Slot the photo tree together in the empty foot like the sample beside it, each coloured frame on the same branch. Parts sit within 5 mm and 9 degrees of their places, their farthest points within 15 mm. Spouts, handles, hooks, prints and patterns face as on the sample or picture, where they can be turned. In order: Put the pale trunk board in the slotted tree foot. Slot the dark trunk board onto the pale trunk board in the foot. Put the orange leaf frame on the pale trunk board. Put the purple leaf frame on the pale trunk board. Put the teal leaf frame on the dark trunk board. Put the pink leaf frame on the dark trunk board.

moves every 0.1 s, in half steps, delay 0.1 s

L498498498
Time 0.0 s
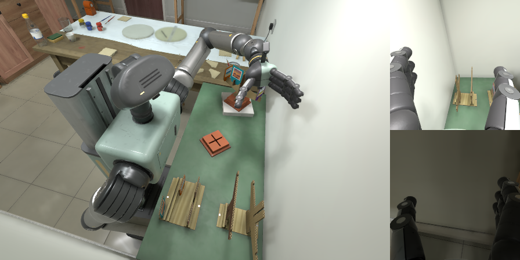C552 R535767288600507500499504400126t500425645i523574647m500574647r477574647e406707292 L553581339494506400403524507126t500576645i523426647m500426647r477426647e523605476

B496502497
R498498500 B487506490
B474513480
B462519471
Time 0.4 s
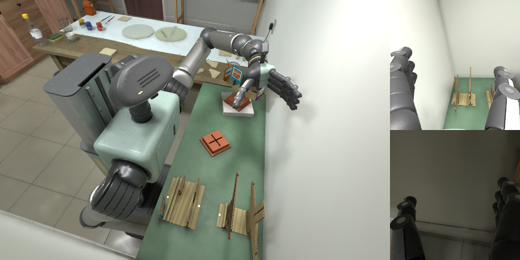C552 R529767289600507497497504400126t500425645i523574647m500574647r477574647e399707298 L549581339491506401403524510126t500576645i523426647m500426647r477426647e522605478

B453524463
B448526459
B446528457
B448527459
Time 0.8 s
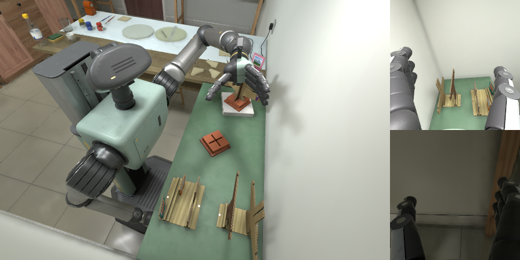C552 R503767298599507485485504401126t500425645i523574647m500574647r477574647e375707321 L528581345479506402405524522126t500576645i523426647m500426647r477426647e518605485

B453524463
B461520469
B471515477
B484508487
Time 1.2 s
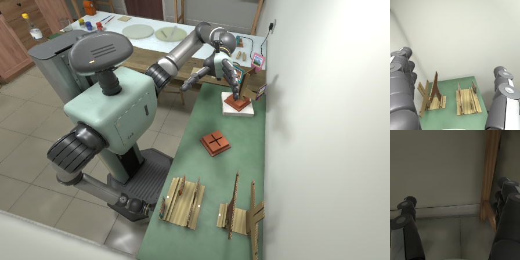C552 R483767307597507476475503403126t500425645i523574647m500574647r477574647e358707342 L512581352470506405408525531126t500576645i523426647m500426647r477426647e517605491

B494502493
B496501488
B490502475
B483505459
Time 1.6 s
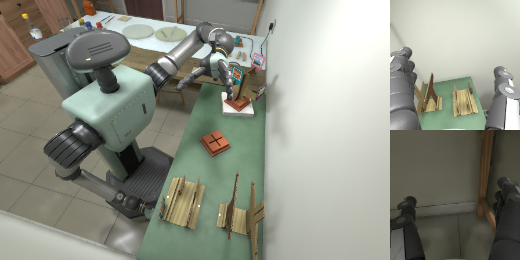C552 R478768305595507471471504404126t500425645i523574647m500574647r477574647e354707347 L510582349466506406409524535126t500576645i523426647m500426647r477426647e519605489

L491496507 B477507447
B473509438
B471509432
B470510428
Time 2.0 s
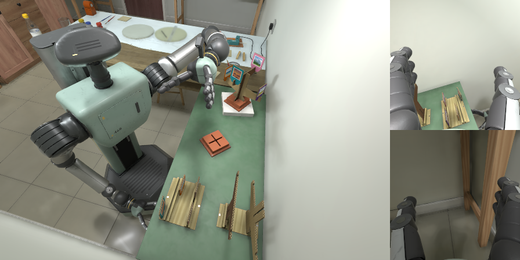C552 R454767305589507455454504411126t500425645i523574647m500574647r477574647e340707367 L492581342449506414417524550126t500576645i523426647m500426647r477426647e527606478

B470510427
B471509431
B473508436
B477507446
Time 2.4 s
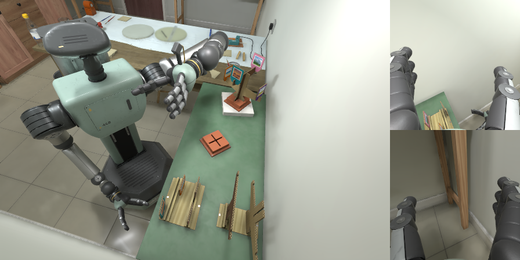C552 R426767309577507437437504423126t500425645i523574647m500574647r477574647e328707394 L472581337433506426430524567126t500576645i523426647m500426647r477426647e535606462

B482506457
B488504470
B494502484
hold
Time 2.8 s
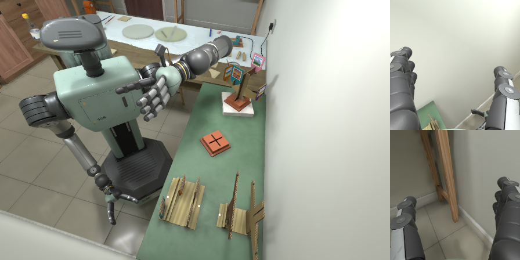C552 R415767313571507430430503429126t500425645i523574647m500574647r477574647e325707407 L463581337426506433436524573126t500576645i523426647m500426647r477426647e537606455

hold
hold
hold
hold
R498496500 L496496503
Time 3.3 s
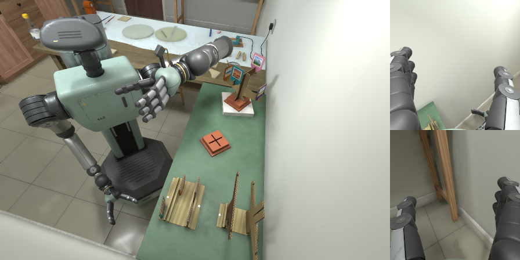C552 R415767313571507430430504429126t500425645i523574647m500574647r477574647e325707406 L463581336426506433436524573126t500576645i523426647m500426647r477426647e537606455

R498492500e500494500 L496492501e500494500
R498486500e500486500 L498486500e500486500
R500480500e502480500 L498480500e500480500
R500474500e502474500 L496472503e500474500
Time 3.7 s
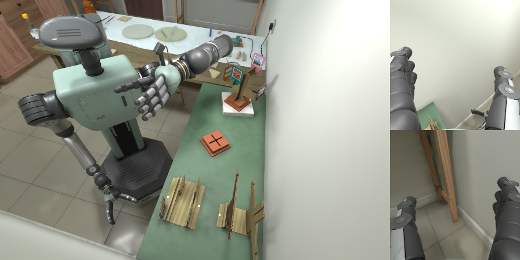C552 R415764312571507430430504429126t500425645i523574647m500574647r477574647e325705407 L463579336426506433436524573126t500576645i523426647m500426647r477426647e537603455

R498468502e500466498 L496466503e500466500
R498462502e500460498 L496460501e500460500
R498456500e500458500 L496456501e500458500
R500448500e498456502 L498450500e500456498
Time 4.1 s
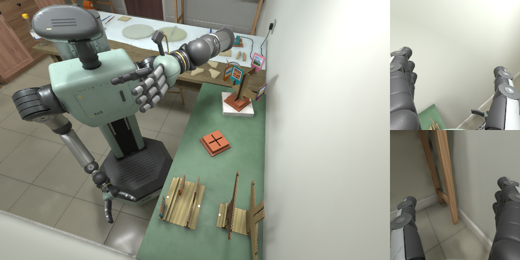C552 R415756313571507430430504429126t500425645i523574647m500574647r477574647e325696407 L463570336426506433436524573126t500576645i523426647m500426647r477426647e537595455

R500448500e497456504 L498446502e500454498
R498452500e498458502 L496450503e498456500
R498456500e500458502 L496456503e500458500
R498460502e500458500 L496460501e500460500
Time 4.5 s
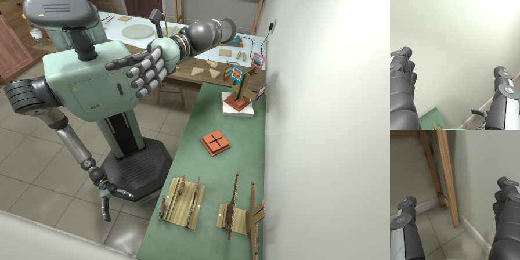C552 R415746313571507430430504429126t500425645i523574647m500574647r477574647e325687407 L463560336426506433436524573126t500576645i523426647m500426647r477426647e537585455

R500458500e500458498 L496460501e500460500
R498458500e500460500 L496458501e500460500
R498456500e500460502 L496456501e500460500
R498458500e500460500 L496458503e500460500
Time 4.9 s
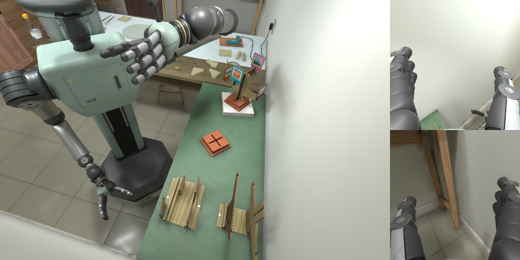C552 R415736313571507430430504429126t500425645i523574647m500574647r477574647e325678407 L463551336426506433436524573126t500576645i523426647m500426647r477426647e537576455

R498462500e502460498 L496462503e500460502
R498460500e500458498 L498458500e500458500
R500454500e500458500 L498454500e500456500
R500456502e500458500 L496456501e500458500
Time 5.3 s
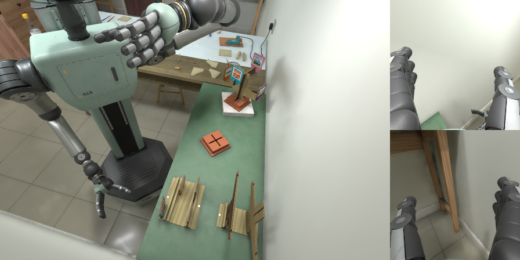C552 R415728312571507430430504429126t500425645i523574647m500574647r477574647e325669407 L463542336426506433436524573126t500576645i523426647m500426647r477426647e537567455

R498460502e500458500 L496458503e500460500
R498460500e500458500 L496460503e500460500
R498454500e500458500 L496456503e500458500
R498456500e500458500 L496456501e500458500
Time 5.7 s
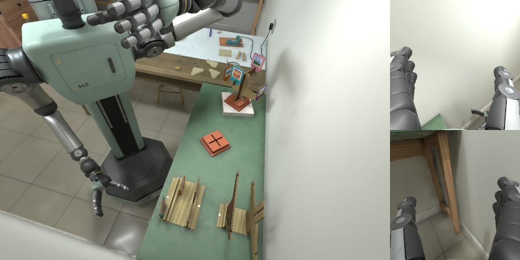C552 R415718313571507430430504429126t500425645i523574647m500574647r477574647e325660407 L463533336426506433436524573126t500576645i523426647m500426647r477426647e537558455

R498460500e500460500 L496458501e500458500
R498460500e500460500 L496458501e500460500
R498460500e500460500 L496460503e500460500
R498456502e500458500 L498456502e500460500
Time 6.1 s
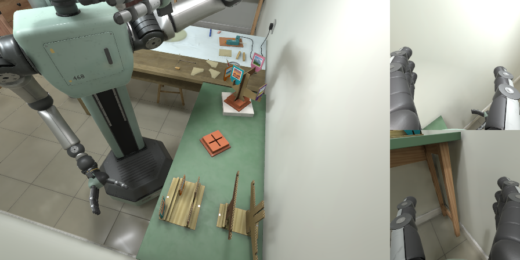C552 R415710313571507430430504429126t500425645i523574647m500574647r477574647e325651407 L463524336426506433436524573126t500576645i523426647m500426647r477426647e537549455

R500456500e500458500 L496456503e500458500
R498460500e502460500 L496460501e500458500
R498458500e500460500 L496458501e500458500
R498458502e500458500 L496456501e500460500
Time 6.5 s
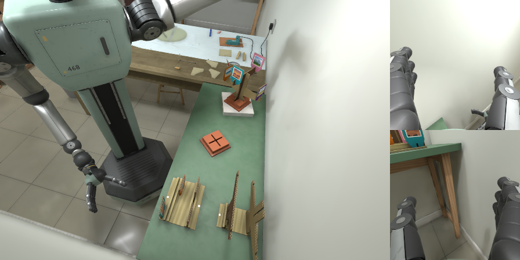C552 R415701312571507430430504429126t500425645i523574647m500574647r477574647e325642407 L463515336426506433436524573126t500576645i523426647m500426647r477426647e537540455

R498458502e500460500 L496458503e500460500
R498456500e500460500 L496456503e500460500
R498460500e500460500 L496460503e500460500
R498458500e500460500 L496458501e500458500
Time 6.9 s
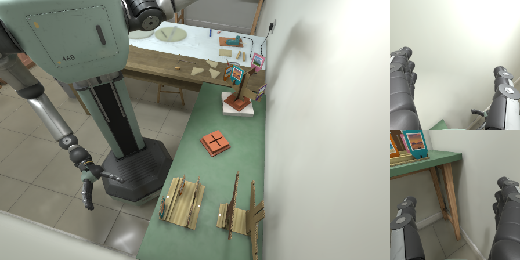C552 R415692313571507430430504429126t500425645i523574647m500574647r477574647e325633407 L463506336426506433436524573126t500576645i523426647m500426647r477426647e537531455

R498458500e500460500 L496456501e500460500
R498462500e500462500 L496460501e500462500
R498464502e502462498 L496464503e500464500
R498458502e500458500 L496458503e500460500
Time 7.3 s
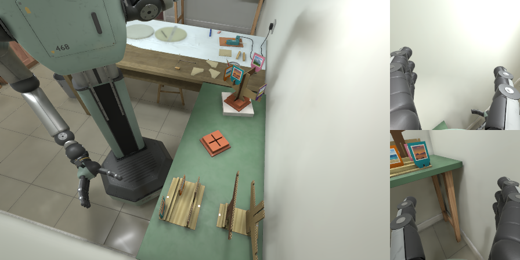C552 R415683313571507430430504429126t500425645i523574647m500574647r477574647e325625407 L463498336426506433436524573126t500576645i523426647m500426647r477426647e537523455

R498456500e500458500 L496456501e500458500
R498458500e500460500 L496458501e500458500
R498458500e500460500 L496458503e500460500
R498460500e500460500 L496460503e500460500
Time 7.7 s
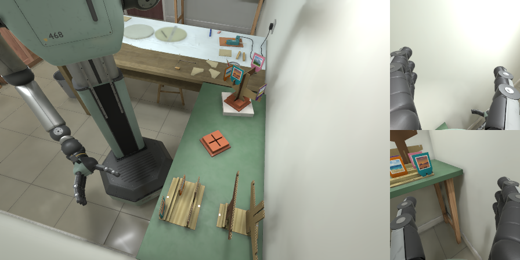C552 R415674313571507430430504429126t500425645i523574647m500574647r477574647e325616407 L463489336426506433436524573126t500576645i523426647m500426647r477426647e537514455

R498464500e502462498 L496464503e500462502
R498472500e505464495 L496470501e502466502
R498478502e503472496 L496478501e502474500
R498484502e500482498 L496484501e500484500
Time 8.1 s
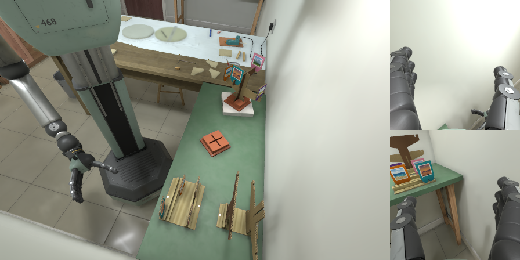C552 R415668313571507430430504429126t500425645i523574647m500574647r477574647e325608406 L463482336426506433436524573126t500576645i523426647m500426647r477426647e538506455

R498492500e500494500 L496490503e500492500
hold
hold
hold
R498492500 L496494501
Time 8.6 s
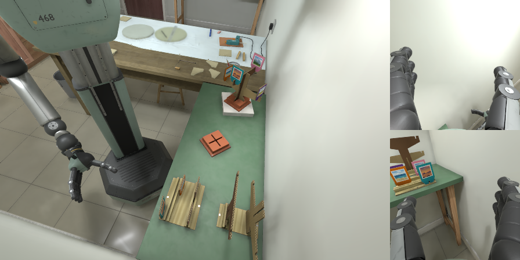C552 R415667312571507430430504429126t500425645i523574647m500574647r477574647e325607406 L463481336426506433436524573126t500576645i523426647m500426647r477426647e537506455

R498480500e498484502 L496480501e500482500
R498464502e498466500 L496464503e500466500
R498452502e498454502 L496450503e500454500
R496446503e497452504 L496446503e500452498
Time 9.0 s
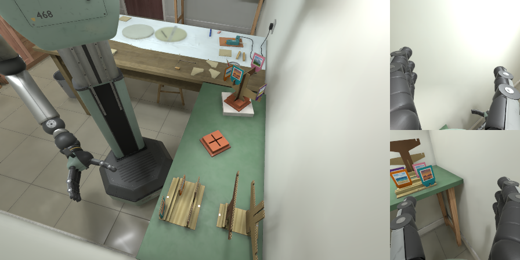C552 R415662313571507430430504429126t500425645i523574647m500574647r477574647e325601407 L463476336426506433436524573126t500576645i523426647m500426647r477426647e537499455

R496448501e498454502 L496448501e500454498
R498454500e500456500 L496454501e500456500
R498464500e504460497 L494464501e500460502
R498476500e505468495 L494476503e500470502
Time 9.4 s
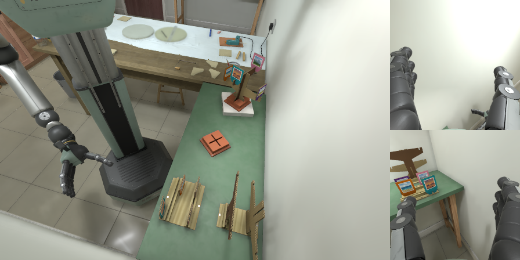C552 R415652313571507430430504429126t500425645i523574647m500574647r477574647e325592407 L463466336426506433436524573126t500576645i523426647m500426647r477426647e537490455

L496490503
hold
hold
hold
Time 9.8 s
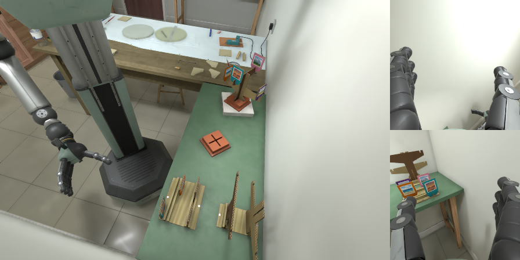C552 R415650312571507430430504429126t500425645i523574647m500574647r477574647e325590406 L463464336426506433436524573126t500576645i523426647m500426647r477426647e537488455

hold
L511508476513498510500t500497500i500503500m500503500r500503500
L530520450531496520500t500493500i500507500m500507500r500507500
L543532430546494530500t500490500i500510500m500510500r500510500
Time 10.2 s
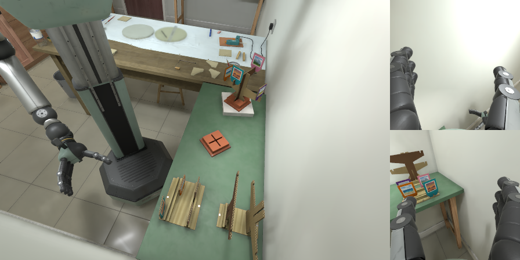C552 R415650313571507430430503429126t500425645i523574647m500574647r477574647e325590406 L467466331426508433434512574126t500573645i523429647m500429647r477429647e538487452

L550538421555494535500t500489500i500510500m500510500r500510500
L552542419560496539500t500490500i500510500m500510500r500510500e502478437
L552544421564496540500t500492500i500511500m500511500r500511500
L553546425568494540500t500494500i500511500m500511500r500511500
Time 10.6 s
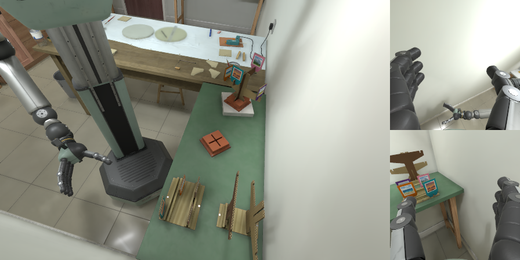C552 R415650312571507430430504429126t500425645i523574647m500574647r477574647e325590407 L478476313424516437436461566101t500561646i523442647m500442647r477442647e538483438

L553550427574494541500t500494500i500511500m500511500r500511500
L551552429576492539500t500494500i500511500m500511500r500511500
L551556429580488538500t500493499i500511500m500511500r500511500
L547558431579484536500t500492499i500511500m500511500r500511500
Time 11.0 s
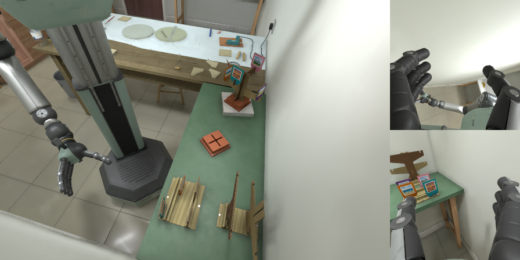C552 R415650312571507430430504429126t500425645i523574647m500574647r477574647e325590407 L491488297421528445452416525082t500555646i523455647m500455647r477455647e538483419

L542558438579482534500t500491500i500512500m500512500r500512500
L539558442579478532500t500490500i500512500m500512500r500512500
R498498502 L537562445579474530500t500490500i500512500m500512500r500512500
L535564447576468528500t500490500i500512500m500512500r500512500
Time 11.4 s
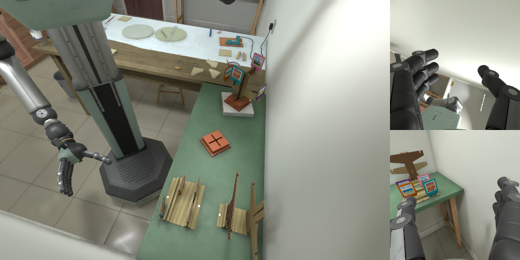C552 R415650312571507430430504429126t500425645i523574647m500574647r477574647e325590407 L500502284420539454476409465059t500545645i523469647m500469647r477469647e533485400

L533564447576464526500t500490500i500512500m500512500r500512500
L530564452574460527500t500489500i500506500m500506500r500506500
L526566454572456527500t500488500i500506500m500506500r500506500
L527566458568452527500t500488500
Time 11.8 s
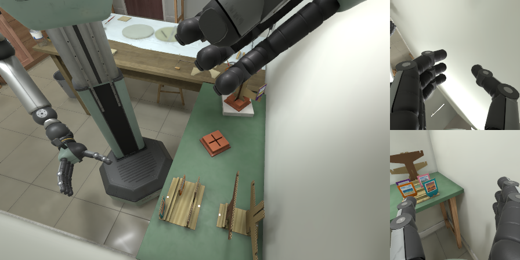C552 R415650312571507430430504429126t500425645i523574647m500574647r477574647e325590407 L507517273424548456510442419037t500534645i523479647m500479647r477479647e525488383

L525566462566450528500t500487500
L524568469564448528500t500496499i500503499m500503499r500503499
L523568473562444528500t500487496i500508498m500508498r500508498
L521568477558442529500t500497500i500501500m500501500r500501500
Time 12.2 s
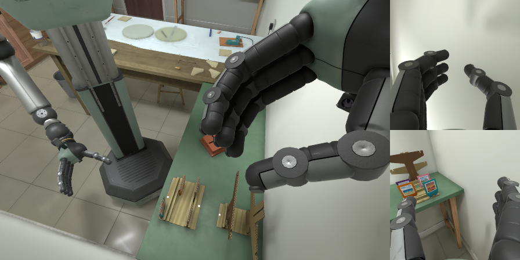C552 R415650312571507430430504429126t500425645i523574647m500574647r477574647e325590407 L513532265430554453551492414022t500523645i523483646m500483646r477483646e517495371

L522568483554438529500t500497500i500501500m500501500r500501500
L522566487551436532500t500490497i500503499m500503499r500503499
L523564493549436534500t500499500i500498500m500498500r500497500
L524566497547436534500t500501501
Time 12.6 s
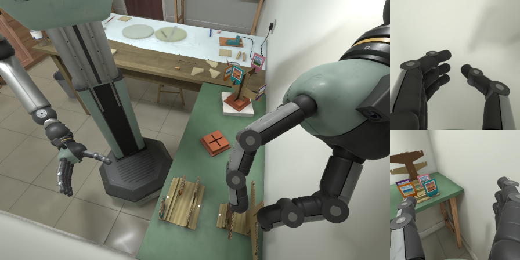C552 R415650312571507430430504429126t500425645i523574647m500574647r477574647e325590407 L519548261440559445580537452012t500516643i523486646m500486646r477486646e515504367

L524566501543434537500t500504502i500496501m500496501r500496501
L525568505541432539500e527554519
L526564511539432539500e541564535
L526560517535432540500e545574549
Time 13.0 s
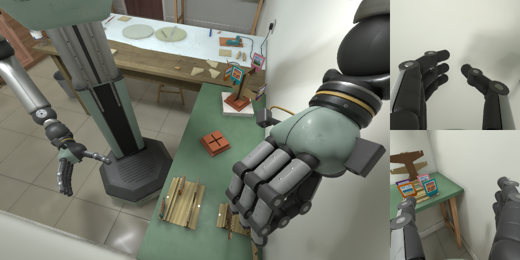C552 R415650312571507430430504429126t500425645i523574647m500574647r477574647e325590407 L525563261452562438574567509019t500519645i523482646m500482646r477482647e521515371

L531560520531428540500e543584553
L531558520530426542500e531582552
L531560522528426545500
L529560524524428545500
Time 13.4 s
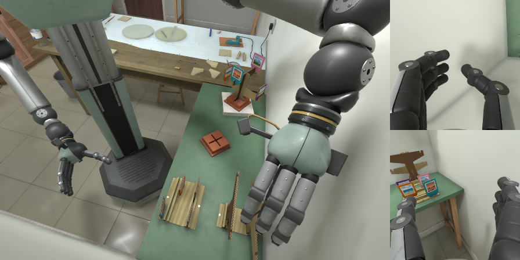C552 R415650313571507430430504429126t500425645i523574647m500574647r477574647e325589407 L532577265467565431531576557020t500519645i523482647m500482647r477482647e528533383

L529556524522428546500
L530560528520428546500
L532562530518428546500
L535566534514426549500
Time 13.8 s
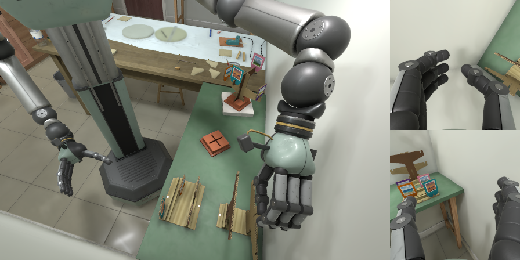C552 R415650313571507430430504429126t500425645i523574647m500574647r477574647e325589407 L540591270482568429471566569020t500519645i523482647m500482647r477482647e529547392

L535566536512426547500
L537570537510426547500
L537572537508426547500
L537582539506428548500
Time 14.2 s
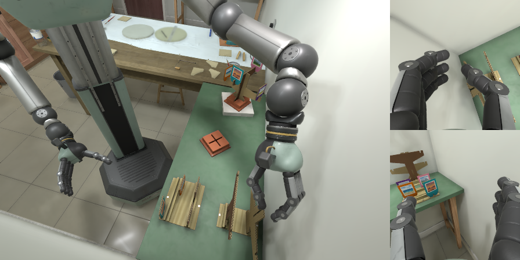C552 R415650313571507430430504429126t500425645i523574647m500574647r477574647e325589407 L550607279498571429418539542020t500519645i523482647m500482647r477482647e527560400

L535582536503436542500
L526572529502450532500
L515556520501464522500
L505530509500482512500
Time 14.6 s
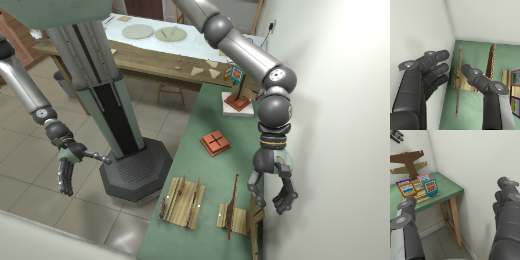C552 R415650313571507430430504429126t500425645i523574647m500574647r477574647e325589407 L556623285506573432401515507020t500519645i523482647m500482647r477482647e522568404

L498508502501494504500
L498498500
hold
hold
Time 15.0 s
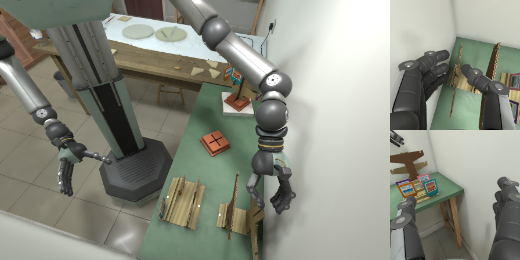C552 R415650312571507430430504429126t500425645i523574647m500574647r477574647e325589407 L556624285507573432401513504020t500519645i523482647m500482647r477482647e522569404

hold
L496494503
hold
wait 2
L504500503498500502500
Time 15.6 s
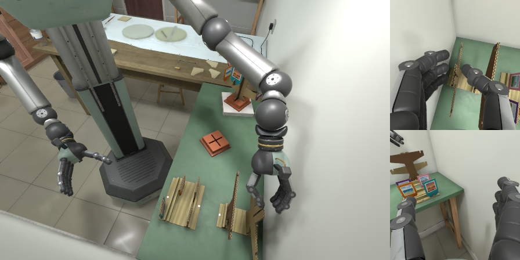C552 R415650312571507430430504429126t500425645i523574647m500574647r477574647e325589407 L556624285507573432401513504020t500519645i523482647m500482647r477482647e522569404

L511506507496498503500
L509524507
L501542504
L496548501
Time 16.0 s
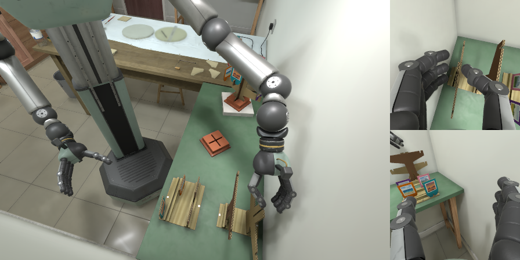C552 R415650313571507430430504429126t500425645i523574647m500574647r477574647e325589407 L558629286506572431401512503020t500519645i523482647m500482647r477482647e521570404

L496544501
L496540501
L498540500
L498540500
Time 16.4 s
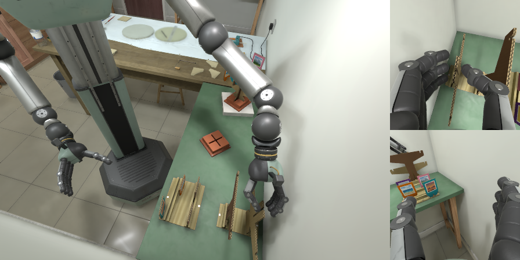C552 R415650312571507430430504429126t500425645i523574647m500574647r477574647e325589407 L558639286506572431401512503020t500519645i523482647m500482647r477482647e518571401

L498538500
L498528502
L498516502
hold
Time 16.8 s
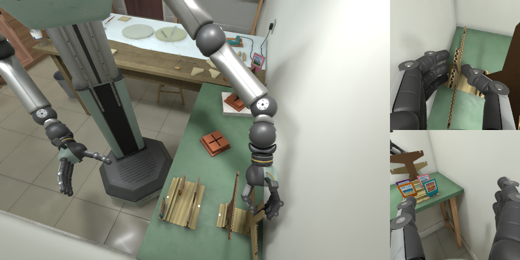C552 R415650312571507430430504429126t500425645i523574647m500574647r477574647e325589407 L558646286506572431401512503020t500519645i523482647m500482647r477482647e516572398

L498498500
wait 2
Lt500497500i500503500m500503500r500503500
Lt500495500i500505500m500505500r500505500
hold
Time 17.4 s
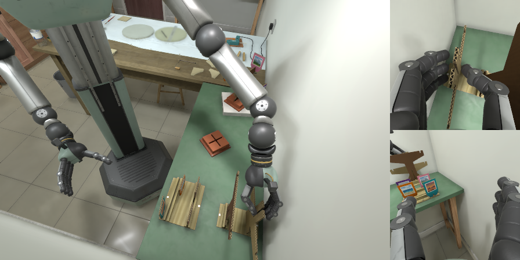C552 R415650312571507430430504429126t500425645i523574647m500574647r477574647e325589407 L558646286507572431401512503016t500518645i523484647m500484647r477484647e516572398

Lt500495500i500505500m500505500r500505500
Lt500495500i500505500m500505500r500505500
Lt500495500i500505500m500505500r500505500
Lt500495500i500505500m500505500r500505500
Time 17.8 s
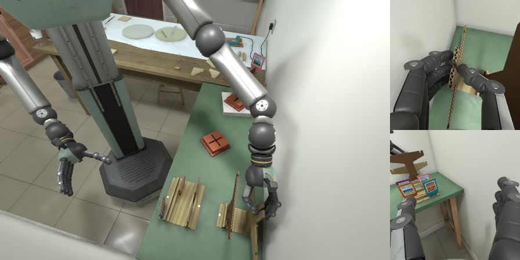C552 R415650312571507430430504429126t500425645i523574647m500574647r477574647e325589407 L558646286507572431401512503005t500512645i523490647m500490647r477489647e516572398

Lt500495500i500505500m500505500r500505500
Lt500500499i500505500m500505500r500505500
Lt500489494i500506497m500506497r500506497
Lt500477487i500511494m500511494r500511494
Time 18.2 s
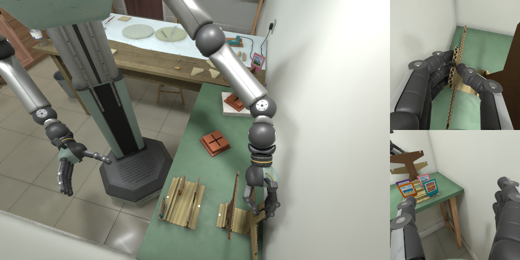C552 R415650313571507430430504429126t500425645i523574647m500574647r477574647e325589407 L558646286507572431401512503001t500512645i523493647m500493647r477493647e516572398

Lt500468480i500515492m500514492r500514492
Lt500470481
Lt500471482i500516492m500515493r500515493
Lt500472482m500515492
Lt500476486i500513493m500513494r500512494
L498480502t500480489i500511495m500511495r500510495
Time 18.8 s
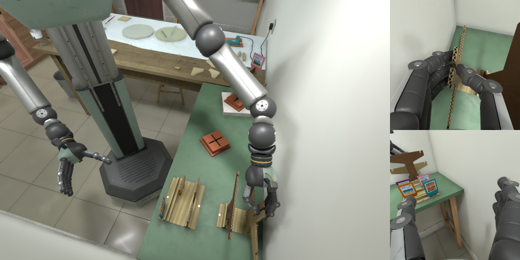C552 R415650312571507430430504429126t500425645i523574647m500574647r477574647e325589407 L558646286506572431401512503000t500509644i523493646m500493646r477493646e516572398

L498454502
L496438519500498500500
L492438547500492500500e520516576
L488452578498486500500t500478488i500513494r500511495e516524605
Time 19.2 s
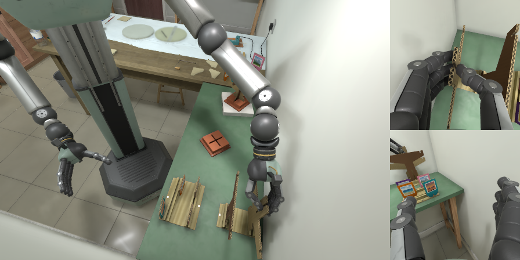C552 R415650312571507430430504429126t500425645i523574647m500574647r477574647e325590407 L558635290509572431401512500000t500509644i523493646m500493646r477493646e520574408

L486472595496482501500t500476486i500514493m500513494r500513494
L485484603496480501500t500473484i500516492m500515493r500515493
L481490603496478499500t500472482m500516492
L477492604496474499500
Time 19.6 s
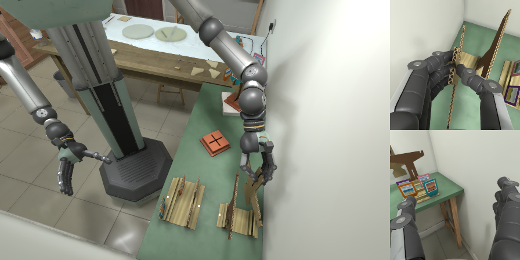C552 R415650313571507430430503429126t500425645i523574647m500574647r477574647e325590407 L555631312519571432402513485000t500509644i523493646m500493646r477493646e519579434

L475494602496474501500t500472483e483500613
L473496600498474500500e481490603
L469498601500472500500e478486598
L465498599500472502500
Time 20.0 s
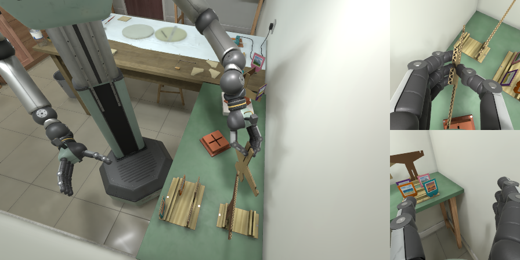C552 R415650313571507430430504429126t500425645i523574647m500574647r477574647e325590407 L551630334533570436407512465000t500509644i523493646m500493646r477493646e515577457

L460498598502472502500
L456498595504474501500
L452500595504476501500e474470576
L449502591502478502500e475466572
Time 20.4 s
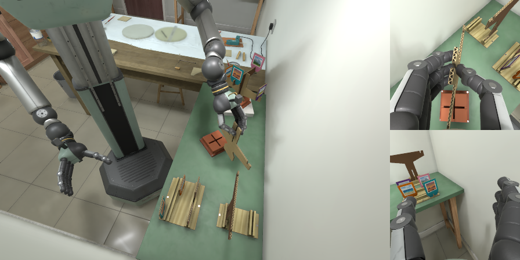C552 R415650313571507430430504429126t500425645i523574647m500574647r477574647e325590406 L542630356543572445415512448000t500509644i523493646m500493646r477493646e509572475

L449504589502480500500e472466566
L456510576502486500500
L465518557
L478518533500498500500t500475485m500515493r500514493
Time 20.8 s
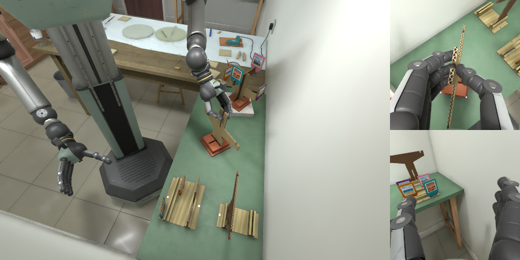C552 R415649313571507430430504429126t500425645i523574647m500574647r477574647e325590407 L533632372548572451421512440000t500509644i523493646m500493646r477493646e504566487

L490510513t500480489i500513494m500512494r500511495
Lt500481490i500512494m500511495
hold
hold
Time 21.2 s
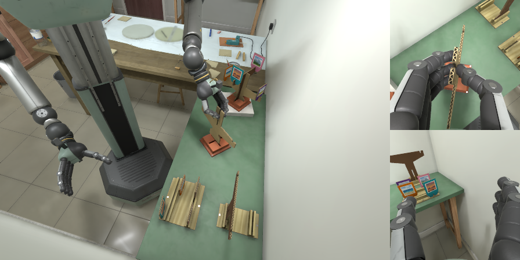C552 R415650313571507430430504429126t500425645i523574647m500574647r477574647e325590407 L532634374548572451421512440000t500509644i523493646m500493646r477493646e502565489

hold
hold
L498500498
hold
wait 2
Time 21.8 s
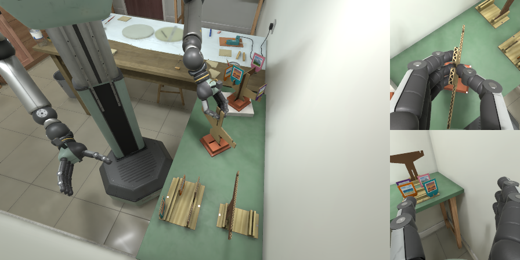C552 R415650313571507430430504429126t500425645i523574647m500574647r477574647e325590407 L532634374548572451421512440000t500509644i523493646m500493646r477493646e502566488

L504512501
L508526503498502498500
L506524501
L500516500e501502496
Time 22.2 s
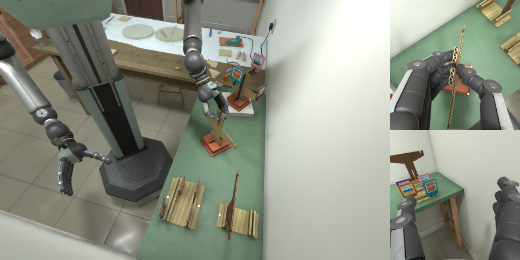C552 R415650313571507430430504429126t500425645i523574647m500574647r477574647e325590407 L534638374549571450421512440000t500509644i523493646m500493646r477493646e501567488

L498512500e501502496
L498514500
L496518501t500479489i500513494m500512494
L496524503t500477487i500515493m500514493r500513494
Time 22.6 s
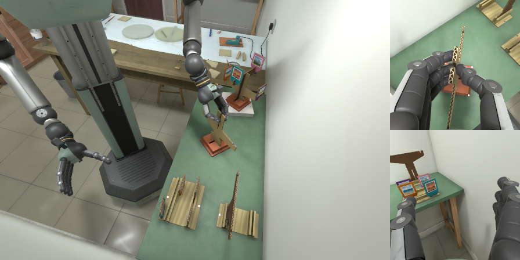C552 R414649313571507430430504429126t500425645i523574647m500574647r477574647e325590406 L534639374549571449421512440000t500509644i523493646m500493646r477493646e501568487

L498524502t500474484i500516492m500516492r500515493
L500522502t500472482r500516492
hold
Lt500473483
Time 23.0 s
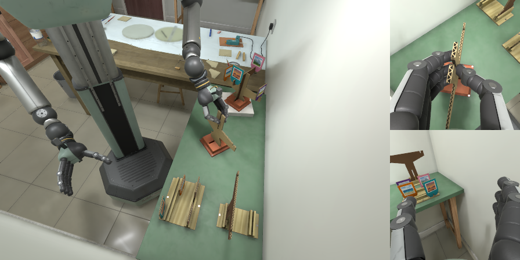C552 R415650313571507430430504429126t500425645i523574647m500574647r477574647e325590406 L534642374549571449421512440000t500508643i523492646m500493646r477492646e500569487

hold
L498500500
L498496500
L500492500
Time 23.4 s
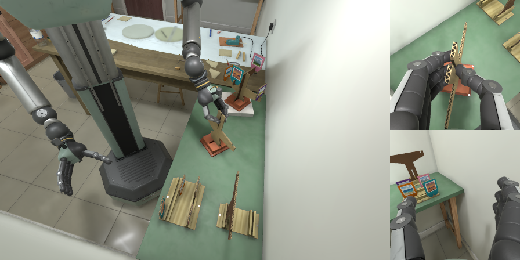C552 R415650313571507430430504429126t500425645i523574647m500574647r477574647e325590407 L534642374549571450421512441000t500508643i523492646m500493646r477492646e500569487

L501488504
L501488504500498498500
L501492504
hold
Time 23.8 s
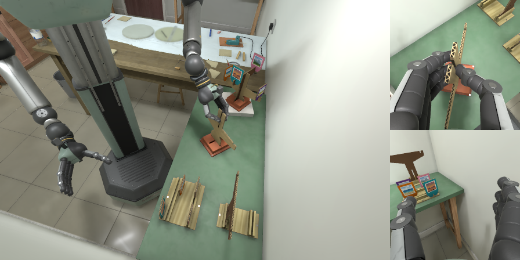C552 R415650313571507430430504429126t500425645i523574647m500574647r477574647e325590407 L534640375549571450421512440000t500508643i523492646m500493646r477492646e501568488

L498496500
hold
hold
L498500498499496496500
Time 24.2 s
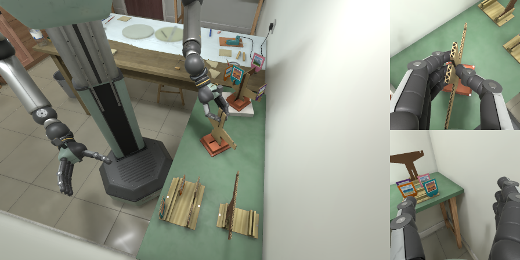C552 R415650313571507430430504429126t500425645i523574647m500574647r477574647e325590407 L534640375549571450421512440000t500508643i523492646m500493646r477492646e501567488

L498502498501494496500
L496506499t500474485i500517492r500517492
L498510498
L498514500
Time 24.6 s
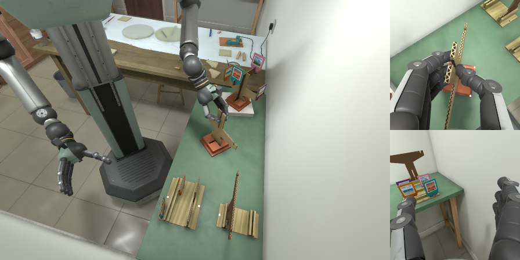C552 R415650313571507430430504429126t500425645i523574647m500574647r477574647e325590407 L534641375552570452423514438000t500508643i523492646m500493646r477492646e498571487

L498514500
L498514500
L498516500
L498514500
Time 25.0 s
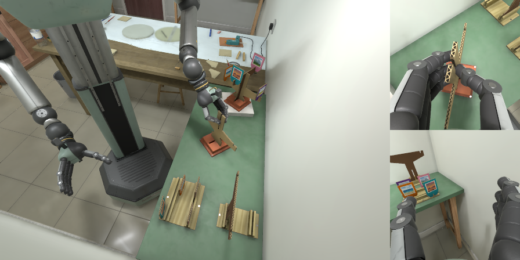C552 R415649313571507430430504429126t500425645i523574647m500574647r477574647e325590406 L534643375552570451423514438000t500507643i523492646m500493646r477492646e497572486

L500514502502500500500
Le504502497
hold
hold
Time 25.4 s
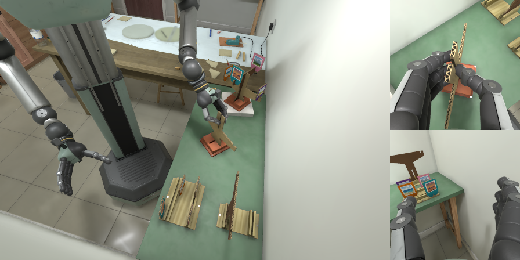C552 R415650313571507430430504429126t500425645i523574647m500574647r477574647e325590407 L534644375553570452423515438000t500507643i523492647m500493646r477492646e498572486

L498514500500500500500
L498522502i500518491m500517491
L498528502
L500528500500502500500
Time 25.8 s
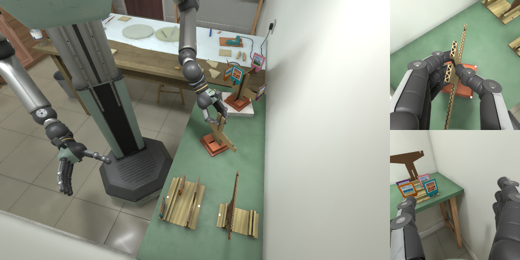C552 R415649313571507430430504429126t500425645i523574647m500574647r477574647e325590407 L534646375553570451423515438000t500507643i523492647m500493646r477492646e496573485

L500524500
L500514500500500500500
L498508502
L500502502
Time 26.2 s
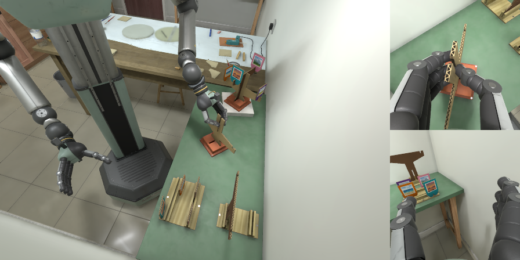C552 R414650313571507430430504429126t500425645i523574647m500574647r477574647e325590407 L534648375553569451423515438000t500507643i523492647m500492646r477492646e496574485

hold
L500502500
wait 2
Lt500487494i500509496m500509496r500509496
Lt500501500i500501500m500501500r500501500
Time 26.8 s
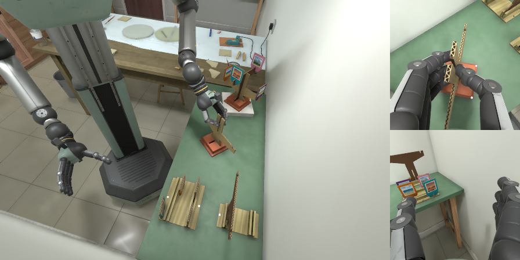C552 R415649313571507430430504429126t500425645i523574647m500574647r477574647e325590407 L534648375553569451423515438000t500509644i523491647m500491647r477491647e496574485

Li500499500m500499500r500499500
hold
Lt500500499i500499500m500499500r500499500
Lt500501500
Lt500505500i500495499m500495499r500495499
Lt500510501i500490499m500490499r500491499
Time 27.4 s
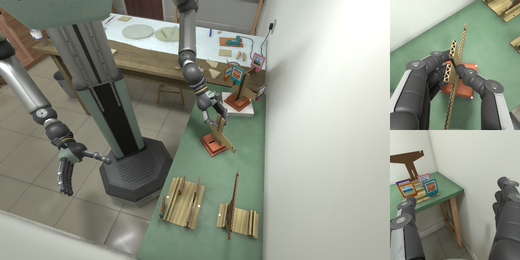C552 R415650313571507430430504429126t500425645i523574647m500574647r477574647e325590407 L534648375553570451423515438004t500511643i523489647m500489647r477489647e496574485

Lt500511501i500492500m500492500r500493500
Lt500507501i500495500
Lt500503501
hold
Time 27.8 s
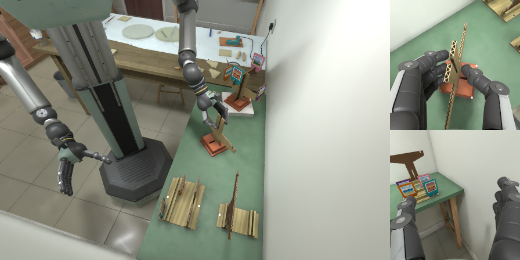C552 R415650313571507430430504429126t500425645i523574647m500574647r477574647e325590407 L534648375553570451423515438021t500520645i523481646m500482647r477482647e496574485

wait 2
L498480500
L498450500e520476512
L498422500e530462516
L498406498e535452518
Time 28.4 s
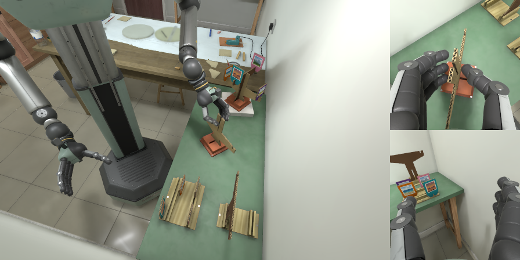C552 R415650313571507430430504429126t500425645i523574647m500574647r477574647e325590407 L534639375553569451423515438021t500520645i523481646m500482647r477482647e499569488

L501412476500506500500
L506438437500518500500
L510466408502526498500
L513482397501532496500i500501500e544526434
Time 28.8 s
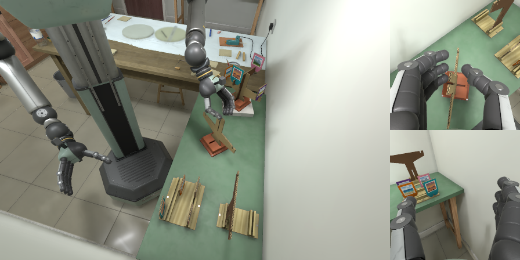C552 R415649313571507430430503429126t500425645i523574647m500574647r477574647e325590406 L535625363547569446417515447021t500520645i523481646m500482647r477482647e508566483

L510492394499536496500e541526428
L507498398500538498500
L507498398500540498500
L507500398502538500500
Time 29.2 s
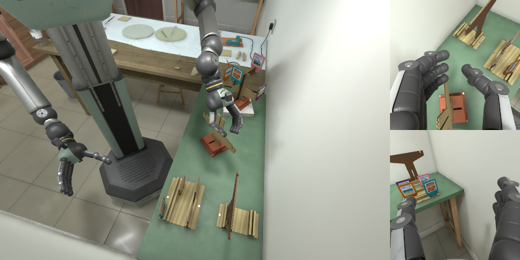C552 R415650313571507430430504429126t500425645i523574647m500574647r477574647e325590407 L537624340533568435406518471021t500520645i523482646m500482647r477482647e515573466

L508500394502538502500
L510502394503536504500
L512502392502534502500
L512500394502532502500e521498382
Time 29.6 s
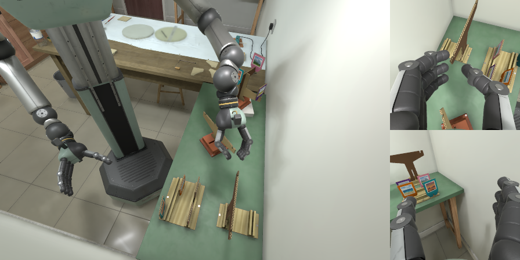C552 R415650312571507430429504429126t500425645i523574647m500574647r477574647e325590407 L539625316513570430401516498021t500520645i523482646m500482647r477482647e519577442

L510504410502526502500e517492397
L507512430500518500500
L501516460500512500500
L500504484
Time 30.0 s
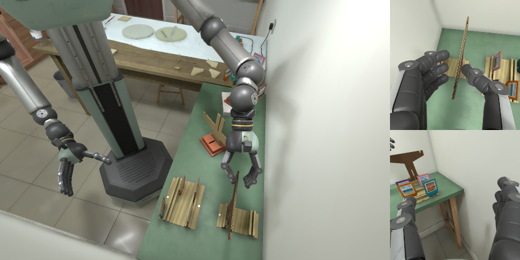C552 R415650312571507430430504429126t500425645i523574647m500574647r477574647e325590407 L541628300502571429402515513021t500520645i523482646m500482647r477482647e521576425

hold
hold
hold
hold
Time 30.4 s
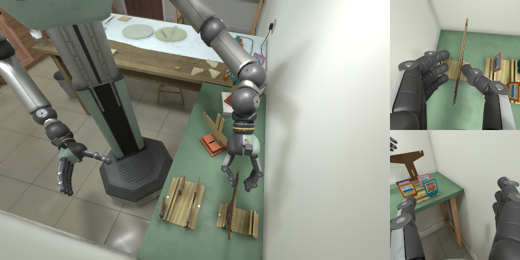C552 R415650313571507430430504429126t500425645i523574647m500574647r477574647e325590407 L541628300502571429402515513021t500520645i523482646m500482647r477482647e521576424

hold
L498500502
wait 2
L498496502
hold
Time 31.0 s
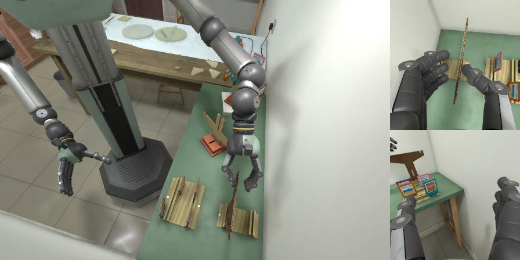C552 R415650313571507430430504429126t500425645i523574647m500574647r477574647e325590407 L541628300502571429402515513021t500520645i523482646m500482647r477482647e521576424

L498498500
L494506499
L490518497498498502500
L490532499
L496540501500500500500
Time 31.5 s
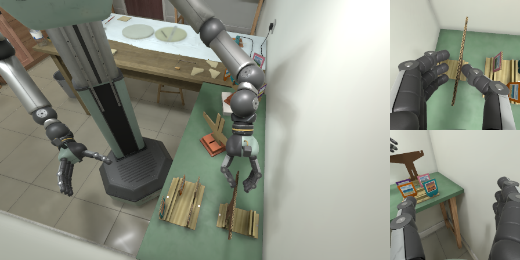C552 R415650313571507430430504429126t500425645i523574647m500574647r477574647e325590407 L540631300501570429402514512021t500520645i523482646m500482647r477482647e520578424

L500546500
L498546500
L498534502
L498518502
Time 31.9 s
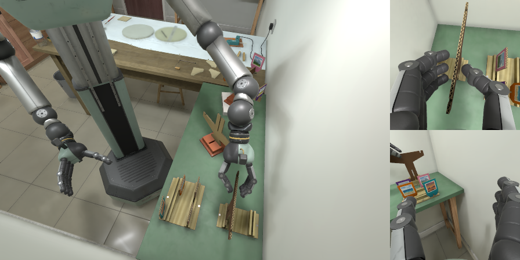C552 R415650312571507430430504429126t500425645i523574647m500574647r477574647e325590407 L540641300501571429402514513021t500520645i523482646m500482647r477482647e517580423

L498506500
hold
hold
hold
hold
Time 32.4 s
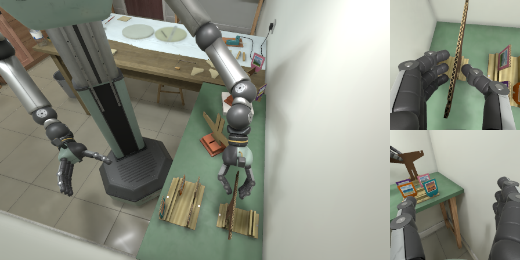C552 R415650313571507430430504429126t500425645i523574647m500574647r477574647e325590407 L540642300501571429402514512021t500520645i523482646m500482647r477482647e517580422

hold
hold
L496496503
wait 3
Lt500496500i500503500m500503500r500504500
Lt500495500i500504500m500505500r500505500
Lt500495500i500504500r500505500
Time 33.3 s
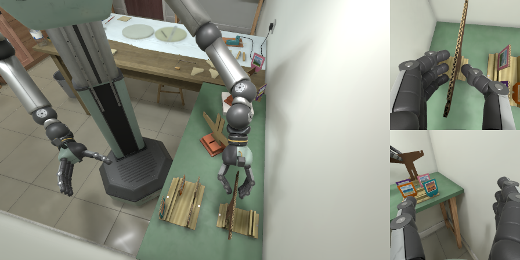C552 R415650312571507430430504429126t500425645i523574647m500574647r477574647e325590407 L540642300501571429402514512016t500518645i523484646m500484647r477485647e517580423

Lt500495500i500504500m500505500r500505500
Lt500495500i500504500m500505500r500505500
L498498500t500495500i500504500m500505500r500505500
Lt500495500i500505500m500505500r500505500
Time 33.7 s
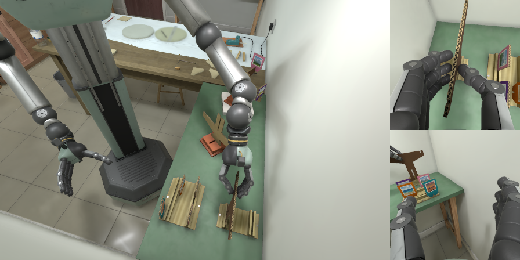C552 R415650313571507430430504429126t500425645i523574647m500574647r477574647e325590407 L540642300501571429402514512005t500512645i523489646m500489647r477490647e517580423

Lt500495500i500505500m500505500r500505500
Lt500500499i500505500m500505500r500501500
Lt500498499i500501500m500501499r500502499
Lt500487494i500505498m500506497r500508497
Lt500475487i500510495m500512494r500514494
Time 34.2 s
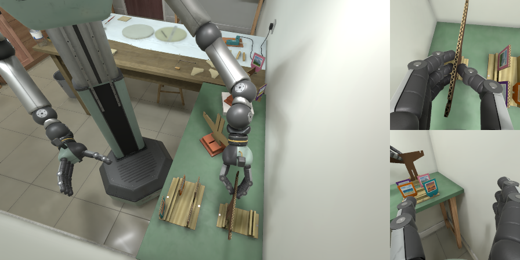C552 R415650313571507430430504429126t500425645i523574647m500574647r477574647e325590407 L540642300501571429402514512002t500512645i523492647m500492647r477492647e517580423

Lt500468480i500516492m500517492r500518491
Lt500470481
Li500516492r500518491
Lm500517492
hold
L498496500
L498480500
L496450503
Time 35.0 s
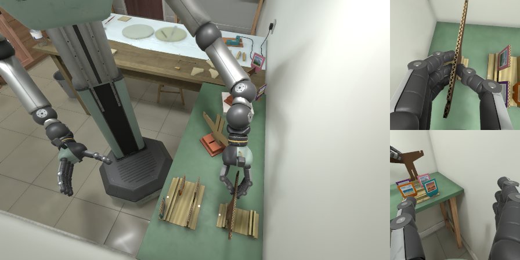C552 R415650312571507430430504429126t500425645i523574647m500574647r477574647e325590407 L540642300501571429402514513000t500509644i523493646m500493647r477493647e517580423

L498426514500504500500e525478519
L499416536502510500500e535466534
L501412556502518500500
L503418572502524500500
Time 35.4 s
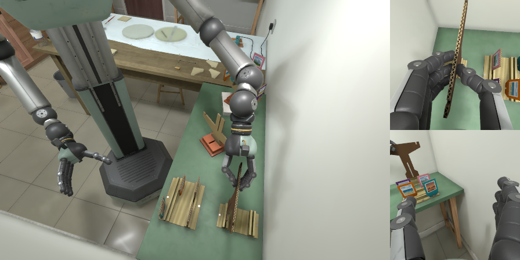C552 R415650312571507430430504429126t500425645i523574647m500574647r477574647e325590407 L540626304498571429403515517000t500509644i523493646m500493646r477493647e524574430

L507424582504528499500
L509428584504530499500
L511430585504532501500
L514434589506534501500
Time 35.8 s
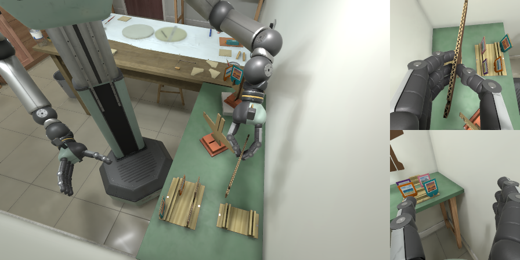C552 R415650313571507430430504429126t500425645i523574647m500574647r477574647e325590407 L542610321485572433408515537000t500509644i523493646m500493646r477493647e532562441

L518438592504534499500e534424546
L518444594502532500500e531414554
L519450598500530500500e524410559
L517456601500528500500e514412561
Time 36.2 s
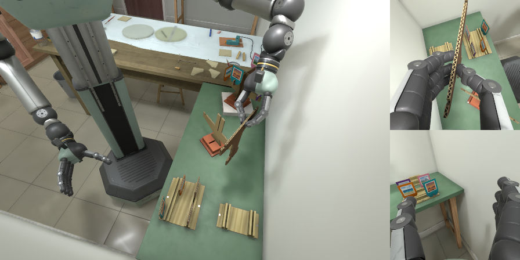C552 R415650312571507430430504429126t500425645i523574647m500574647r477574647e325590407 L546597341470574440420515558000t500509644i523493646m500493646r477493647e538545453

L514460603498526500500
L508464606498524500500
L501470601500520500500
L496476593500518500500e488354550
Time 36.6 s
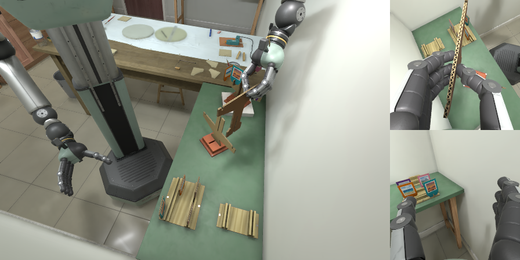C552 R415650313571507430430504429126t500425645i523574647m500574647r477574647e325590407 L549589364460573445432516572000t500509644i523493646m500493646r477493647e537524468

L491484586500516500500e482356533
L492496574500512500500
L493508553
L496508529500502500500
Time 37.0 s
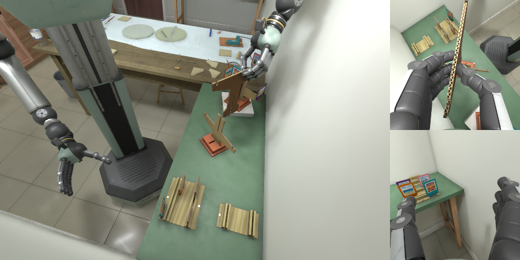C552 R415650313571507430430504429126t500425645i523574647m500574647r477574647e326589406 L548588380455574450440516578000t500509644i523493646m500493646r477493647e534501473

L499502508500502500500
hold
hold
hold
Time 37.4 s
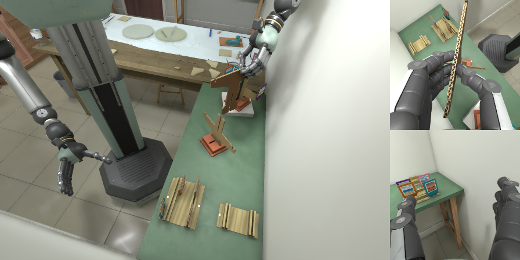C552 R415650313571507430430503429126t500425645i523574647m500574647r477574647e326589406 L548589382454574450441516579000t500509644i523493646m500493646r477493647e534501473

hold
L494498503t500472482i500517491
hold
hold
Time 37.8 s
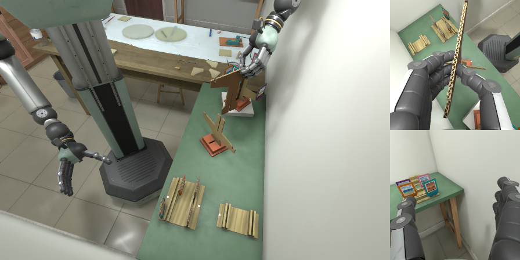C552 R415650313571507430430504429126t500425645i523574647m500574647r477574647e326589406 L548589383454574450441516579000t500509644i523493646m500493646r477493647e534501473

L487500490500500498500
L477502481
L471504480500500498500
L469506482
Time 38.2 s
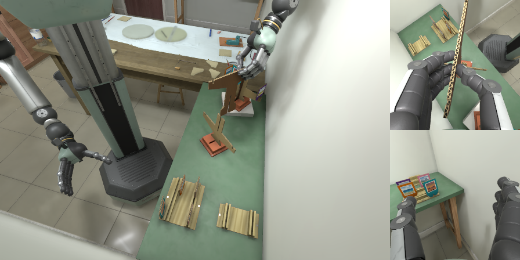C552 R415650313571507430430504429126t500425645i523574647m500574647r477574647e326589406 L545589380455574450441517579000t500509644i523493646m500493646r477493647e534502473

L474508487
L483510494
L492510497
L496508499
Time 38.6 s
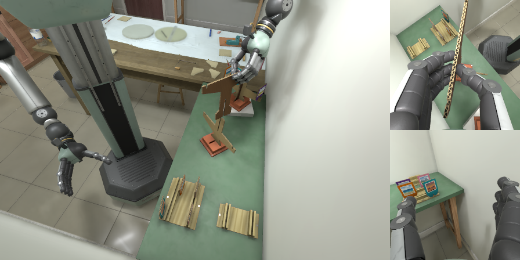C552 R415650313571507430430504429126t500425645i523574647m500574647r477574647e326589406 L541591378455574450441517579000t500509644i523493646m500493646r477493647e534504473

L498508500
L496508503
L494508501
L494508499
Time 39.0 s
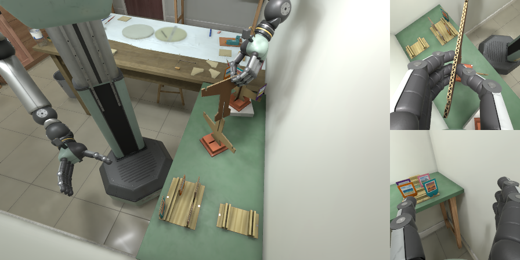C552 R415650313571507430430504429126t500425645i523574647m500574647r477574647e326589406 L541594377455574450441517579000t500509644i523493646m500493646r477493647e535505473

L492510497
L489512495
L487514496t500472483r500519490
L489514495
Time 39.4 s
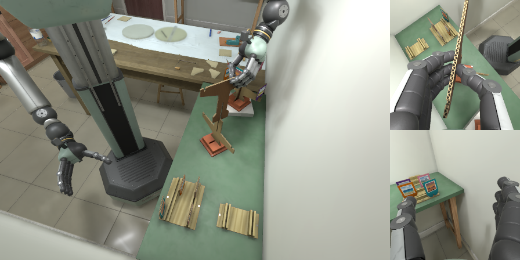C552 R415650313571507430430504429126t500425645i523574647m500574647r477574647e326589406 L540595377455574450441517579000t500509644i523493646m500493646r477493647e535507472

L492512497
hold
hold
L496522501
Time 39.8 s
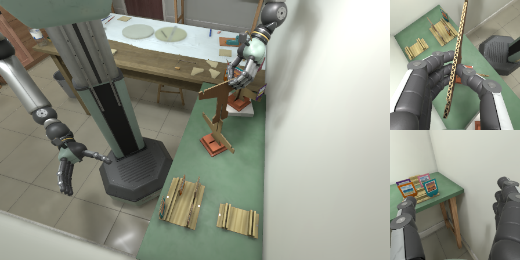C552 R415650313571507430430504429126t500425645i523574647m500574647r477574647e326589406 L539596376455574450441517579000t500509644i523493646m500493646r477493647e535507472

L496540501502500498500
L496558501
L498568502
L498566502
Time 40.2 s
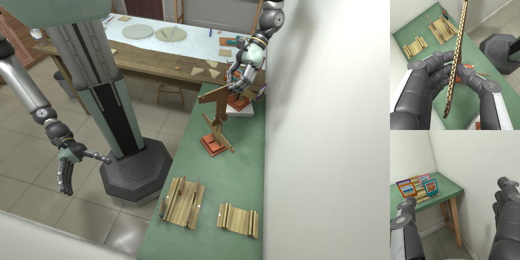C552 R415650313571507430430504429126t500425645i523574647m500574647r477574647e326589406 L539604376456574450441518579000t500509644i523493646m500493646r477493647e536514471

L498556500
L496546501
L496538501
L496530503
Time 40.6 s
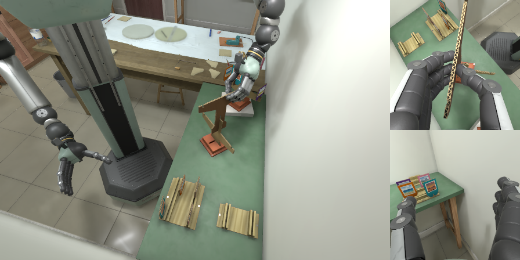C552 R415650313571507430430504429126t500425645i523574647m500574647r477574647e326589406 L540613376456574450441518579000t500509644i523493646m500493646r477493647e537521469

L496524503
L496520501
L496522499502500502500
L498522498504500501500
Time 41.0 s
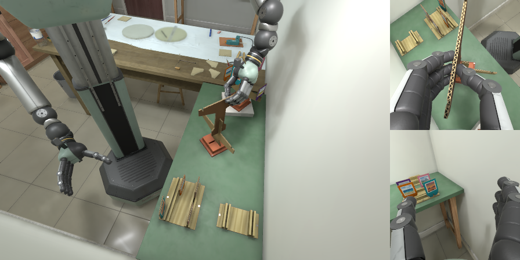C552 R415650313571507430430504429126t500425645i523574647m500574647r477574647e326589406 L540616376456574450441518579000t500509644i523493646m500493646r477493647e537524469

L498522498504500501500
L496524501t500471481i500515493r500518491
hold
hold
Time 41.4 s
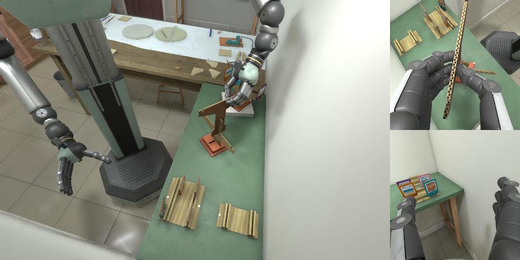C552 R414649313571507430430504429126t500425645i523574647m500574647r477574647e326589406 L540617376455574451441517579000t500508644i523492646m500492646r477492647e537526468

hold
L496514499
L494506499
L494500499504500501500
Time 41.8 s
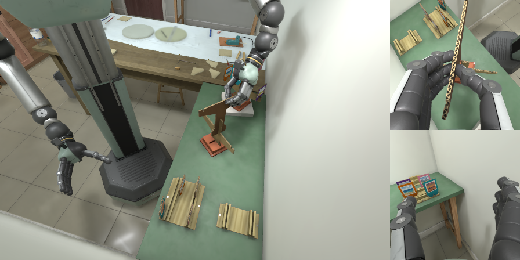C552 R415650313571507430430504429126t500425645i523574647m500574647r477574647e326589406 L540617376455575451441516579000t500507643i523492646m500492647r477492647e537526468

L496496499
L496494499
L494494501502500500500
hold
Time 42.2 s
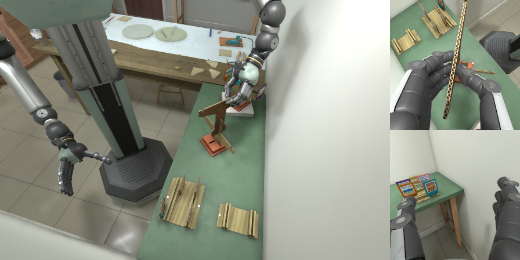C552 R415650312571507430430503429126t500425645i523574647m500574647r477574647e326589406 L540617376454575452441515579000t500508643i523492646m500492647r477492647e537526468

hold
hold
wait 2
L495498507496500499500
L491498511494500497500
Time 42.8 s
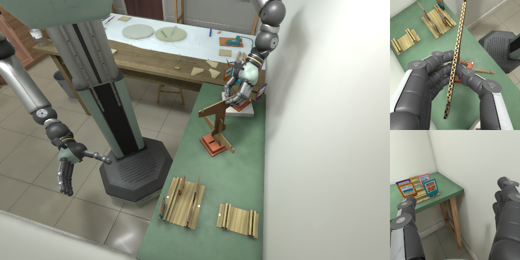C552 R415650313571507430430504429126t500425645i523574647m500574647r477574647e325589406 L540617376455575452441515579000t500508644i523492646m500492647r477492647e537524469

L490498513491500495500
L489500511491500495500
hold
hold
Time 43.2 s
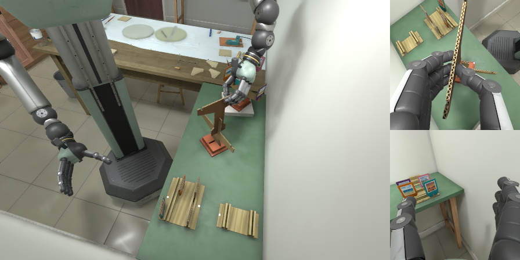C552 R415649313571507430430504429126t500425645i523574647m500574647r477574647e326589406 L539617378457574448442522578000t500508643i523492646m500492647r477492647e536518471

hold
hold
L493498507498500498500
L489496511
L490494513496500499500
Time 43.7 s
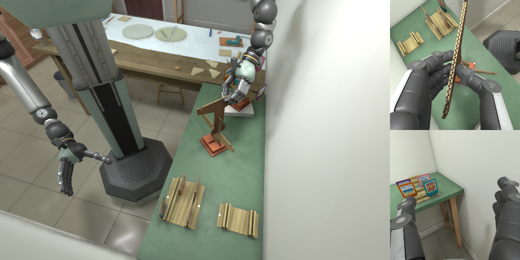C552 R415650313571507430430504429126t500425645i523574647m500574647r477574647e326589406 L538617379457573447442523578000t500508643i523492646m500492647r477492647e536515471

L489492511496500499500
L493490507498500498500
L495488505498500498500
hold
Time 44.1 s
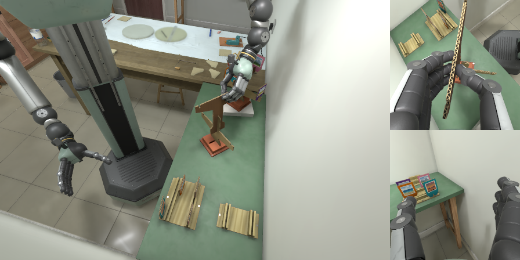C552 R415650313571507430430504429126t500425645i523574647m500574647r477574647e326589406 L537616381458573446442525578000t500508644i523492646m500492647r477492647e536511472

hold
hold
L501498494t500472482i500517491m500518491
L505498489
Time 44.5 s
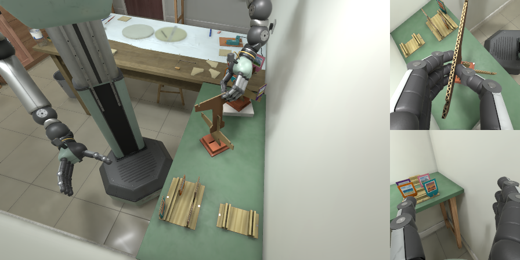C552 R415650313571507430430504429126t500425645i523574647m500574647r477574647e326589406 L537615381458573445442525578000t500508643i523492646m500492647r477492647e536511472

L506500487498500498500
L504502487
hold
hold
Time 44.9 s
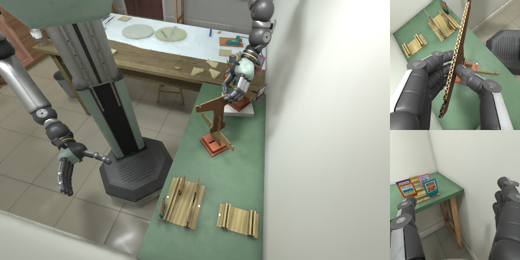C552 R415650313571507430430504429126t500425645i523574647m500574647r477574647e326589406 L538615378459572445442527577000t500507643i523492646m500492647r477492647e536514471

L498500500
hold
L498500500
L506502503501498504500
L517502504504498512500
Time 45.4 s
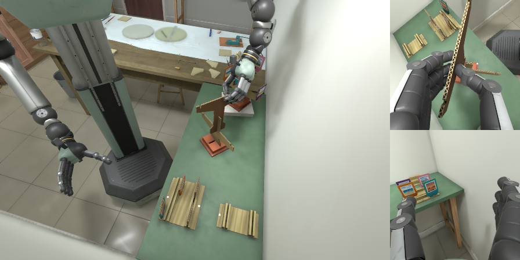C552 R415650313571507430430504429126t500425645i523574647m500574647r477574647e326589406 L539615379458572445442526577000t500507643i523492646m500492647r477492647e536515471

L530504500506500517500
L540504497506500517500
L536504497506500517500
L522500497506502513500
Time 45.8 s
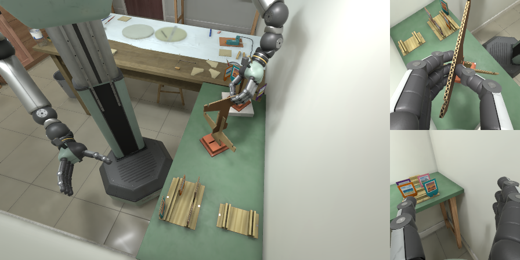C552 R415650313571507430430503429126t500425645i523574647m500574647r477574647e326589406 L547616379449568447439515578000t500507643i523492646m500492647r477492647e537530467

L506490497503502508500
L500482500
L498476502
L499474504
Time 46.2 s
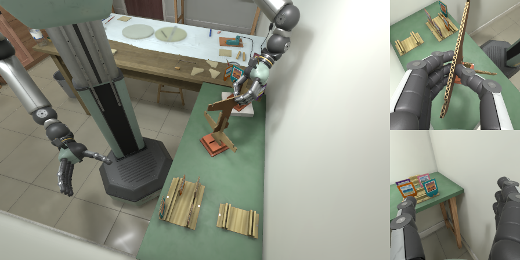C552 R415650312571507430430504429126t500425645i523574647m500574647r477574647e325589406 L548614378447567449439511578000t500507643i523492646m500492647r477492647e537532464

L499478504
hold
hold
hold
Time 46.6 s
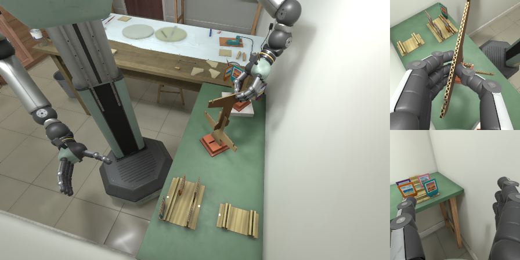C552 R415650312571507430430504429126t500425645i523574647m500574647r477574647e325589406 L548612378447567449439511578000t500507643i523492646m500492647r477492647e537531465

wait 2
L498488502
L501476504
L501464504
L501458504
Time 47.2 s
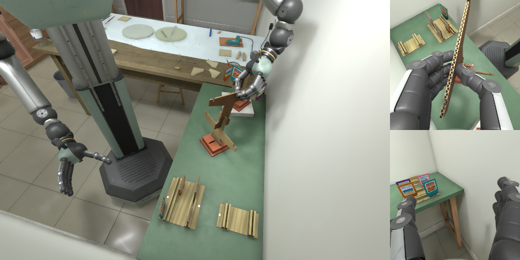C552 R415650312571507430430504429126t500425645i523574647m500574647r477574647e325589406 L549608379447567449439511578000t500507643i523492646m500492647r477492647e537528466

L499456504
L499456504
L499472504
hold
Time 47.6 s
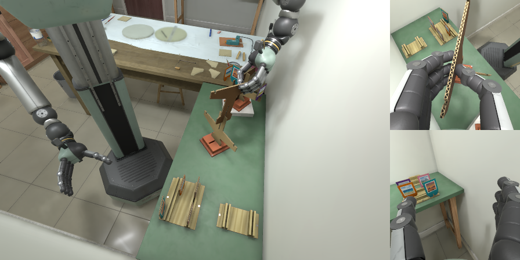C552 R415650313571507430430504429126t500425645i523574647m500574647r477574647e326589406 L549601379447567449439511578000t500507643i523492646m500492647r477492647e537523468

hold
hold
L498484502
L498472502
L498464502
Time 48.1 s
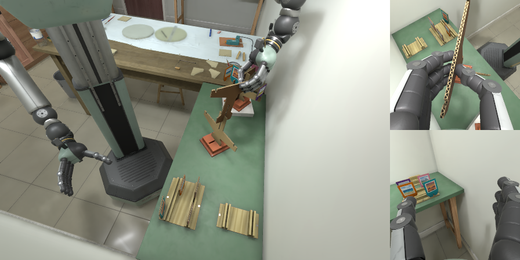C552 R415650312571507430430504429126t500425645i523574647m500574647r477574647e326589406 L549599379447567448439511578000t500507643i523492646m500492647r477492647e537522468

L498462502
L499462504
L499466504
L498476502
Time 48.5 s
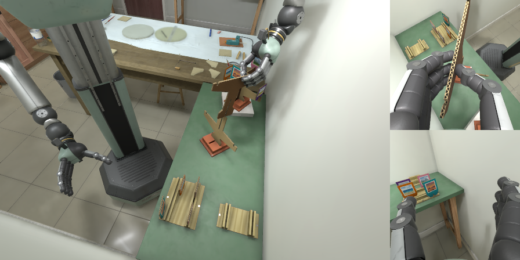C552 R415650313571507430430504429126t500425645i523574647m500574647r477574647e326589406 L550592379447567448439512578000t500507643i523492646m500492647r477492647e537517469

L496492501
L494502501
hold
hold
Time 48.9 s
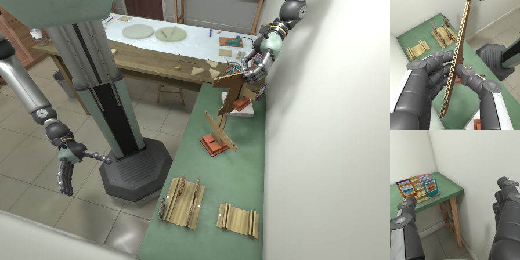C552 R415650313571507430430504429126t500425645i523574647m500574647r477574647e326589406 L550591379447567449439511578000t500507643i523492646m500492647r477492647e537517470

L492498503501498494500
L482498504501496490500e488430520
L474496503499496490500e484426520
L472496504499496490500e484446516
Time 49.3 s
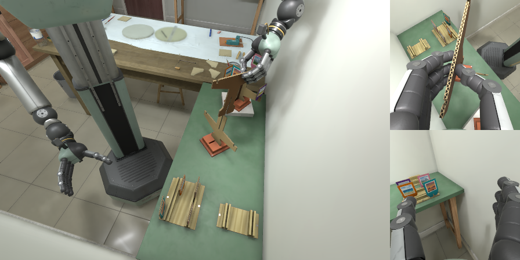C552 R415650313571507430430504429126t500425645i523574647m500574647r477574647e325590406 L548591380451570448438514577000t500507643i523492646m500492647r477492647e535506472

L474498503500496488500e485460512
L480498503498496488500
L486500502
hold
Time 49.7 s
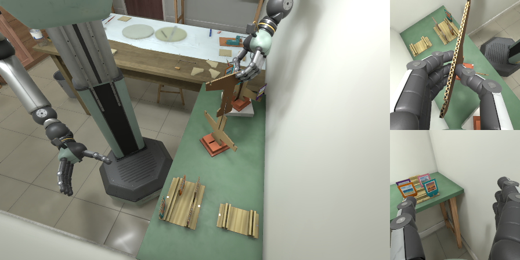C552 R415650313571507430430504429126t500425645i523574647m500574647r477574647e325590406 L543591380457573446438519576000t500507643i523492646m500492647r477492647e532499475

hold
hold
hold
L496500501
L496506503
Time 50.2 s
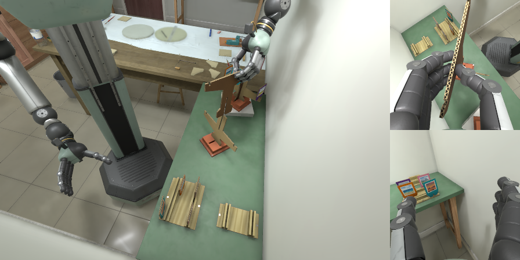C552 R415650313571507430430504429126t500425645i523574647m500574647r477574647e325590406 L543591380458573446438520576000t500507643i523492646m500492647r477492647e532499475

L498508502
L498508500
L496508499
L492510497502500498500
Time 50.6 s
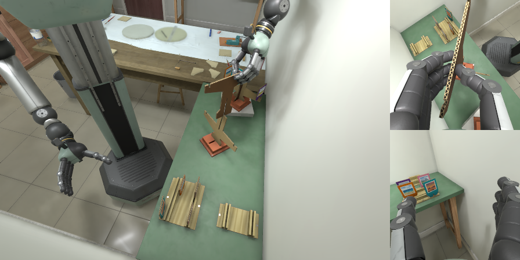C552 R415650313571507430430504429126t500425645i523574647m500574647r477574647e325590406 L543593380458573446438519576000t500507643i523492646m500492647r477492647e533501475

L485510494
L479514493
L479516491
L478516489502500498500
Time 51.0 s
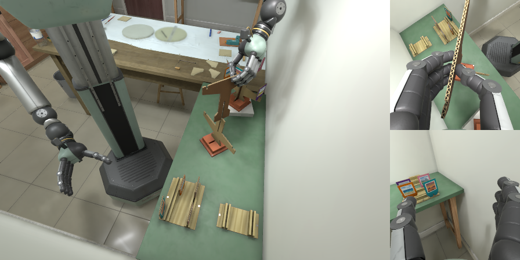C552 R415650313571507430430504429126t500425645i523574647m500574647r477574647e325590406 L540595378458573446438520576000t500507643i523492646m500492647r477491647e533502474

L483518490
L485518494
hold
hold
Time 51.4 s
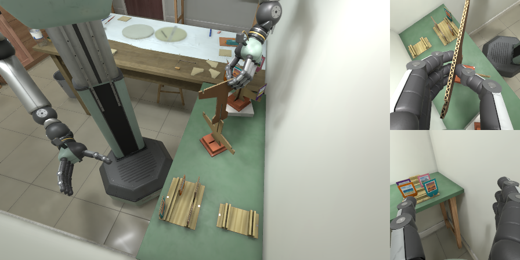C552 R415649313571507430430503429126t500425645i523574647m500574647r477574647e326590406 L538596377459574446438521576000t500507643i523492646m500492647r477491647e533503474

L492512501
hold
L494512499t500473484i500517493
L497512494506502501500
L501514490510502501500
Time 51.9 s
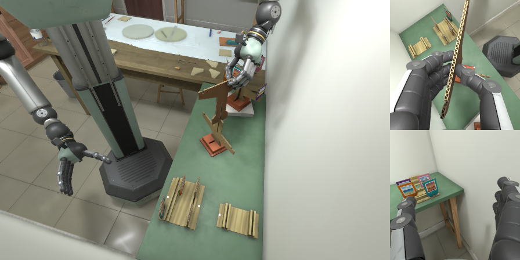C552 R415649313571507430430504429126t500425645i523574647m500574647r477574647e326590406 L538596377459574447438520576000t500507643i523492646m500492647r477491647e534504474

L502518488510502503500
L503524492509500505500
L499530496
L498538500
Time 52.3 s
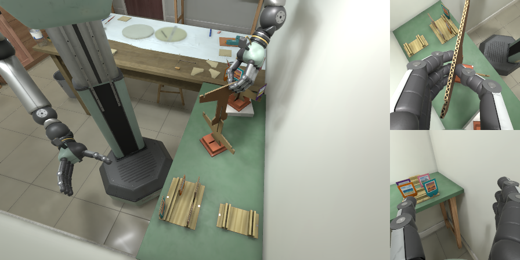C552 R415650313571507430430504429126t500425645i523574647m500574647r477574647e325590406 L540600374456575451438515577000t500507643i523492646m500492647r477491647e536513471

L496548503
L494552503
L496538503
hold
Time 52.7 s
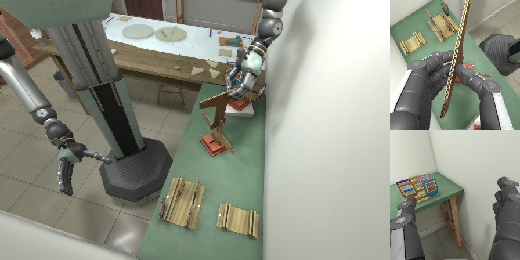C552 R415650313571507430430504429126t500425645i523574647m500574647r477574647e325590406 L540607375456575451438515577000t500507643i523492646m500492647r477491647e537518470

hold
hold
L488502498507500493500
L479496493510500487500
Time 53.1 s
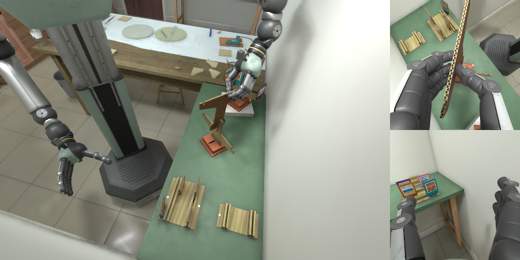C552 R415650313571507430430504429126t500425645i523574647m500574647r477574647e325590406 L539608375458577452438514577000t500507643i523492646m500492647r477491647e537518470

L472494488510500483500
L470494486512500480500
L472496488512500480500
L477502491510500483500
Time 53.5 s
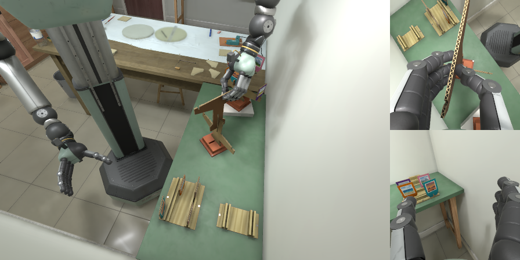C552 R415650312571507430430504429126t500425645i523574647m500574647r477574647e325590406 L534607372468585458440516579000t500507644i523492646m500492647r477491647e537519469

L487514496
L496528503503500496500
L499540506
L501542504
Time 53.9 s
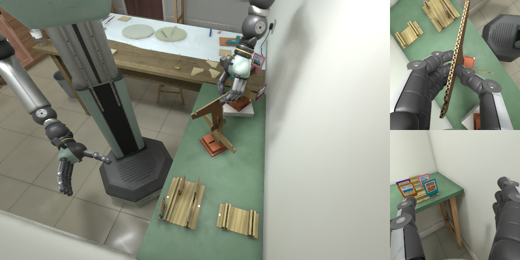C552 R415650313571507430430504429126t500425645i523574647m500574647r477574647e325590406 L533611371472587460441517579000t500507643i523492647m500492647r477492647e537522468

L500530502
hold
hold
L490508499496502503500
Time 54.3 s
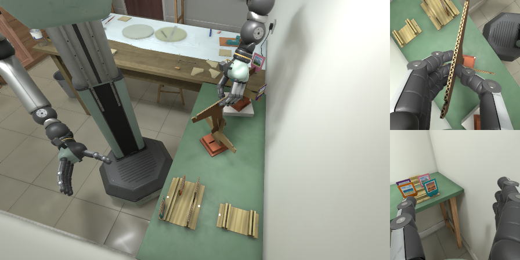C552 R415650313571507430430504429126t500425645i523574647m500574647r477574647e325590406 L533613371472587460441517579000t500507643i523492647m500492647r477492647e537524468

L486506498494504503500
L488512498
L494520501t500473483i500518490
L496528503
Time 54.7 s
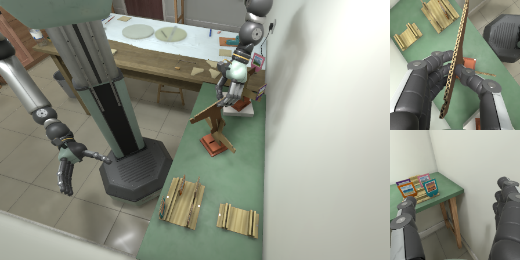C552 R415649313571507430430504429126t500425645i523574647m500574647r477574647e325590406 L532614371471586458442519579000t500507643i523491647m500492647r477492647e537524468

L498530502
L498528502
L498526502
hold
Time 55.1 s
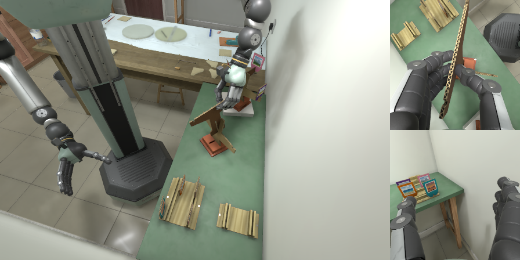C552 R415649313571507430430504429126t500425645i523574647m500574647r477574647e325590406 L532618371471586458442519580000t500507643i523491647m500492647r477492647e537526468

L498514502i500517491
hold
hold
L507516507497500506500
L516518512494500513500
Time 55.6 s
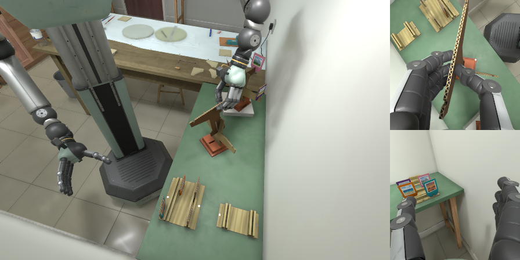C552 R415650313571507430430504429126t500425645i523574647m500574647r477574647e325590406 L531618371471586458442519579000t500507643i523491647m500492647r477492647e537526468

L522520515494498515500
L524524517494498515500
L525528519492500515500
L525532519492500515500
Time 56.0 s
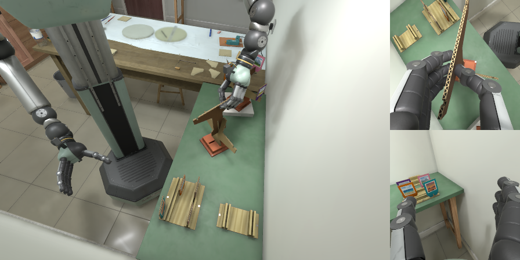C552 R414649313571507430430504429126t500425645i523574647m500574647r477574647e325590406 L536619374463580453440518578000t500506643i523490647m500491647r477491647e537525469

L522524511492500513500i500519491m500521490r500511495
L515522510495500509500i500522490m500524488r500497503
L508532511497500506500i500519491m500521490r500504498
L505544509
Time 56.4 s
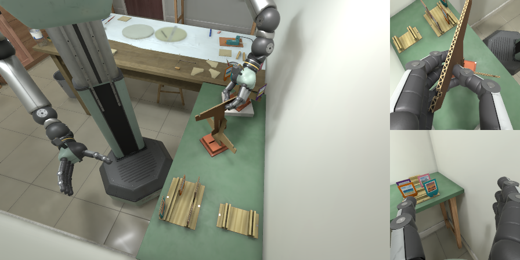C552 R415649313571507430430504429126t500425645i523574647m500574647r477574647e326590406 L541622376456574448439517577000t500503641i523489647m500489648r477503643e537529468

L504550503
L506540499498500500500
L500522502498500500500t500489493i500503499m500517493r500499501
L496504503t500490494i500499502r500498502
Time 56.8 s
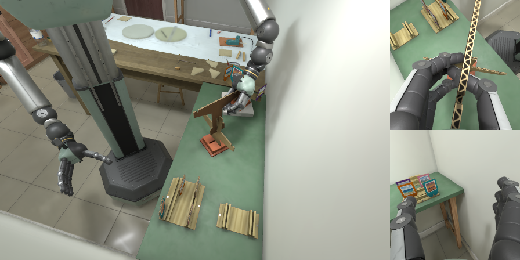C552 R415650312571507430430503429126t500425645i523574647m500574647r477574647e325590406 L542632377455573449438516577000t500496638i523507639m500489647r477509639e536536466

Lt500488492i500499501m500520491r500500501
Lt500485490i500502500m500523490r500503499
Li500503499
Lt500485490i500503499
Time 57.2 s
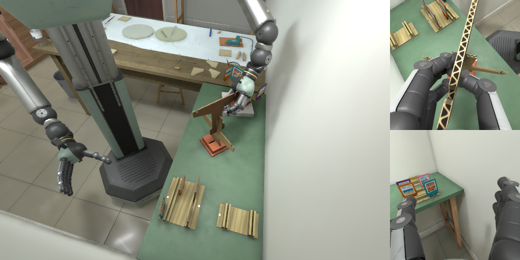C552 R415650313571507430430504429126t500425645i523574647m500574647r477574647e325590406 L542632377455573448438517577000t500495638i523506640m500488648r477509640e536536466

L500500500t500487491i500501500m500523490r500501500
L500500500t500492495i500498502m500519492r500497502
Lt500498499i500494504m500516495r500494504
Lt500506502i500491505m500511497r500490505
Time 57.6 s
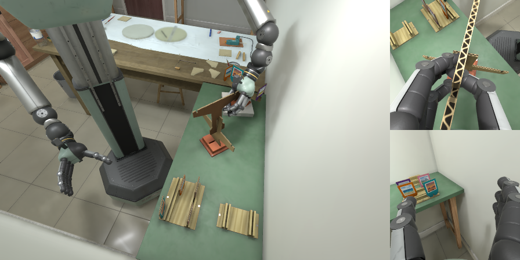C552 R415650313571507430430504429126t500425645i523574647m500574647r477574647e325590406 L542632377455573448438517577000t500495639i523507641m500487649r477509640e536536466

Lt500510504i500490505m500508498r500489505
Lt500510504m500506499r500491504
Lt500506502i500497501m500505498r500495502
Lt500502500m500505498r500499500
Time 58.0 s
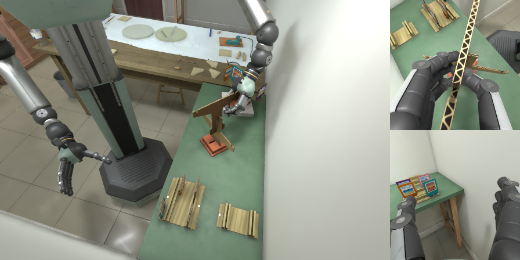C552 R415650313571507430430504429126t500425645i523574647m500574647r477574647e325590406 L542632377455573448438517577000t500505643i523497646m500491649r477498646e536536466

Lt500502499i500498500m500502498r500498500
Lt500510501i500491501m500494500r500490501
Lt500518502i500483501m500487500r500483501
Lt500518502i500483501m500485500r500483501
Lt500512501i500488500m500489499r500488500
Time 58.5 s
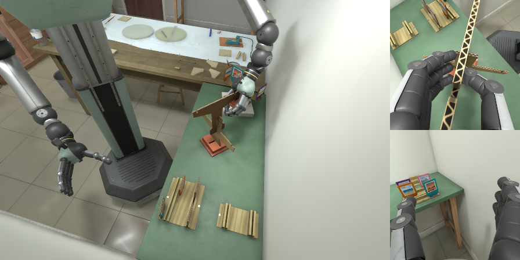C552 R415650313571507430430504429126t500425645i523574647m500574647r477574647e325590406 L542632377455573448438517577014t500516644i523487647m500485648r477487647e536536466

hold
Lm500498499
hold
L498496502
L499494506t500499500m500501500
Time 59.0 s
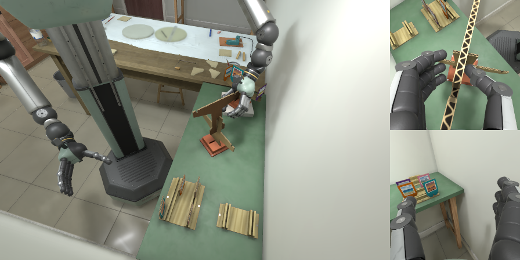C552 R415650313571507430430504429126t500425645i523574647m500574647r477574647e325590406 L542632377455573448438517577030t500524645i523478647m500477647r477478647e536536466

L499492510
L499490510
L499492508
hold
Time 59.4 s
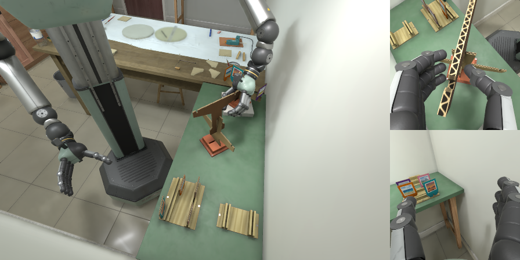C552 R415650313571507430430504429126t500425645i523574647m500574647r477574647e325590406 L543631379455573448439517577028t500524645i523478647m500478647r477478647e536534467

hold
L496494501t500501500m500501500
L488482498502502498500t500497500i500504500m500504500r500504500
L477466495503504496500i500502500m500502500r500502500
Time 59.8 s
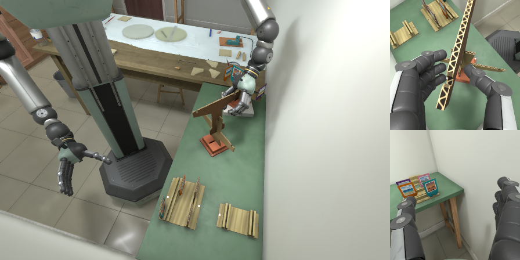C552 R415650313571507430430504429126t500425645i523574647m500574647r477574647e325590406 L543630379455573448439517577028t500524645i523478647m500478647r477478647e536532467

L466456488503506492500t500487496i500507498m500507498r500507498
L458456485503508492500t500499500i500502500m500502500r500502500
L454462484505508491500t500496499i500502499m500503499r500502499
L457472483503506492500t500490496i500506498m500507498r500506498
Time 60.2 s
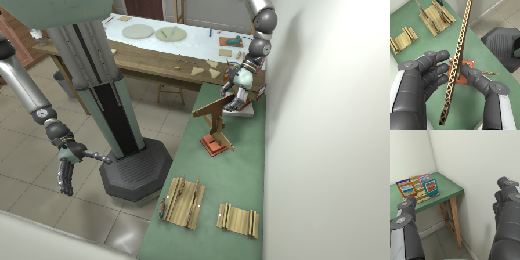C552 R415650313571507430430504429126t500425645i523574647m500574647r477574647e325590406 L535622377457577453444518581017t500517643i523483646m500483646r477483646e537525469

L470482488501504494500t500500501i500500501m500501500r500500501
L481490494502504498500t500504502i500498501m500498501r500498501
L490494497
Lm500497501
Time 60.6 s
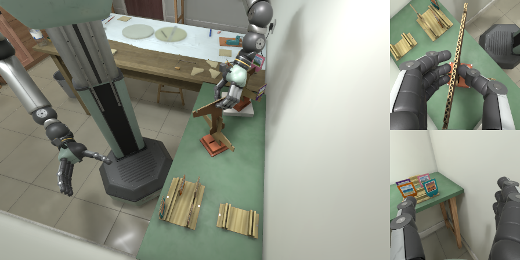C552 R415650313571507430430504429126t500425645i523574647m500574647r477574647e325590406 L530619374458579455447519583015t500517644i523483646m500484646r477483646e537524469

hold
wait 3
L496498503
hold
L496498501
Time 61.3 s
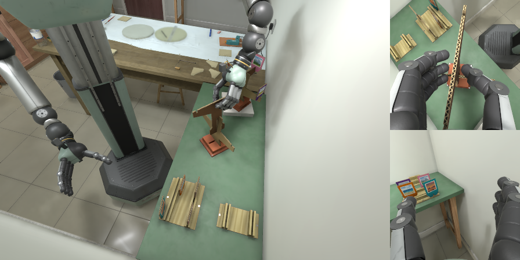C552 R415650313571507430430504429126t500425645i523574647m500574647r477574647e325590406 L530619374458579455447519583020t500520645i523482646m500482647r477482646e537524469

L496498501
hold
Lt500499500i500501500m500502500r500501500
Lt500495500i500504500m500505500r500504500
hold
Lt500495500i500504500m500505500r500504500
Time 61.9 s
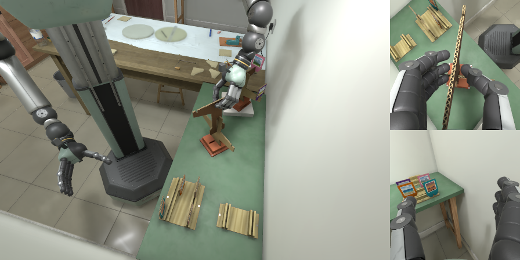C552 R415650313571507430430504429126t500425645i523574647m500574647r477574647e325590406 L530619374458579455447519583013t500517645i523485646m500486647r477485646e537524469

Lt500495500i500504500m500505500r500504500
Lt500495500i500504500m500505500r500504500
Lt500495500i500504500m500505500r500504500
Lt500495500i500504500m500505500r500504500
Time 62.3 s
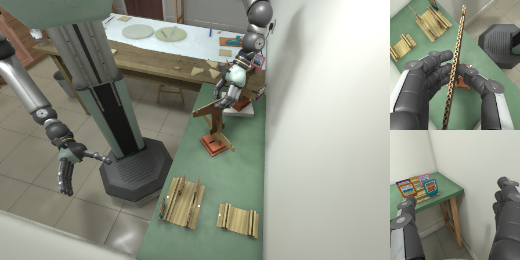C552 R415650313571507430430504429126t500425645i523574647m500574647r477574647e325590406 L530619374458579455447519583003t500511645i523489646m500491647r477489646e537524469

Lt500498500i500504500m500501500r500504500
Lt500501500i500505500r500505500
Lt500499499i500501500m500502499r500500499
Lt500487494i500505498m500508497r500505498
Lt500475487i500510495m500514494r500510495
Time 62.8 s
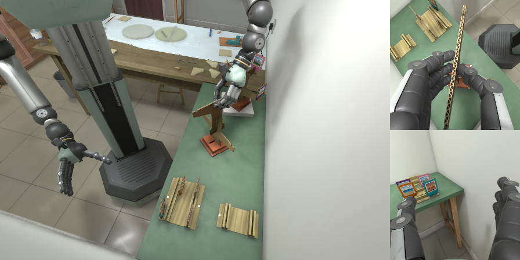C552 R415650313571507430430504429126t500425645i523574647m500574647r477574647e325590406 L530619374458579455447519583001t500511645i523492647m500492647r477492646e537524469

Lt500469480i500515492m500518491r500515493
Lt500470481i500515492r500515493
Lm500518491
Lt500472482
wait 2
L500498500500500502500
L504498501499498504500
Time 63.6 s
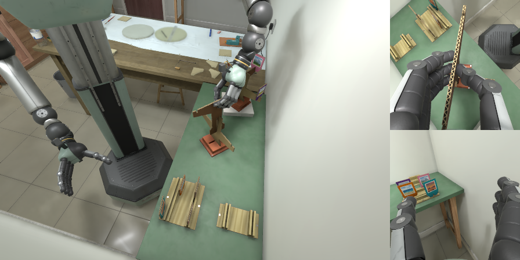C552 R415650313571507430430504429126t500425645i523574647m500574647r477574647e325590406 L530619374458579455447518583000t500508644i523492646m500492647r477492646e537525469

L510498503497498508500
L516498502497498510500
L520500501498496512500
L520500501498496514500
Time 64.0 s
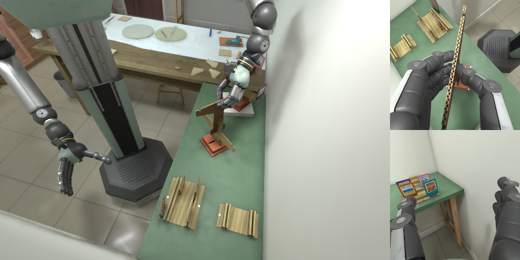C552 R415650313571507430430504429126t500425645i523574647m500574647r477574647e325590406 L534619375453575453444516581000t500508644i523492646m500492647r477492646e537527468

L516500502500496512500
L512500500499498510500
L506500501499498506500
L504500501499498504500
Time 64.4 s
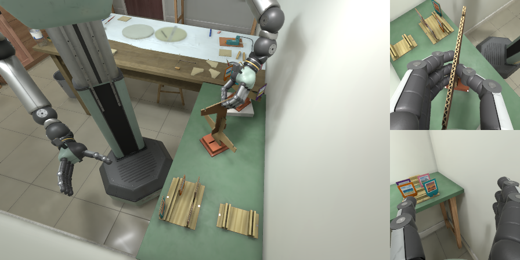C552 R415650313571507430430504429126t500425645i523574647m500574647r477574647e325590406 L537619375448571451441512580000t500508644i523492646m500492647r477492646e537531466

hold
hold
L496500501
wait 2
L503500504498500502500
L507500507
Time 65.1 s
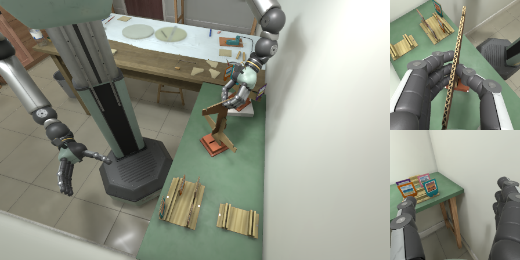C552 R415650313571507430430504429126t500425645i523574647m500574647r477574647e325590406 L538619375448570451440512579000t500508644i523492646m500492647r477492646e537531466

L509502509497500504500
L507504507497500504500
L503506504499500504500
L498510502
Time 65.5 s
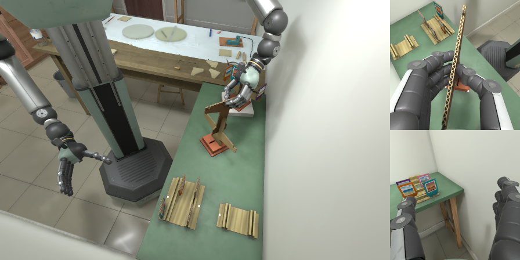C552 R415650313571507430430504429126t500425645i523574647m500574647r477574647e325590406 L540619376446567449440511579000t500508644i523492646m500492647r477492646e537533466

L496516503
L494520501
L494524499
L492524499502500498500t500473483i500516492m500519490r500516492
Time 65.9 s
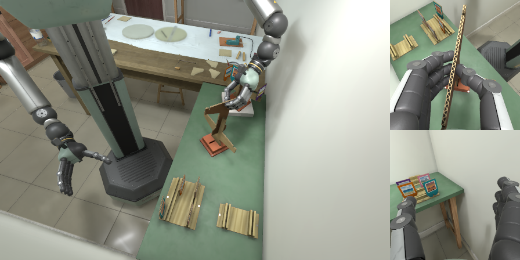C552 R415650313571507430430504429126t500425645i523574647m500574647r477574647e325590406 L540622376446567449440511579000t500508644i523492646m500492647r477492646e537535465

L494518501
hold
L496508501
hold
hold
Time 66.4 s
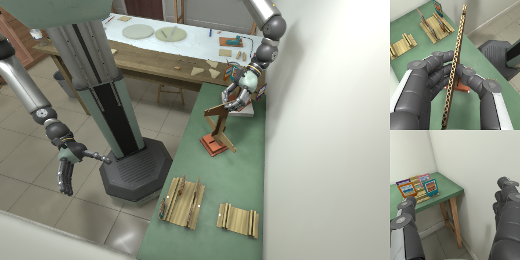C552 R415650313571507430430504429126t500425645i523574647m500574647r477574647e326590406 L540623376446567449440512579000t500508644i523492646m500493646r477492646e537536464

L492510499
L490516497502500498500
L488522498503500496500
L487528496503500496500
L487532496503500496500
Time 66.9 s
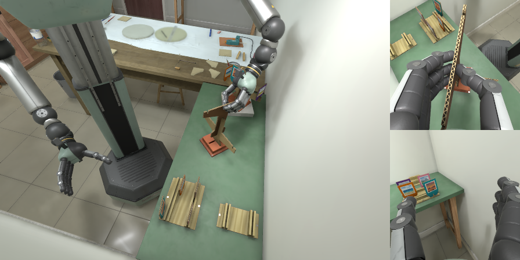C552 R415650313571507430430504429126t500425645i523574647m500574647r477574647e325590406 L538626375447569450440512579000t500508644i523492646m500493646r477492646e536537464

L489534495503500496500
L492532499
L494526499
L494522501
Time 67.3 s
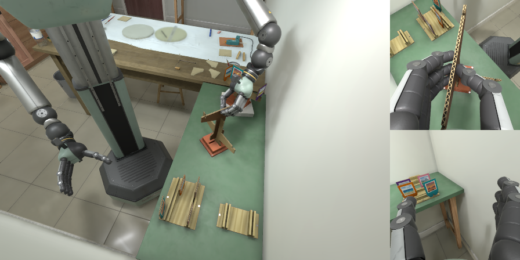C552 R415650313571507430430504429126t500425645i523574647m500574647r477574647e325590406 L537631375449570451441512580000t500508644i523492646m500493646r477492646e536540463

L496518501
L496514501
hold
hold
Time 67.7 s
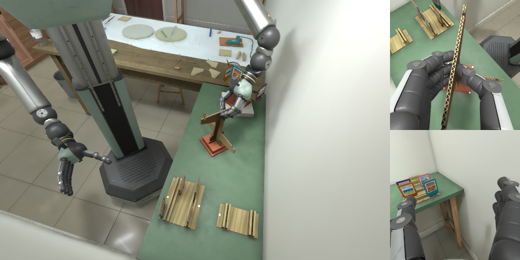C552 R415650313571507430430504429126t500425645i523574647m500574647r477574647e325590406 L537632375449570451441512580000t500508644i523492646m500493646r477492646e536541463

L496506501t500486493i500508497m500510496r500508497
L496502501t500501500i500501500m500501500r500501500
L496500501i500499500m500499500r500499500
L496498501
L501496504t500500499i500499500m500499500r500499500
L509496507i500499500r500499500
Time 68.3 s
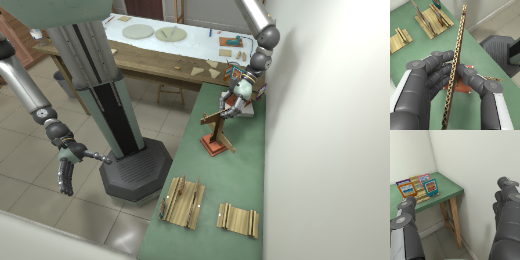C552 R415650313571507430430504429126t500425645i523574647m500574647r477574647e325590406 L537632375449570451441512580002t500511644i523490646m500491647r477491646e536541463

L518494512t500504500i500495500m500495500r500495500
L522494513t500506500i500495500m500494499r500495500
L518496512t500506501i500496500
L509498507t500503501m500498500
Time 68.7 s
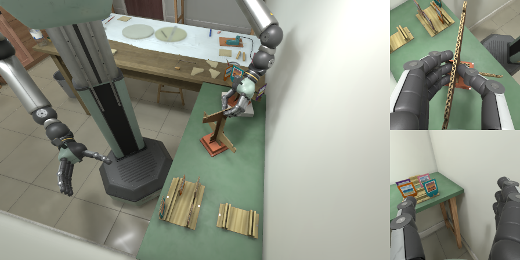C552 R415650313571507430430504429126t500425645i523574647m500574647r477574647e325590406 L541632377449571451441512580010t500514644i523486646m500487646r477487646e536540462

L503498504
hold
hold
hold
L503500506500500502500
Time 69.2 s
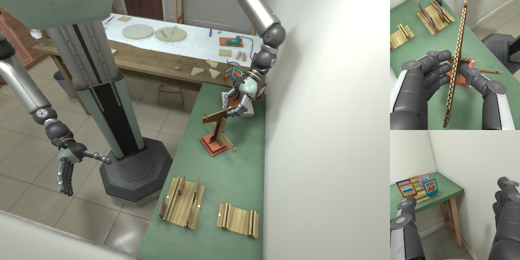C552 R415650313571507430430504429126t500425645i523574647m500574647r477574647e325590406 L543631378449571451441512580014t500516645i523485646m500485647r477485646e536540462

L509502509499500504500
L507502505
hold
hold
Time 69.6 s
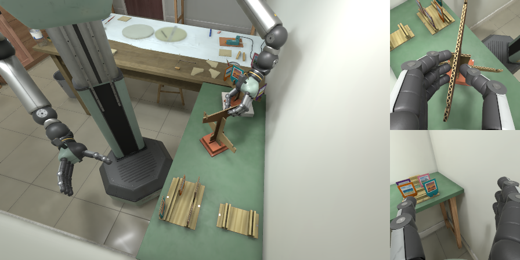C552 R415650313571507430430503429126t500425645i523574647m500574647r477574647e325590406 L544632379447569451440511580014t500516645i523485646m500485647r477485646e536541461

hold
Lt500496500i500503500m500504500r500503500
Lt500495500i500504500m500505500r500504500
Lt500495500i500504500m500505500r500504500
Lt500495500i500505500m500505500r500505500
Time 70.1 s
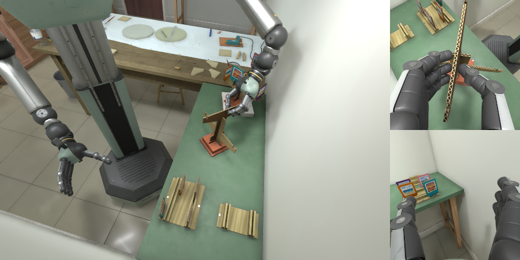C552 R415650313571507430430504429126t500425645i523574647m500574647r477574647e325590406 L544632379447569451440511580006t500513645i523488646m500489647r477488646e536541461

Lt500495500i500505500m500505500r500505500
Lt500497500i500505500m500506500r500505500
Lt500500499i500501500m500501499r500502500
Lt500487494i500505498m500507497r500505498
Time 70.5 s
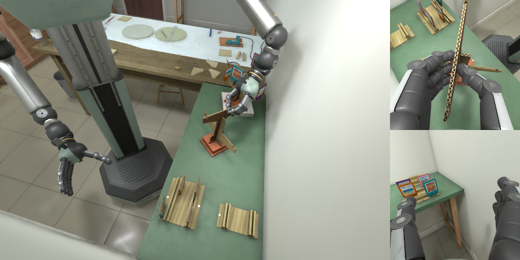C552 R415650313571507430430504429126t500425645i523574647m500574647r477574647e325590406 L544632379447569451440511580002t500512646i523492647m500492648r477492647e536541461

Lt500476486i500511494m500512493r500510494
L494498501500500498500t500468480i500516492m500517492r500515492
L492498499501500496500t500470481m500517491r500515492
L490500497503500494500
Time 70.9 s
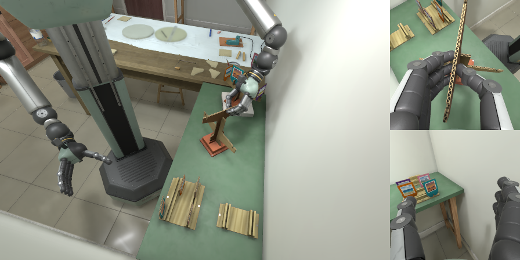C552 R415650313571507430430504429126t500425645i523574647m500574647r477574647e325590406 L544632378448570451441512580000t500509644i523492646m500493647r477493646e536541461

L488502498i500516492
L490510499501500496500t500472482
L494516501
L494524501
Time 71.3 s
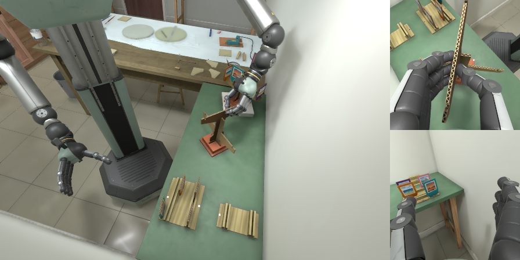C552 R415650313571507430430504429126t500425645i523574647m500574647r477574647e325590406 L543633378450572451441513580000t500508644i523492646m500492646r477492646e536540462

L494528501
L496528501
L494524501
hold
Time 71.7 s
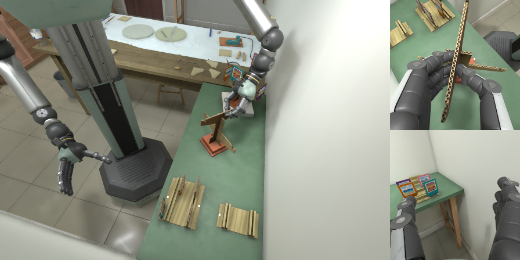C552 R415650313571507430430503429126t500425645i523574647m500574647r477574647e326590406 L543636378450572451441513580000t500508644i523492646m500492646r477492646e536543461

hold
hold
L492510501504498499500
L490510501504496499500
L492512501
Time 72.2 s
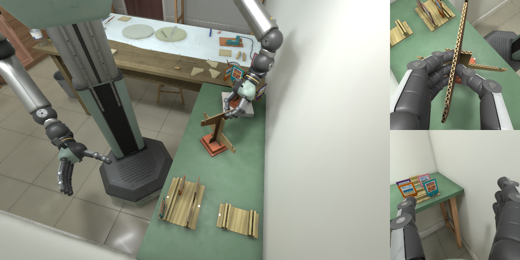C552 R415650313571507430430504429126t500425645i523574647m500574647r477574647e326590406 L543636378451572451440513579000t500508644i523492646m500492646r477492646e536542462

L492516501
L494518501
L494520503
hold
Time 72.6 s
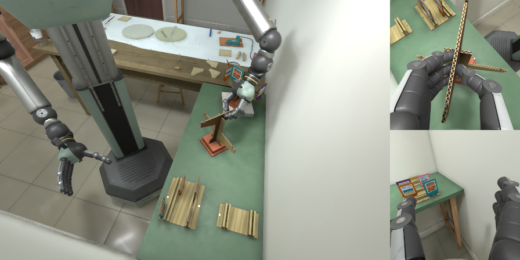C552 R415650313571507430430504429126t500425645i523574647m500574647r477574647e325590406 L542638378451572451440513579000t500508644i523492646m500492646r477492646e536544461

L494512501
hold
hold
L494514501
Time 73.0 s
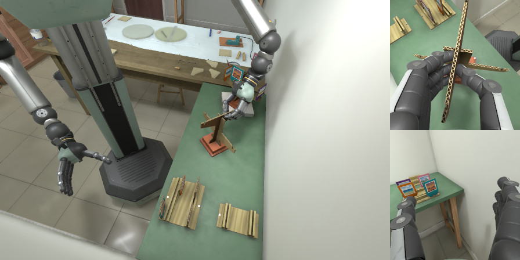C552 R415650313571507430430504429126t500425645i523574647m500574647r477574647e325590406 L542639378451572451440513579000t500508644i523492646m500492646r477492646e535544461

L494520501
L494524501
L494524501
L494520501
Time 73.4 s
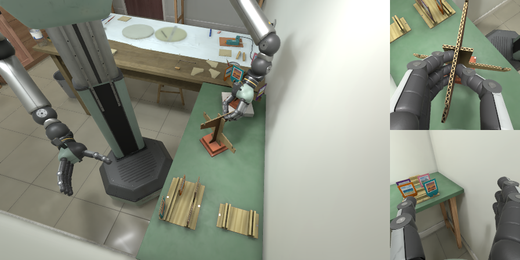C552 R415650313571507430430504429126t500425645i523574647m500574647r477574647e325590406 L542641378451572451440513579000t500508644i523492646m500492646r477492646e535546460

hold
L494508503
L496500503
L496500503
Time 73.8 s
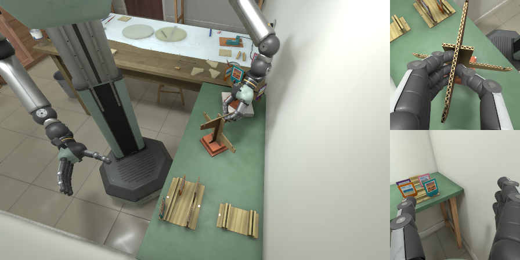C552 R415650313571507430430504429126t500425645i523574647m500574647r477574647e325590406 L542641378451572451440513579000t500508644i523492646m500492646r477492646e535546460

hold
hold
Lt500478488i500512495m500513495r500512495
Lt500492496i500504498m500505498r500504498
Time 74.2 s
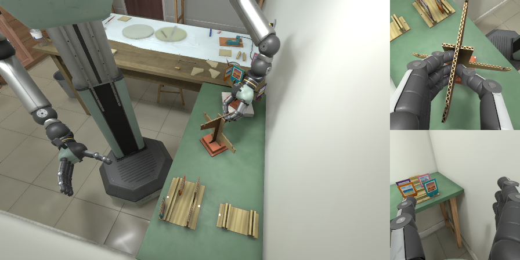C552 R415650313571507430430504429126t500425645i523574647m500574647r477574647e325590406 L542641378451573451440512579000t500508644i523492646m500492646r477492646e535546460

Lt500501500i500499500m500499500r500499500
hold
L496500501t500501500
Li500499500m500500499r500499500
Lt500503500i500497500m500498500r500497500
Lt500508500i500493500m500492500r500493500
Lt500510500i500493500m500491500r500493500
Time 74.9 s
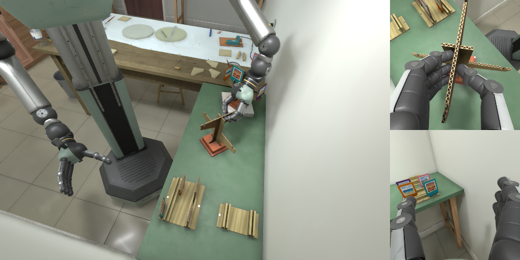C552 R415650313571507430430504429126t500425645i523574647m500574647r477574647e325590406 L542641378451573452440512579007t500513644i523488646m500488647r477487646e535546460

Lt500507500m500494500
Li500497500
hold
Lt500501501
hold
L498492500
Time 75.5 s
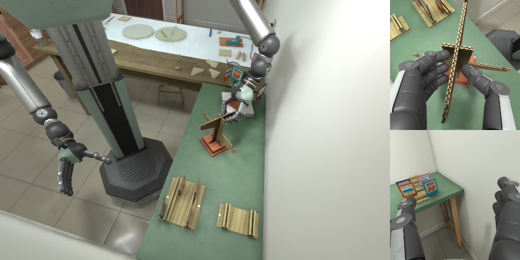C552 R415650313571507430430504429126t500425645i523574647m500574647r477574647e325590406 L542641378451573452440512579020t500520645i523482646m500482647r477482646e535546460

L496466503
L496438499
L487426481500498500500
L474432459500496500500
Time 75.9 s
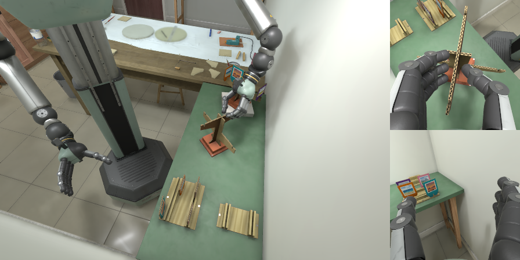C552 R415650313571507430430503429126t500425645i523574647m500574647r477574647e325590406 L542631376452573451439512578020t500520645i523482646m500482647r477482646e536539464

L459460433502488498500
L448488412501478496500
L439508405504472497500
L436516412505470495500
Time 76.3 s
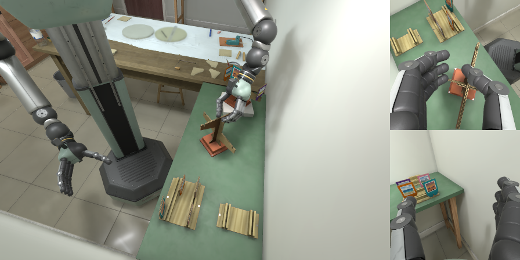C552 R415650312571507430430504429126t500425645i523574647m500574647r477574647e325590406 L532627359460575447429511569020t500520645i523482646m500482647r477482646e535543462

L429524417505468493500
L425530421503464494500
L426536427501464496500
L426540429501464496500e469576462
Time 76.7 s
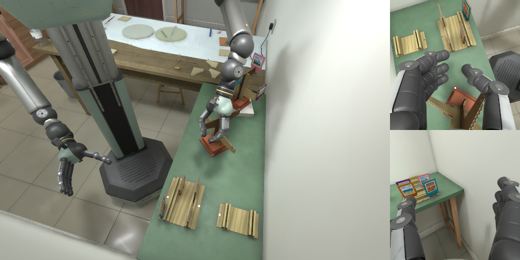C552 R415650313571507430430504429126t500425645i523574647m500574647r477574647e325590407 L517634342477577441414512549020t500520645i523482646m500482647r477482646e531558456

L430542425499464496500e462580453
L435544422497466496500
L441548421497470496500
L448550424499474496500
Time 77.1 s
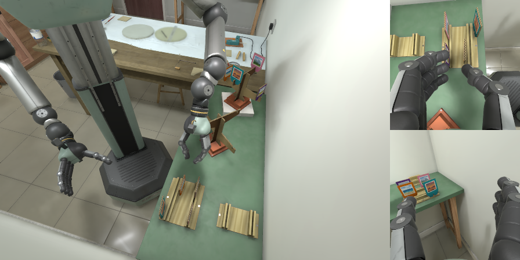C552 R415650312571507430430504429126t500425645i523574647m500574647r477574647e325590407 L503644325494578437405514526020t500520645i523482646m500482647r477482646e521576445

L460548439499478496500
L472542459500484498500
L488524483
L497508496
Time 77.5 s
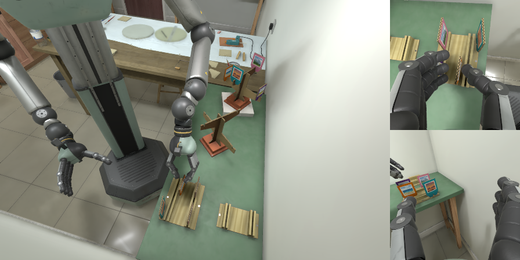C552 R415650312571507430430504429126t500425645i523574647m500574647r477574647e325590407 L497653315502578437402514515020t500520645i523482646m500482647r477482646e512585436

hold
L500498502
hold
hold
hold
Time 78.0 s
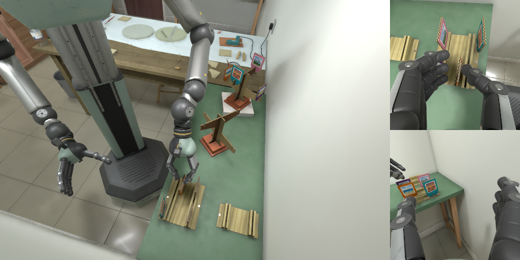C552 R415650312571507430430504429126t500425645i523574647m500574647r477574647e325590407 L497653315502578437402515515020t500520645i523482646m500482647r477482646e512585436

L500498502
hold
L500498500
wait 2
L499512504
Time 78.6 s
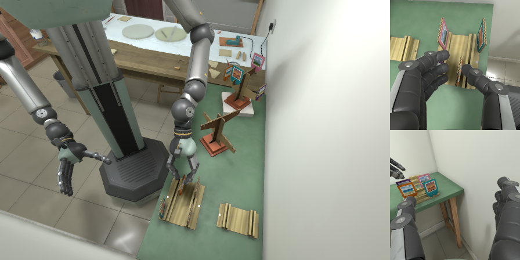C552 R415650312571507430430504429126t500425645i523574647m500574647r477574647e325590407 L497653315502578437402515515020t500520645i523482646m500482647r477482646e512585436

L499526504
L497536504e495506495
L498542502
L498544500
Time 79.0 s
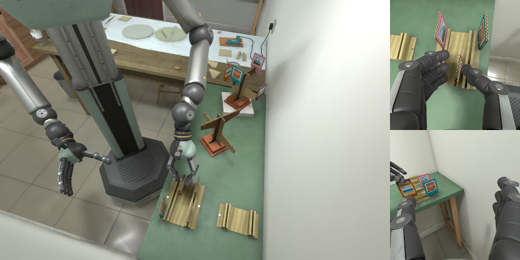C552 R415650312571507430430504429126t500425645i523574647m500574647r477574647e325590407 L497659316502578437402515515020t500520645i523482646m500482647r477482646e510586435

L496542501
L498530500
L498518502
hold
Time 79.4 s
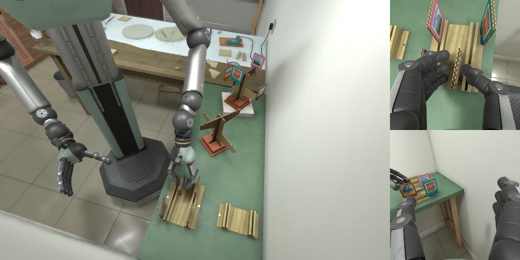C552 R415650312571507430430504429126t500425645i523574647m500574647r477574647e325590407 L497667315502578437402515515020t500520645i523482646m500482647r477482646e508588434

hold
hold
Lt500496500i500503500m500503500r500503500
Lt500494500i500504500m500505500r500505500
Li500504500
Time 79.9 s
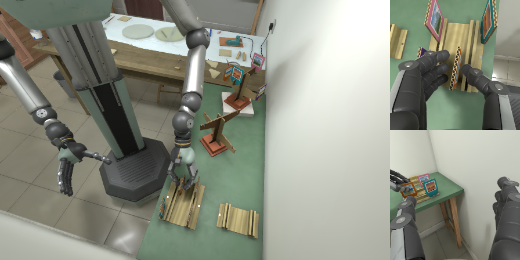C552 R415650312571507430430504429126t500425645i523574647m500574647r477574647e325590407 L497668316502578437402515515018t500519645i523483646m500483647r477483646e508588434

Lt500494500i500505500m500505500r500505500
Lt500494500i500504500m500505500r500505500
Lt500494500i500505500m500505500r500505500
Lt500494500i500505500m500505500r500505500
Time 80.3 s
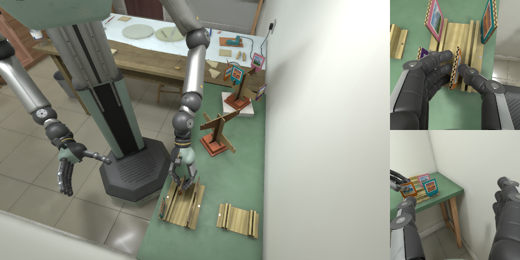C552 R415650312571507430430504429126t500425645i523574647m500574647r477574647e325590407 L497668316502578437402515515005t500512645i523488646m500489647r477489647e508588434

Lt500494500i500505500m500505500r500505500
Lt500498499i500501500m500501500r500501500
Lt500487493i500506497m500506497r500506497
Lt500476486i500512494m500512494r500512494
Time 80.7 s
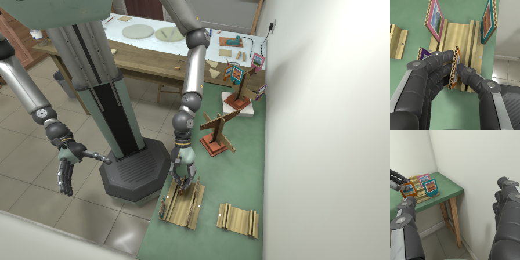C552 R415650312571507430430504429126t500425645i523574647m500574647r477574647e325590407 L497668316502578437402515515002t500511646i523490647m500491648r477491647e508588434

Lt500469479i500516491m500517491r500516491
Li500516492r500516492
Lt500471481m500517492r500516492
hold
Lr500517492
L498482500
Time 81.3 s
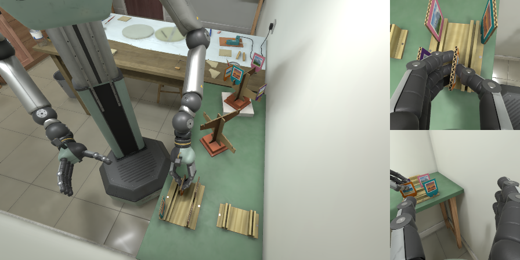C552 R415650312571507430430504429126t500425645i523574647m500574647r477574647e325590407 L497668316502578437402515515000t500508644i523492646m500492646r477492646e508588434

L498456500
L499432510500502500500e527478519
L500420528500506500500e538468531
L500418548500512500500
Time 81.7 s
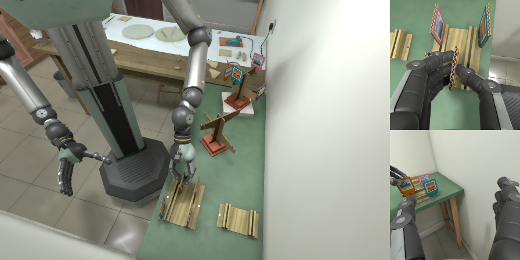C552 R415650312571507430430504429126t500425645i523574647m500574647r477574647e325590407 L497657317501578437402515516000t500508644i523492646m500492646r477492646e513584438

L499428567498516498500
L500432579497518496500
L501436585496520497500
L501440585495522495500
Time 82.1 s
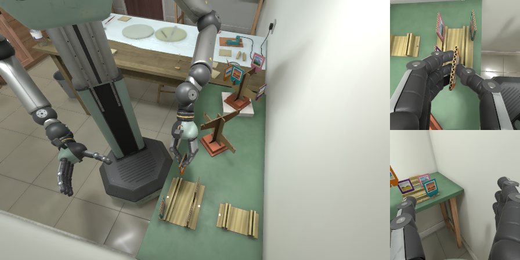C552 R415650313571507430430504429126t500425645i523574647m500574647r477574647e325590407 L497642331495577436405517527000t500508644i523492646m500492646r477492646e522572453

L501444587495524495500
L503448588497524496500
L506452590499526496500
L510460591500528498500
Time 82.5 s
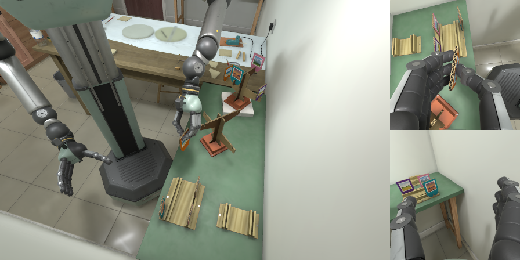C552 R415650313571507430430504429126t500425645i523574647m500574647r477574647e325590407 L499630350487575435412522543000t500508644i523492646m500492646r477492646e531549468

L514472595502530502500
L525486596506530503500
L536504590507530505500
L546518587507528505500
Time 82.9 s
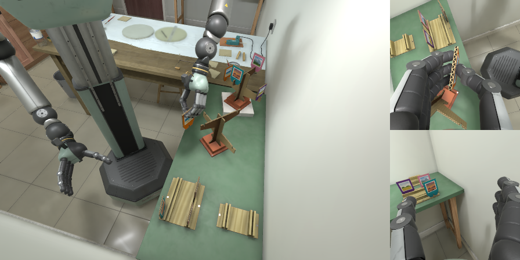C552 R415650313571507430430503429126t500425645i523574647m500574647r477574647e325590407 L503625371473577442424520562000t500508644i523492646m500492646r477492646e536521471

L551524582504526503500
L557526581502522502500
L557528577502518502500
L549530564502512500500
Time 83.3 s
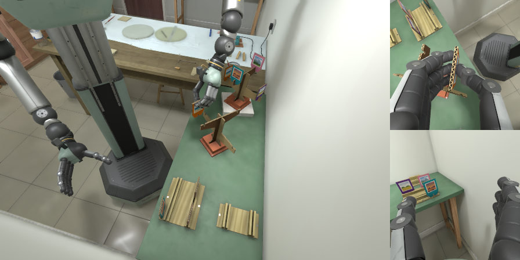C552 R415650313571507430430503429126t500425645i523574647m500574647r477574647e325590407 L515630388461577450436516575000t500508644i523492646m500492646r477492646e537512470

L535532548500506500500
L518524528t500472483m500518491
L506512511
hold
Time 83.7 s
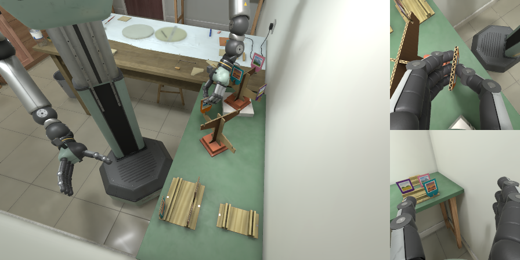C552 R415650313571507430430503429126t500425645i523574647m500574647r477574647e325590407 L522636397459577452439516578000t500508644i523492646m500492646r477492646e536514471

L498498500
hold
L498502498502502500500
L499510496506508501500
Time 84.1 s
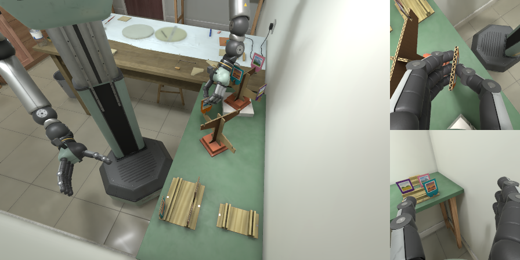C552 R415650313571507430430504429126t500425645i523574647m500574647r477574647e325590407 L522637397459578452440516578000t500508644i523492646m500492646r477492646e536515471

L501514496506508503500
L499514496504504501500
L496514501
L495514505498500498500
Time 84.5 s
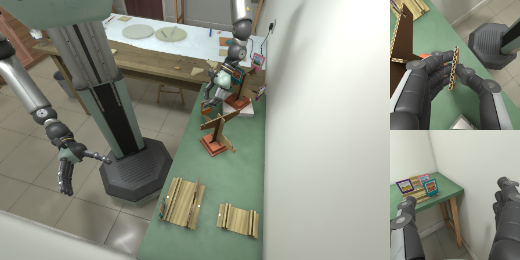C552 R415650313571507430430503429126t500425645i523574647m500574647r477574647e325590407 L522640397456579457443512581000t500508644i523492646m500492646r477492646e536522472

L493514509496500497500
L491514509493500495500
L493514509
L495516507498500498500
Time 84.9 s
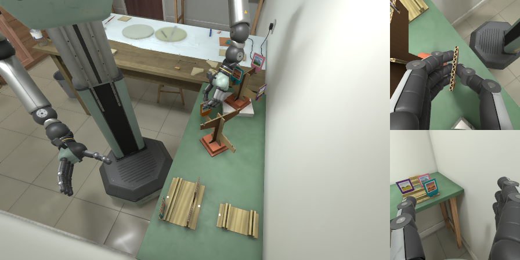C552 R415650313571507430430504429126t500425645i523574647m500574647r477574647e325590407 L521643398458578454443517581000t500508644i523492646m500492646r477492646e535523472

L496512503498500498500
L496506501
hold
hold
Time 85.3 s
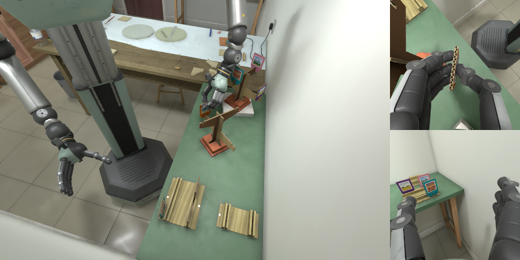C552 R415650313571507430430503429126t500425645i523574647m500574647r477574647e325590407 L521645399458578453443518580000t500508644i523492646m500492646r477492646e535524472

hold
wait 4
L496502501502502502500
L496506501
L498508498
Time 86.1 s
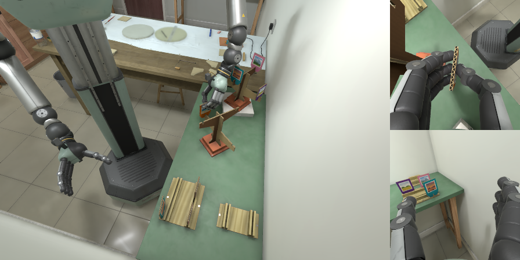C552 R415650313571507430430504429126t500425645i523574647m500574647r477574647e325590407 L521646399457578454444517581000t500508644i523492646m500492646r477492646e535526473

L498508500
hold
L498504500
L500498498504500501500
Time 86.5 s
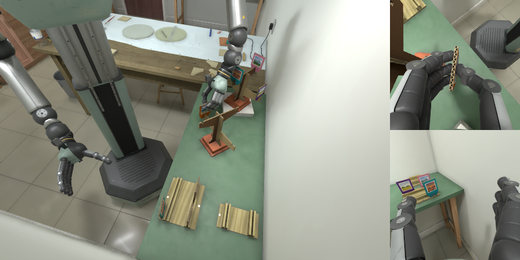C552 R415650313571507430430504429126t500425645i523574647m500574647r477574647e325590407 L521647399457578454444517581000t500508644i523492646m500492646r477492646e535527473

L501494494506500503500
L503490490506500503500
L503486490506500503500
L501488494
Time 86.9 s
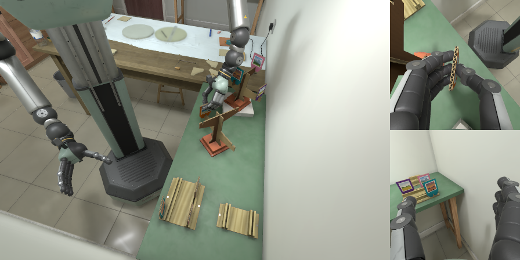C552 R415650313571507430430503429126t500425645i523574647m500574647r477574647e325590407 L522646397455579457443512581000t500508644i523492646m500492646r477492646e535528472

hold
hold
L498498500
L498500500
L493508507494500497500
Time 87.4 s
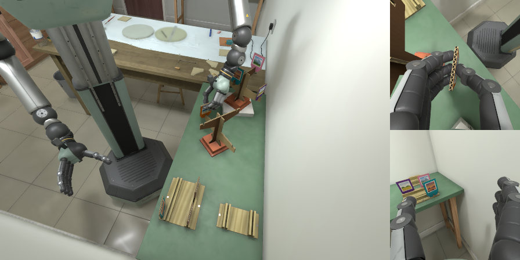C552 R415650313571507430430504429126t500425645i523574647m500574647r477574647e325590407 L522645397455579458443511582000t500508644i523492646m500492646r477492646e535528472

L488516514489500495500
L489516511491500495500
L495510505
L498510502
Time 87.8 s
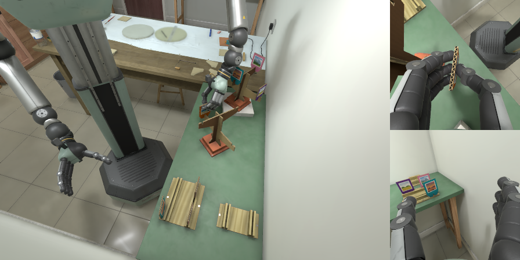C552 R415649313571507430430504429126t500425645i523574647m500574647r477574647e325590407 L521647398457577454444517581000t500508644i523492646m500492646r477492646e534527473

hold
L500500498504500501500
L501492496506500503500
L503490492506500503500
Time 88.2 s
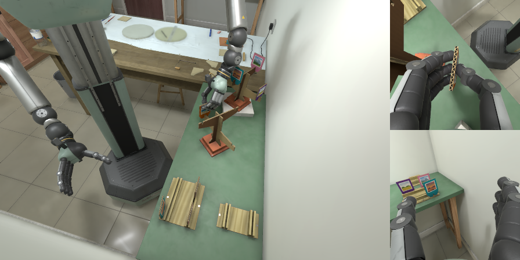C552 R415650313571507430430504429126t500425645i523574647m500574647r477574647e325590407 L521647399457578455444516581000t500508644i523492646m500492646r477492646e535527473

L505486489506500503500
hold
hold
hold
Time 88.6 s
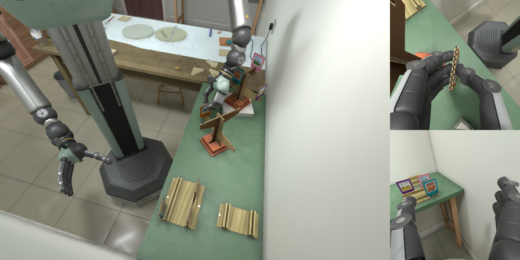C552 R415650313571507430430504429126t500425645i523574647m500574647r477574647e325590407 L522645397455579458443512582000t500508644i523492646m500492646r477492646e535528472

hold
Lt500479489i500512495m500514494r500513494
Lt500492497i500504499m500505498r500505498
Lt500501500i500499500m500499500r500499500
hold
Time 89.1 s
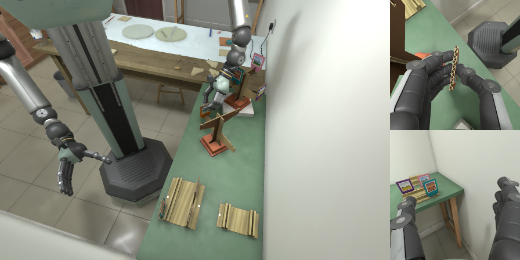C552 R415650313571507430430504429126t500425645i523574647m500574647r477574647e325590407 L522645397455579457443512582000t500509645i523491646m500492647r477492646e535528472

L498498500m500499500r500499500
Lt500500499i500499499
Lt500502499i500497499m500497499r500497499
Lt500508500i500493500m500493500r500493500
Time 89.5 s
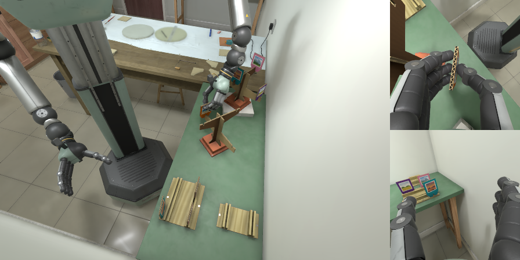C552 R415650313571507430430504429126t500425645i523574647m500574647r477574647e325590407 L522645397455579457443512582003t500511645i523489646m500490647r477490647e535528472

Lt500511500i500492501m500492500r500492500
Lt500508500i500494501
Lt500504500i500498500m500497500
hold
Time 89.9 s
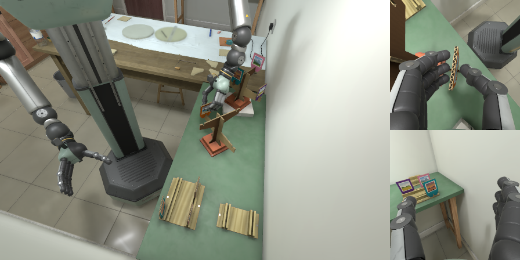C552 R415650313571507430430504429126t500425645i523574647m500574647r477574647e325590407 L522645397455579457443512582020t500520645i523482646m500482647r477482646e535528472

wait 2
L496492501
L496468501
L497440496500498500500
L497424480500494500500
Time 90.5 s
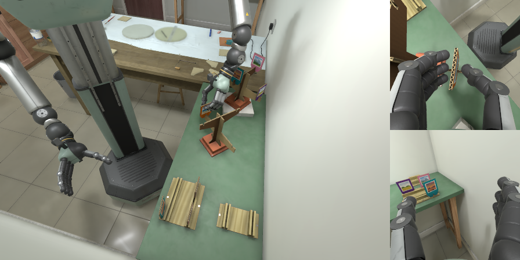C552 R415650313571507430430503429126t500425645i523574647m500574647r477574647e325590407 L522640397455579457443512581020t500520645i523483646m500482647r477482646e536520471

L494422456500490500500
L491440429500484498500
L490462407498480498500
L488478397498478498500
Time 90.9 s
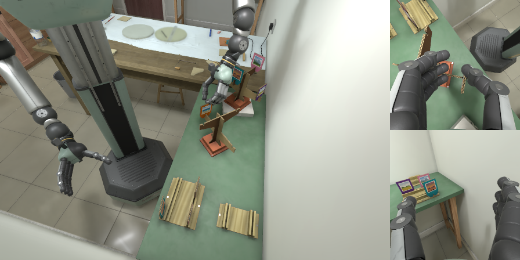C552 R415650313571507430430504429126t500425645i523574647m500574647r477574647e325590407 L521626385460579453436512576020t500520645i523483646m500482647r477482646e536515470

L488488397497476496500
L484498395497474494500
L480506394497472494500
L478518396497470496500
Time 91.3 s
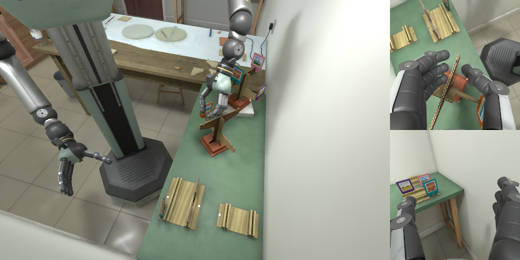C552 R415650313571507430430503429126t500425645i523574647m500574647r477574647e325590407 L518625362471579445423515562020t500520645i523483646m500482647r477482646e534539468

L477530400498468498500e477612451
L477540402496466499500e472604441
L479546404496464499500
L482552408498464500500
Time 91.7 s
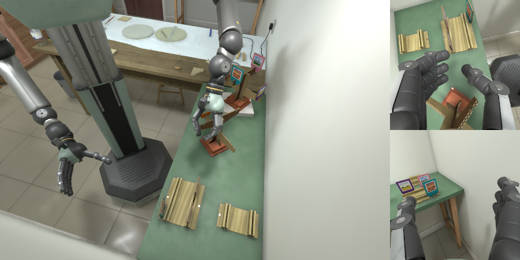C552 R415650313571507430430504429126t500425645i523574647m500574647r477574647e325590407 L514632340486578438410517541020t500520645i523483646m500482647r477482646e528563456

L484554409498466500500
L487558415498470498500
L488562421500474498500
L492558441500480498500
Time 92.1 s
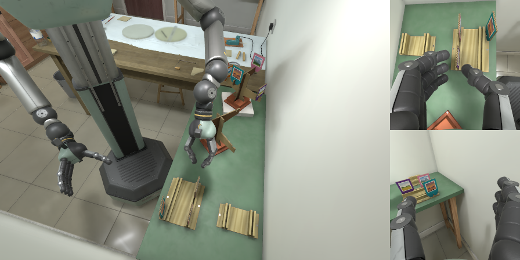C552 R415650312571507430430504429126t500425645i523574647m500574647r477574647e325590407 L512645321500577436403516519020t500520645i523483646m500482647r477482646e517580440

L497548460498486498500
L500530484500492498500
hold
hold
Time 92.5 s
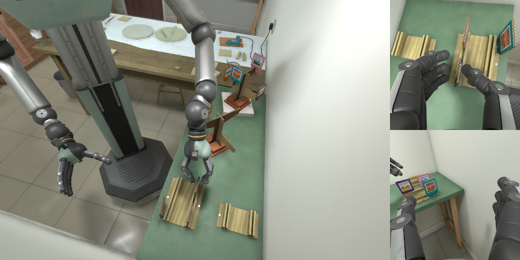C552 R415650312571507430430504429126t500425645i523574647m500574647r477574647e325590407 L511653313506577437402517511020t500520645i523483646m500482647r477482646e513584435

hold
hold
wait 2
L500498502
hold
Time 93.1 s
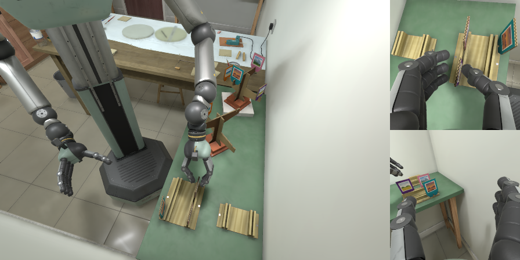C552 R415650312571507430430504429126t500425645i523574647m500574647r477574647e325590407 L511653313507577437402517511020t500520645i523483646m500482647r477482646e513584435

hold
hold
L497510504498502500500
L497524506e500500502
L497536506498502500500
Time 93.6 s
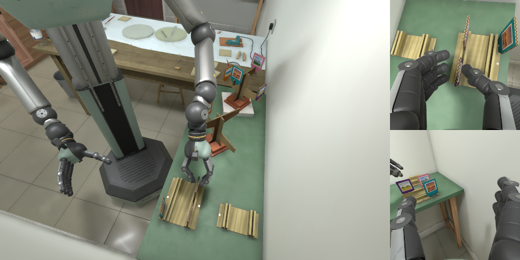C552 R415650312571507430430504429126t500425645i523574647m500574647r477574647e325590407 L511656314506577436402517511020t500520645i523483646m500482647r477482646e513584436

L498542502
L498546500
L498542500
L498530500
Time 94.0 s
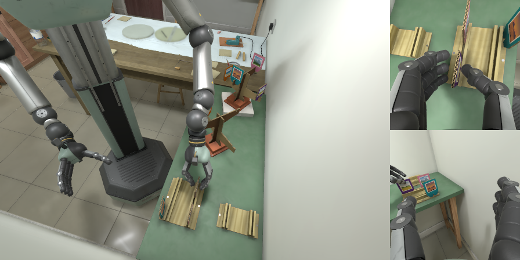C552 R415650312571507430430504429126t500425645i523574647m500574647r477574647e325590407 L511666314505576436402517512020t500520645i523483646m500482647r477482646e510586434

L498516500
L498506500
hold
hold
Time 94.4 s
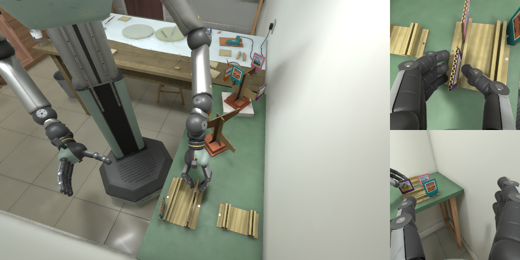C552 R415650312571507430430504429126t500425645i523574647m500574647r477574647e325590407 L511668314505576436402517512020t500520645i523483646m500482647r477482646e509587433

hold
Lt500497500i500502500m500504500r500503500
Lt500495500i500504500m500505500r500505500
Lm500505500
Lt500495500i500504500m500505500r500505500
Lt500495500i500504500m500505500r500505500
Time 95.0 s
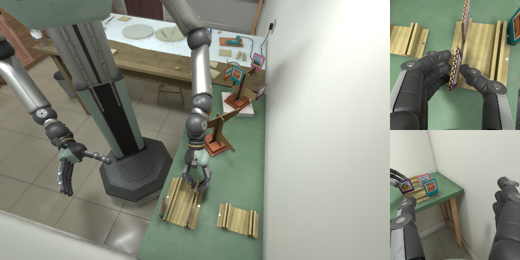C552 R415650312571507430430504429126t500425645i523574647m500574647r477574647e325590407 L511668314505576436402517512011t500515645i523486646m500487647r477487647e509587433

Lt500495500i500504500m500505500r500505500
Lt500495500i500504500m500505500r500505500
Lt500495500i500504500m500505500r500505500
Lt500501500i500504501m500501500r500505500
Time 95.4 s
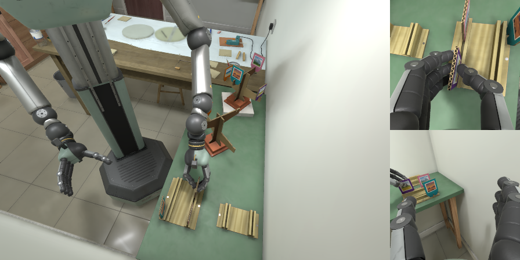C552 R415650312571507430430504429126t500425645i523574647m500574647r477574647e325590407 L511668314505576436402517512002t500511645i523490646m500491647r477492647e509587433

Lt500499499i500499500m500502499r500501499
Lt500487494i500505498m500507497r500506497
Lt500475486i500511494m500513494r500511494
Lt500469480i500516492m500517491r500516492
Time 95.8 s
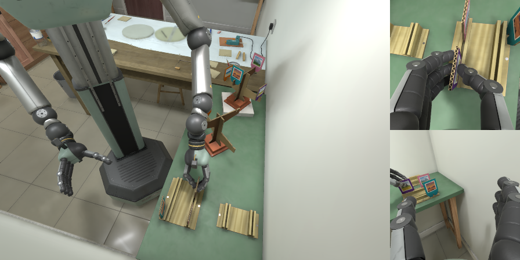C552 R415650312571507430430504429126t500425645i523574647m500574647r477574647e325590407 L511668314505576436402517512000t500510644i523491646m500492647r477493646e509587433

Lt500471482
Lm500518491
Lt500473483r500516492
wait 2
L500482502
L500456502500502500500
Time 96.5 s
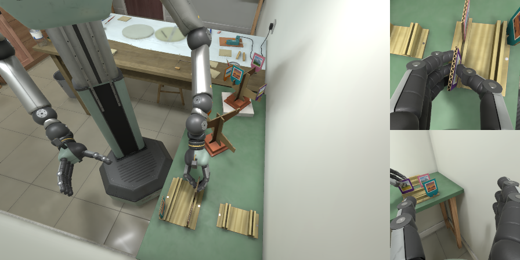C552 R415650312571507430430504429126t500425645i523574647m500574647r477574647e325590407 L511668314505576436402517512000t500508644i523492646m500493647r477493646e509587433

L509436511500508500500e535474518
L525424525498518500500
L541426537496528501500
L550436544496534501500
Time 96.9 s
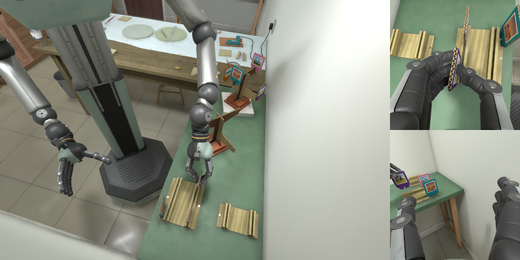C552 R415650312571507430430504429126t500425645i523574647m500574647r477574647e325590407 L515654317500576435404517520000t500508644i523492646m500493647r477493646e518579440

L553444548494534501500
L553450548494534501500
L549456550498534500500
L549458552500534500500
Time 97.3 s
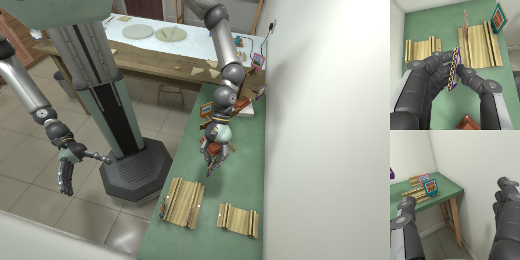C552 R415650313571507430430504429126t500425645i523574647m500574647r477574647e325590407 L526643327483573434412518543000t500508644i523492646m500493647r477493646e528567446

L551464554502534500500
L554470559506534499500
L555478563506534499500
L557484569506534499500
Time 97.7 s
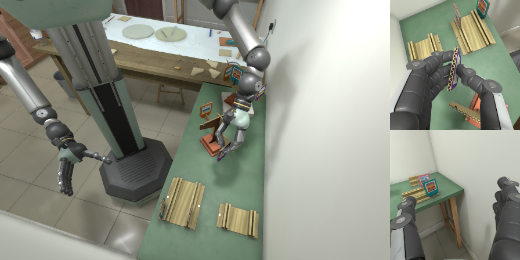C552 R415650313571507430430504429126t500425645i523574647m500574647r477574647e325590407 L538635339467575442426518564000t500508644i523492646m500493647r477493646e534557446

L551494564504528499500
L536506548502520500500
L522512529502512500500
L506506511
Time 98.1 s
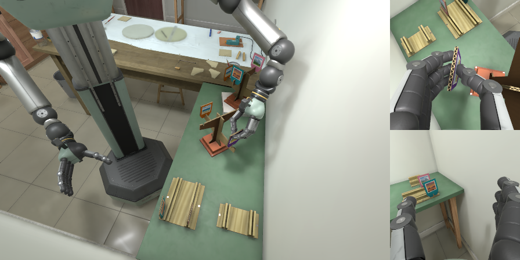C552 R415650313571507430430503429126t500425645i523574647m500574647r477574647e325590407 L548636351458576450439516577000t500508644i523492646m500493647r477493646e537553442

L498500502
hold
hold
hold
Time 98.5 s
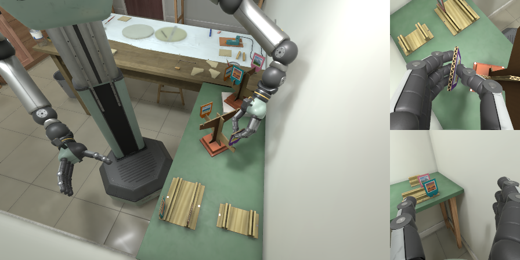C552 R415650313571507430430504429126t500425645i523574647m500574647r477574647e325590407 L548636352457576451439516578000t500508644i523492646m500493647r477493646e537553442

hold
hold
L496498501t500474484r500517491
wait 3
L496506499497502496500
L496512499495504495500
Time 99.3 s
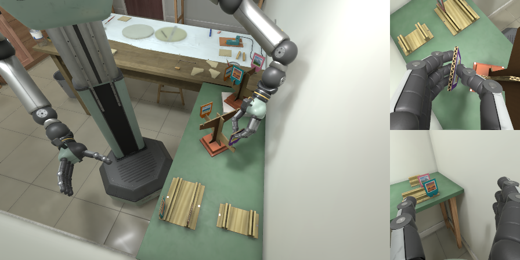C552 R415650313571507430430504429126t500425645i523574647m500574647r477574647e325590407 L548636352457576451440516578000t500509644i523492646m500493647r477493646e537553442

L496514499
L498514498
L499514496502500500500
L501514494504500501500
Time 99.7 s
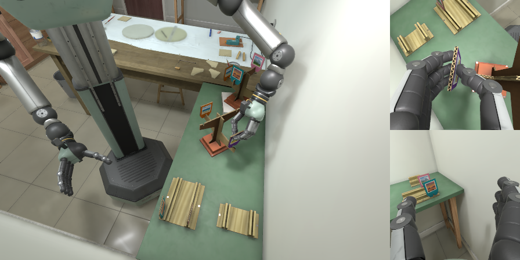C552 R415650313571507430430504429126t500425645i523574647m500574647r477574647e325590407 L548640351458576451441519579000t500509644i523492646m500493647r477493646e536555440

L503516494504500503500
L503518492506500503500
L503518494
L499516496
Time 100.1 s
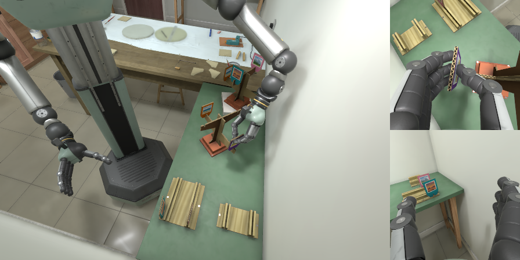C552 R415650313571507430430504429126t500425645i523574647m500574647r477574647e325590407 L549644349456577453441514579000t500509644i523492646m500493647r477493646e536556432

L498508500
hold
hold
hold
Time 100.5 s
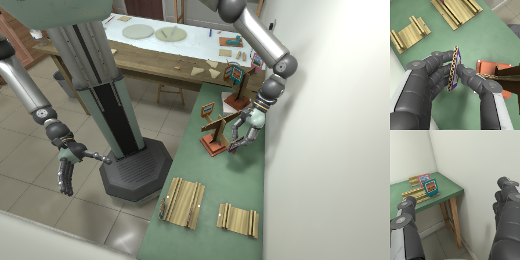C552 R415650313571507430430504429126t500425645i523574647m500574647r477574647e325590407 L549646349456577454441514579000t500509644i523492646m500493647r477493646e535557432

L498502500
L498506500
L496508501
L496506501
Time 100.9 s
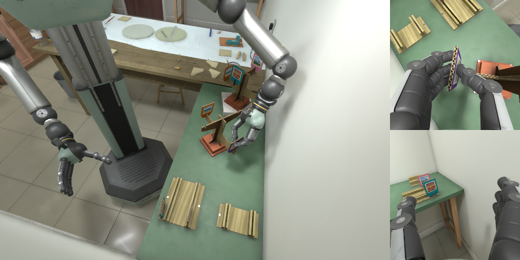C552 R415650313571507430430504429126t500425645i523574647m500574647r477574647e325590407 L549647349456577454441514579000t500509644i523492646m500493647r477493646e535557431

hold
hold
L495500505500500498500
L493494507497500496500
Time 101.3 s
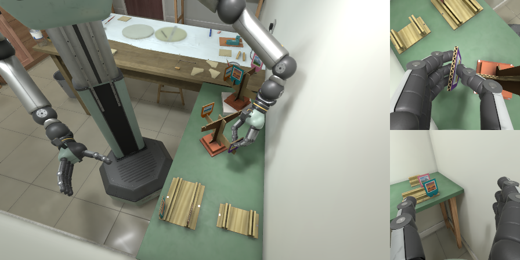C552 R415650313571507430430504429126t500425645i523574647m500574647r477574647e325590407 L549647349457577453441515579000t500509644i523492646m500493647r477493646e535557432

L491490511494500497500
L491486511494500497500
L493488509496500497500
Lt500474485i500516492m500519490
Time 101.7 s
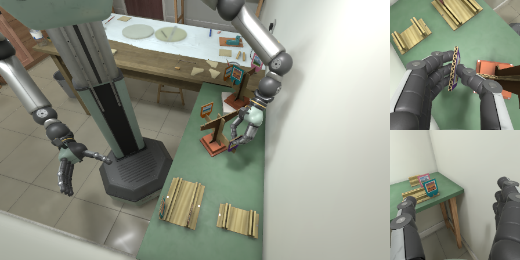C552 R415649313571507430430503429126t500425645i523574647m500574647r477574647e325590407 L548645351459576451441519579000t500509644i523492646m500493647r477493646e535557439

hold
hold
Lt500480489i500512494m500514493r500512494
Lt500493497i500504498m500505498r500504498
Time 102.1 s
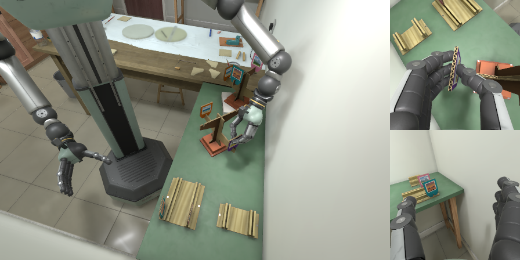C552 R415650312571507430430504429126t500425645i523574647m500574647r477574647e325590407 L548645351459576450441519579000t500509644i523492646m500493646r477494646e535557439

Lt500501500i500499500m500499500r500499500
hold
Li500499500m500499500r500499500
Lt500500499
Lt500502500i500497500m500497500r500497500
Lt500508500i500493500m500491500r500492500
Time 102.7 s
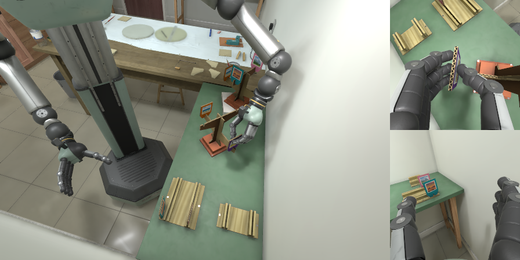C552 R415650313571507430430504429126t500425645i523574647m500574647r477574647e325590407 L548645351459576450441519579003t500511644i523489646m500490647r477491646e535557439

Lt500510500i500493500r500491500
Lt500507500
hold
hold
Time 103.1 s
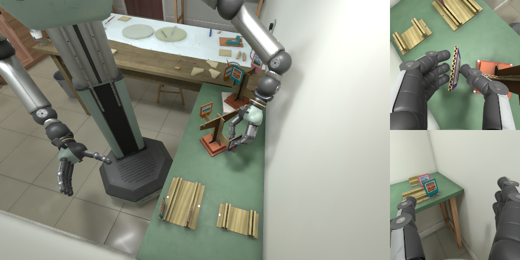C552 R415650313571507430430504429126t500425645i523574647m500574647r477574647e325590407 L548645351459576450441519579020t500519644i523483646m500482647r477483646e535557439

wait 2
L496492501
L496468501
L494442499500498500500e512470527
L478432489498494500500
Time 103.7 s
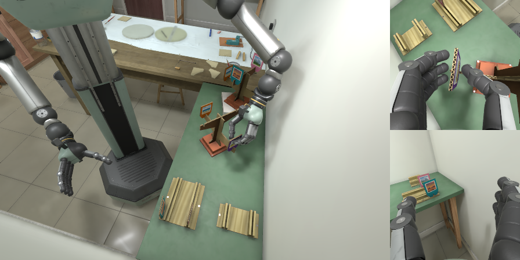C552 R415650312571507430430504429126t500425645i523574647m500574647r477574647e325590407 L548641351459576450441519579021t500520644i523482646m500482647r477482646e536554442

L458440473498490500500
L435470454498482502500
L420498440498474502500
L413516435498470502500
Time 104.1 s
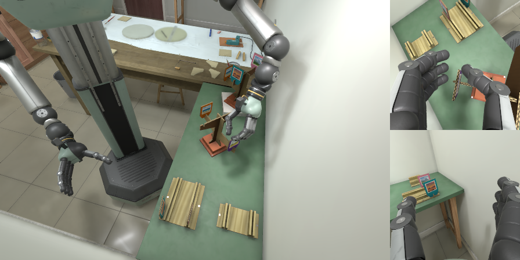C552 R415650313571507430430504429126t500425645i523574647m500574647r477574647e325590407 L538632344464576446433519572021t500520644i523482646m500482647r477482646e535555448

L417518434498468500500
L418520432498466500500
L418522432496464501500
L420522432496462503500
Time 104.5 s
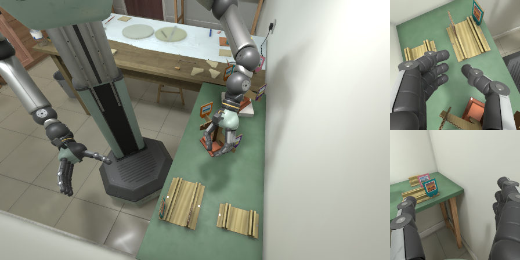C552 R415650313571507430430504429126t500425645i523574647m500574647r477574647e325590407 L521636329478575438417519553021t500520644i523482646m500482647r477482646e528566445

L423522433496462503500
L420522432496464503500e446564461
L418522432496464503500e442564455
L416524432496466503500e433564450
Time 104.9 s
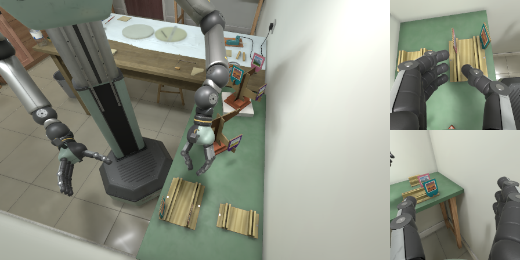C552 R415650313571507430430504429126t500425645i523574647m500574647r477574647e325590407 L505641314494573432406518528021t500520644i523482646m500482647r477482646e517580437

L417524434496468503500e427560447
L417526436496470503500e426550441
L422530442496472503500e431540438
L437532454498478500500
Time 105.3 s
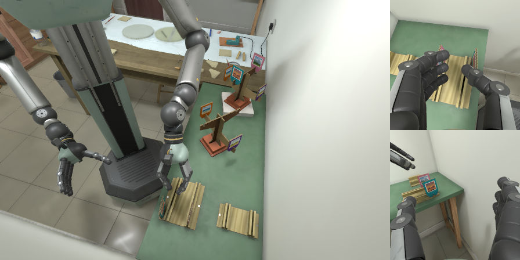C552 R415650312571507430430504429126t500425645i523574647m500574647r477574647e325590407 L487648300508572431401515504021t500520644i523482646m500482647r477482646e501592425

L456530469498486498500
L480518486498494498500
L494506497
hold
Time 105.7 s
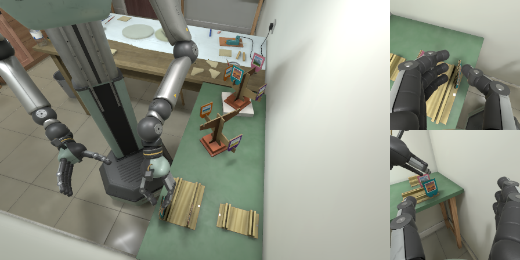C552 R415650312571507430430504429126t500425645i523574647m500574647r477574647e325590407 L480653294515571431401515495021t500520644i523482646m500482647r477482646e495594419

L500498502500500500500
hold
L500500502
L501512504500500502500
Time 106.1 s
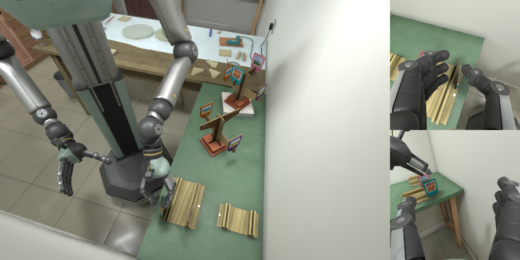C552 R415650312571507430430504429126t500425645i523574647m500574647r477574647e325590407 L480653294514571431401515495021t500520644i523482646m500482647r477482646e495594419

L501524508
L501536508502500502500
L501544504
L498548502e491502489
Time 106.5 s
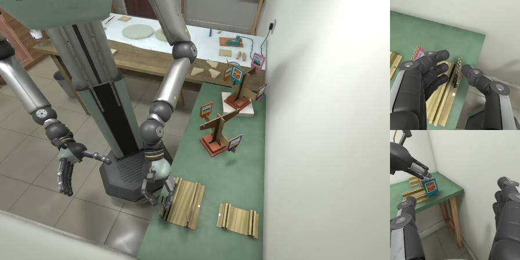C552 R415650312571507430430504429126t500425645i523574647m500574647r477574647e325590407 L480659295514572432401514495021t500520644i523482646m500482647r477482646e493595419

L496546503e490502487
L498532500e493502491
L500518502
L500506502
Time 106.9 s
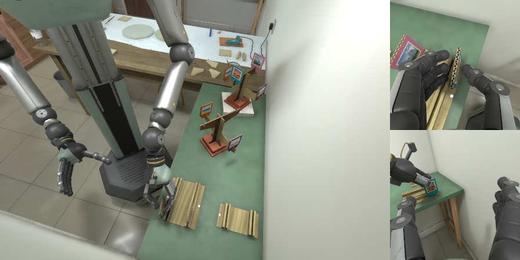C552 R415650312571507430430504429126t500425645i523574647m500574647r477574647e325590407 L480668295514572432401514495021t500520644i523482646m500482647r477482646e492595417

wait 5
L500498502
hold
hold
L500498502
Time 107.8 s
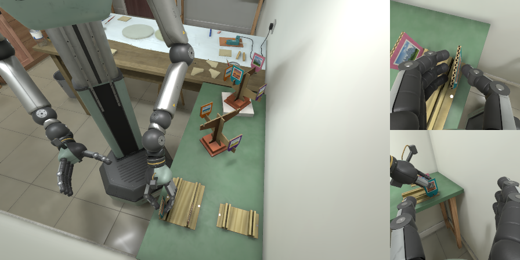C552 R415650312571507430430504429126t500425645i523574647m500574647r477574647e325590407 L480669295514572432401514495021t500520644i523482646m500482647r477482646e492595417

hold
Li500501500m500503499r500501500
Lt500496500i500504500m500506499r500504500
Lt500496501m500505500
Li500504500m500504500r500504500
Lt500496500i500505500m500504500r500504500
Lt500495500m500505500r500504500
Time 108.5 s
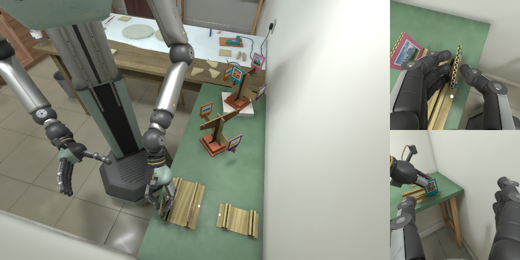C552 R415650312571507430430504429126t500425645i523574647m500574647r477574647e325590407 L480669295514572432401514495012t500517645i523486646m500487646r477486646e492595417

Lt500495500i500505500r500504500
Lt500495500i500505500m500505500r500505500
Lt500495500i500505500m500505500r500505500
Lt500499500i500505500m500502500r500505500
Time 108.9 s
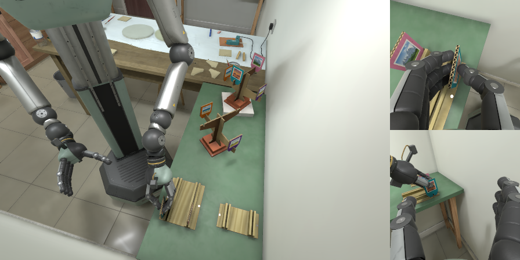C552 R415650312571507430430504429126t500425645i523574647m500574647r477574647e325590407 L480669295514572432401514495003t500512645i523491647m500491647r477491647e492595417

Li500501500r500501500
Lt500487494i500506497m500506497r500505497
Lt500475486i500511494m500512494r500510494
Lt500468480i500515492m500516492r500515492
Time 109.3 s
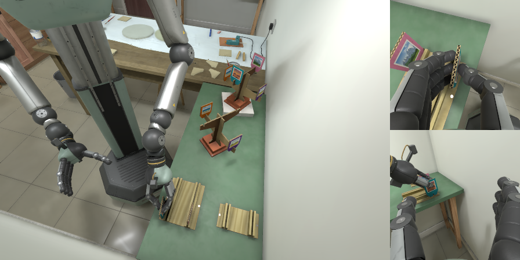C552 R415650312571507430430504429126t500425645i523574647m500574647r477574647e325590407 L480669295514572432401514495000t500511645i523493647m500493647r477493646e492595417

Lt500471481i500515492m500516492
Li500516492m500517492r500516493
Lt500472482
hold
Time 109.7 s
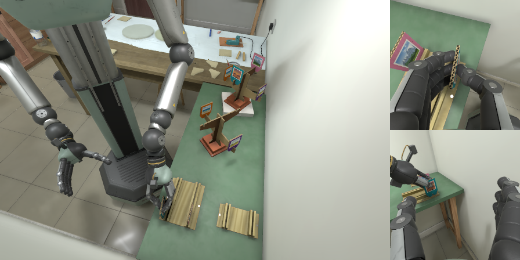C552 R415650312571507430430504429126t500425645i523574647m500574647r477574647e325590407 L480669295514572432401514495000t500509644i523493646m500493646r477492646e492595417

L498492502
L500468502
L503444506500498500500
L511426525500492500500
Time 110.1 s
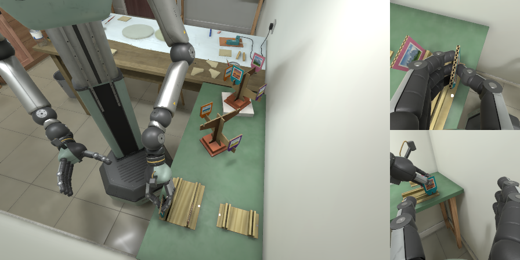C552 R415650312571507430430504429126t500425645i523574647m500574647r477574647e325590407 L480662296514572432401514495000t500509644i523493646m500493646r477493646e493595419

L520420544500486498500e530490546
L532420558499482496500e535486550
L535426564501480496500e533486548
L537434568501476496500e534482542
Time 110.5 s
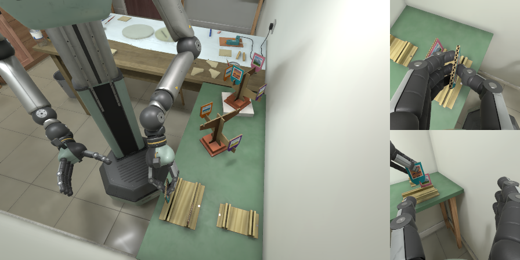C552 R415650313571507430430504429126t500425645i523574647m500574647r477574647e325590407 L487646307523572435403516483000t500509644i523493646m500493646r477493646e500593430

L537436570501474494500e541476533
L539440569501474494500e549468522
L542442571501474496500e560458510
L542444575500474498500
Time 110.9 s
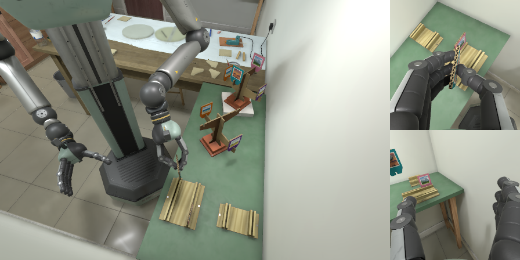C552 R415650312571507430430504429126t500425645i523574647m500574647r477574647e325590407 L496632322538571441408519465000t500509644i523493646m500493646r477493646e511586436

L542448577500476500500
L545450581500480502500
L543454583498482502500
L537462584498482502500e581404483
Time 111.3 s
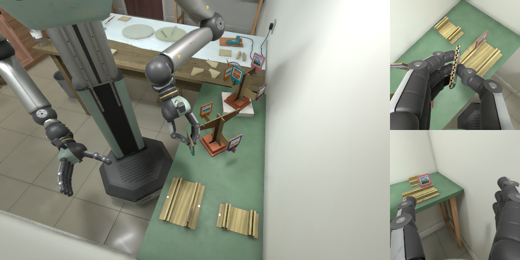C552 R415650312571507430430504429126t500425645i523574647m500574647r477574647e325590407 L504621339545571446414517452000t500509644i523493646m500493646r477493646e525572437

L537468580499484504500t500473483m500517491r500516492e578386480
L533474570500486502500e567386487
L528482561500488502500e550396483
L521486554500490500500e538408479
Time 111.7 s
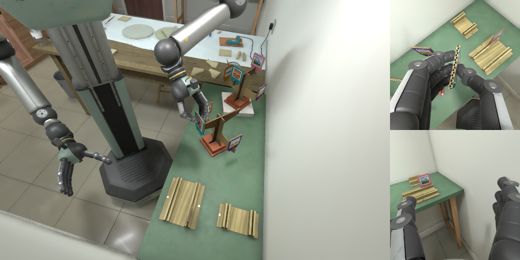C552 R415650312571507430430504429126t500425645i523574647m500574647r477574647e325590407 L511616354548572449419514443000t500509644i523493646m500493646r477493646e539549434

L517490550502492500500e531412472
L514500545502492500500e522426467
L513510539502494500500e504482469
L508510527500496500500e497518478
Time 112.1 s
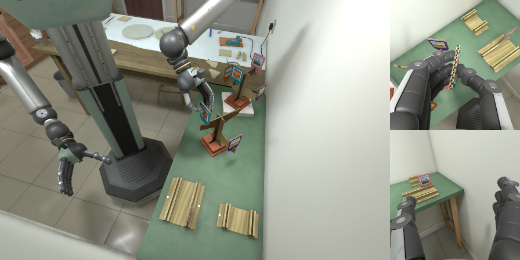C552 R415650312571507430430504429126t500425645i523574647m500574647r477574647e325590407 L515615363550572452422514439000t500509644i523493646m500493646r477493646e543536428

hold
hold
hold
hold
hold
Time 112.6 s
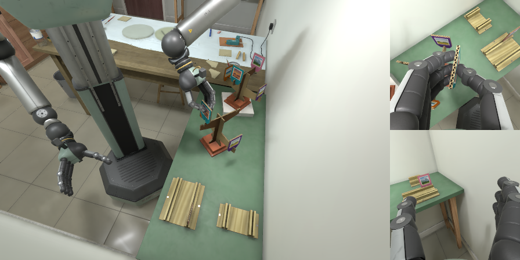C552 R415650313571507430430504429126t500425645i523574647m500574647r477574647e325590407 L516616365550572452422514439000t500509644i523493646m500493646r477493646e543538427

L496502499500500500500
L493504495498500500500
L493504495e499508510
L494500497498502500500e499508524
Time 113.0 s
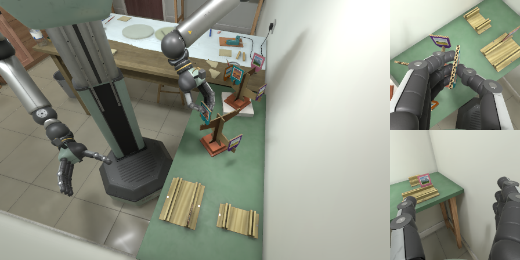C552 R415650312571507430430504429126t500425645i523574647m500574647r477574647e325590407 L515617364550572452422513439000t500509644i523493646m500493646r477493646e542539427

Le501504520
hold
hold
hold
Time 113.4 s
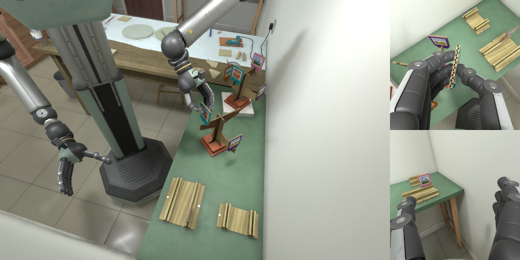C552 R415650313571507430430504429126t500425645i523574647m500574647r477574647e325590407 L515617364550572451422513439000t500509644i523493646m500493646r477493646e542539430

hold
hold
hold
Le498502486
L496500501
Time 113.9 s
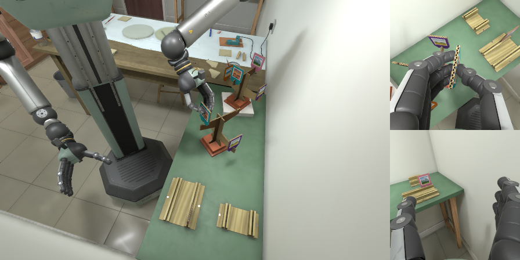C552 R415650312571507430430504429126t500425645i523574647m500574647r477574647e325590407 L515617364550572451422513439000t500509644i523493646m500493646r477493646e542539429

hold
hold
Lt500473484i500517491m500518491
hold
Le496514515
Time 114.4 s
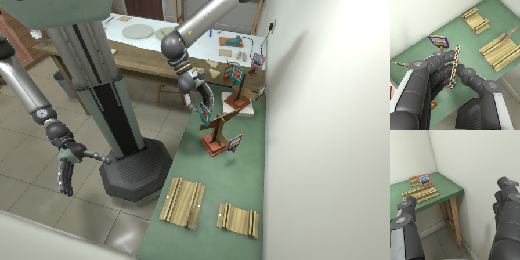C552 R415650312571507430430504429126t500425645i523574647m500574647r477574647e325590407 L515617363550572451422513439000t500509644i523494646m500493646r477493646e542540428

Le493524527
Le492526531
Le492526531
L496498501e492526533
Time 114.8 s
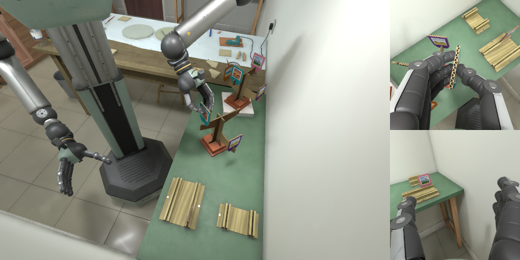C552 R415650313571507430430504429126t500425645i523574647m500574647r477574647e325590407 L515617363550572451422513439000t500509644i523494646m500493646r477493646e541545434

Le490528532
Le486532534
L498498500e486530534
Le484528532
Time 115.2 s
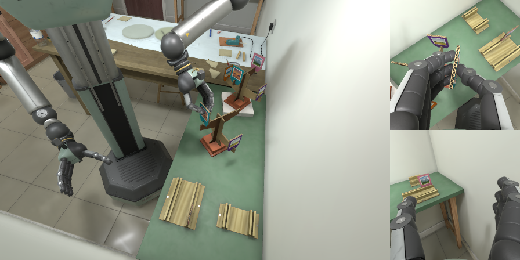C552 R415650312571507430430504429126t500425645i523574647m500574647r477574647e325590407 L515618363550572451422513439000t500509644i523494646m500493646r477493646e538551441

Le484526528
L496498501e486526528
Le484526528
Le482524529
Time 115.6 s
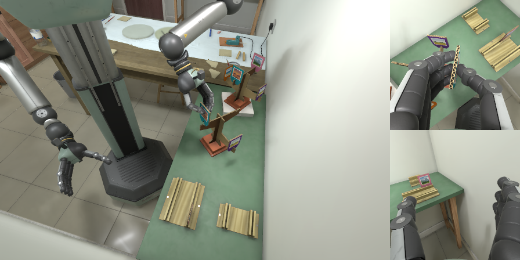C552 R415650313571507430430504429126t500425645i523574647m500574647r477574647e325590406 L515617363550572451422513439000t500509644i523494646m500493646r477493646e534557447

Le482522529
L498498500498500500500e479522527
L498498498e474528536
Le474526532
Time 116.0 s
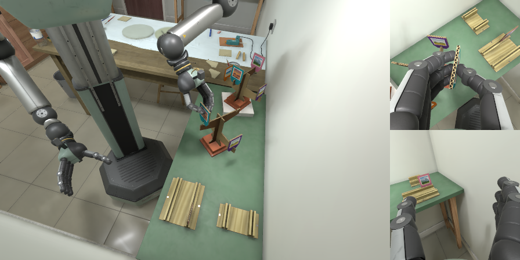C552 R415650312571507430430504429126t500425645i523574647m500574647r477574647e325590407 L515618363550572451422512439000t500509644i523494646m500493646r477493646e530562453

Le475522527
L496498501e473524526
Le471526526
Le467526526
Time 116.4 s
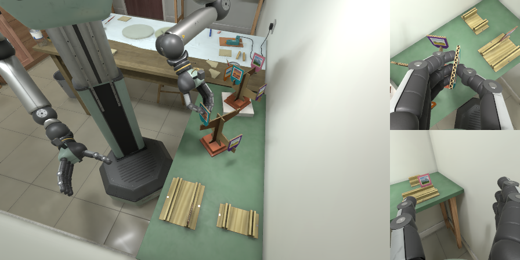C552 R415650313571507430430504429126t500425645i523574647m500574647r477574647e325590407 L515617364549572451422512439000t500509644i523494646m500493646r477493646e524567459

L498498500e465528529
Le463528527
L498498500e461530525
L498498498e455530526
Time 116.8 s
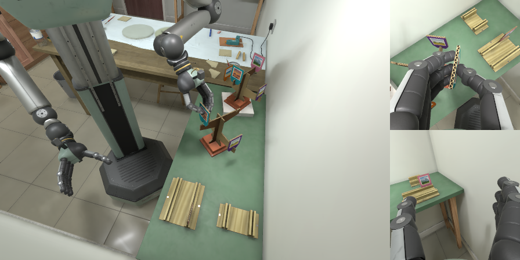C552 R415650313571507430430504429126t500425645i523574647m500574647r477574647e325590407 L515617364549572451422512439000t500509644i523494646m500493646r477493646e516573465

Le451530527
L498498500498500498500t500474485r500517492e447532525
Le428542532
L498498502e427538526
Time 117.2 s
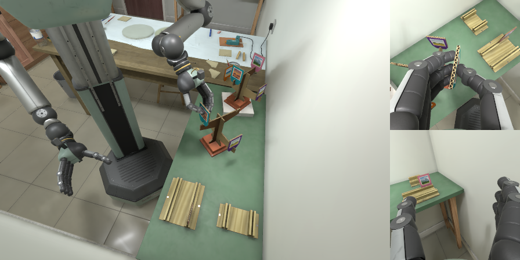C552 R415650312571507430430504429126t500425645i523574647m500574647r477574647e325590407 L515618363549572451422512439000t500509644i523494646m500493646r477493646e504580470

L498496498e430532517
Le427532514
L500502500e449518513
L502506502e484500514
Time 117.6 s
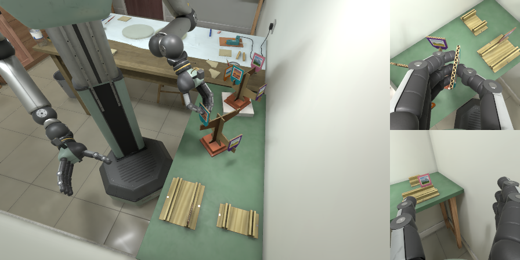C552 R415650313571507430430504429126t500425645i523574647m500574647r477574647e325590407 L515617364550572451422512439000t500510644i523494646m500493646r477493646e491586473

L502510500e502492514
L498514500e506492511
L496514499500502498500e498502500
L491514495501500496500e488518485
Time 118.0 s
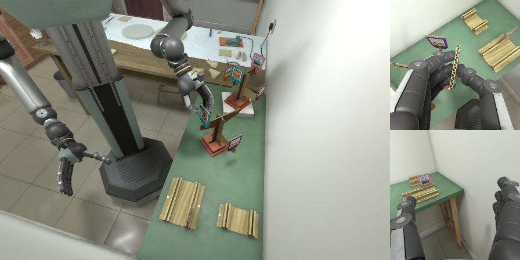C552 R415650313571507430430504429126t500425645i523574647m500574647r477574647e325590407 L515620364550572451422513439000t500510644i523494646m500493646r477493646e491585475

L487516494503500496500
L487516494503500496500
L489518495503500496500
L494518497
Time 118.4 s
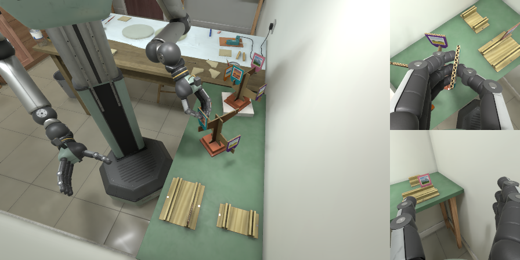C552 R415650313571507430430504429126t500425645i523574647m500574647r477574647e325590407 L513624362552571452422516439000t500510644i523494646m500494646r477493646e486589471

L496512501502500498500
hold
hold
hold
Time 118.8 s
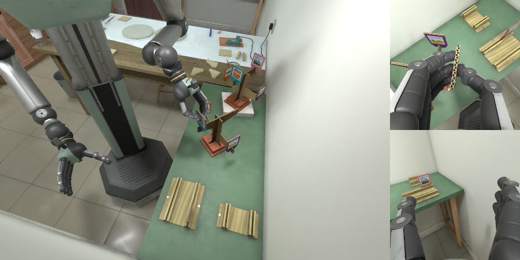C552 R414650313571507430430504429126t500425645i523574647m500574647r477574647e325590407 L512625362553570453422518440000t500510644i523494646m500494646r477493646e485590470

L502516500499502504500
L500526502497504508500
L499532506501504506500e540466529
L501522504t500471482i500515493m500516492r500515492e522482513
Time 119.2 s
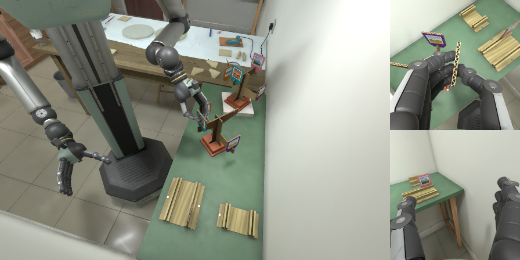C552 R415650313571507430430504429126t500425645i523574647m500574647r477574647e325590406 L513627362550571451421515441000t500510644i523494646m500494646r477493646e491585474

L498512500500502502500e507492507
L496508503e503496508
L501498504501500504500e511488511
L507488507499500504500
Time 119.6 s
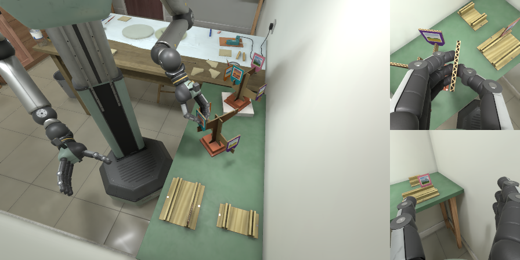C552 R415650313571507430430504429126t500425645i523574647m500574647r477574647e325590407 L513628362549571450420514441000t500509644i523494646m500493646r477493646e492583476

L513484508497500506500
L511486511497500506500
L505490507497500504500
hold
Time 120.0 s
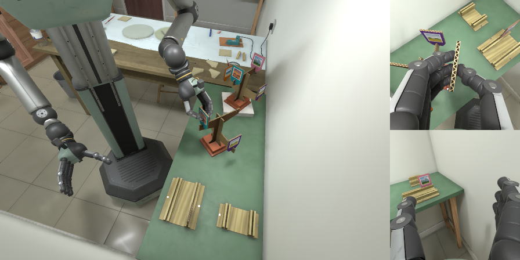C552 R415650313571507430430503429126t500425645i523574647m500574647r477574647e325590407 L515626364547572449420510441000t500509644i523494646m500493646r477493646e497577480

hold
hold
hold
hold
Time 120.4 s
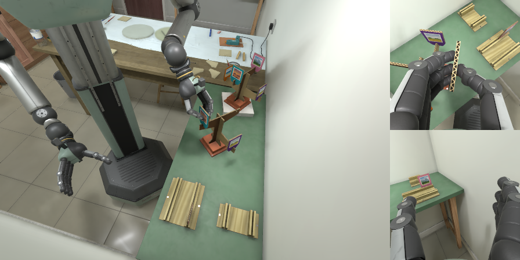C552 R415650313571507430430504429126t500425645i523574647m500574647r477574647e325590407 L515626364546572448420509441000t500509644i523494646m500493646r477493646e498577481

hold
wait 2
L489520491501502496500
L482538486501504492500e477534475
L485534490
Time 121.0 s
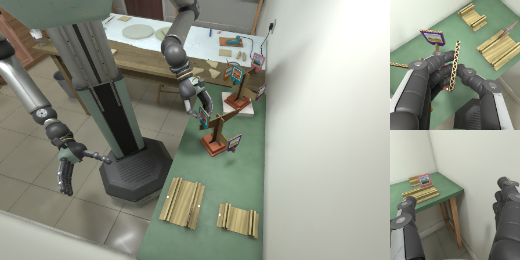C552 R415650313571507430430503429126t500425645i523574647m500574647r477574647e325590407 L514628363547571448419511442000t500509644i523493646m500493646r477493646e495580478

L496518497t500472482i500517491r500515493
L498508500
L498506502
L502498502
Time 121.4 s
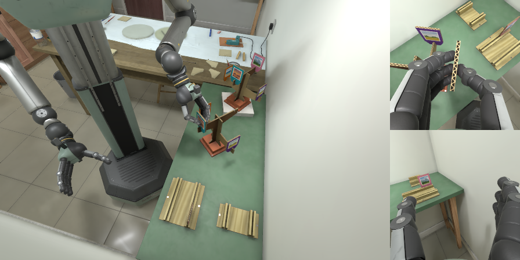C552 R415649313571507430430504429126t500425645i523574647m500574647r477574647e325590407 L513631362548570448419512442000t500509644i523494646m500493646r477493646e494581478

L507488505499500504500
L511484507497500506500
L513486508497500506500
L507492507497500504500
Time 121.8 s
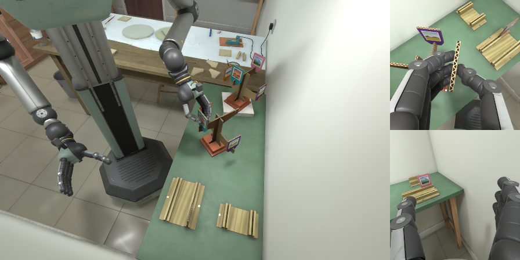C552 R415650312571507430430504429126t500425645i523574647m500574647r477574647e325590407 L515629363546571447419509442000t500509644i523494646m500493646r477492646e499576481

hold
hold
L496498499
hold
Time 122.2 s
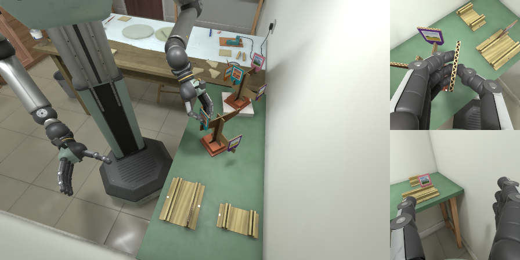C552 R415650313571507430430504429126t500425645i523574647m500574647r477574647e325590407 L516629364545571446419507442000t500509644i523494646m500493646r477492646e500574482

hold
Lt500479488i500512494m500513494r500512495
Lt500492496i500504498m500505498r500504498
Lt500501500i500499500m500499500r500499500
hold
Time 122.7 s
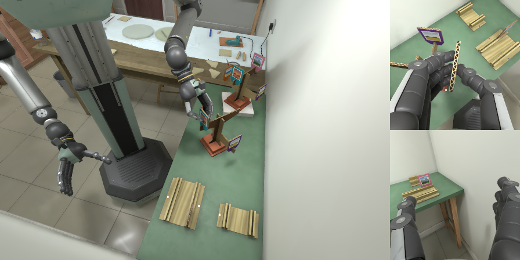C552 R415650313571507430430504429126t500425645i523574647m500574647r477574647e325590407 L515628364545571446419507442001t500510644i523493646m500492647r477491646e500574482

Lm500499500r500499500
Lt500500499i500499500
Lt500502500i500497500m500497500r500497500
Lt500507500i500491500m500491500r500493500
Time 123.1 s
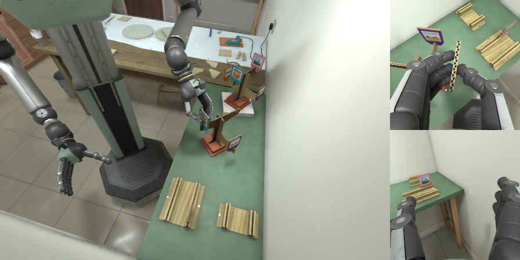C552 R415650313571507430430504429126t500425645i523574647m500574647r477574647e325590407 L515628364545571446419507442004t500512644i523491646m500490647r477490646e500574482

Lt500510500i500491500r500492500
Lt500507500r500494500
hold
hold
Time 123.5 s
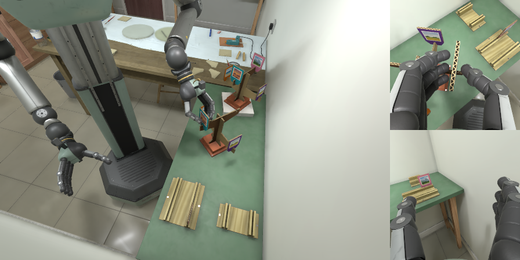C552 R415650313571507430430504429126t500425645i523574647m500574647r477574647e325590407 L515628364545571446419507442020t500520644i523482646m500482647r477482646e500574482

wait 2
L500494500
L498468500
L498440500e523480503
L496418497
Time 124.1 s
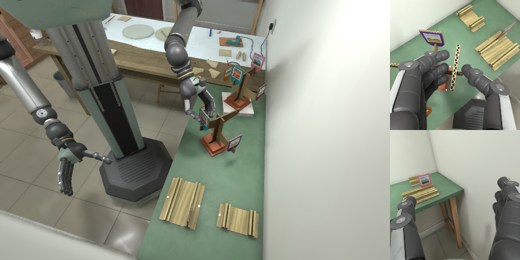C552 R415650313571507430430504429126t500425645i523574647m500574647r477574647e325590407 L515622364545571446419507442020t500520644i523482646m500482647r477482646e502572482

L494412487e527488490
L486432453502504500500e522520455
L480462424502506498500e512552420
L481482418500510498500e458584423
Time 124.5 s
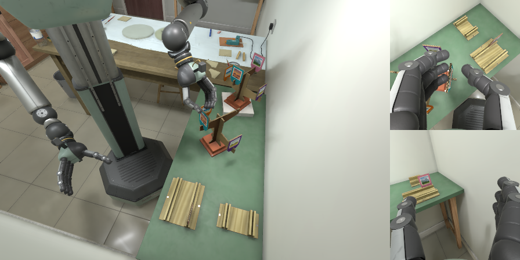C552 R415649313571507430430503429126t500425645i523574647m500574647r477574647e325590407 L513608355544571445418508444020t500520644i523482646m500482647r477482646e507576473

L482494428502512500500e401598438
L484500440502512500500e389588440
L490502441502514500500e386574428
L494506438504516499500e378566413
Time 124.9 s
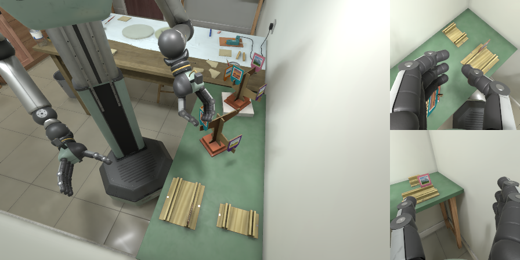C552 R415650313571507430430504429126t500425645i523574647m500574647r477574647e325590407 L510608340538573443413509452021t500520644i523482646m500482647r477482646e485595458

L498510438506516501500e386552402
L499518428506520503500e397536388
L505528417506524503500
L502542411504528501500
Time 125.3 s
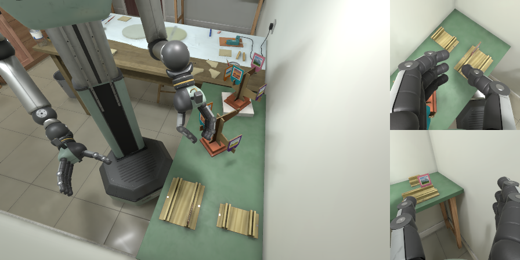C552 R415650312571507430430504429126t500425645i523574647m500574647r477574647e325590407 L510613324528576442406509467021t500520644i523482646m500482647r477482646e461603434

L499550413502530500500
L498558420498530498500
L494564426493528495500
L491570431491526493500
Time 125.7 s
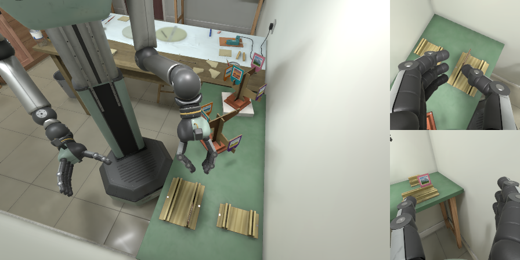C552 R415650312571507430430504429126t500425645i523574647m500574647r477574647e325590407 L509626305515576436401510488021t500520644i523482646m500482647r477482646e458602418

L488576437491524491500e543498492
L487582443491522491500e543498492
L488584453493520493500e535496487
L489580465495516495500e528494482
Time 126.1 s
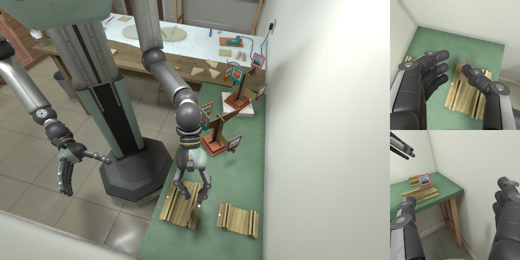C552 R415650312571507430430504429126t500425645i523574647m500574647r477574647e325590407 L505643292508571430401515504021t500520644i523482646m500482647r477482646e466601414

L493568481497510496500
L499546496500506498500
L500520502
hold
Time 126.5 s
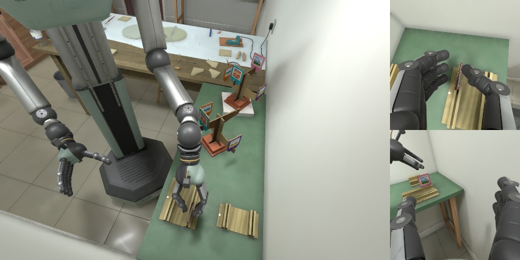C552 R415650312571507430430504429126t500425645i523574647m500574647r477574647e325590407 L504653289505570429402516510021t500520644i523482646m500482647r477482646e469601412

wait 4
L500498502
hold
hold
L499512508500502502500
L498528512501502504500
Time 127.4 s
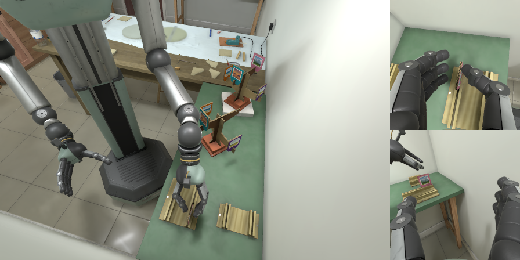C552 R415650312571507430430504429126t500425645i523574647m500574647r477574647e325590407 L505654289505571429402516510021t500520644i523482646m500482647r477482646e469601412

L499540508
L498544502
L498548502
L500546502
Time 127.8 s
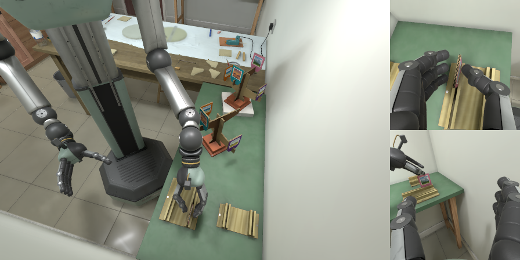C552 R415650312571507430430504429126t500425645i523574647m500574647r477574647e325590407 L504663291503571430402514511021t500520644i523482646m500482647r477482646e470600411

L500532502
L500516502
L498508502
hold
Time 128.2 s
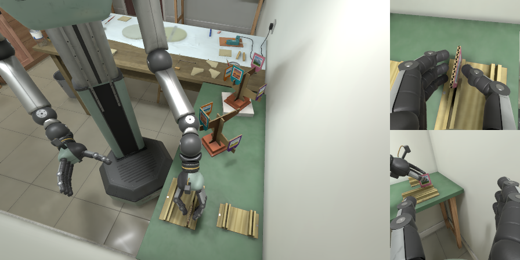C552 R415650312571507430430504429126t500425645i523574647m500574647r477574647e325590407 L504669291503571429402514511021t500520644i523482646m500482647r477482646e470600410

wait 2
Lt500498501i500503500m500504500r500503500
Lt500496501i500505500m500506500r500505500
hold
Lt500495500i500505500m500506500r500505500
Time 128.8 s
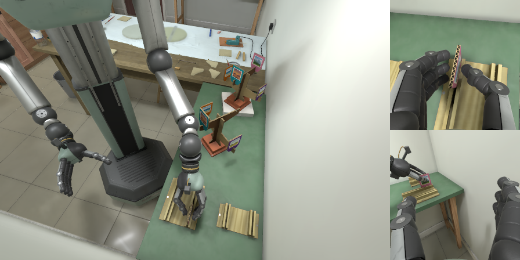C552 R415650312571507430430504429126t500425645i523574647m500574647r477574647e325590407 L504670291503571429402515510015t500518645i523485647m500486647r477485646e470600410

Lt500494500i500505500m500506500r500505500
Lt500494500i500505500m500506500r500505500
Lt500494500i500505500m500506500r500505500
Lt500494500i500505500r500505500
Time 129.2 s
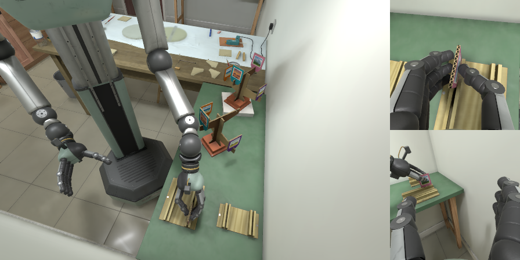C552 R415650312571507430430504429126t500425645i523574647m500574647r477574647e325590407 L504670291503571429402515510003t500513645i523490647m500492647r477490647e470600410

Lt500500499i500505500m500501499r500505500
Lt500488494i500505497m500508496r500505497
Lt500477486i500511494m500514493r500510494
Lt500468480i500515492m500518491r500514492
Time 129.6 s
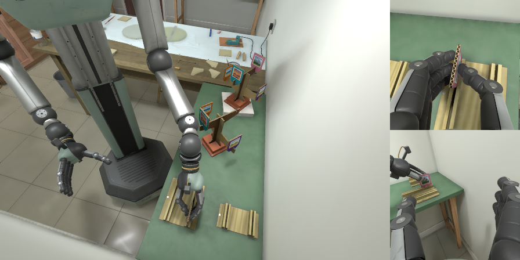C552 R415650312571507430430504429126t500425645i523574647m500574647r477574647e325590407 L504670291503571429402514511000t500512645i523493647m500493647r477493646e470600410

hold
Lt500471482
hold
L500496502
L500480502
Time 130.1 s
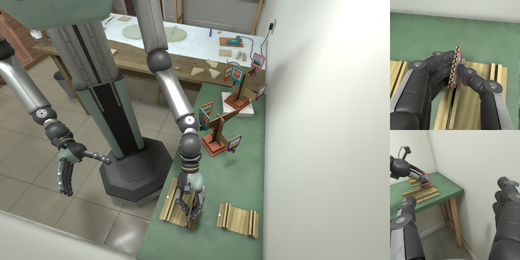C552 R415650312571507430430504429126t500425645i523574647m500574647r477574647e325590407 L504670291503571429402514511000t500509644i523493646m500494647r477493646e470600410

L500452502
L504426512500496498500
L510408529498490498500
L518406548498488498500
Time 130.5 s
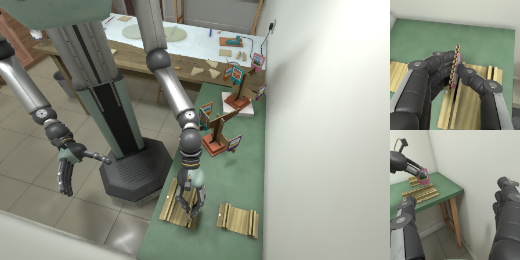C552 R415650312571507430430504429126t500425645i523574647m500574647r477574647e325590407 L505658292505571429402515508000t500509644i523493646m500494647r477493646e467601415

L526412561496488497500e483510557
L531422569493488495500e486508562
L534428574493486493500
L535434580491486491500
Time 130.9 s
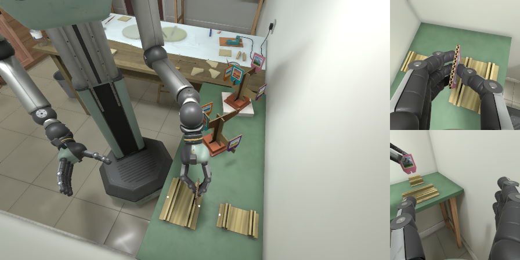C552 R415650312571507430430504429126t500425645i523574647m500574647r477574647e325590407 L511640305514568428402518498000t500509644i523493646m500494647r477493646e463603428

L535438580491486491500
L537440584491484493500
L537444584491484495500
L540450588494480499500
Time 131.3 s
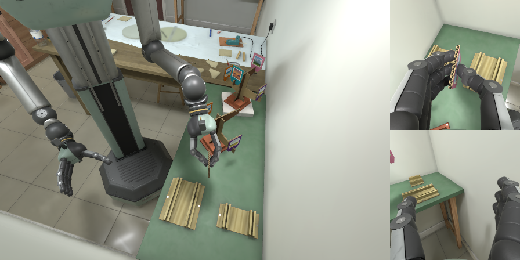C552 R415650312571507430430504429126t500425645i523574647m500574647r477574647e325590407 L520626323526562426404523486000t500509644i523493646m500494647r477493646e458603442

L542454589496478503500
L542462589501476506500
L542468591503474508500
L545474595505472509500
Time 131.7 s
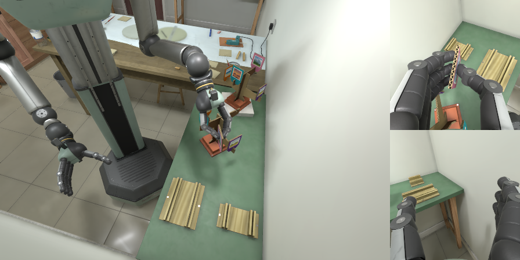C552 R415650313571507430430504429126t500425645i523574647m500574647r477574647e325590407 L530617343537562431407521469000t500509644i523493646m500494647r477493646e455601450

L545482595508470511500
L545486595508472511500t500472483i500516492m500518491r500515493e523494525
L545490597505474509500
L547496597505476507500
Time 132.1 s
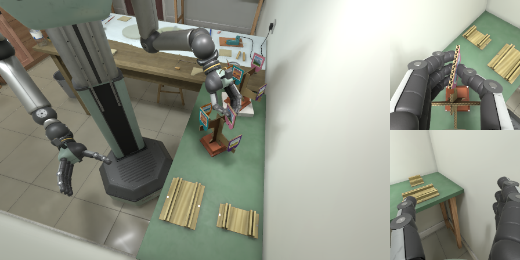C552 R415650313571507430430504429126t500425645i523574647m500574647r477574647e325590407 L540613364546568442414516451000t500509644i523493646m500494647r477493646e459600456

L545502595505480505500
L539510584503484504500
L526522561502490502500
L517520538502494502500
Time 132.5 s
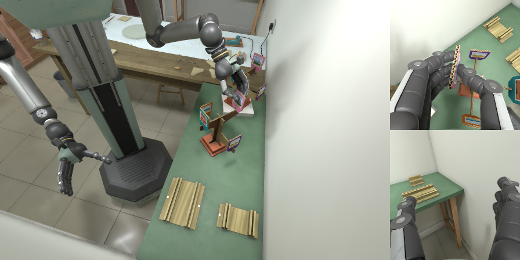C552 R415650313571507430430504429126t500425645i523574647m500574647r477574647e325590407 L549614383551570450421514440000t500509644i523493646m500494647r477493646e460598463

L506510515500496500500
hold
hold
hold
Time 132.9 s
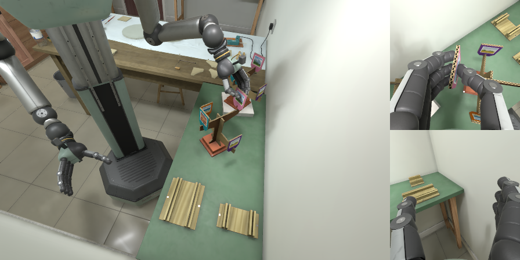C552 R415650313571507430430504429126t500425645i523574647m500574647r477574647e325590407 L551617386552571451423514438000t500509644i523493646m500494647r477493646e458597463

hold
hold
L498498498
hold
hold
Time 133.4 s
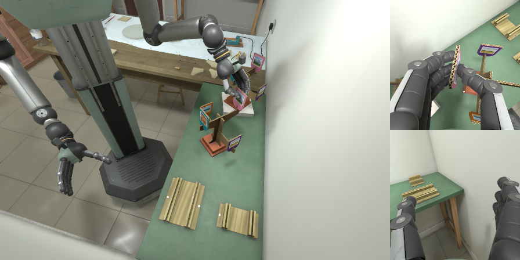C552 R415650313571507430430504429126t500425645i523574647m500574647r477574647e325590407 L550617386552571452423514438000t500509644i523493646m500494647r477493646e458597463

hold
L498508500
L500518500500500502500
L500520500
L500516502
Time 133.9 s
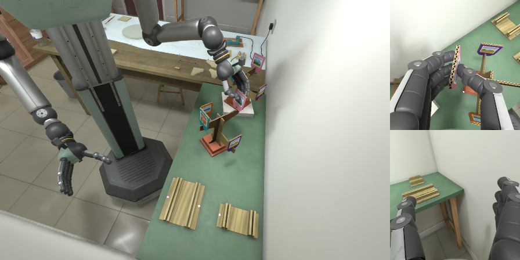C552 R415650313571507430430504429126t500425645i523574647m500574647r477574647e325590407 L551619386551571452422514438000t500509644i523493646m500494647r477493646e457598463

L503514504
L507516507499500504500
L511518509497500506500
L513520508497500506500
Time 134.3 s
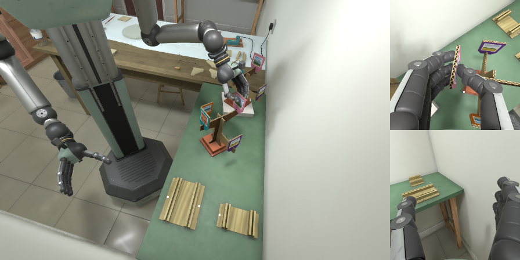C552 R415650313571507430430504429126t500425645i523574647m500574647r477574647e325590407 L552623387550572451422512438000t500509644i523493646m500494647r477493646e457598463

L509520505
L504516503498500502500
L500510502
hold
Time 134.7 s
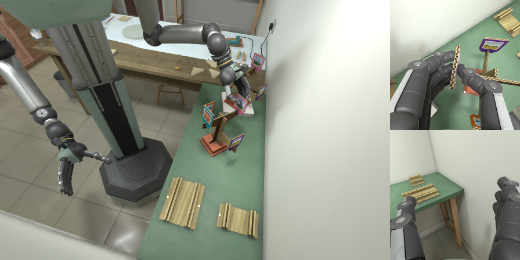C552 R415650313571507430430504429126t500425645i523574647m500574647r477574647e325590407 L554627388548572450422508438000t500510644i523494646m500494647r477493646e458598463

hold
hold
L500504500498502502500t500473484
L500508500497504504500
L500506500497502504500
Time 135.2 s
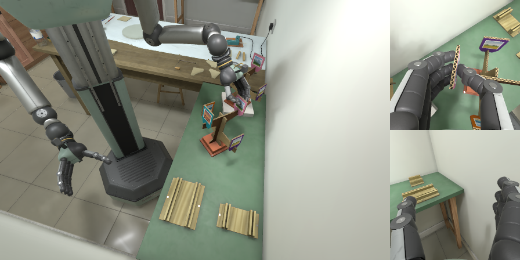C552 R415650313571507430430504429126t500425645i523574647m500574647r477574647e325590407 L554628388546572449421507439000t500510644i523494646m500494647r477493646e459597463

L498508500
hold
L496506499
L493502495502500500500
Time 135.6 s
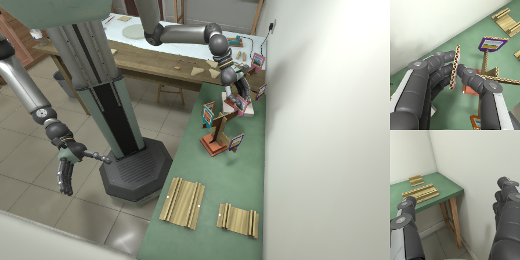C552 R415650313571507430430504429126t500425645i523574647m500574647r477574647e325590407 L554628388546572448421506439000t500510644i523494646m500494647r477493646e459597463

L489498491504500497500
L485494490503502496500
L483492490503502494500
L487496494503500496500
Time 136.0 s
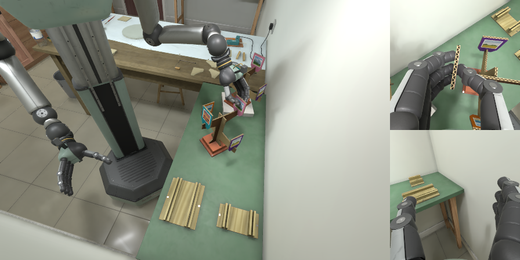C552 R415650313571507430430504429126t500425645i523574647m500574647r477574647e325590407 L552627387547572449421509440000t500510644i523494646m500494647r477493646e456598463

L494498497
hold
hold
Lt500486493i500508496m500510495r500508496
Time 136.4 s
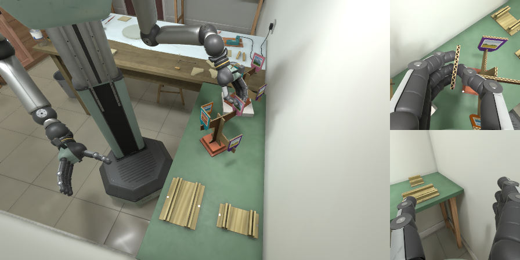C552 R415650313571507430430504429126t500425645i523574647m500574647r477574647e325590407 L551626386548572450421511440000t500510644i523494646m500494647r477493646e455598462

Lt500501500i500501500m500501500r500501500
Li500499500m500499500r500499500
hold
Lt500500499i500498500m500499500r500499500
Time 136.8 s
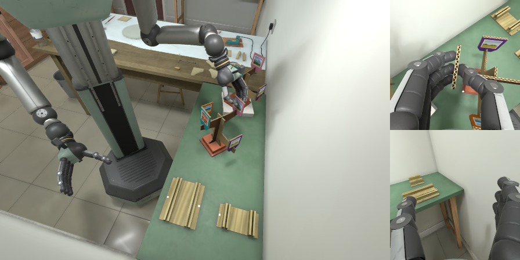C552 R415650313571507430430504429126t500425645i523574647m500574647r477574647e325590407 L551626386548572450421511440002t500512645i523493646m500492647r477491646e455598462

Lm500499500r500499500
Lt500504500i500495500m500495500r500495500
Lt500509500i500491500m500489499r500490499
Lm500491500r500492500
Lt500505501i500494501m500494500
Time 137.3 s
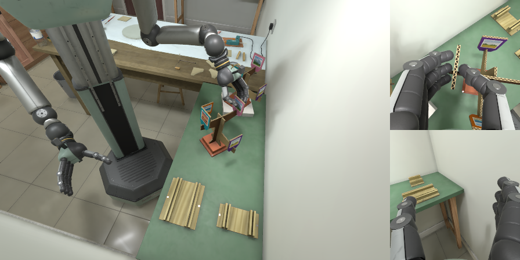C552 R415650313571507430430504429126t500425645i523574647m500574647r477574647e325590407 L551627386548572450421511440017t500518644i523485646m500484646r477484646e455598462

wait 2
Li500499500
hold
L498482500
L498452500
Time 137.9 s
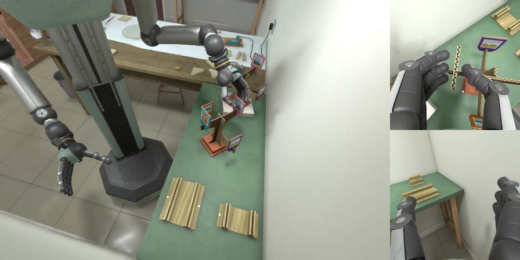C552 R415650313571507430430504429126t500425645i523574647m500574647r477574647e325590407 L551625386548572450421511440021t500520645i523482647m500482647r477482646e456598463

L495426495498502500500
L490414487498504502500e600476539
L470438474495512507500e597458566
L442488459491522509500e542466557
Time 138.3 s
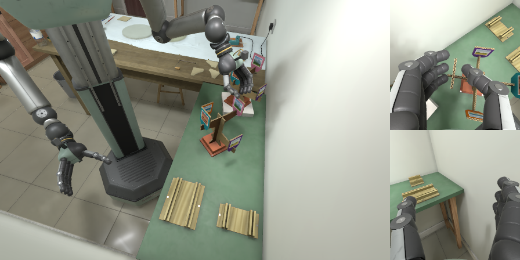C552 R415650313571507430430504429126t500425645i523574647m500574647r477574647e325590407 L548610383545571446419508443021t500520645i523482646m500482647r477482646e473593471

L428532457491520511500e476494519
L429560469499508510500
L447570483503500508500
L471566492503498506500
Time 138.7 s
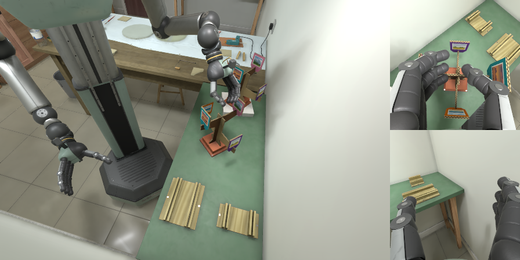C552 R415650313571507430430504429126t500425645i523574647m500574647r477574647e325590407 L535621376535573442414501449021t500520645i523482646m500482647r477482646e462594471

L490546497503500504500
L498520500
L500504502
hold
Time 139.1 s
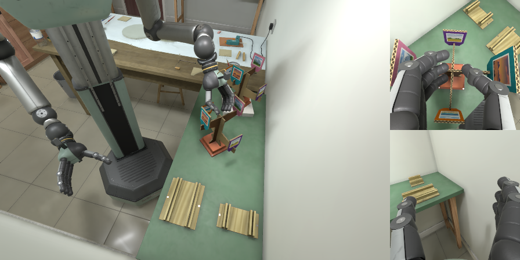C552 R415650313571507430430504429126t500425645i523574647m500574647r477574647e325590407 L533628376534575443414500449021t500520645i523482646m500482647r477482646e458595470

hold
L502508500
L504520501
L502524502
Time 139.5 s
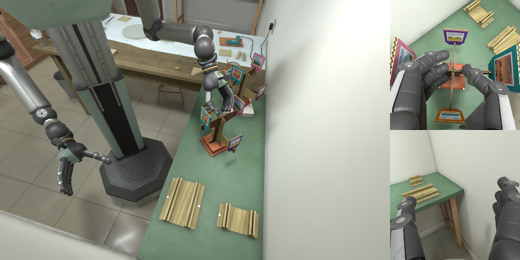C552 R415650313571507430430504429126t500425645i523574647m500574647r477574647e325590407 L534630376534575443414500449021t500520645i523482646m500482647r477482646e457595469

L500524500
L498520500
L496516499
L496518501
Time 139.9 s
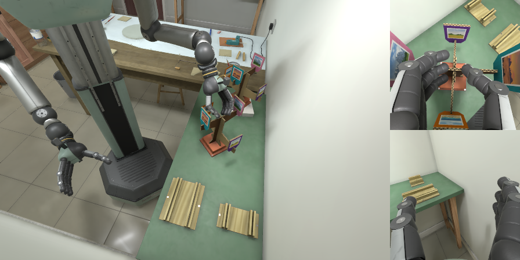C552 R415649313571507430430504429126t500425645i523574647m500574647r477574647e325590407 L534634376534574442414500449020t500520645i523482646m500482647r477482646e454595469

L498518500
L500518502
L500516502502500502500t500501500
hold
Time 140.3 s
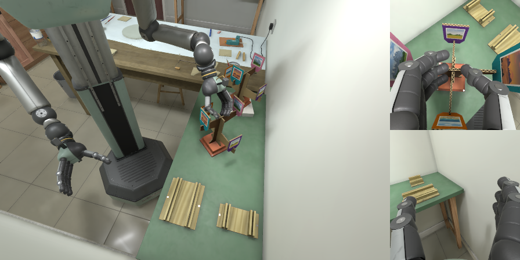C552 R414650313571507430430504429126t500425645i523574647m500574647r477574647e325590406 L533634376534573441414499449019t500518644i523482646m500482647r477482646e453595468

L503516504t500502501
hold
L501510504t500503502
L500504502
L500502502t500503502
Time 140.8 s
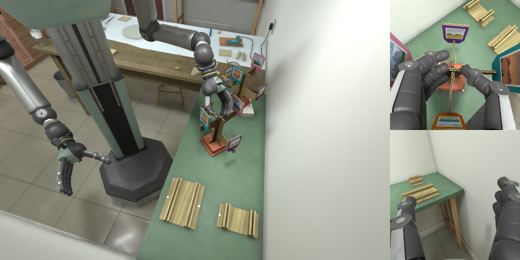C552 R414650313571507430430504429126t500425645i523574647m500574647r477574647e325590407 L533634376533574441414498449019t500519644i523482646m500482647r477482646e454595468

L500500500
L498492500
L498482500
L498466500
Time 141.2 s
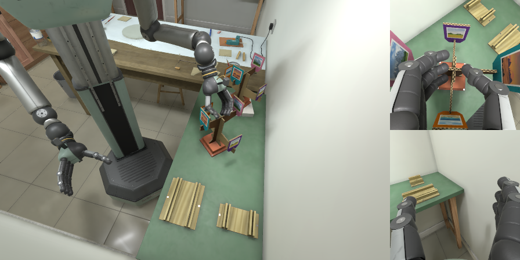C552 R415650313571507430430504429126t500425645i523574647m500574647r477574647e325590407 L533633376533575442414499449021t500521646i523482646m500482647r477482646e455595469

L498458500t500499499
L500470502
hold
hold
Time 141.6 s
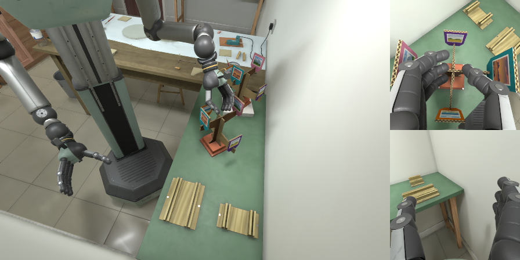C552 R415650313571507430430504429126t500425645i523574647m500574647r477574647e325590407 L533626376534574442414499449020t500520645i523482646m500482647r477482646e459595470

hold
Le505496507
Le517488522
Le526482533
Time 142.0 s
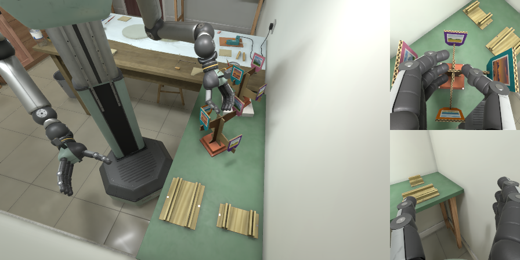C552 R415650313571507430430504429126t500425645i523574647m500574647r477574647e325590407 L533626376534574442414499449020t500520645i523482646m500482647r477482646e460593472

L498498500e526482533
L497480494499496496500e507492519
L496460486496492488500e482502498
L495450476496488482500e445514479
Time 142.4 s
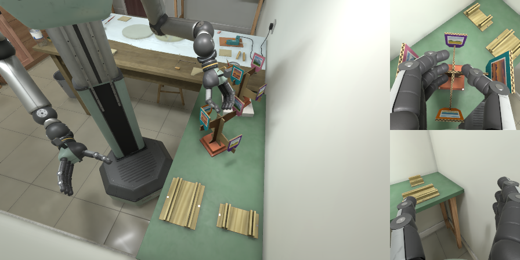C552 R415649313571507430430503429126t500425645i523574647m500574647r477574647e325590407 L533622375538573443415502447020t500520645i523482646m500482647r477482646e462591476

L490450469495484478500e412520459
L478456458491484479500e388516446
L464462454488488483500e377508437
L447466469488492485500e374490450
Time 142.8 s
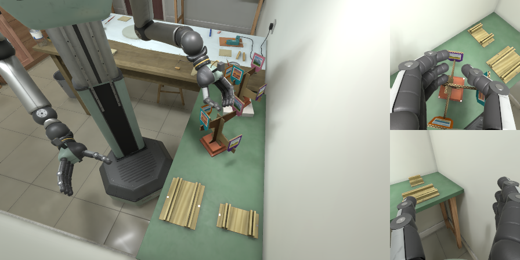C552 R415649313571507430430504429126t500425645i523574647m500574647r477574647e325590407 L529613366553563443422510438020t500520645i523482647m500482647r477482646e441595466

L434468488489494489500e388472480
L440482504493496493500e427468512
L457498508e467474526
L479506507e490486519
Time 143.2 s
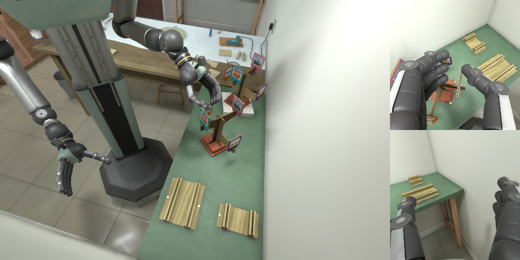C552 R414650313571507430430504429126t500425645i523574647m500574647r477574647e325590407 L517609365557557441424511436020t500520645i523482646m500482647r477482646e425589466

L494504503
hold
hold
hold
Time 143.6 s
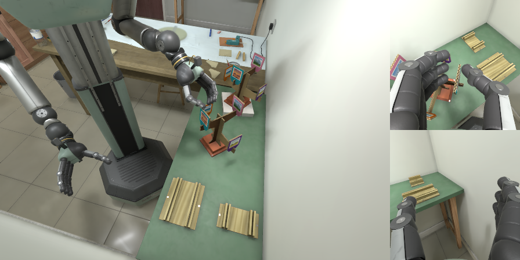C552 R415650313571507430430504429126t500425645i523574647m500574647r477574647e325590407 L516610365557557442424511436020t500520645i523482646m500482647r477482646e425588467

hold
hold
L500502502
hold
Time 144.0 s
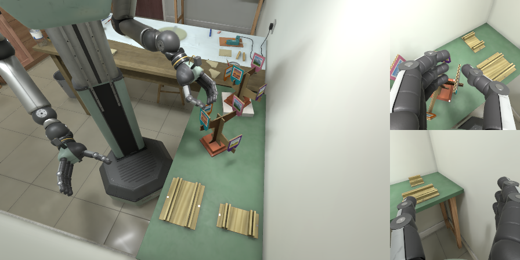C552 R415650313571507430430504429126t500425645i523574647m500574647r477574647e325590407 L516610366558557441424511436020t500520645i523482646m500482647r477482646e425588467

L500500500
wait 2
L498512500
L496528501
L496546503
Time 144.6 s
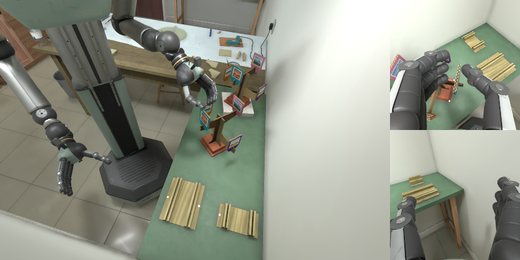C552 R415650313571507430430504429126t500425645i523574647m500574647r477574647e325590407 L516612365558557442424511436020t500520645i523482646m500482647r477482646e424588468

L498554502
L500554500
L500548500
L500532500
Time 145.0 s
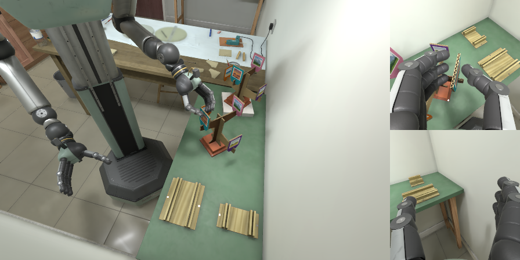C552 R415650313571507430430504429126t500425645i523574647m500574647r477574647e325590407 L515623366558557441424511436020t500520645i523482646m500482647r477482646e425588469

L500518500
L500508500
hold
hold
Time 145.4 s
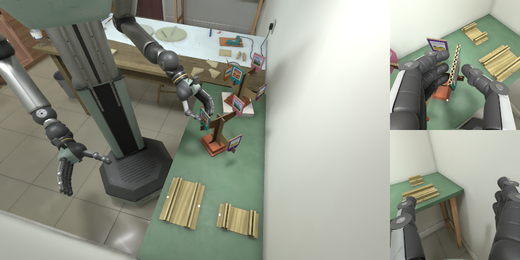C552 R415650313571507430430504429126t500425645i523574647m500574647r477574647e325590407 L515627366558557441424511436020t500520645i523482647m500482647r477482646e426588469

Lt500499500i500502500m500502500r500501500
Lt500496500i500505500m500505500r500505500
Lm500505500
Lt500496500i500505500m500505500r500505500
Lt500496500i500505500m500505500r500505500
Lt500496500i500505500m500505500r500505500
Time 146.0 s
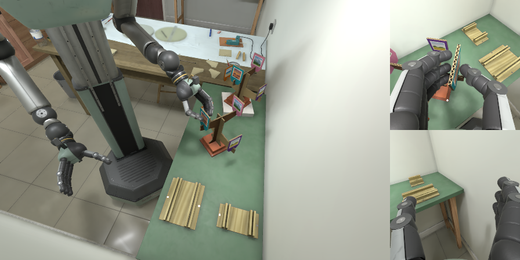C552 R415650313571507430430504429126t500425645i523574647m500574647r477574647e325590407 L515627366558557442424511436011t500516645i523487647m500487647r477487646e426588469

Lt500496500i500505500m500506500r500505500
Lt500496500i500505500m500506500r500505500
Lt500496500i500505500m500505500r500505500
Lt500496498i500503499m500503498r500502499
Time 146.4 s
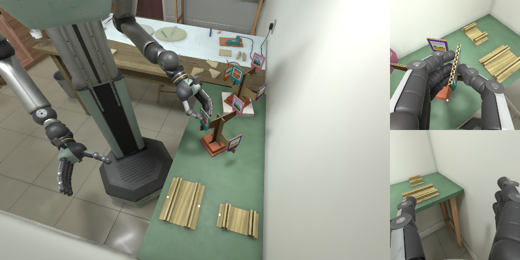C552 R415650313571507430430504429126t500425645i523574647m500574647r477574647e325590407 L515627366558557442424511436002t500513645i523492647m500493647r477492647e426588469

Lt500484492i500508496m500508495r500507496
Lt500473484i500513493m500514492r500513493
Lt500471482i500515492m500516492r500515492
hold
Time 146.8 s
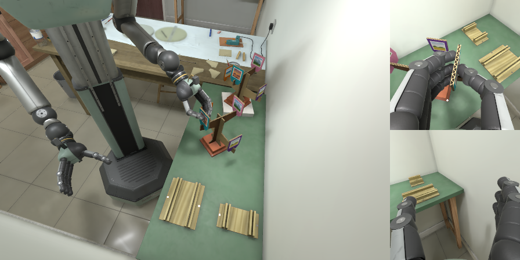C552 R415650313571507430430504429126t500425645i523574647m500574647r477574647e325590407 L515627366558557442424511436000t500510644i523494646m500494646r477494646e426588469

Li500515492m500516492r500515493
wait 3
L500500500
L500504502
L500506502
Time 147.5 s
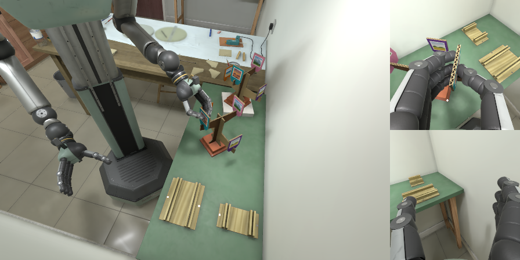C552 R415650313571507430430504429126t500425645i523574647m500574647r477574647e325590407 L515627366558557441424511436000t500510644i523494646m500494646r477493646e426588469

L500508502
L502508500
L502506500
hold
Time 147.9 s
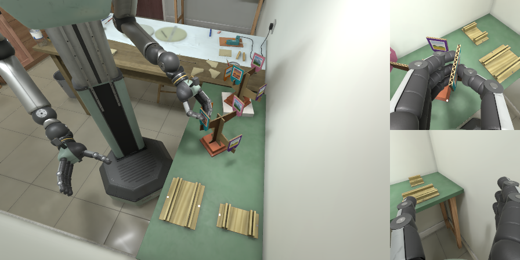C552 R414650313571507430430504429126t500425645i523574647m500574647r477574647e325590407 L515628366558557441424511436000t500510643i523494646m500494646r477494646e426588469

hold
Lt500486493i500508496m500508496r500508496
L500502500t500501500i500501500m500501500r500501500
L500500500i500499500m500499500r500499500
L500496500
L500474502t500500499i500499500m500499500r500499500
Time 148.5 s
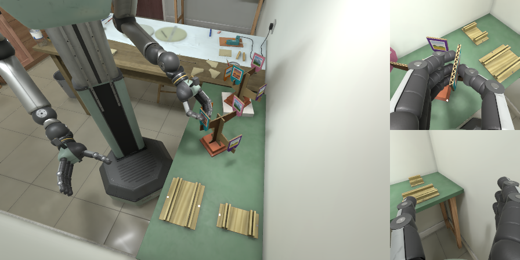C552 R415650313571507430430504429126t500425645i523574647m500574647r477574647e325590407 L515628366558557442424511436002t500512644i523492647m500492646r477492646e426588469

L502448502i500499500m500499500r500499500
L504424499t500504500i500495500m500495500r500495500
L512414498t500511501i500489500m500488500r500490500
L537422493503500504500t500514501i500486500m500486500r500487500
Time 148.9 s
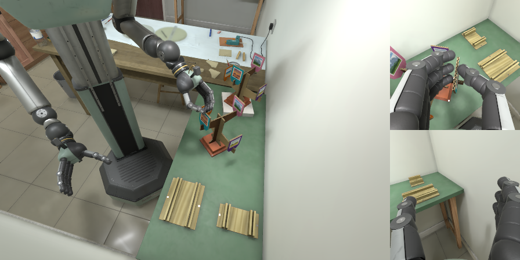C552 R415650313571507430430504429126t500425645i523574647m500574647r477574647e325590407 L516613366558557441424511436010t500515644i523488646m500488646r477488646e426588468

L563440488507502505500t500514501i500486500m500486500r500486500
L563456490t500514500i500487500m500487500r500486500
L550468495503500504500t500513500i500487500m500488500r500487500
L536470499503500504500t500513500i500487500m500488500r500487500
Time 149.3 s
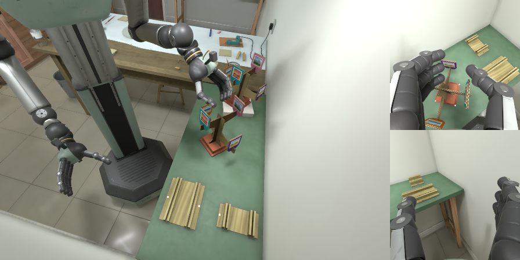C552 R415650312571507430430504429126t500425645i523574647m500574647r477574647e325590407 L529603363555561443423510437042t500531645i523472647m500472647r477472646e447595466

L530470500t500510500i500490500m500490500r500490500e608502512
L524470501t500506500e612494510
L519474504500500502500t500502500e608492494
L515478508503500504500m500499500e596496479
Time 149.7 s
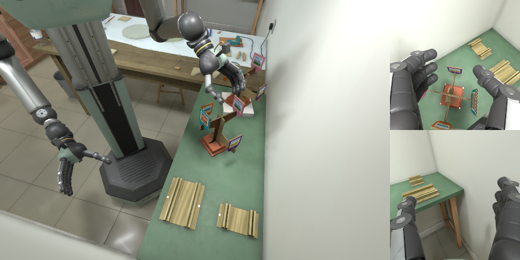C552 R415649313571507430430504429126t500425645i523574647m500574647r477574647e325590407 L535596364555561443423510437060t500540645i523463647m500462647r477463646e470595467

L509490507e558496480
Le521498493
hold
L494500501500500500500
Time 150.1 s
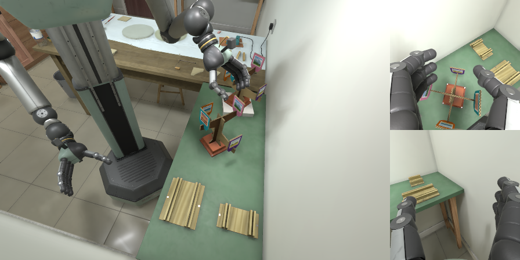C552 R415650313571507430430504429126t500425645i523574647m500574647r477574647e325590406 L536594364554563444423510437060t500540645i523462647m500462647r477462646e477594465

hold
hold
hold
hold
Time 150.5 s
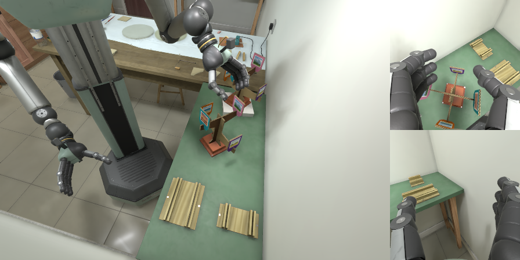C552 R415650313571507430430504429126t500425645i523574647m500574647r477574647e325590406 L536594365555563444423510436060t500540645i523462647m500462647r477462646e476595465

hold
hold
hold
hold
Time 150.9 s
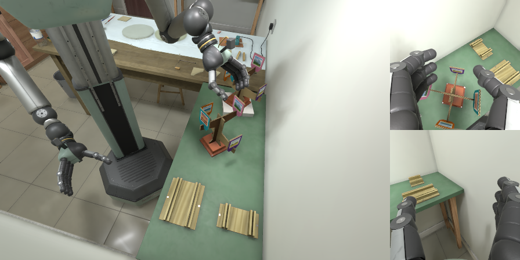C552 R415650313571507430430504429126t500425645i523574647m500574647r477574647e325590406 L536594364554563444423510436060t500540645i523462647m500462647r477462646e476595465

hold
hold
hold
hold
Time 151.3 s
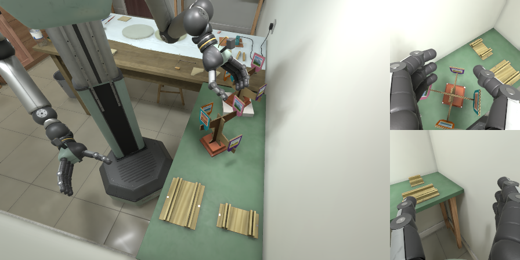C552 R415650313571507430430504429126t500425645i523574647m500574647r477574647e325590406 L536594364554563444423510436060t500540645i523462647m500462647r477462646e476595465

done
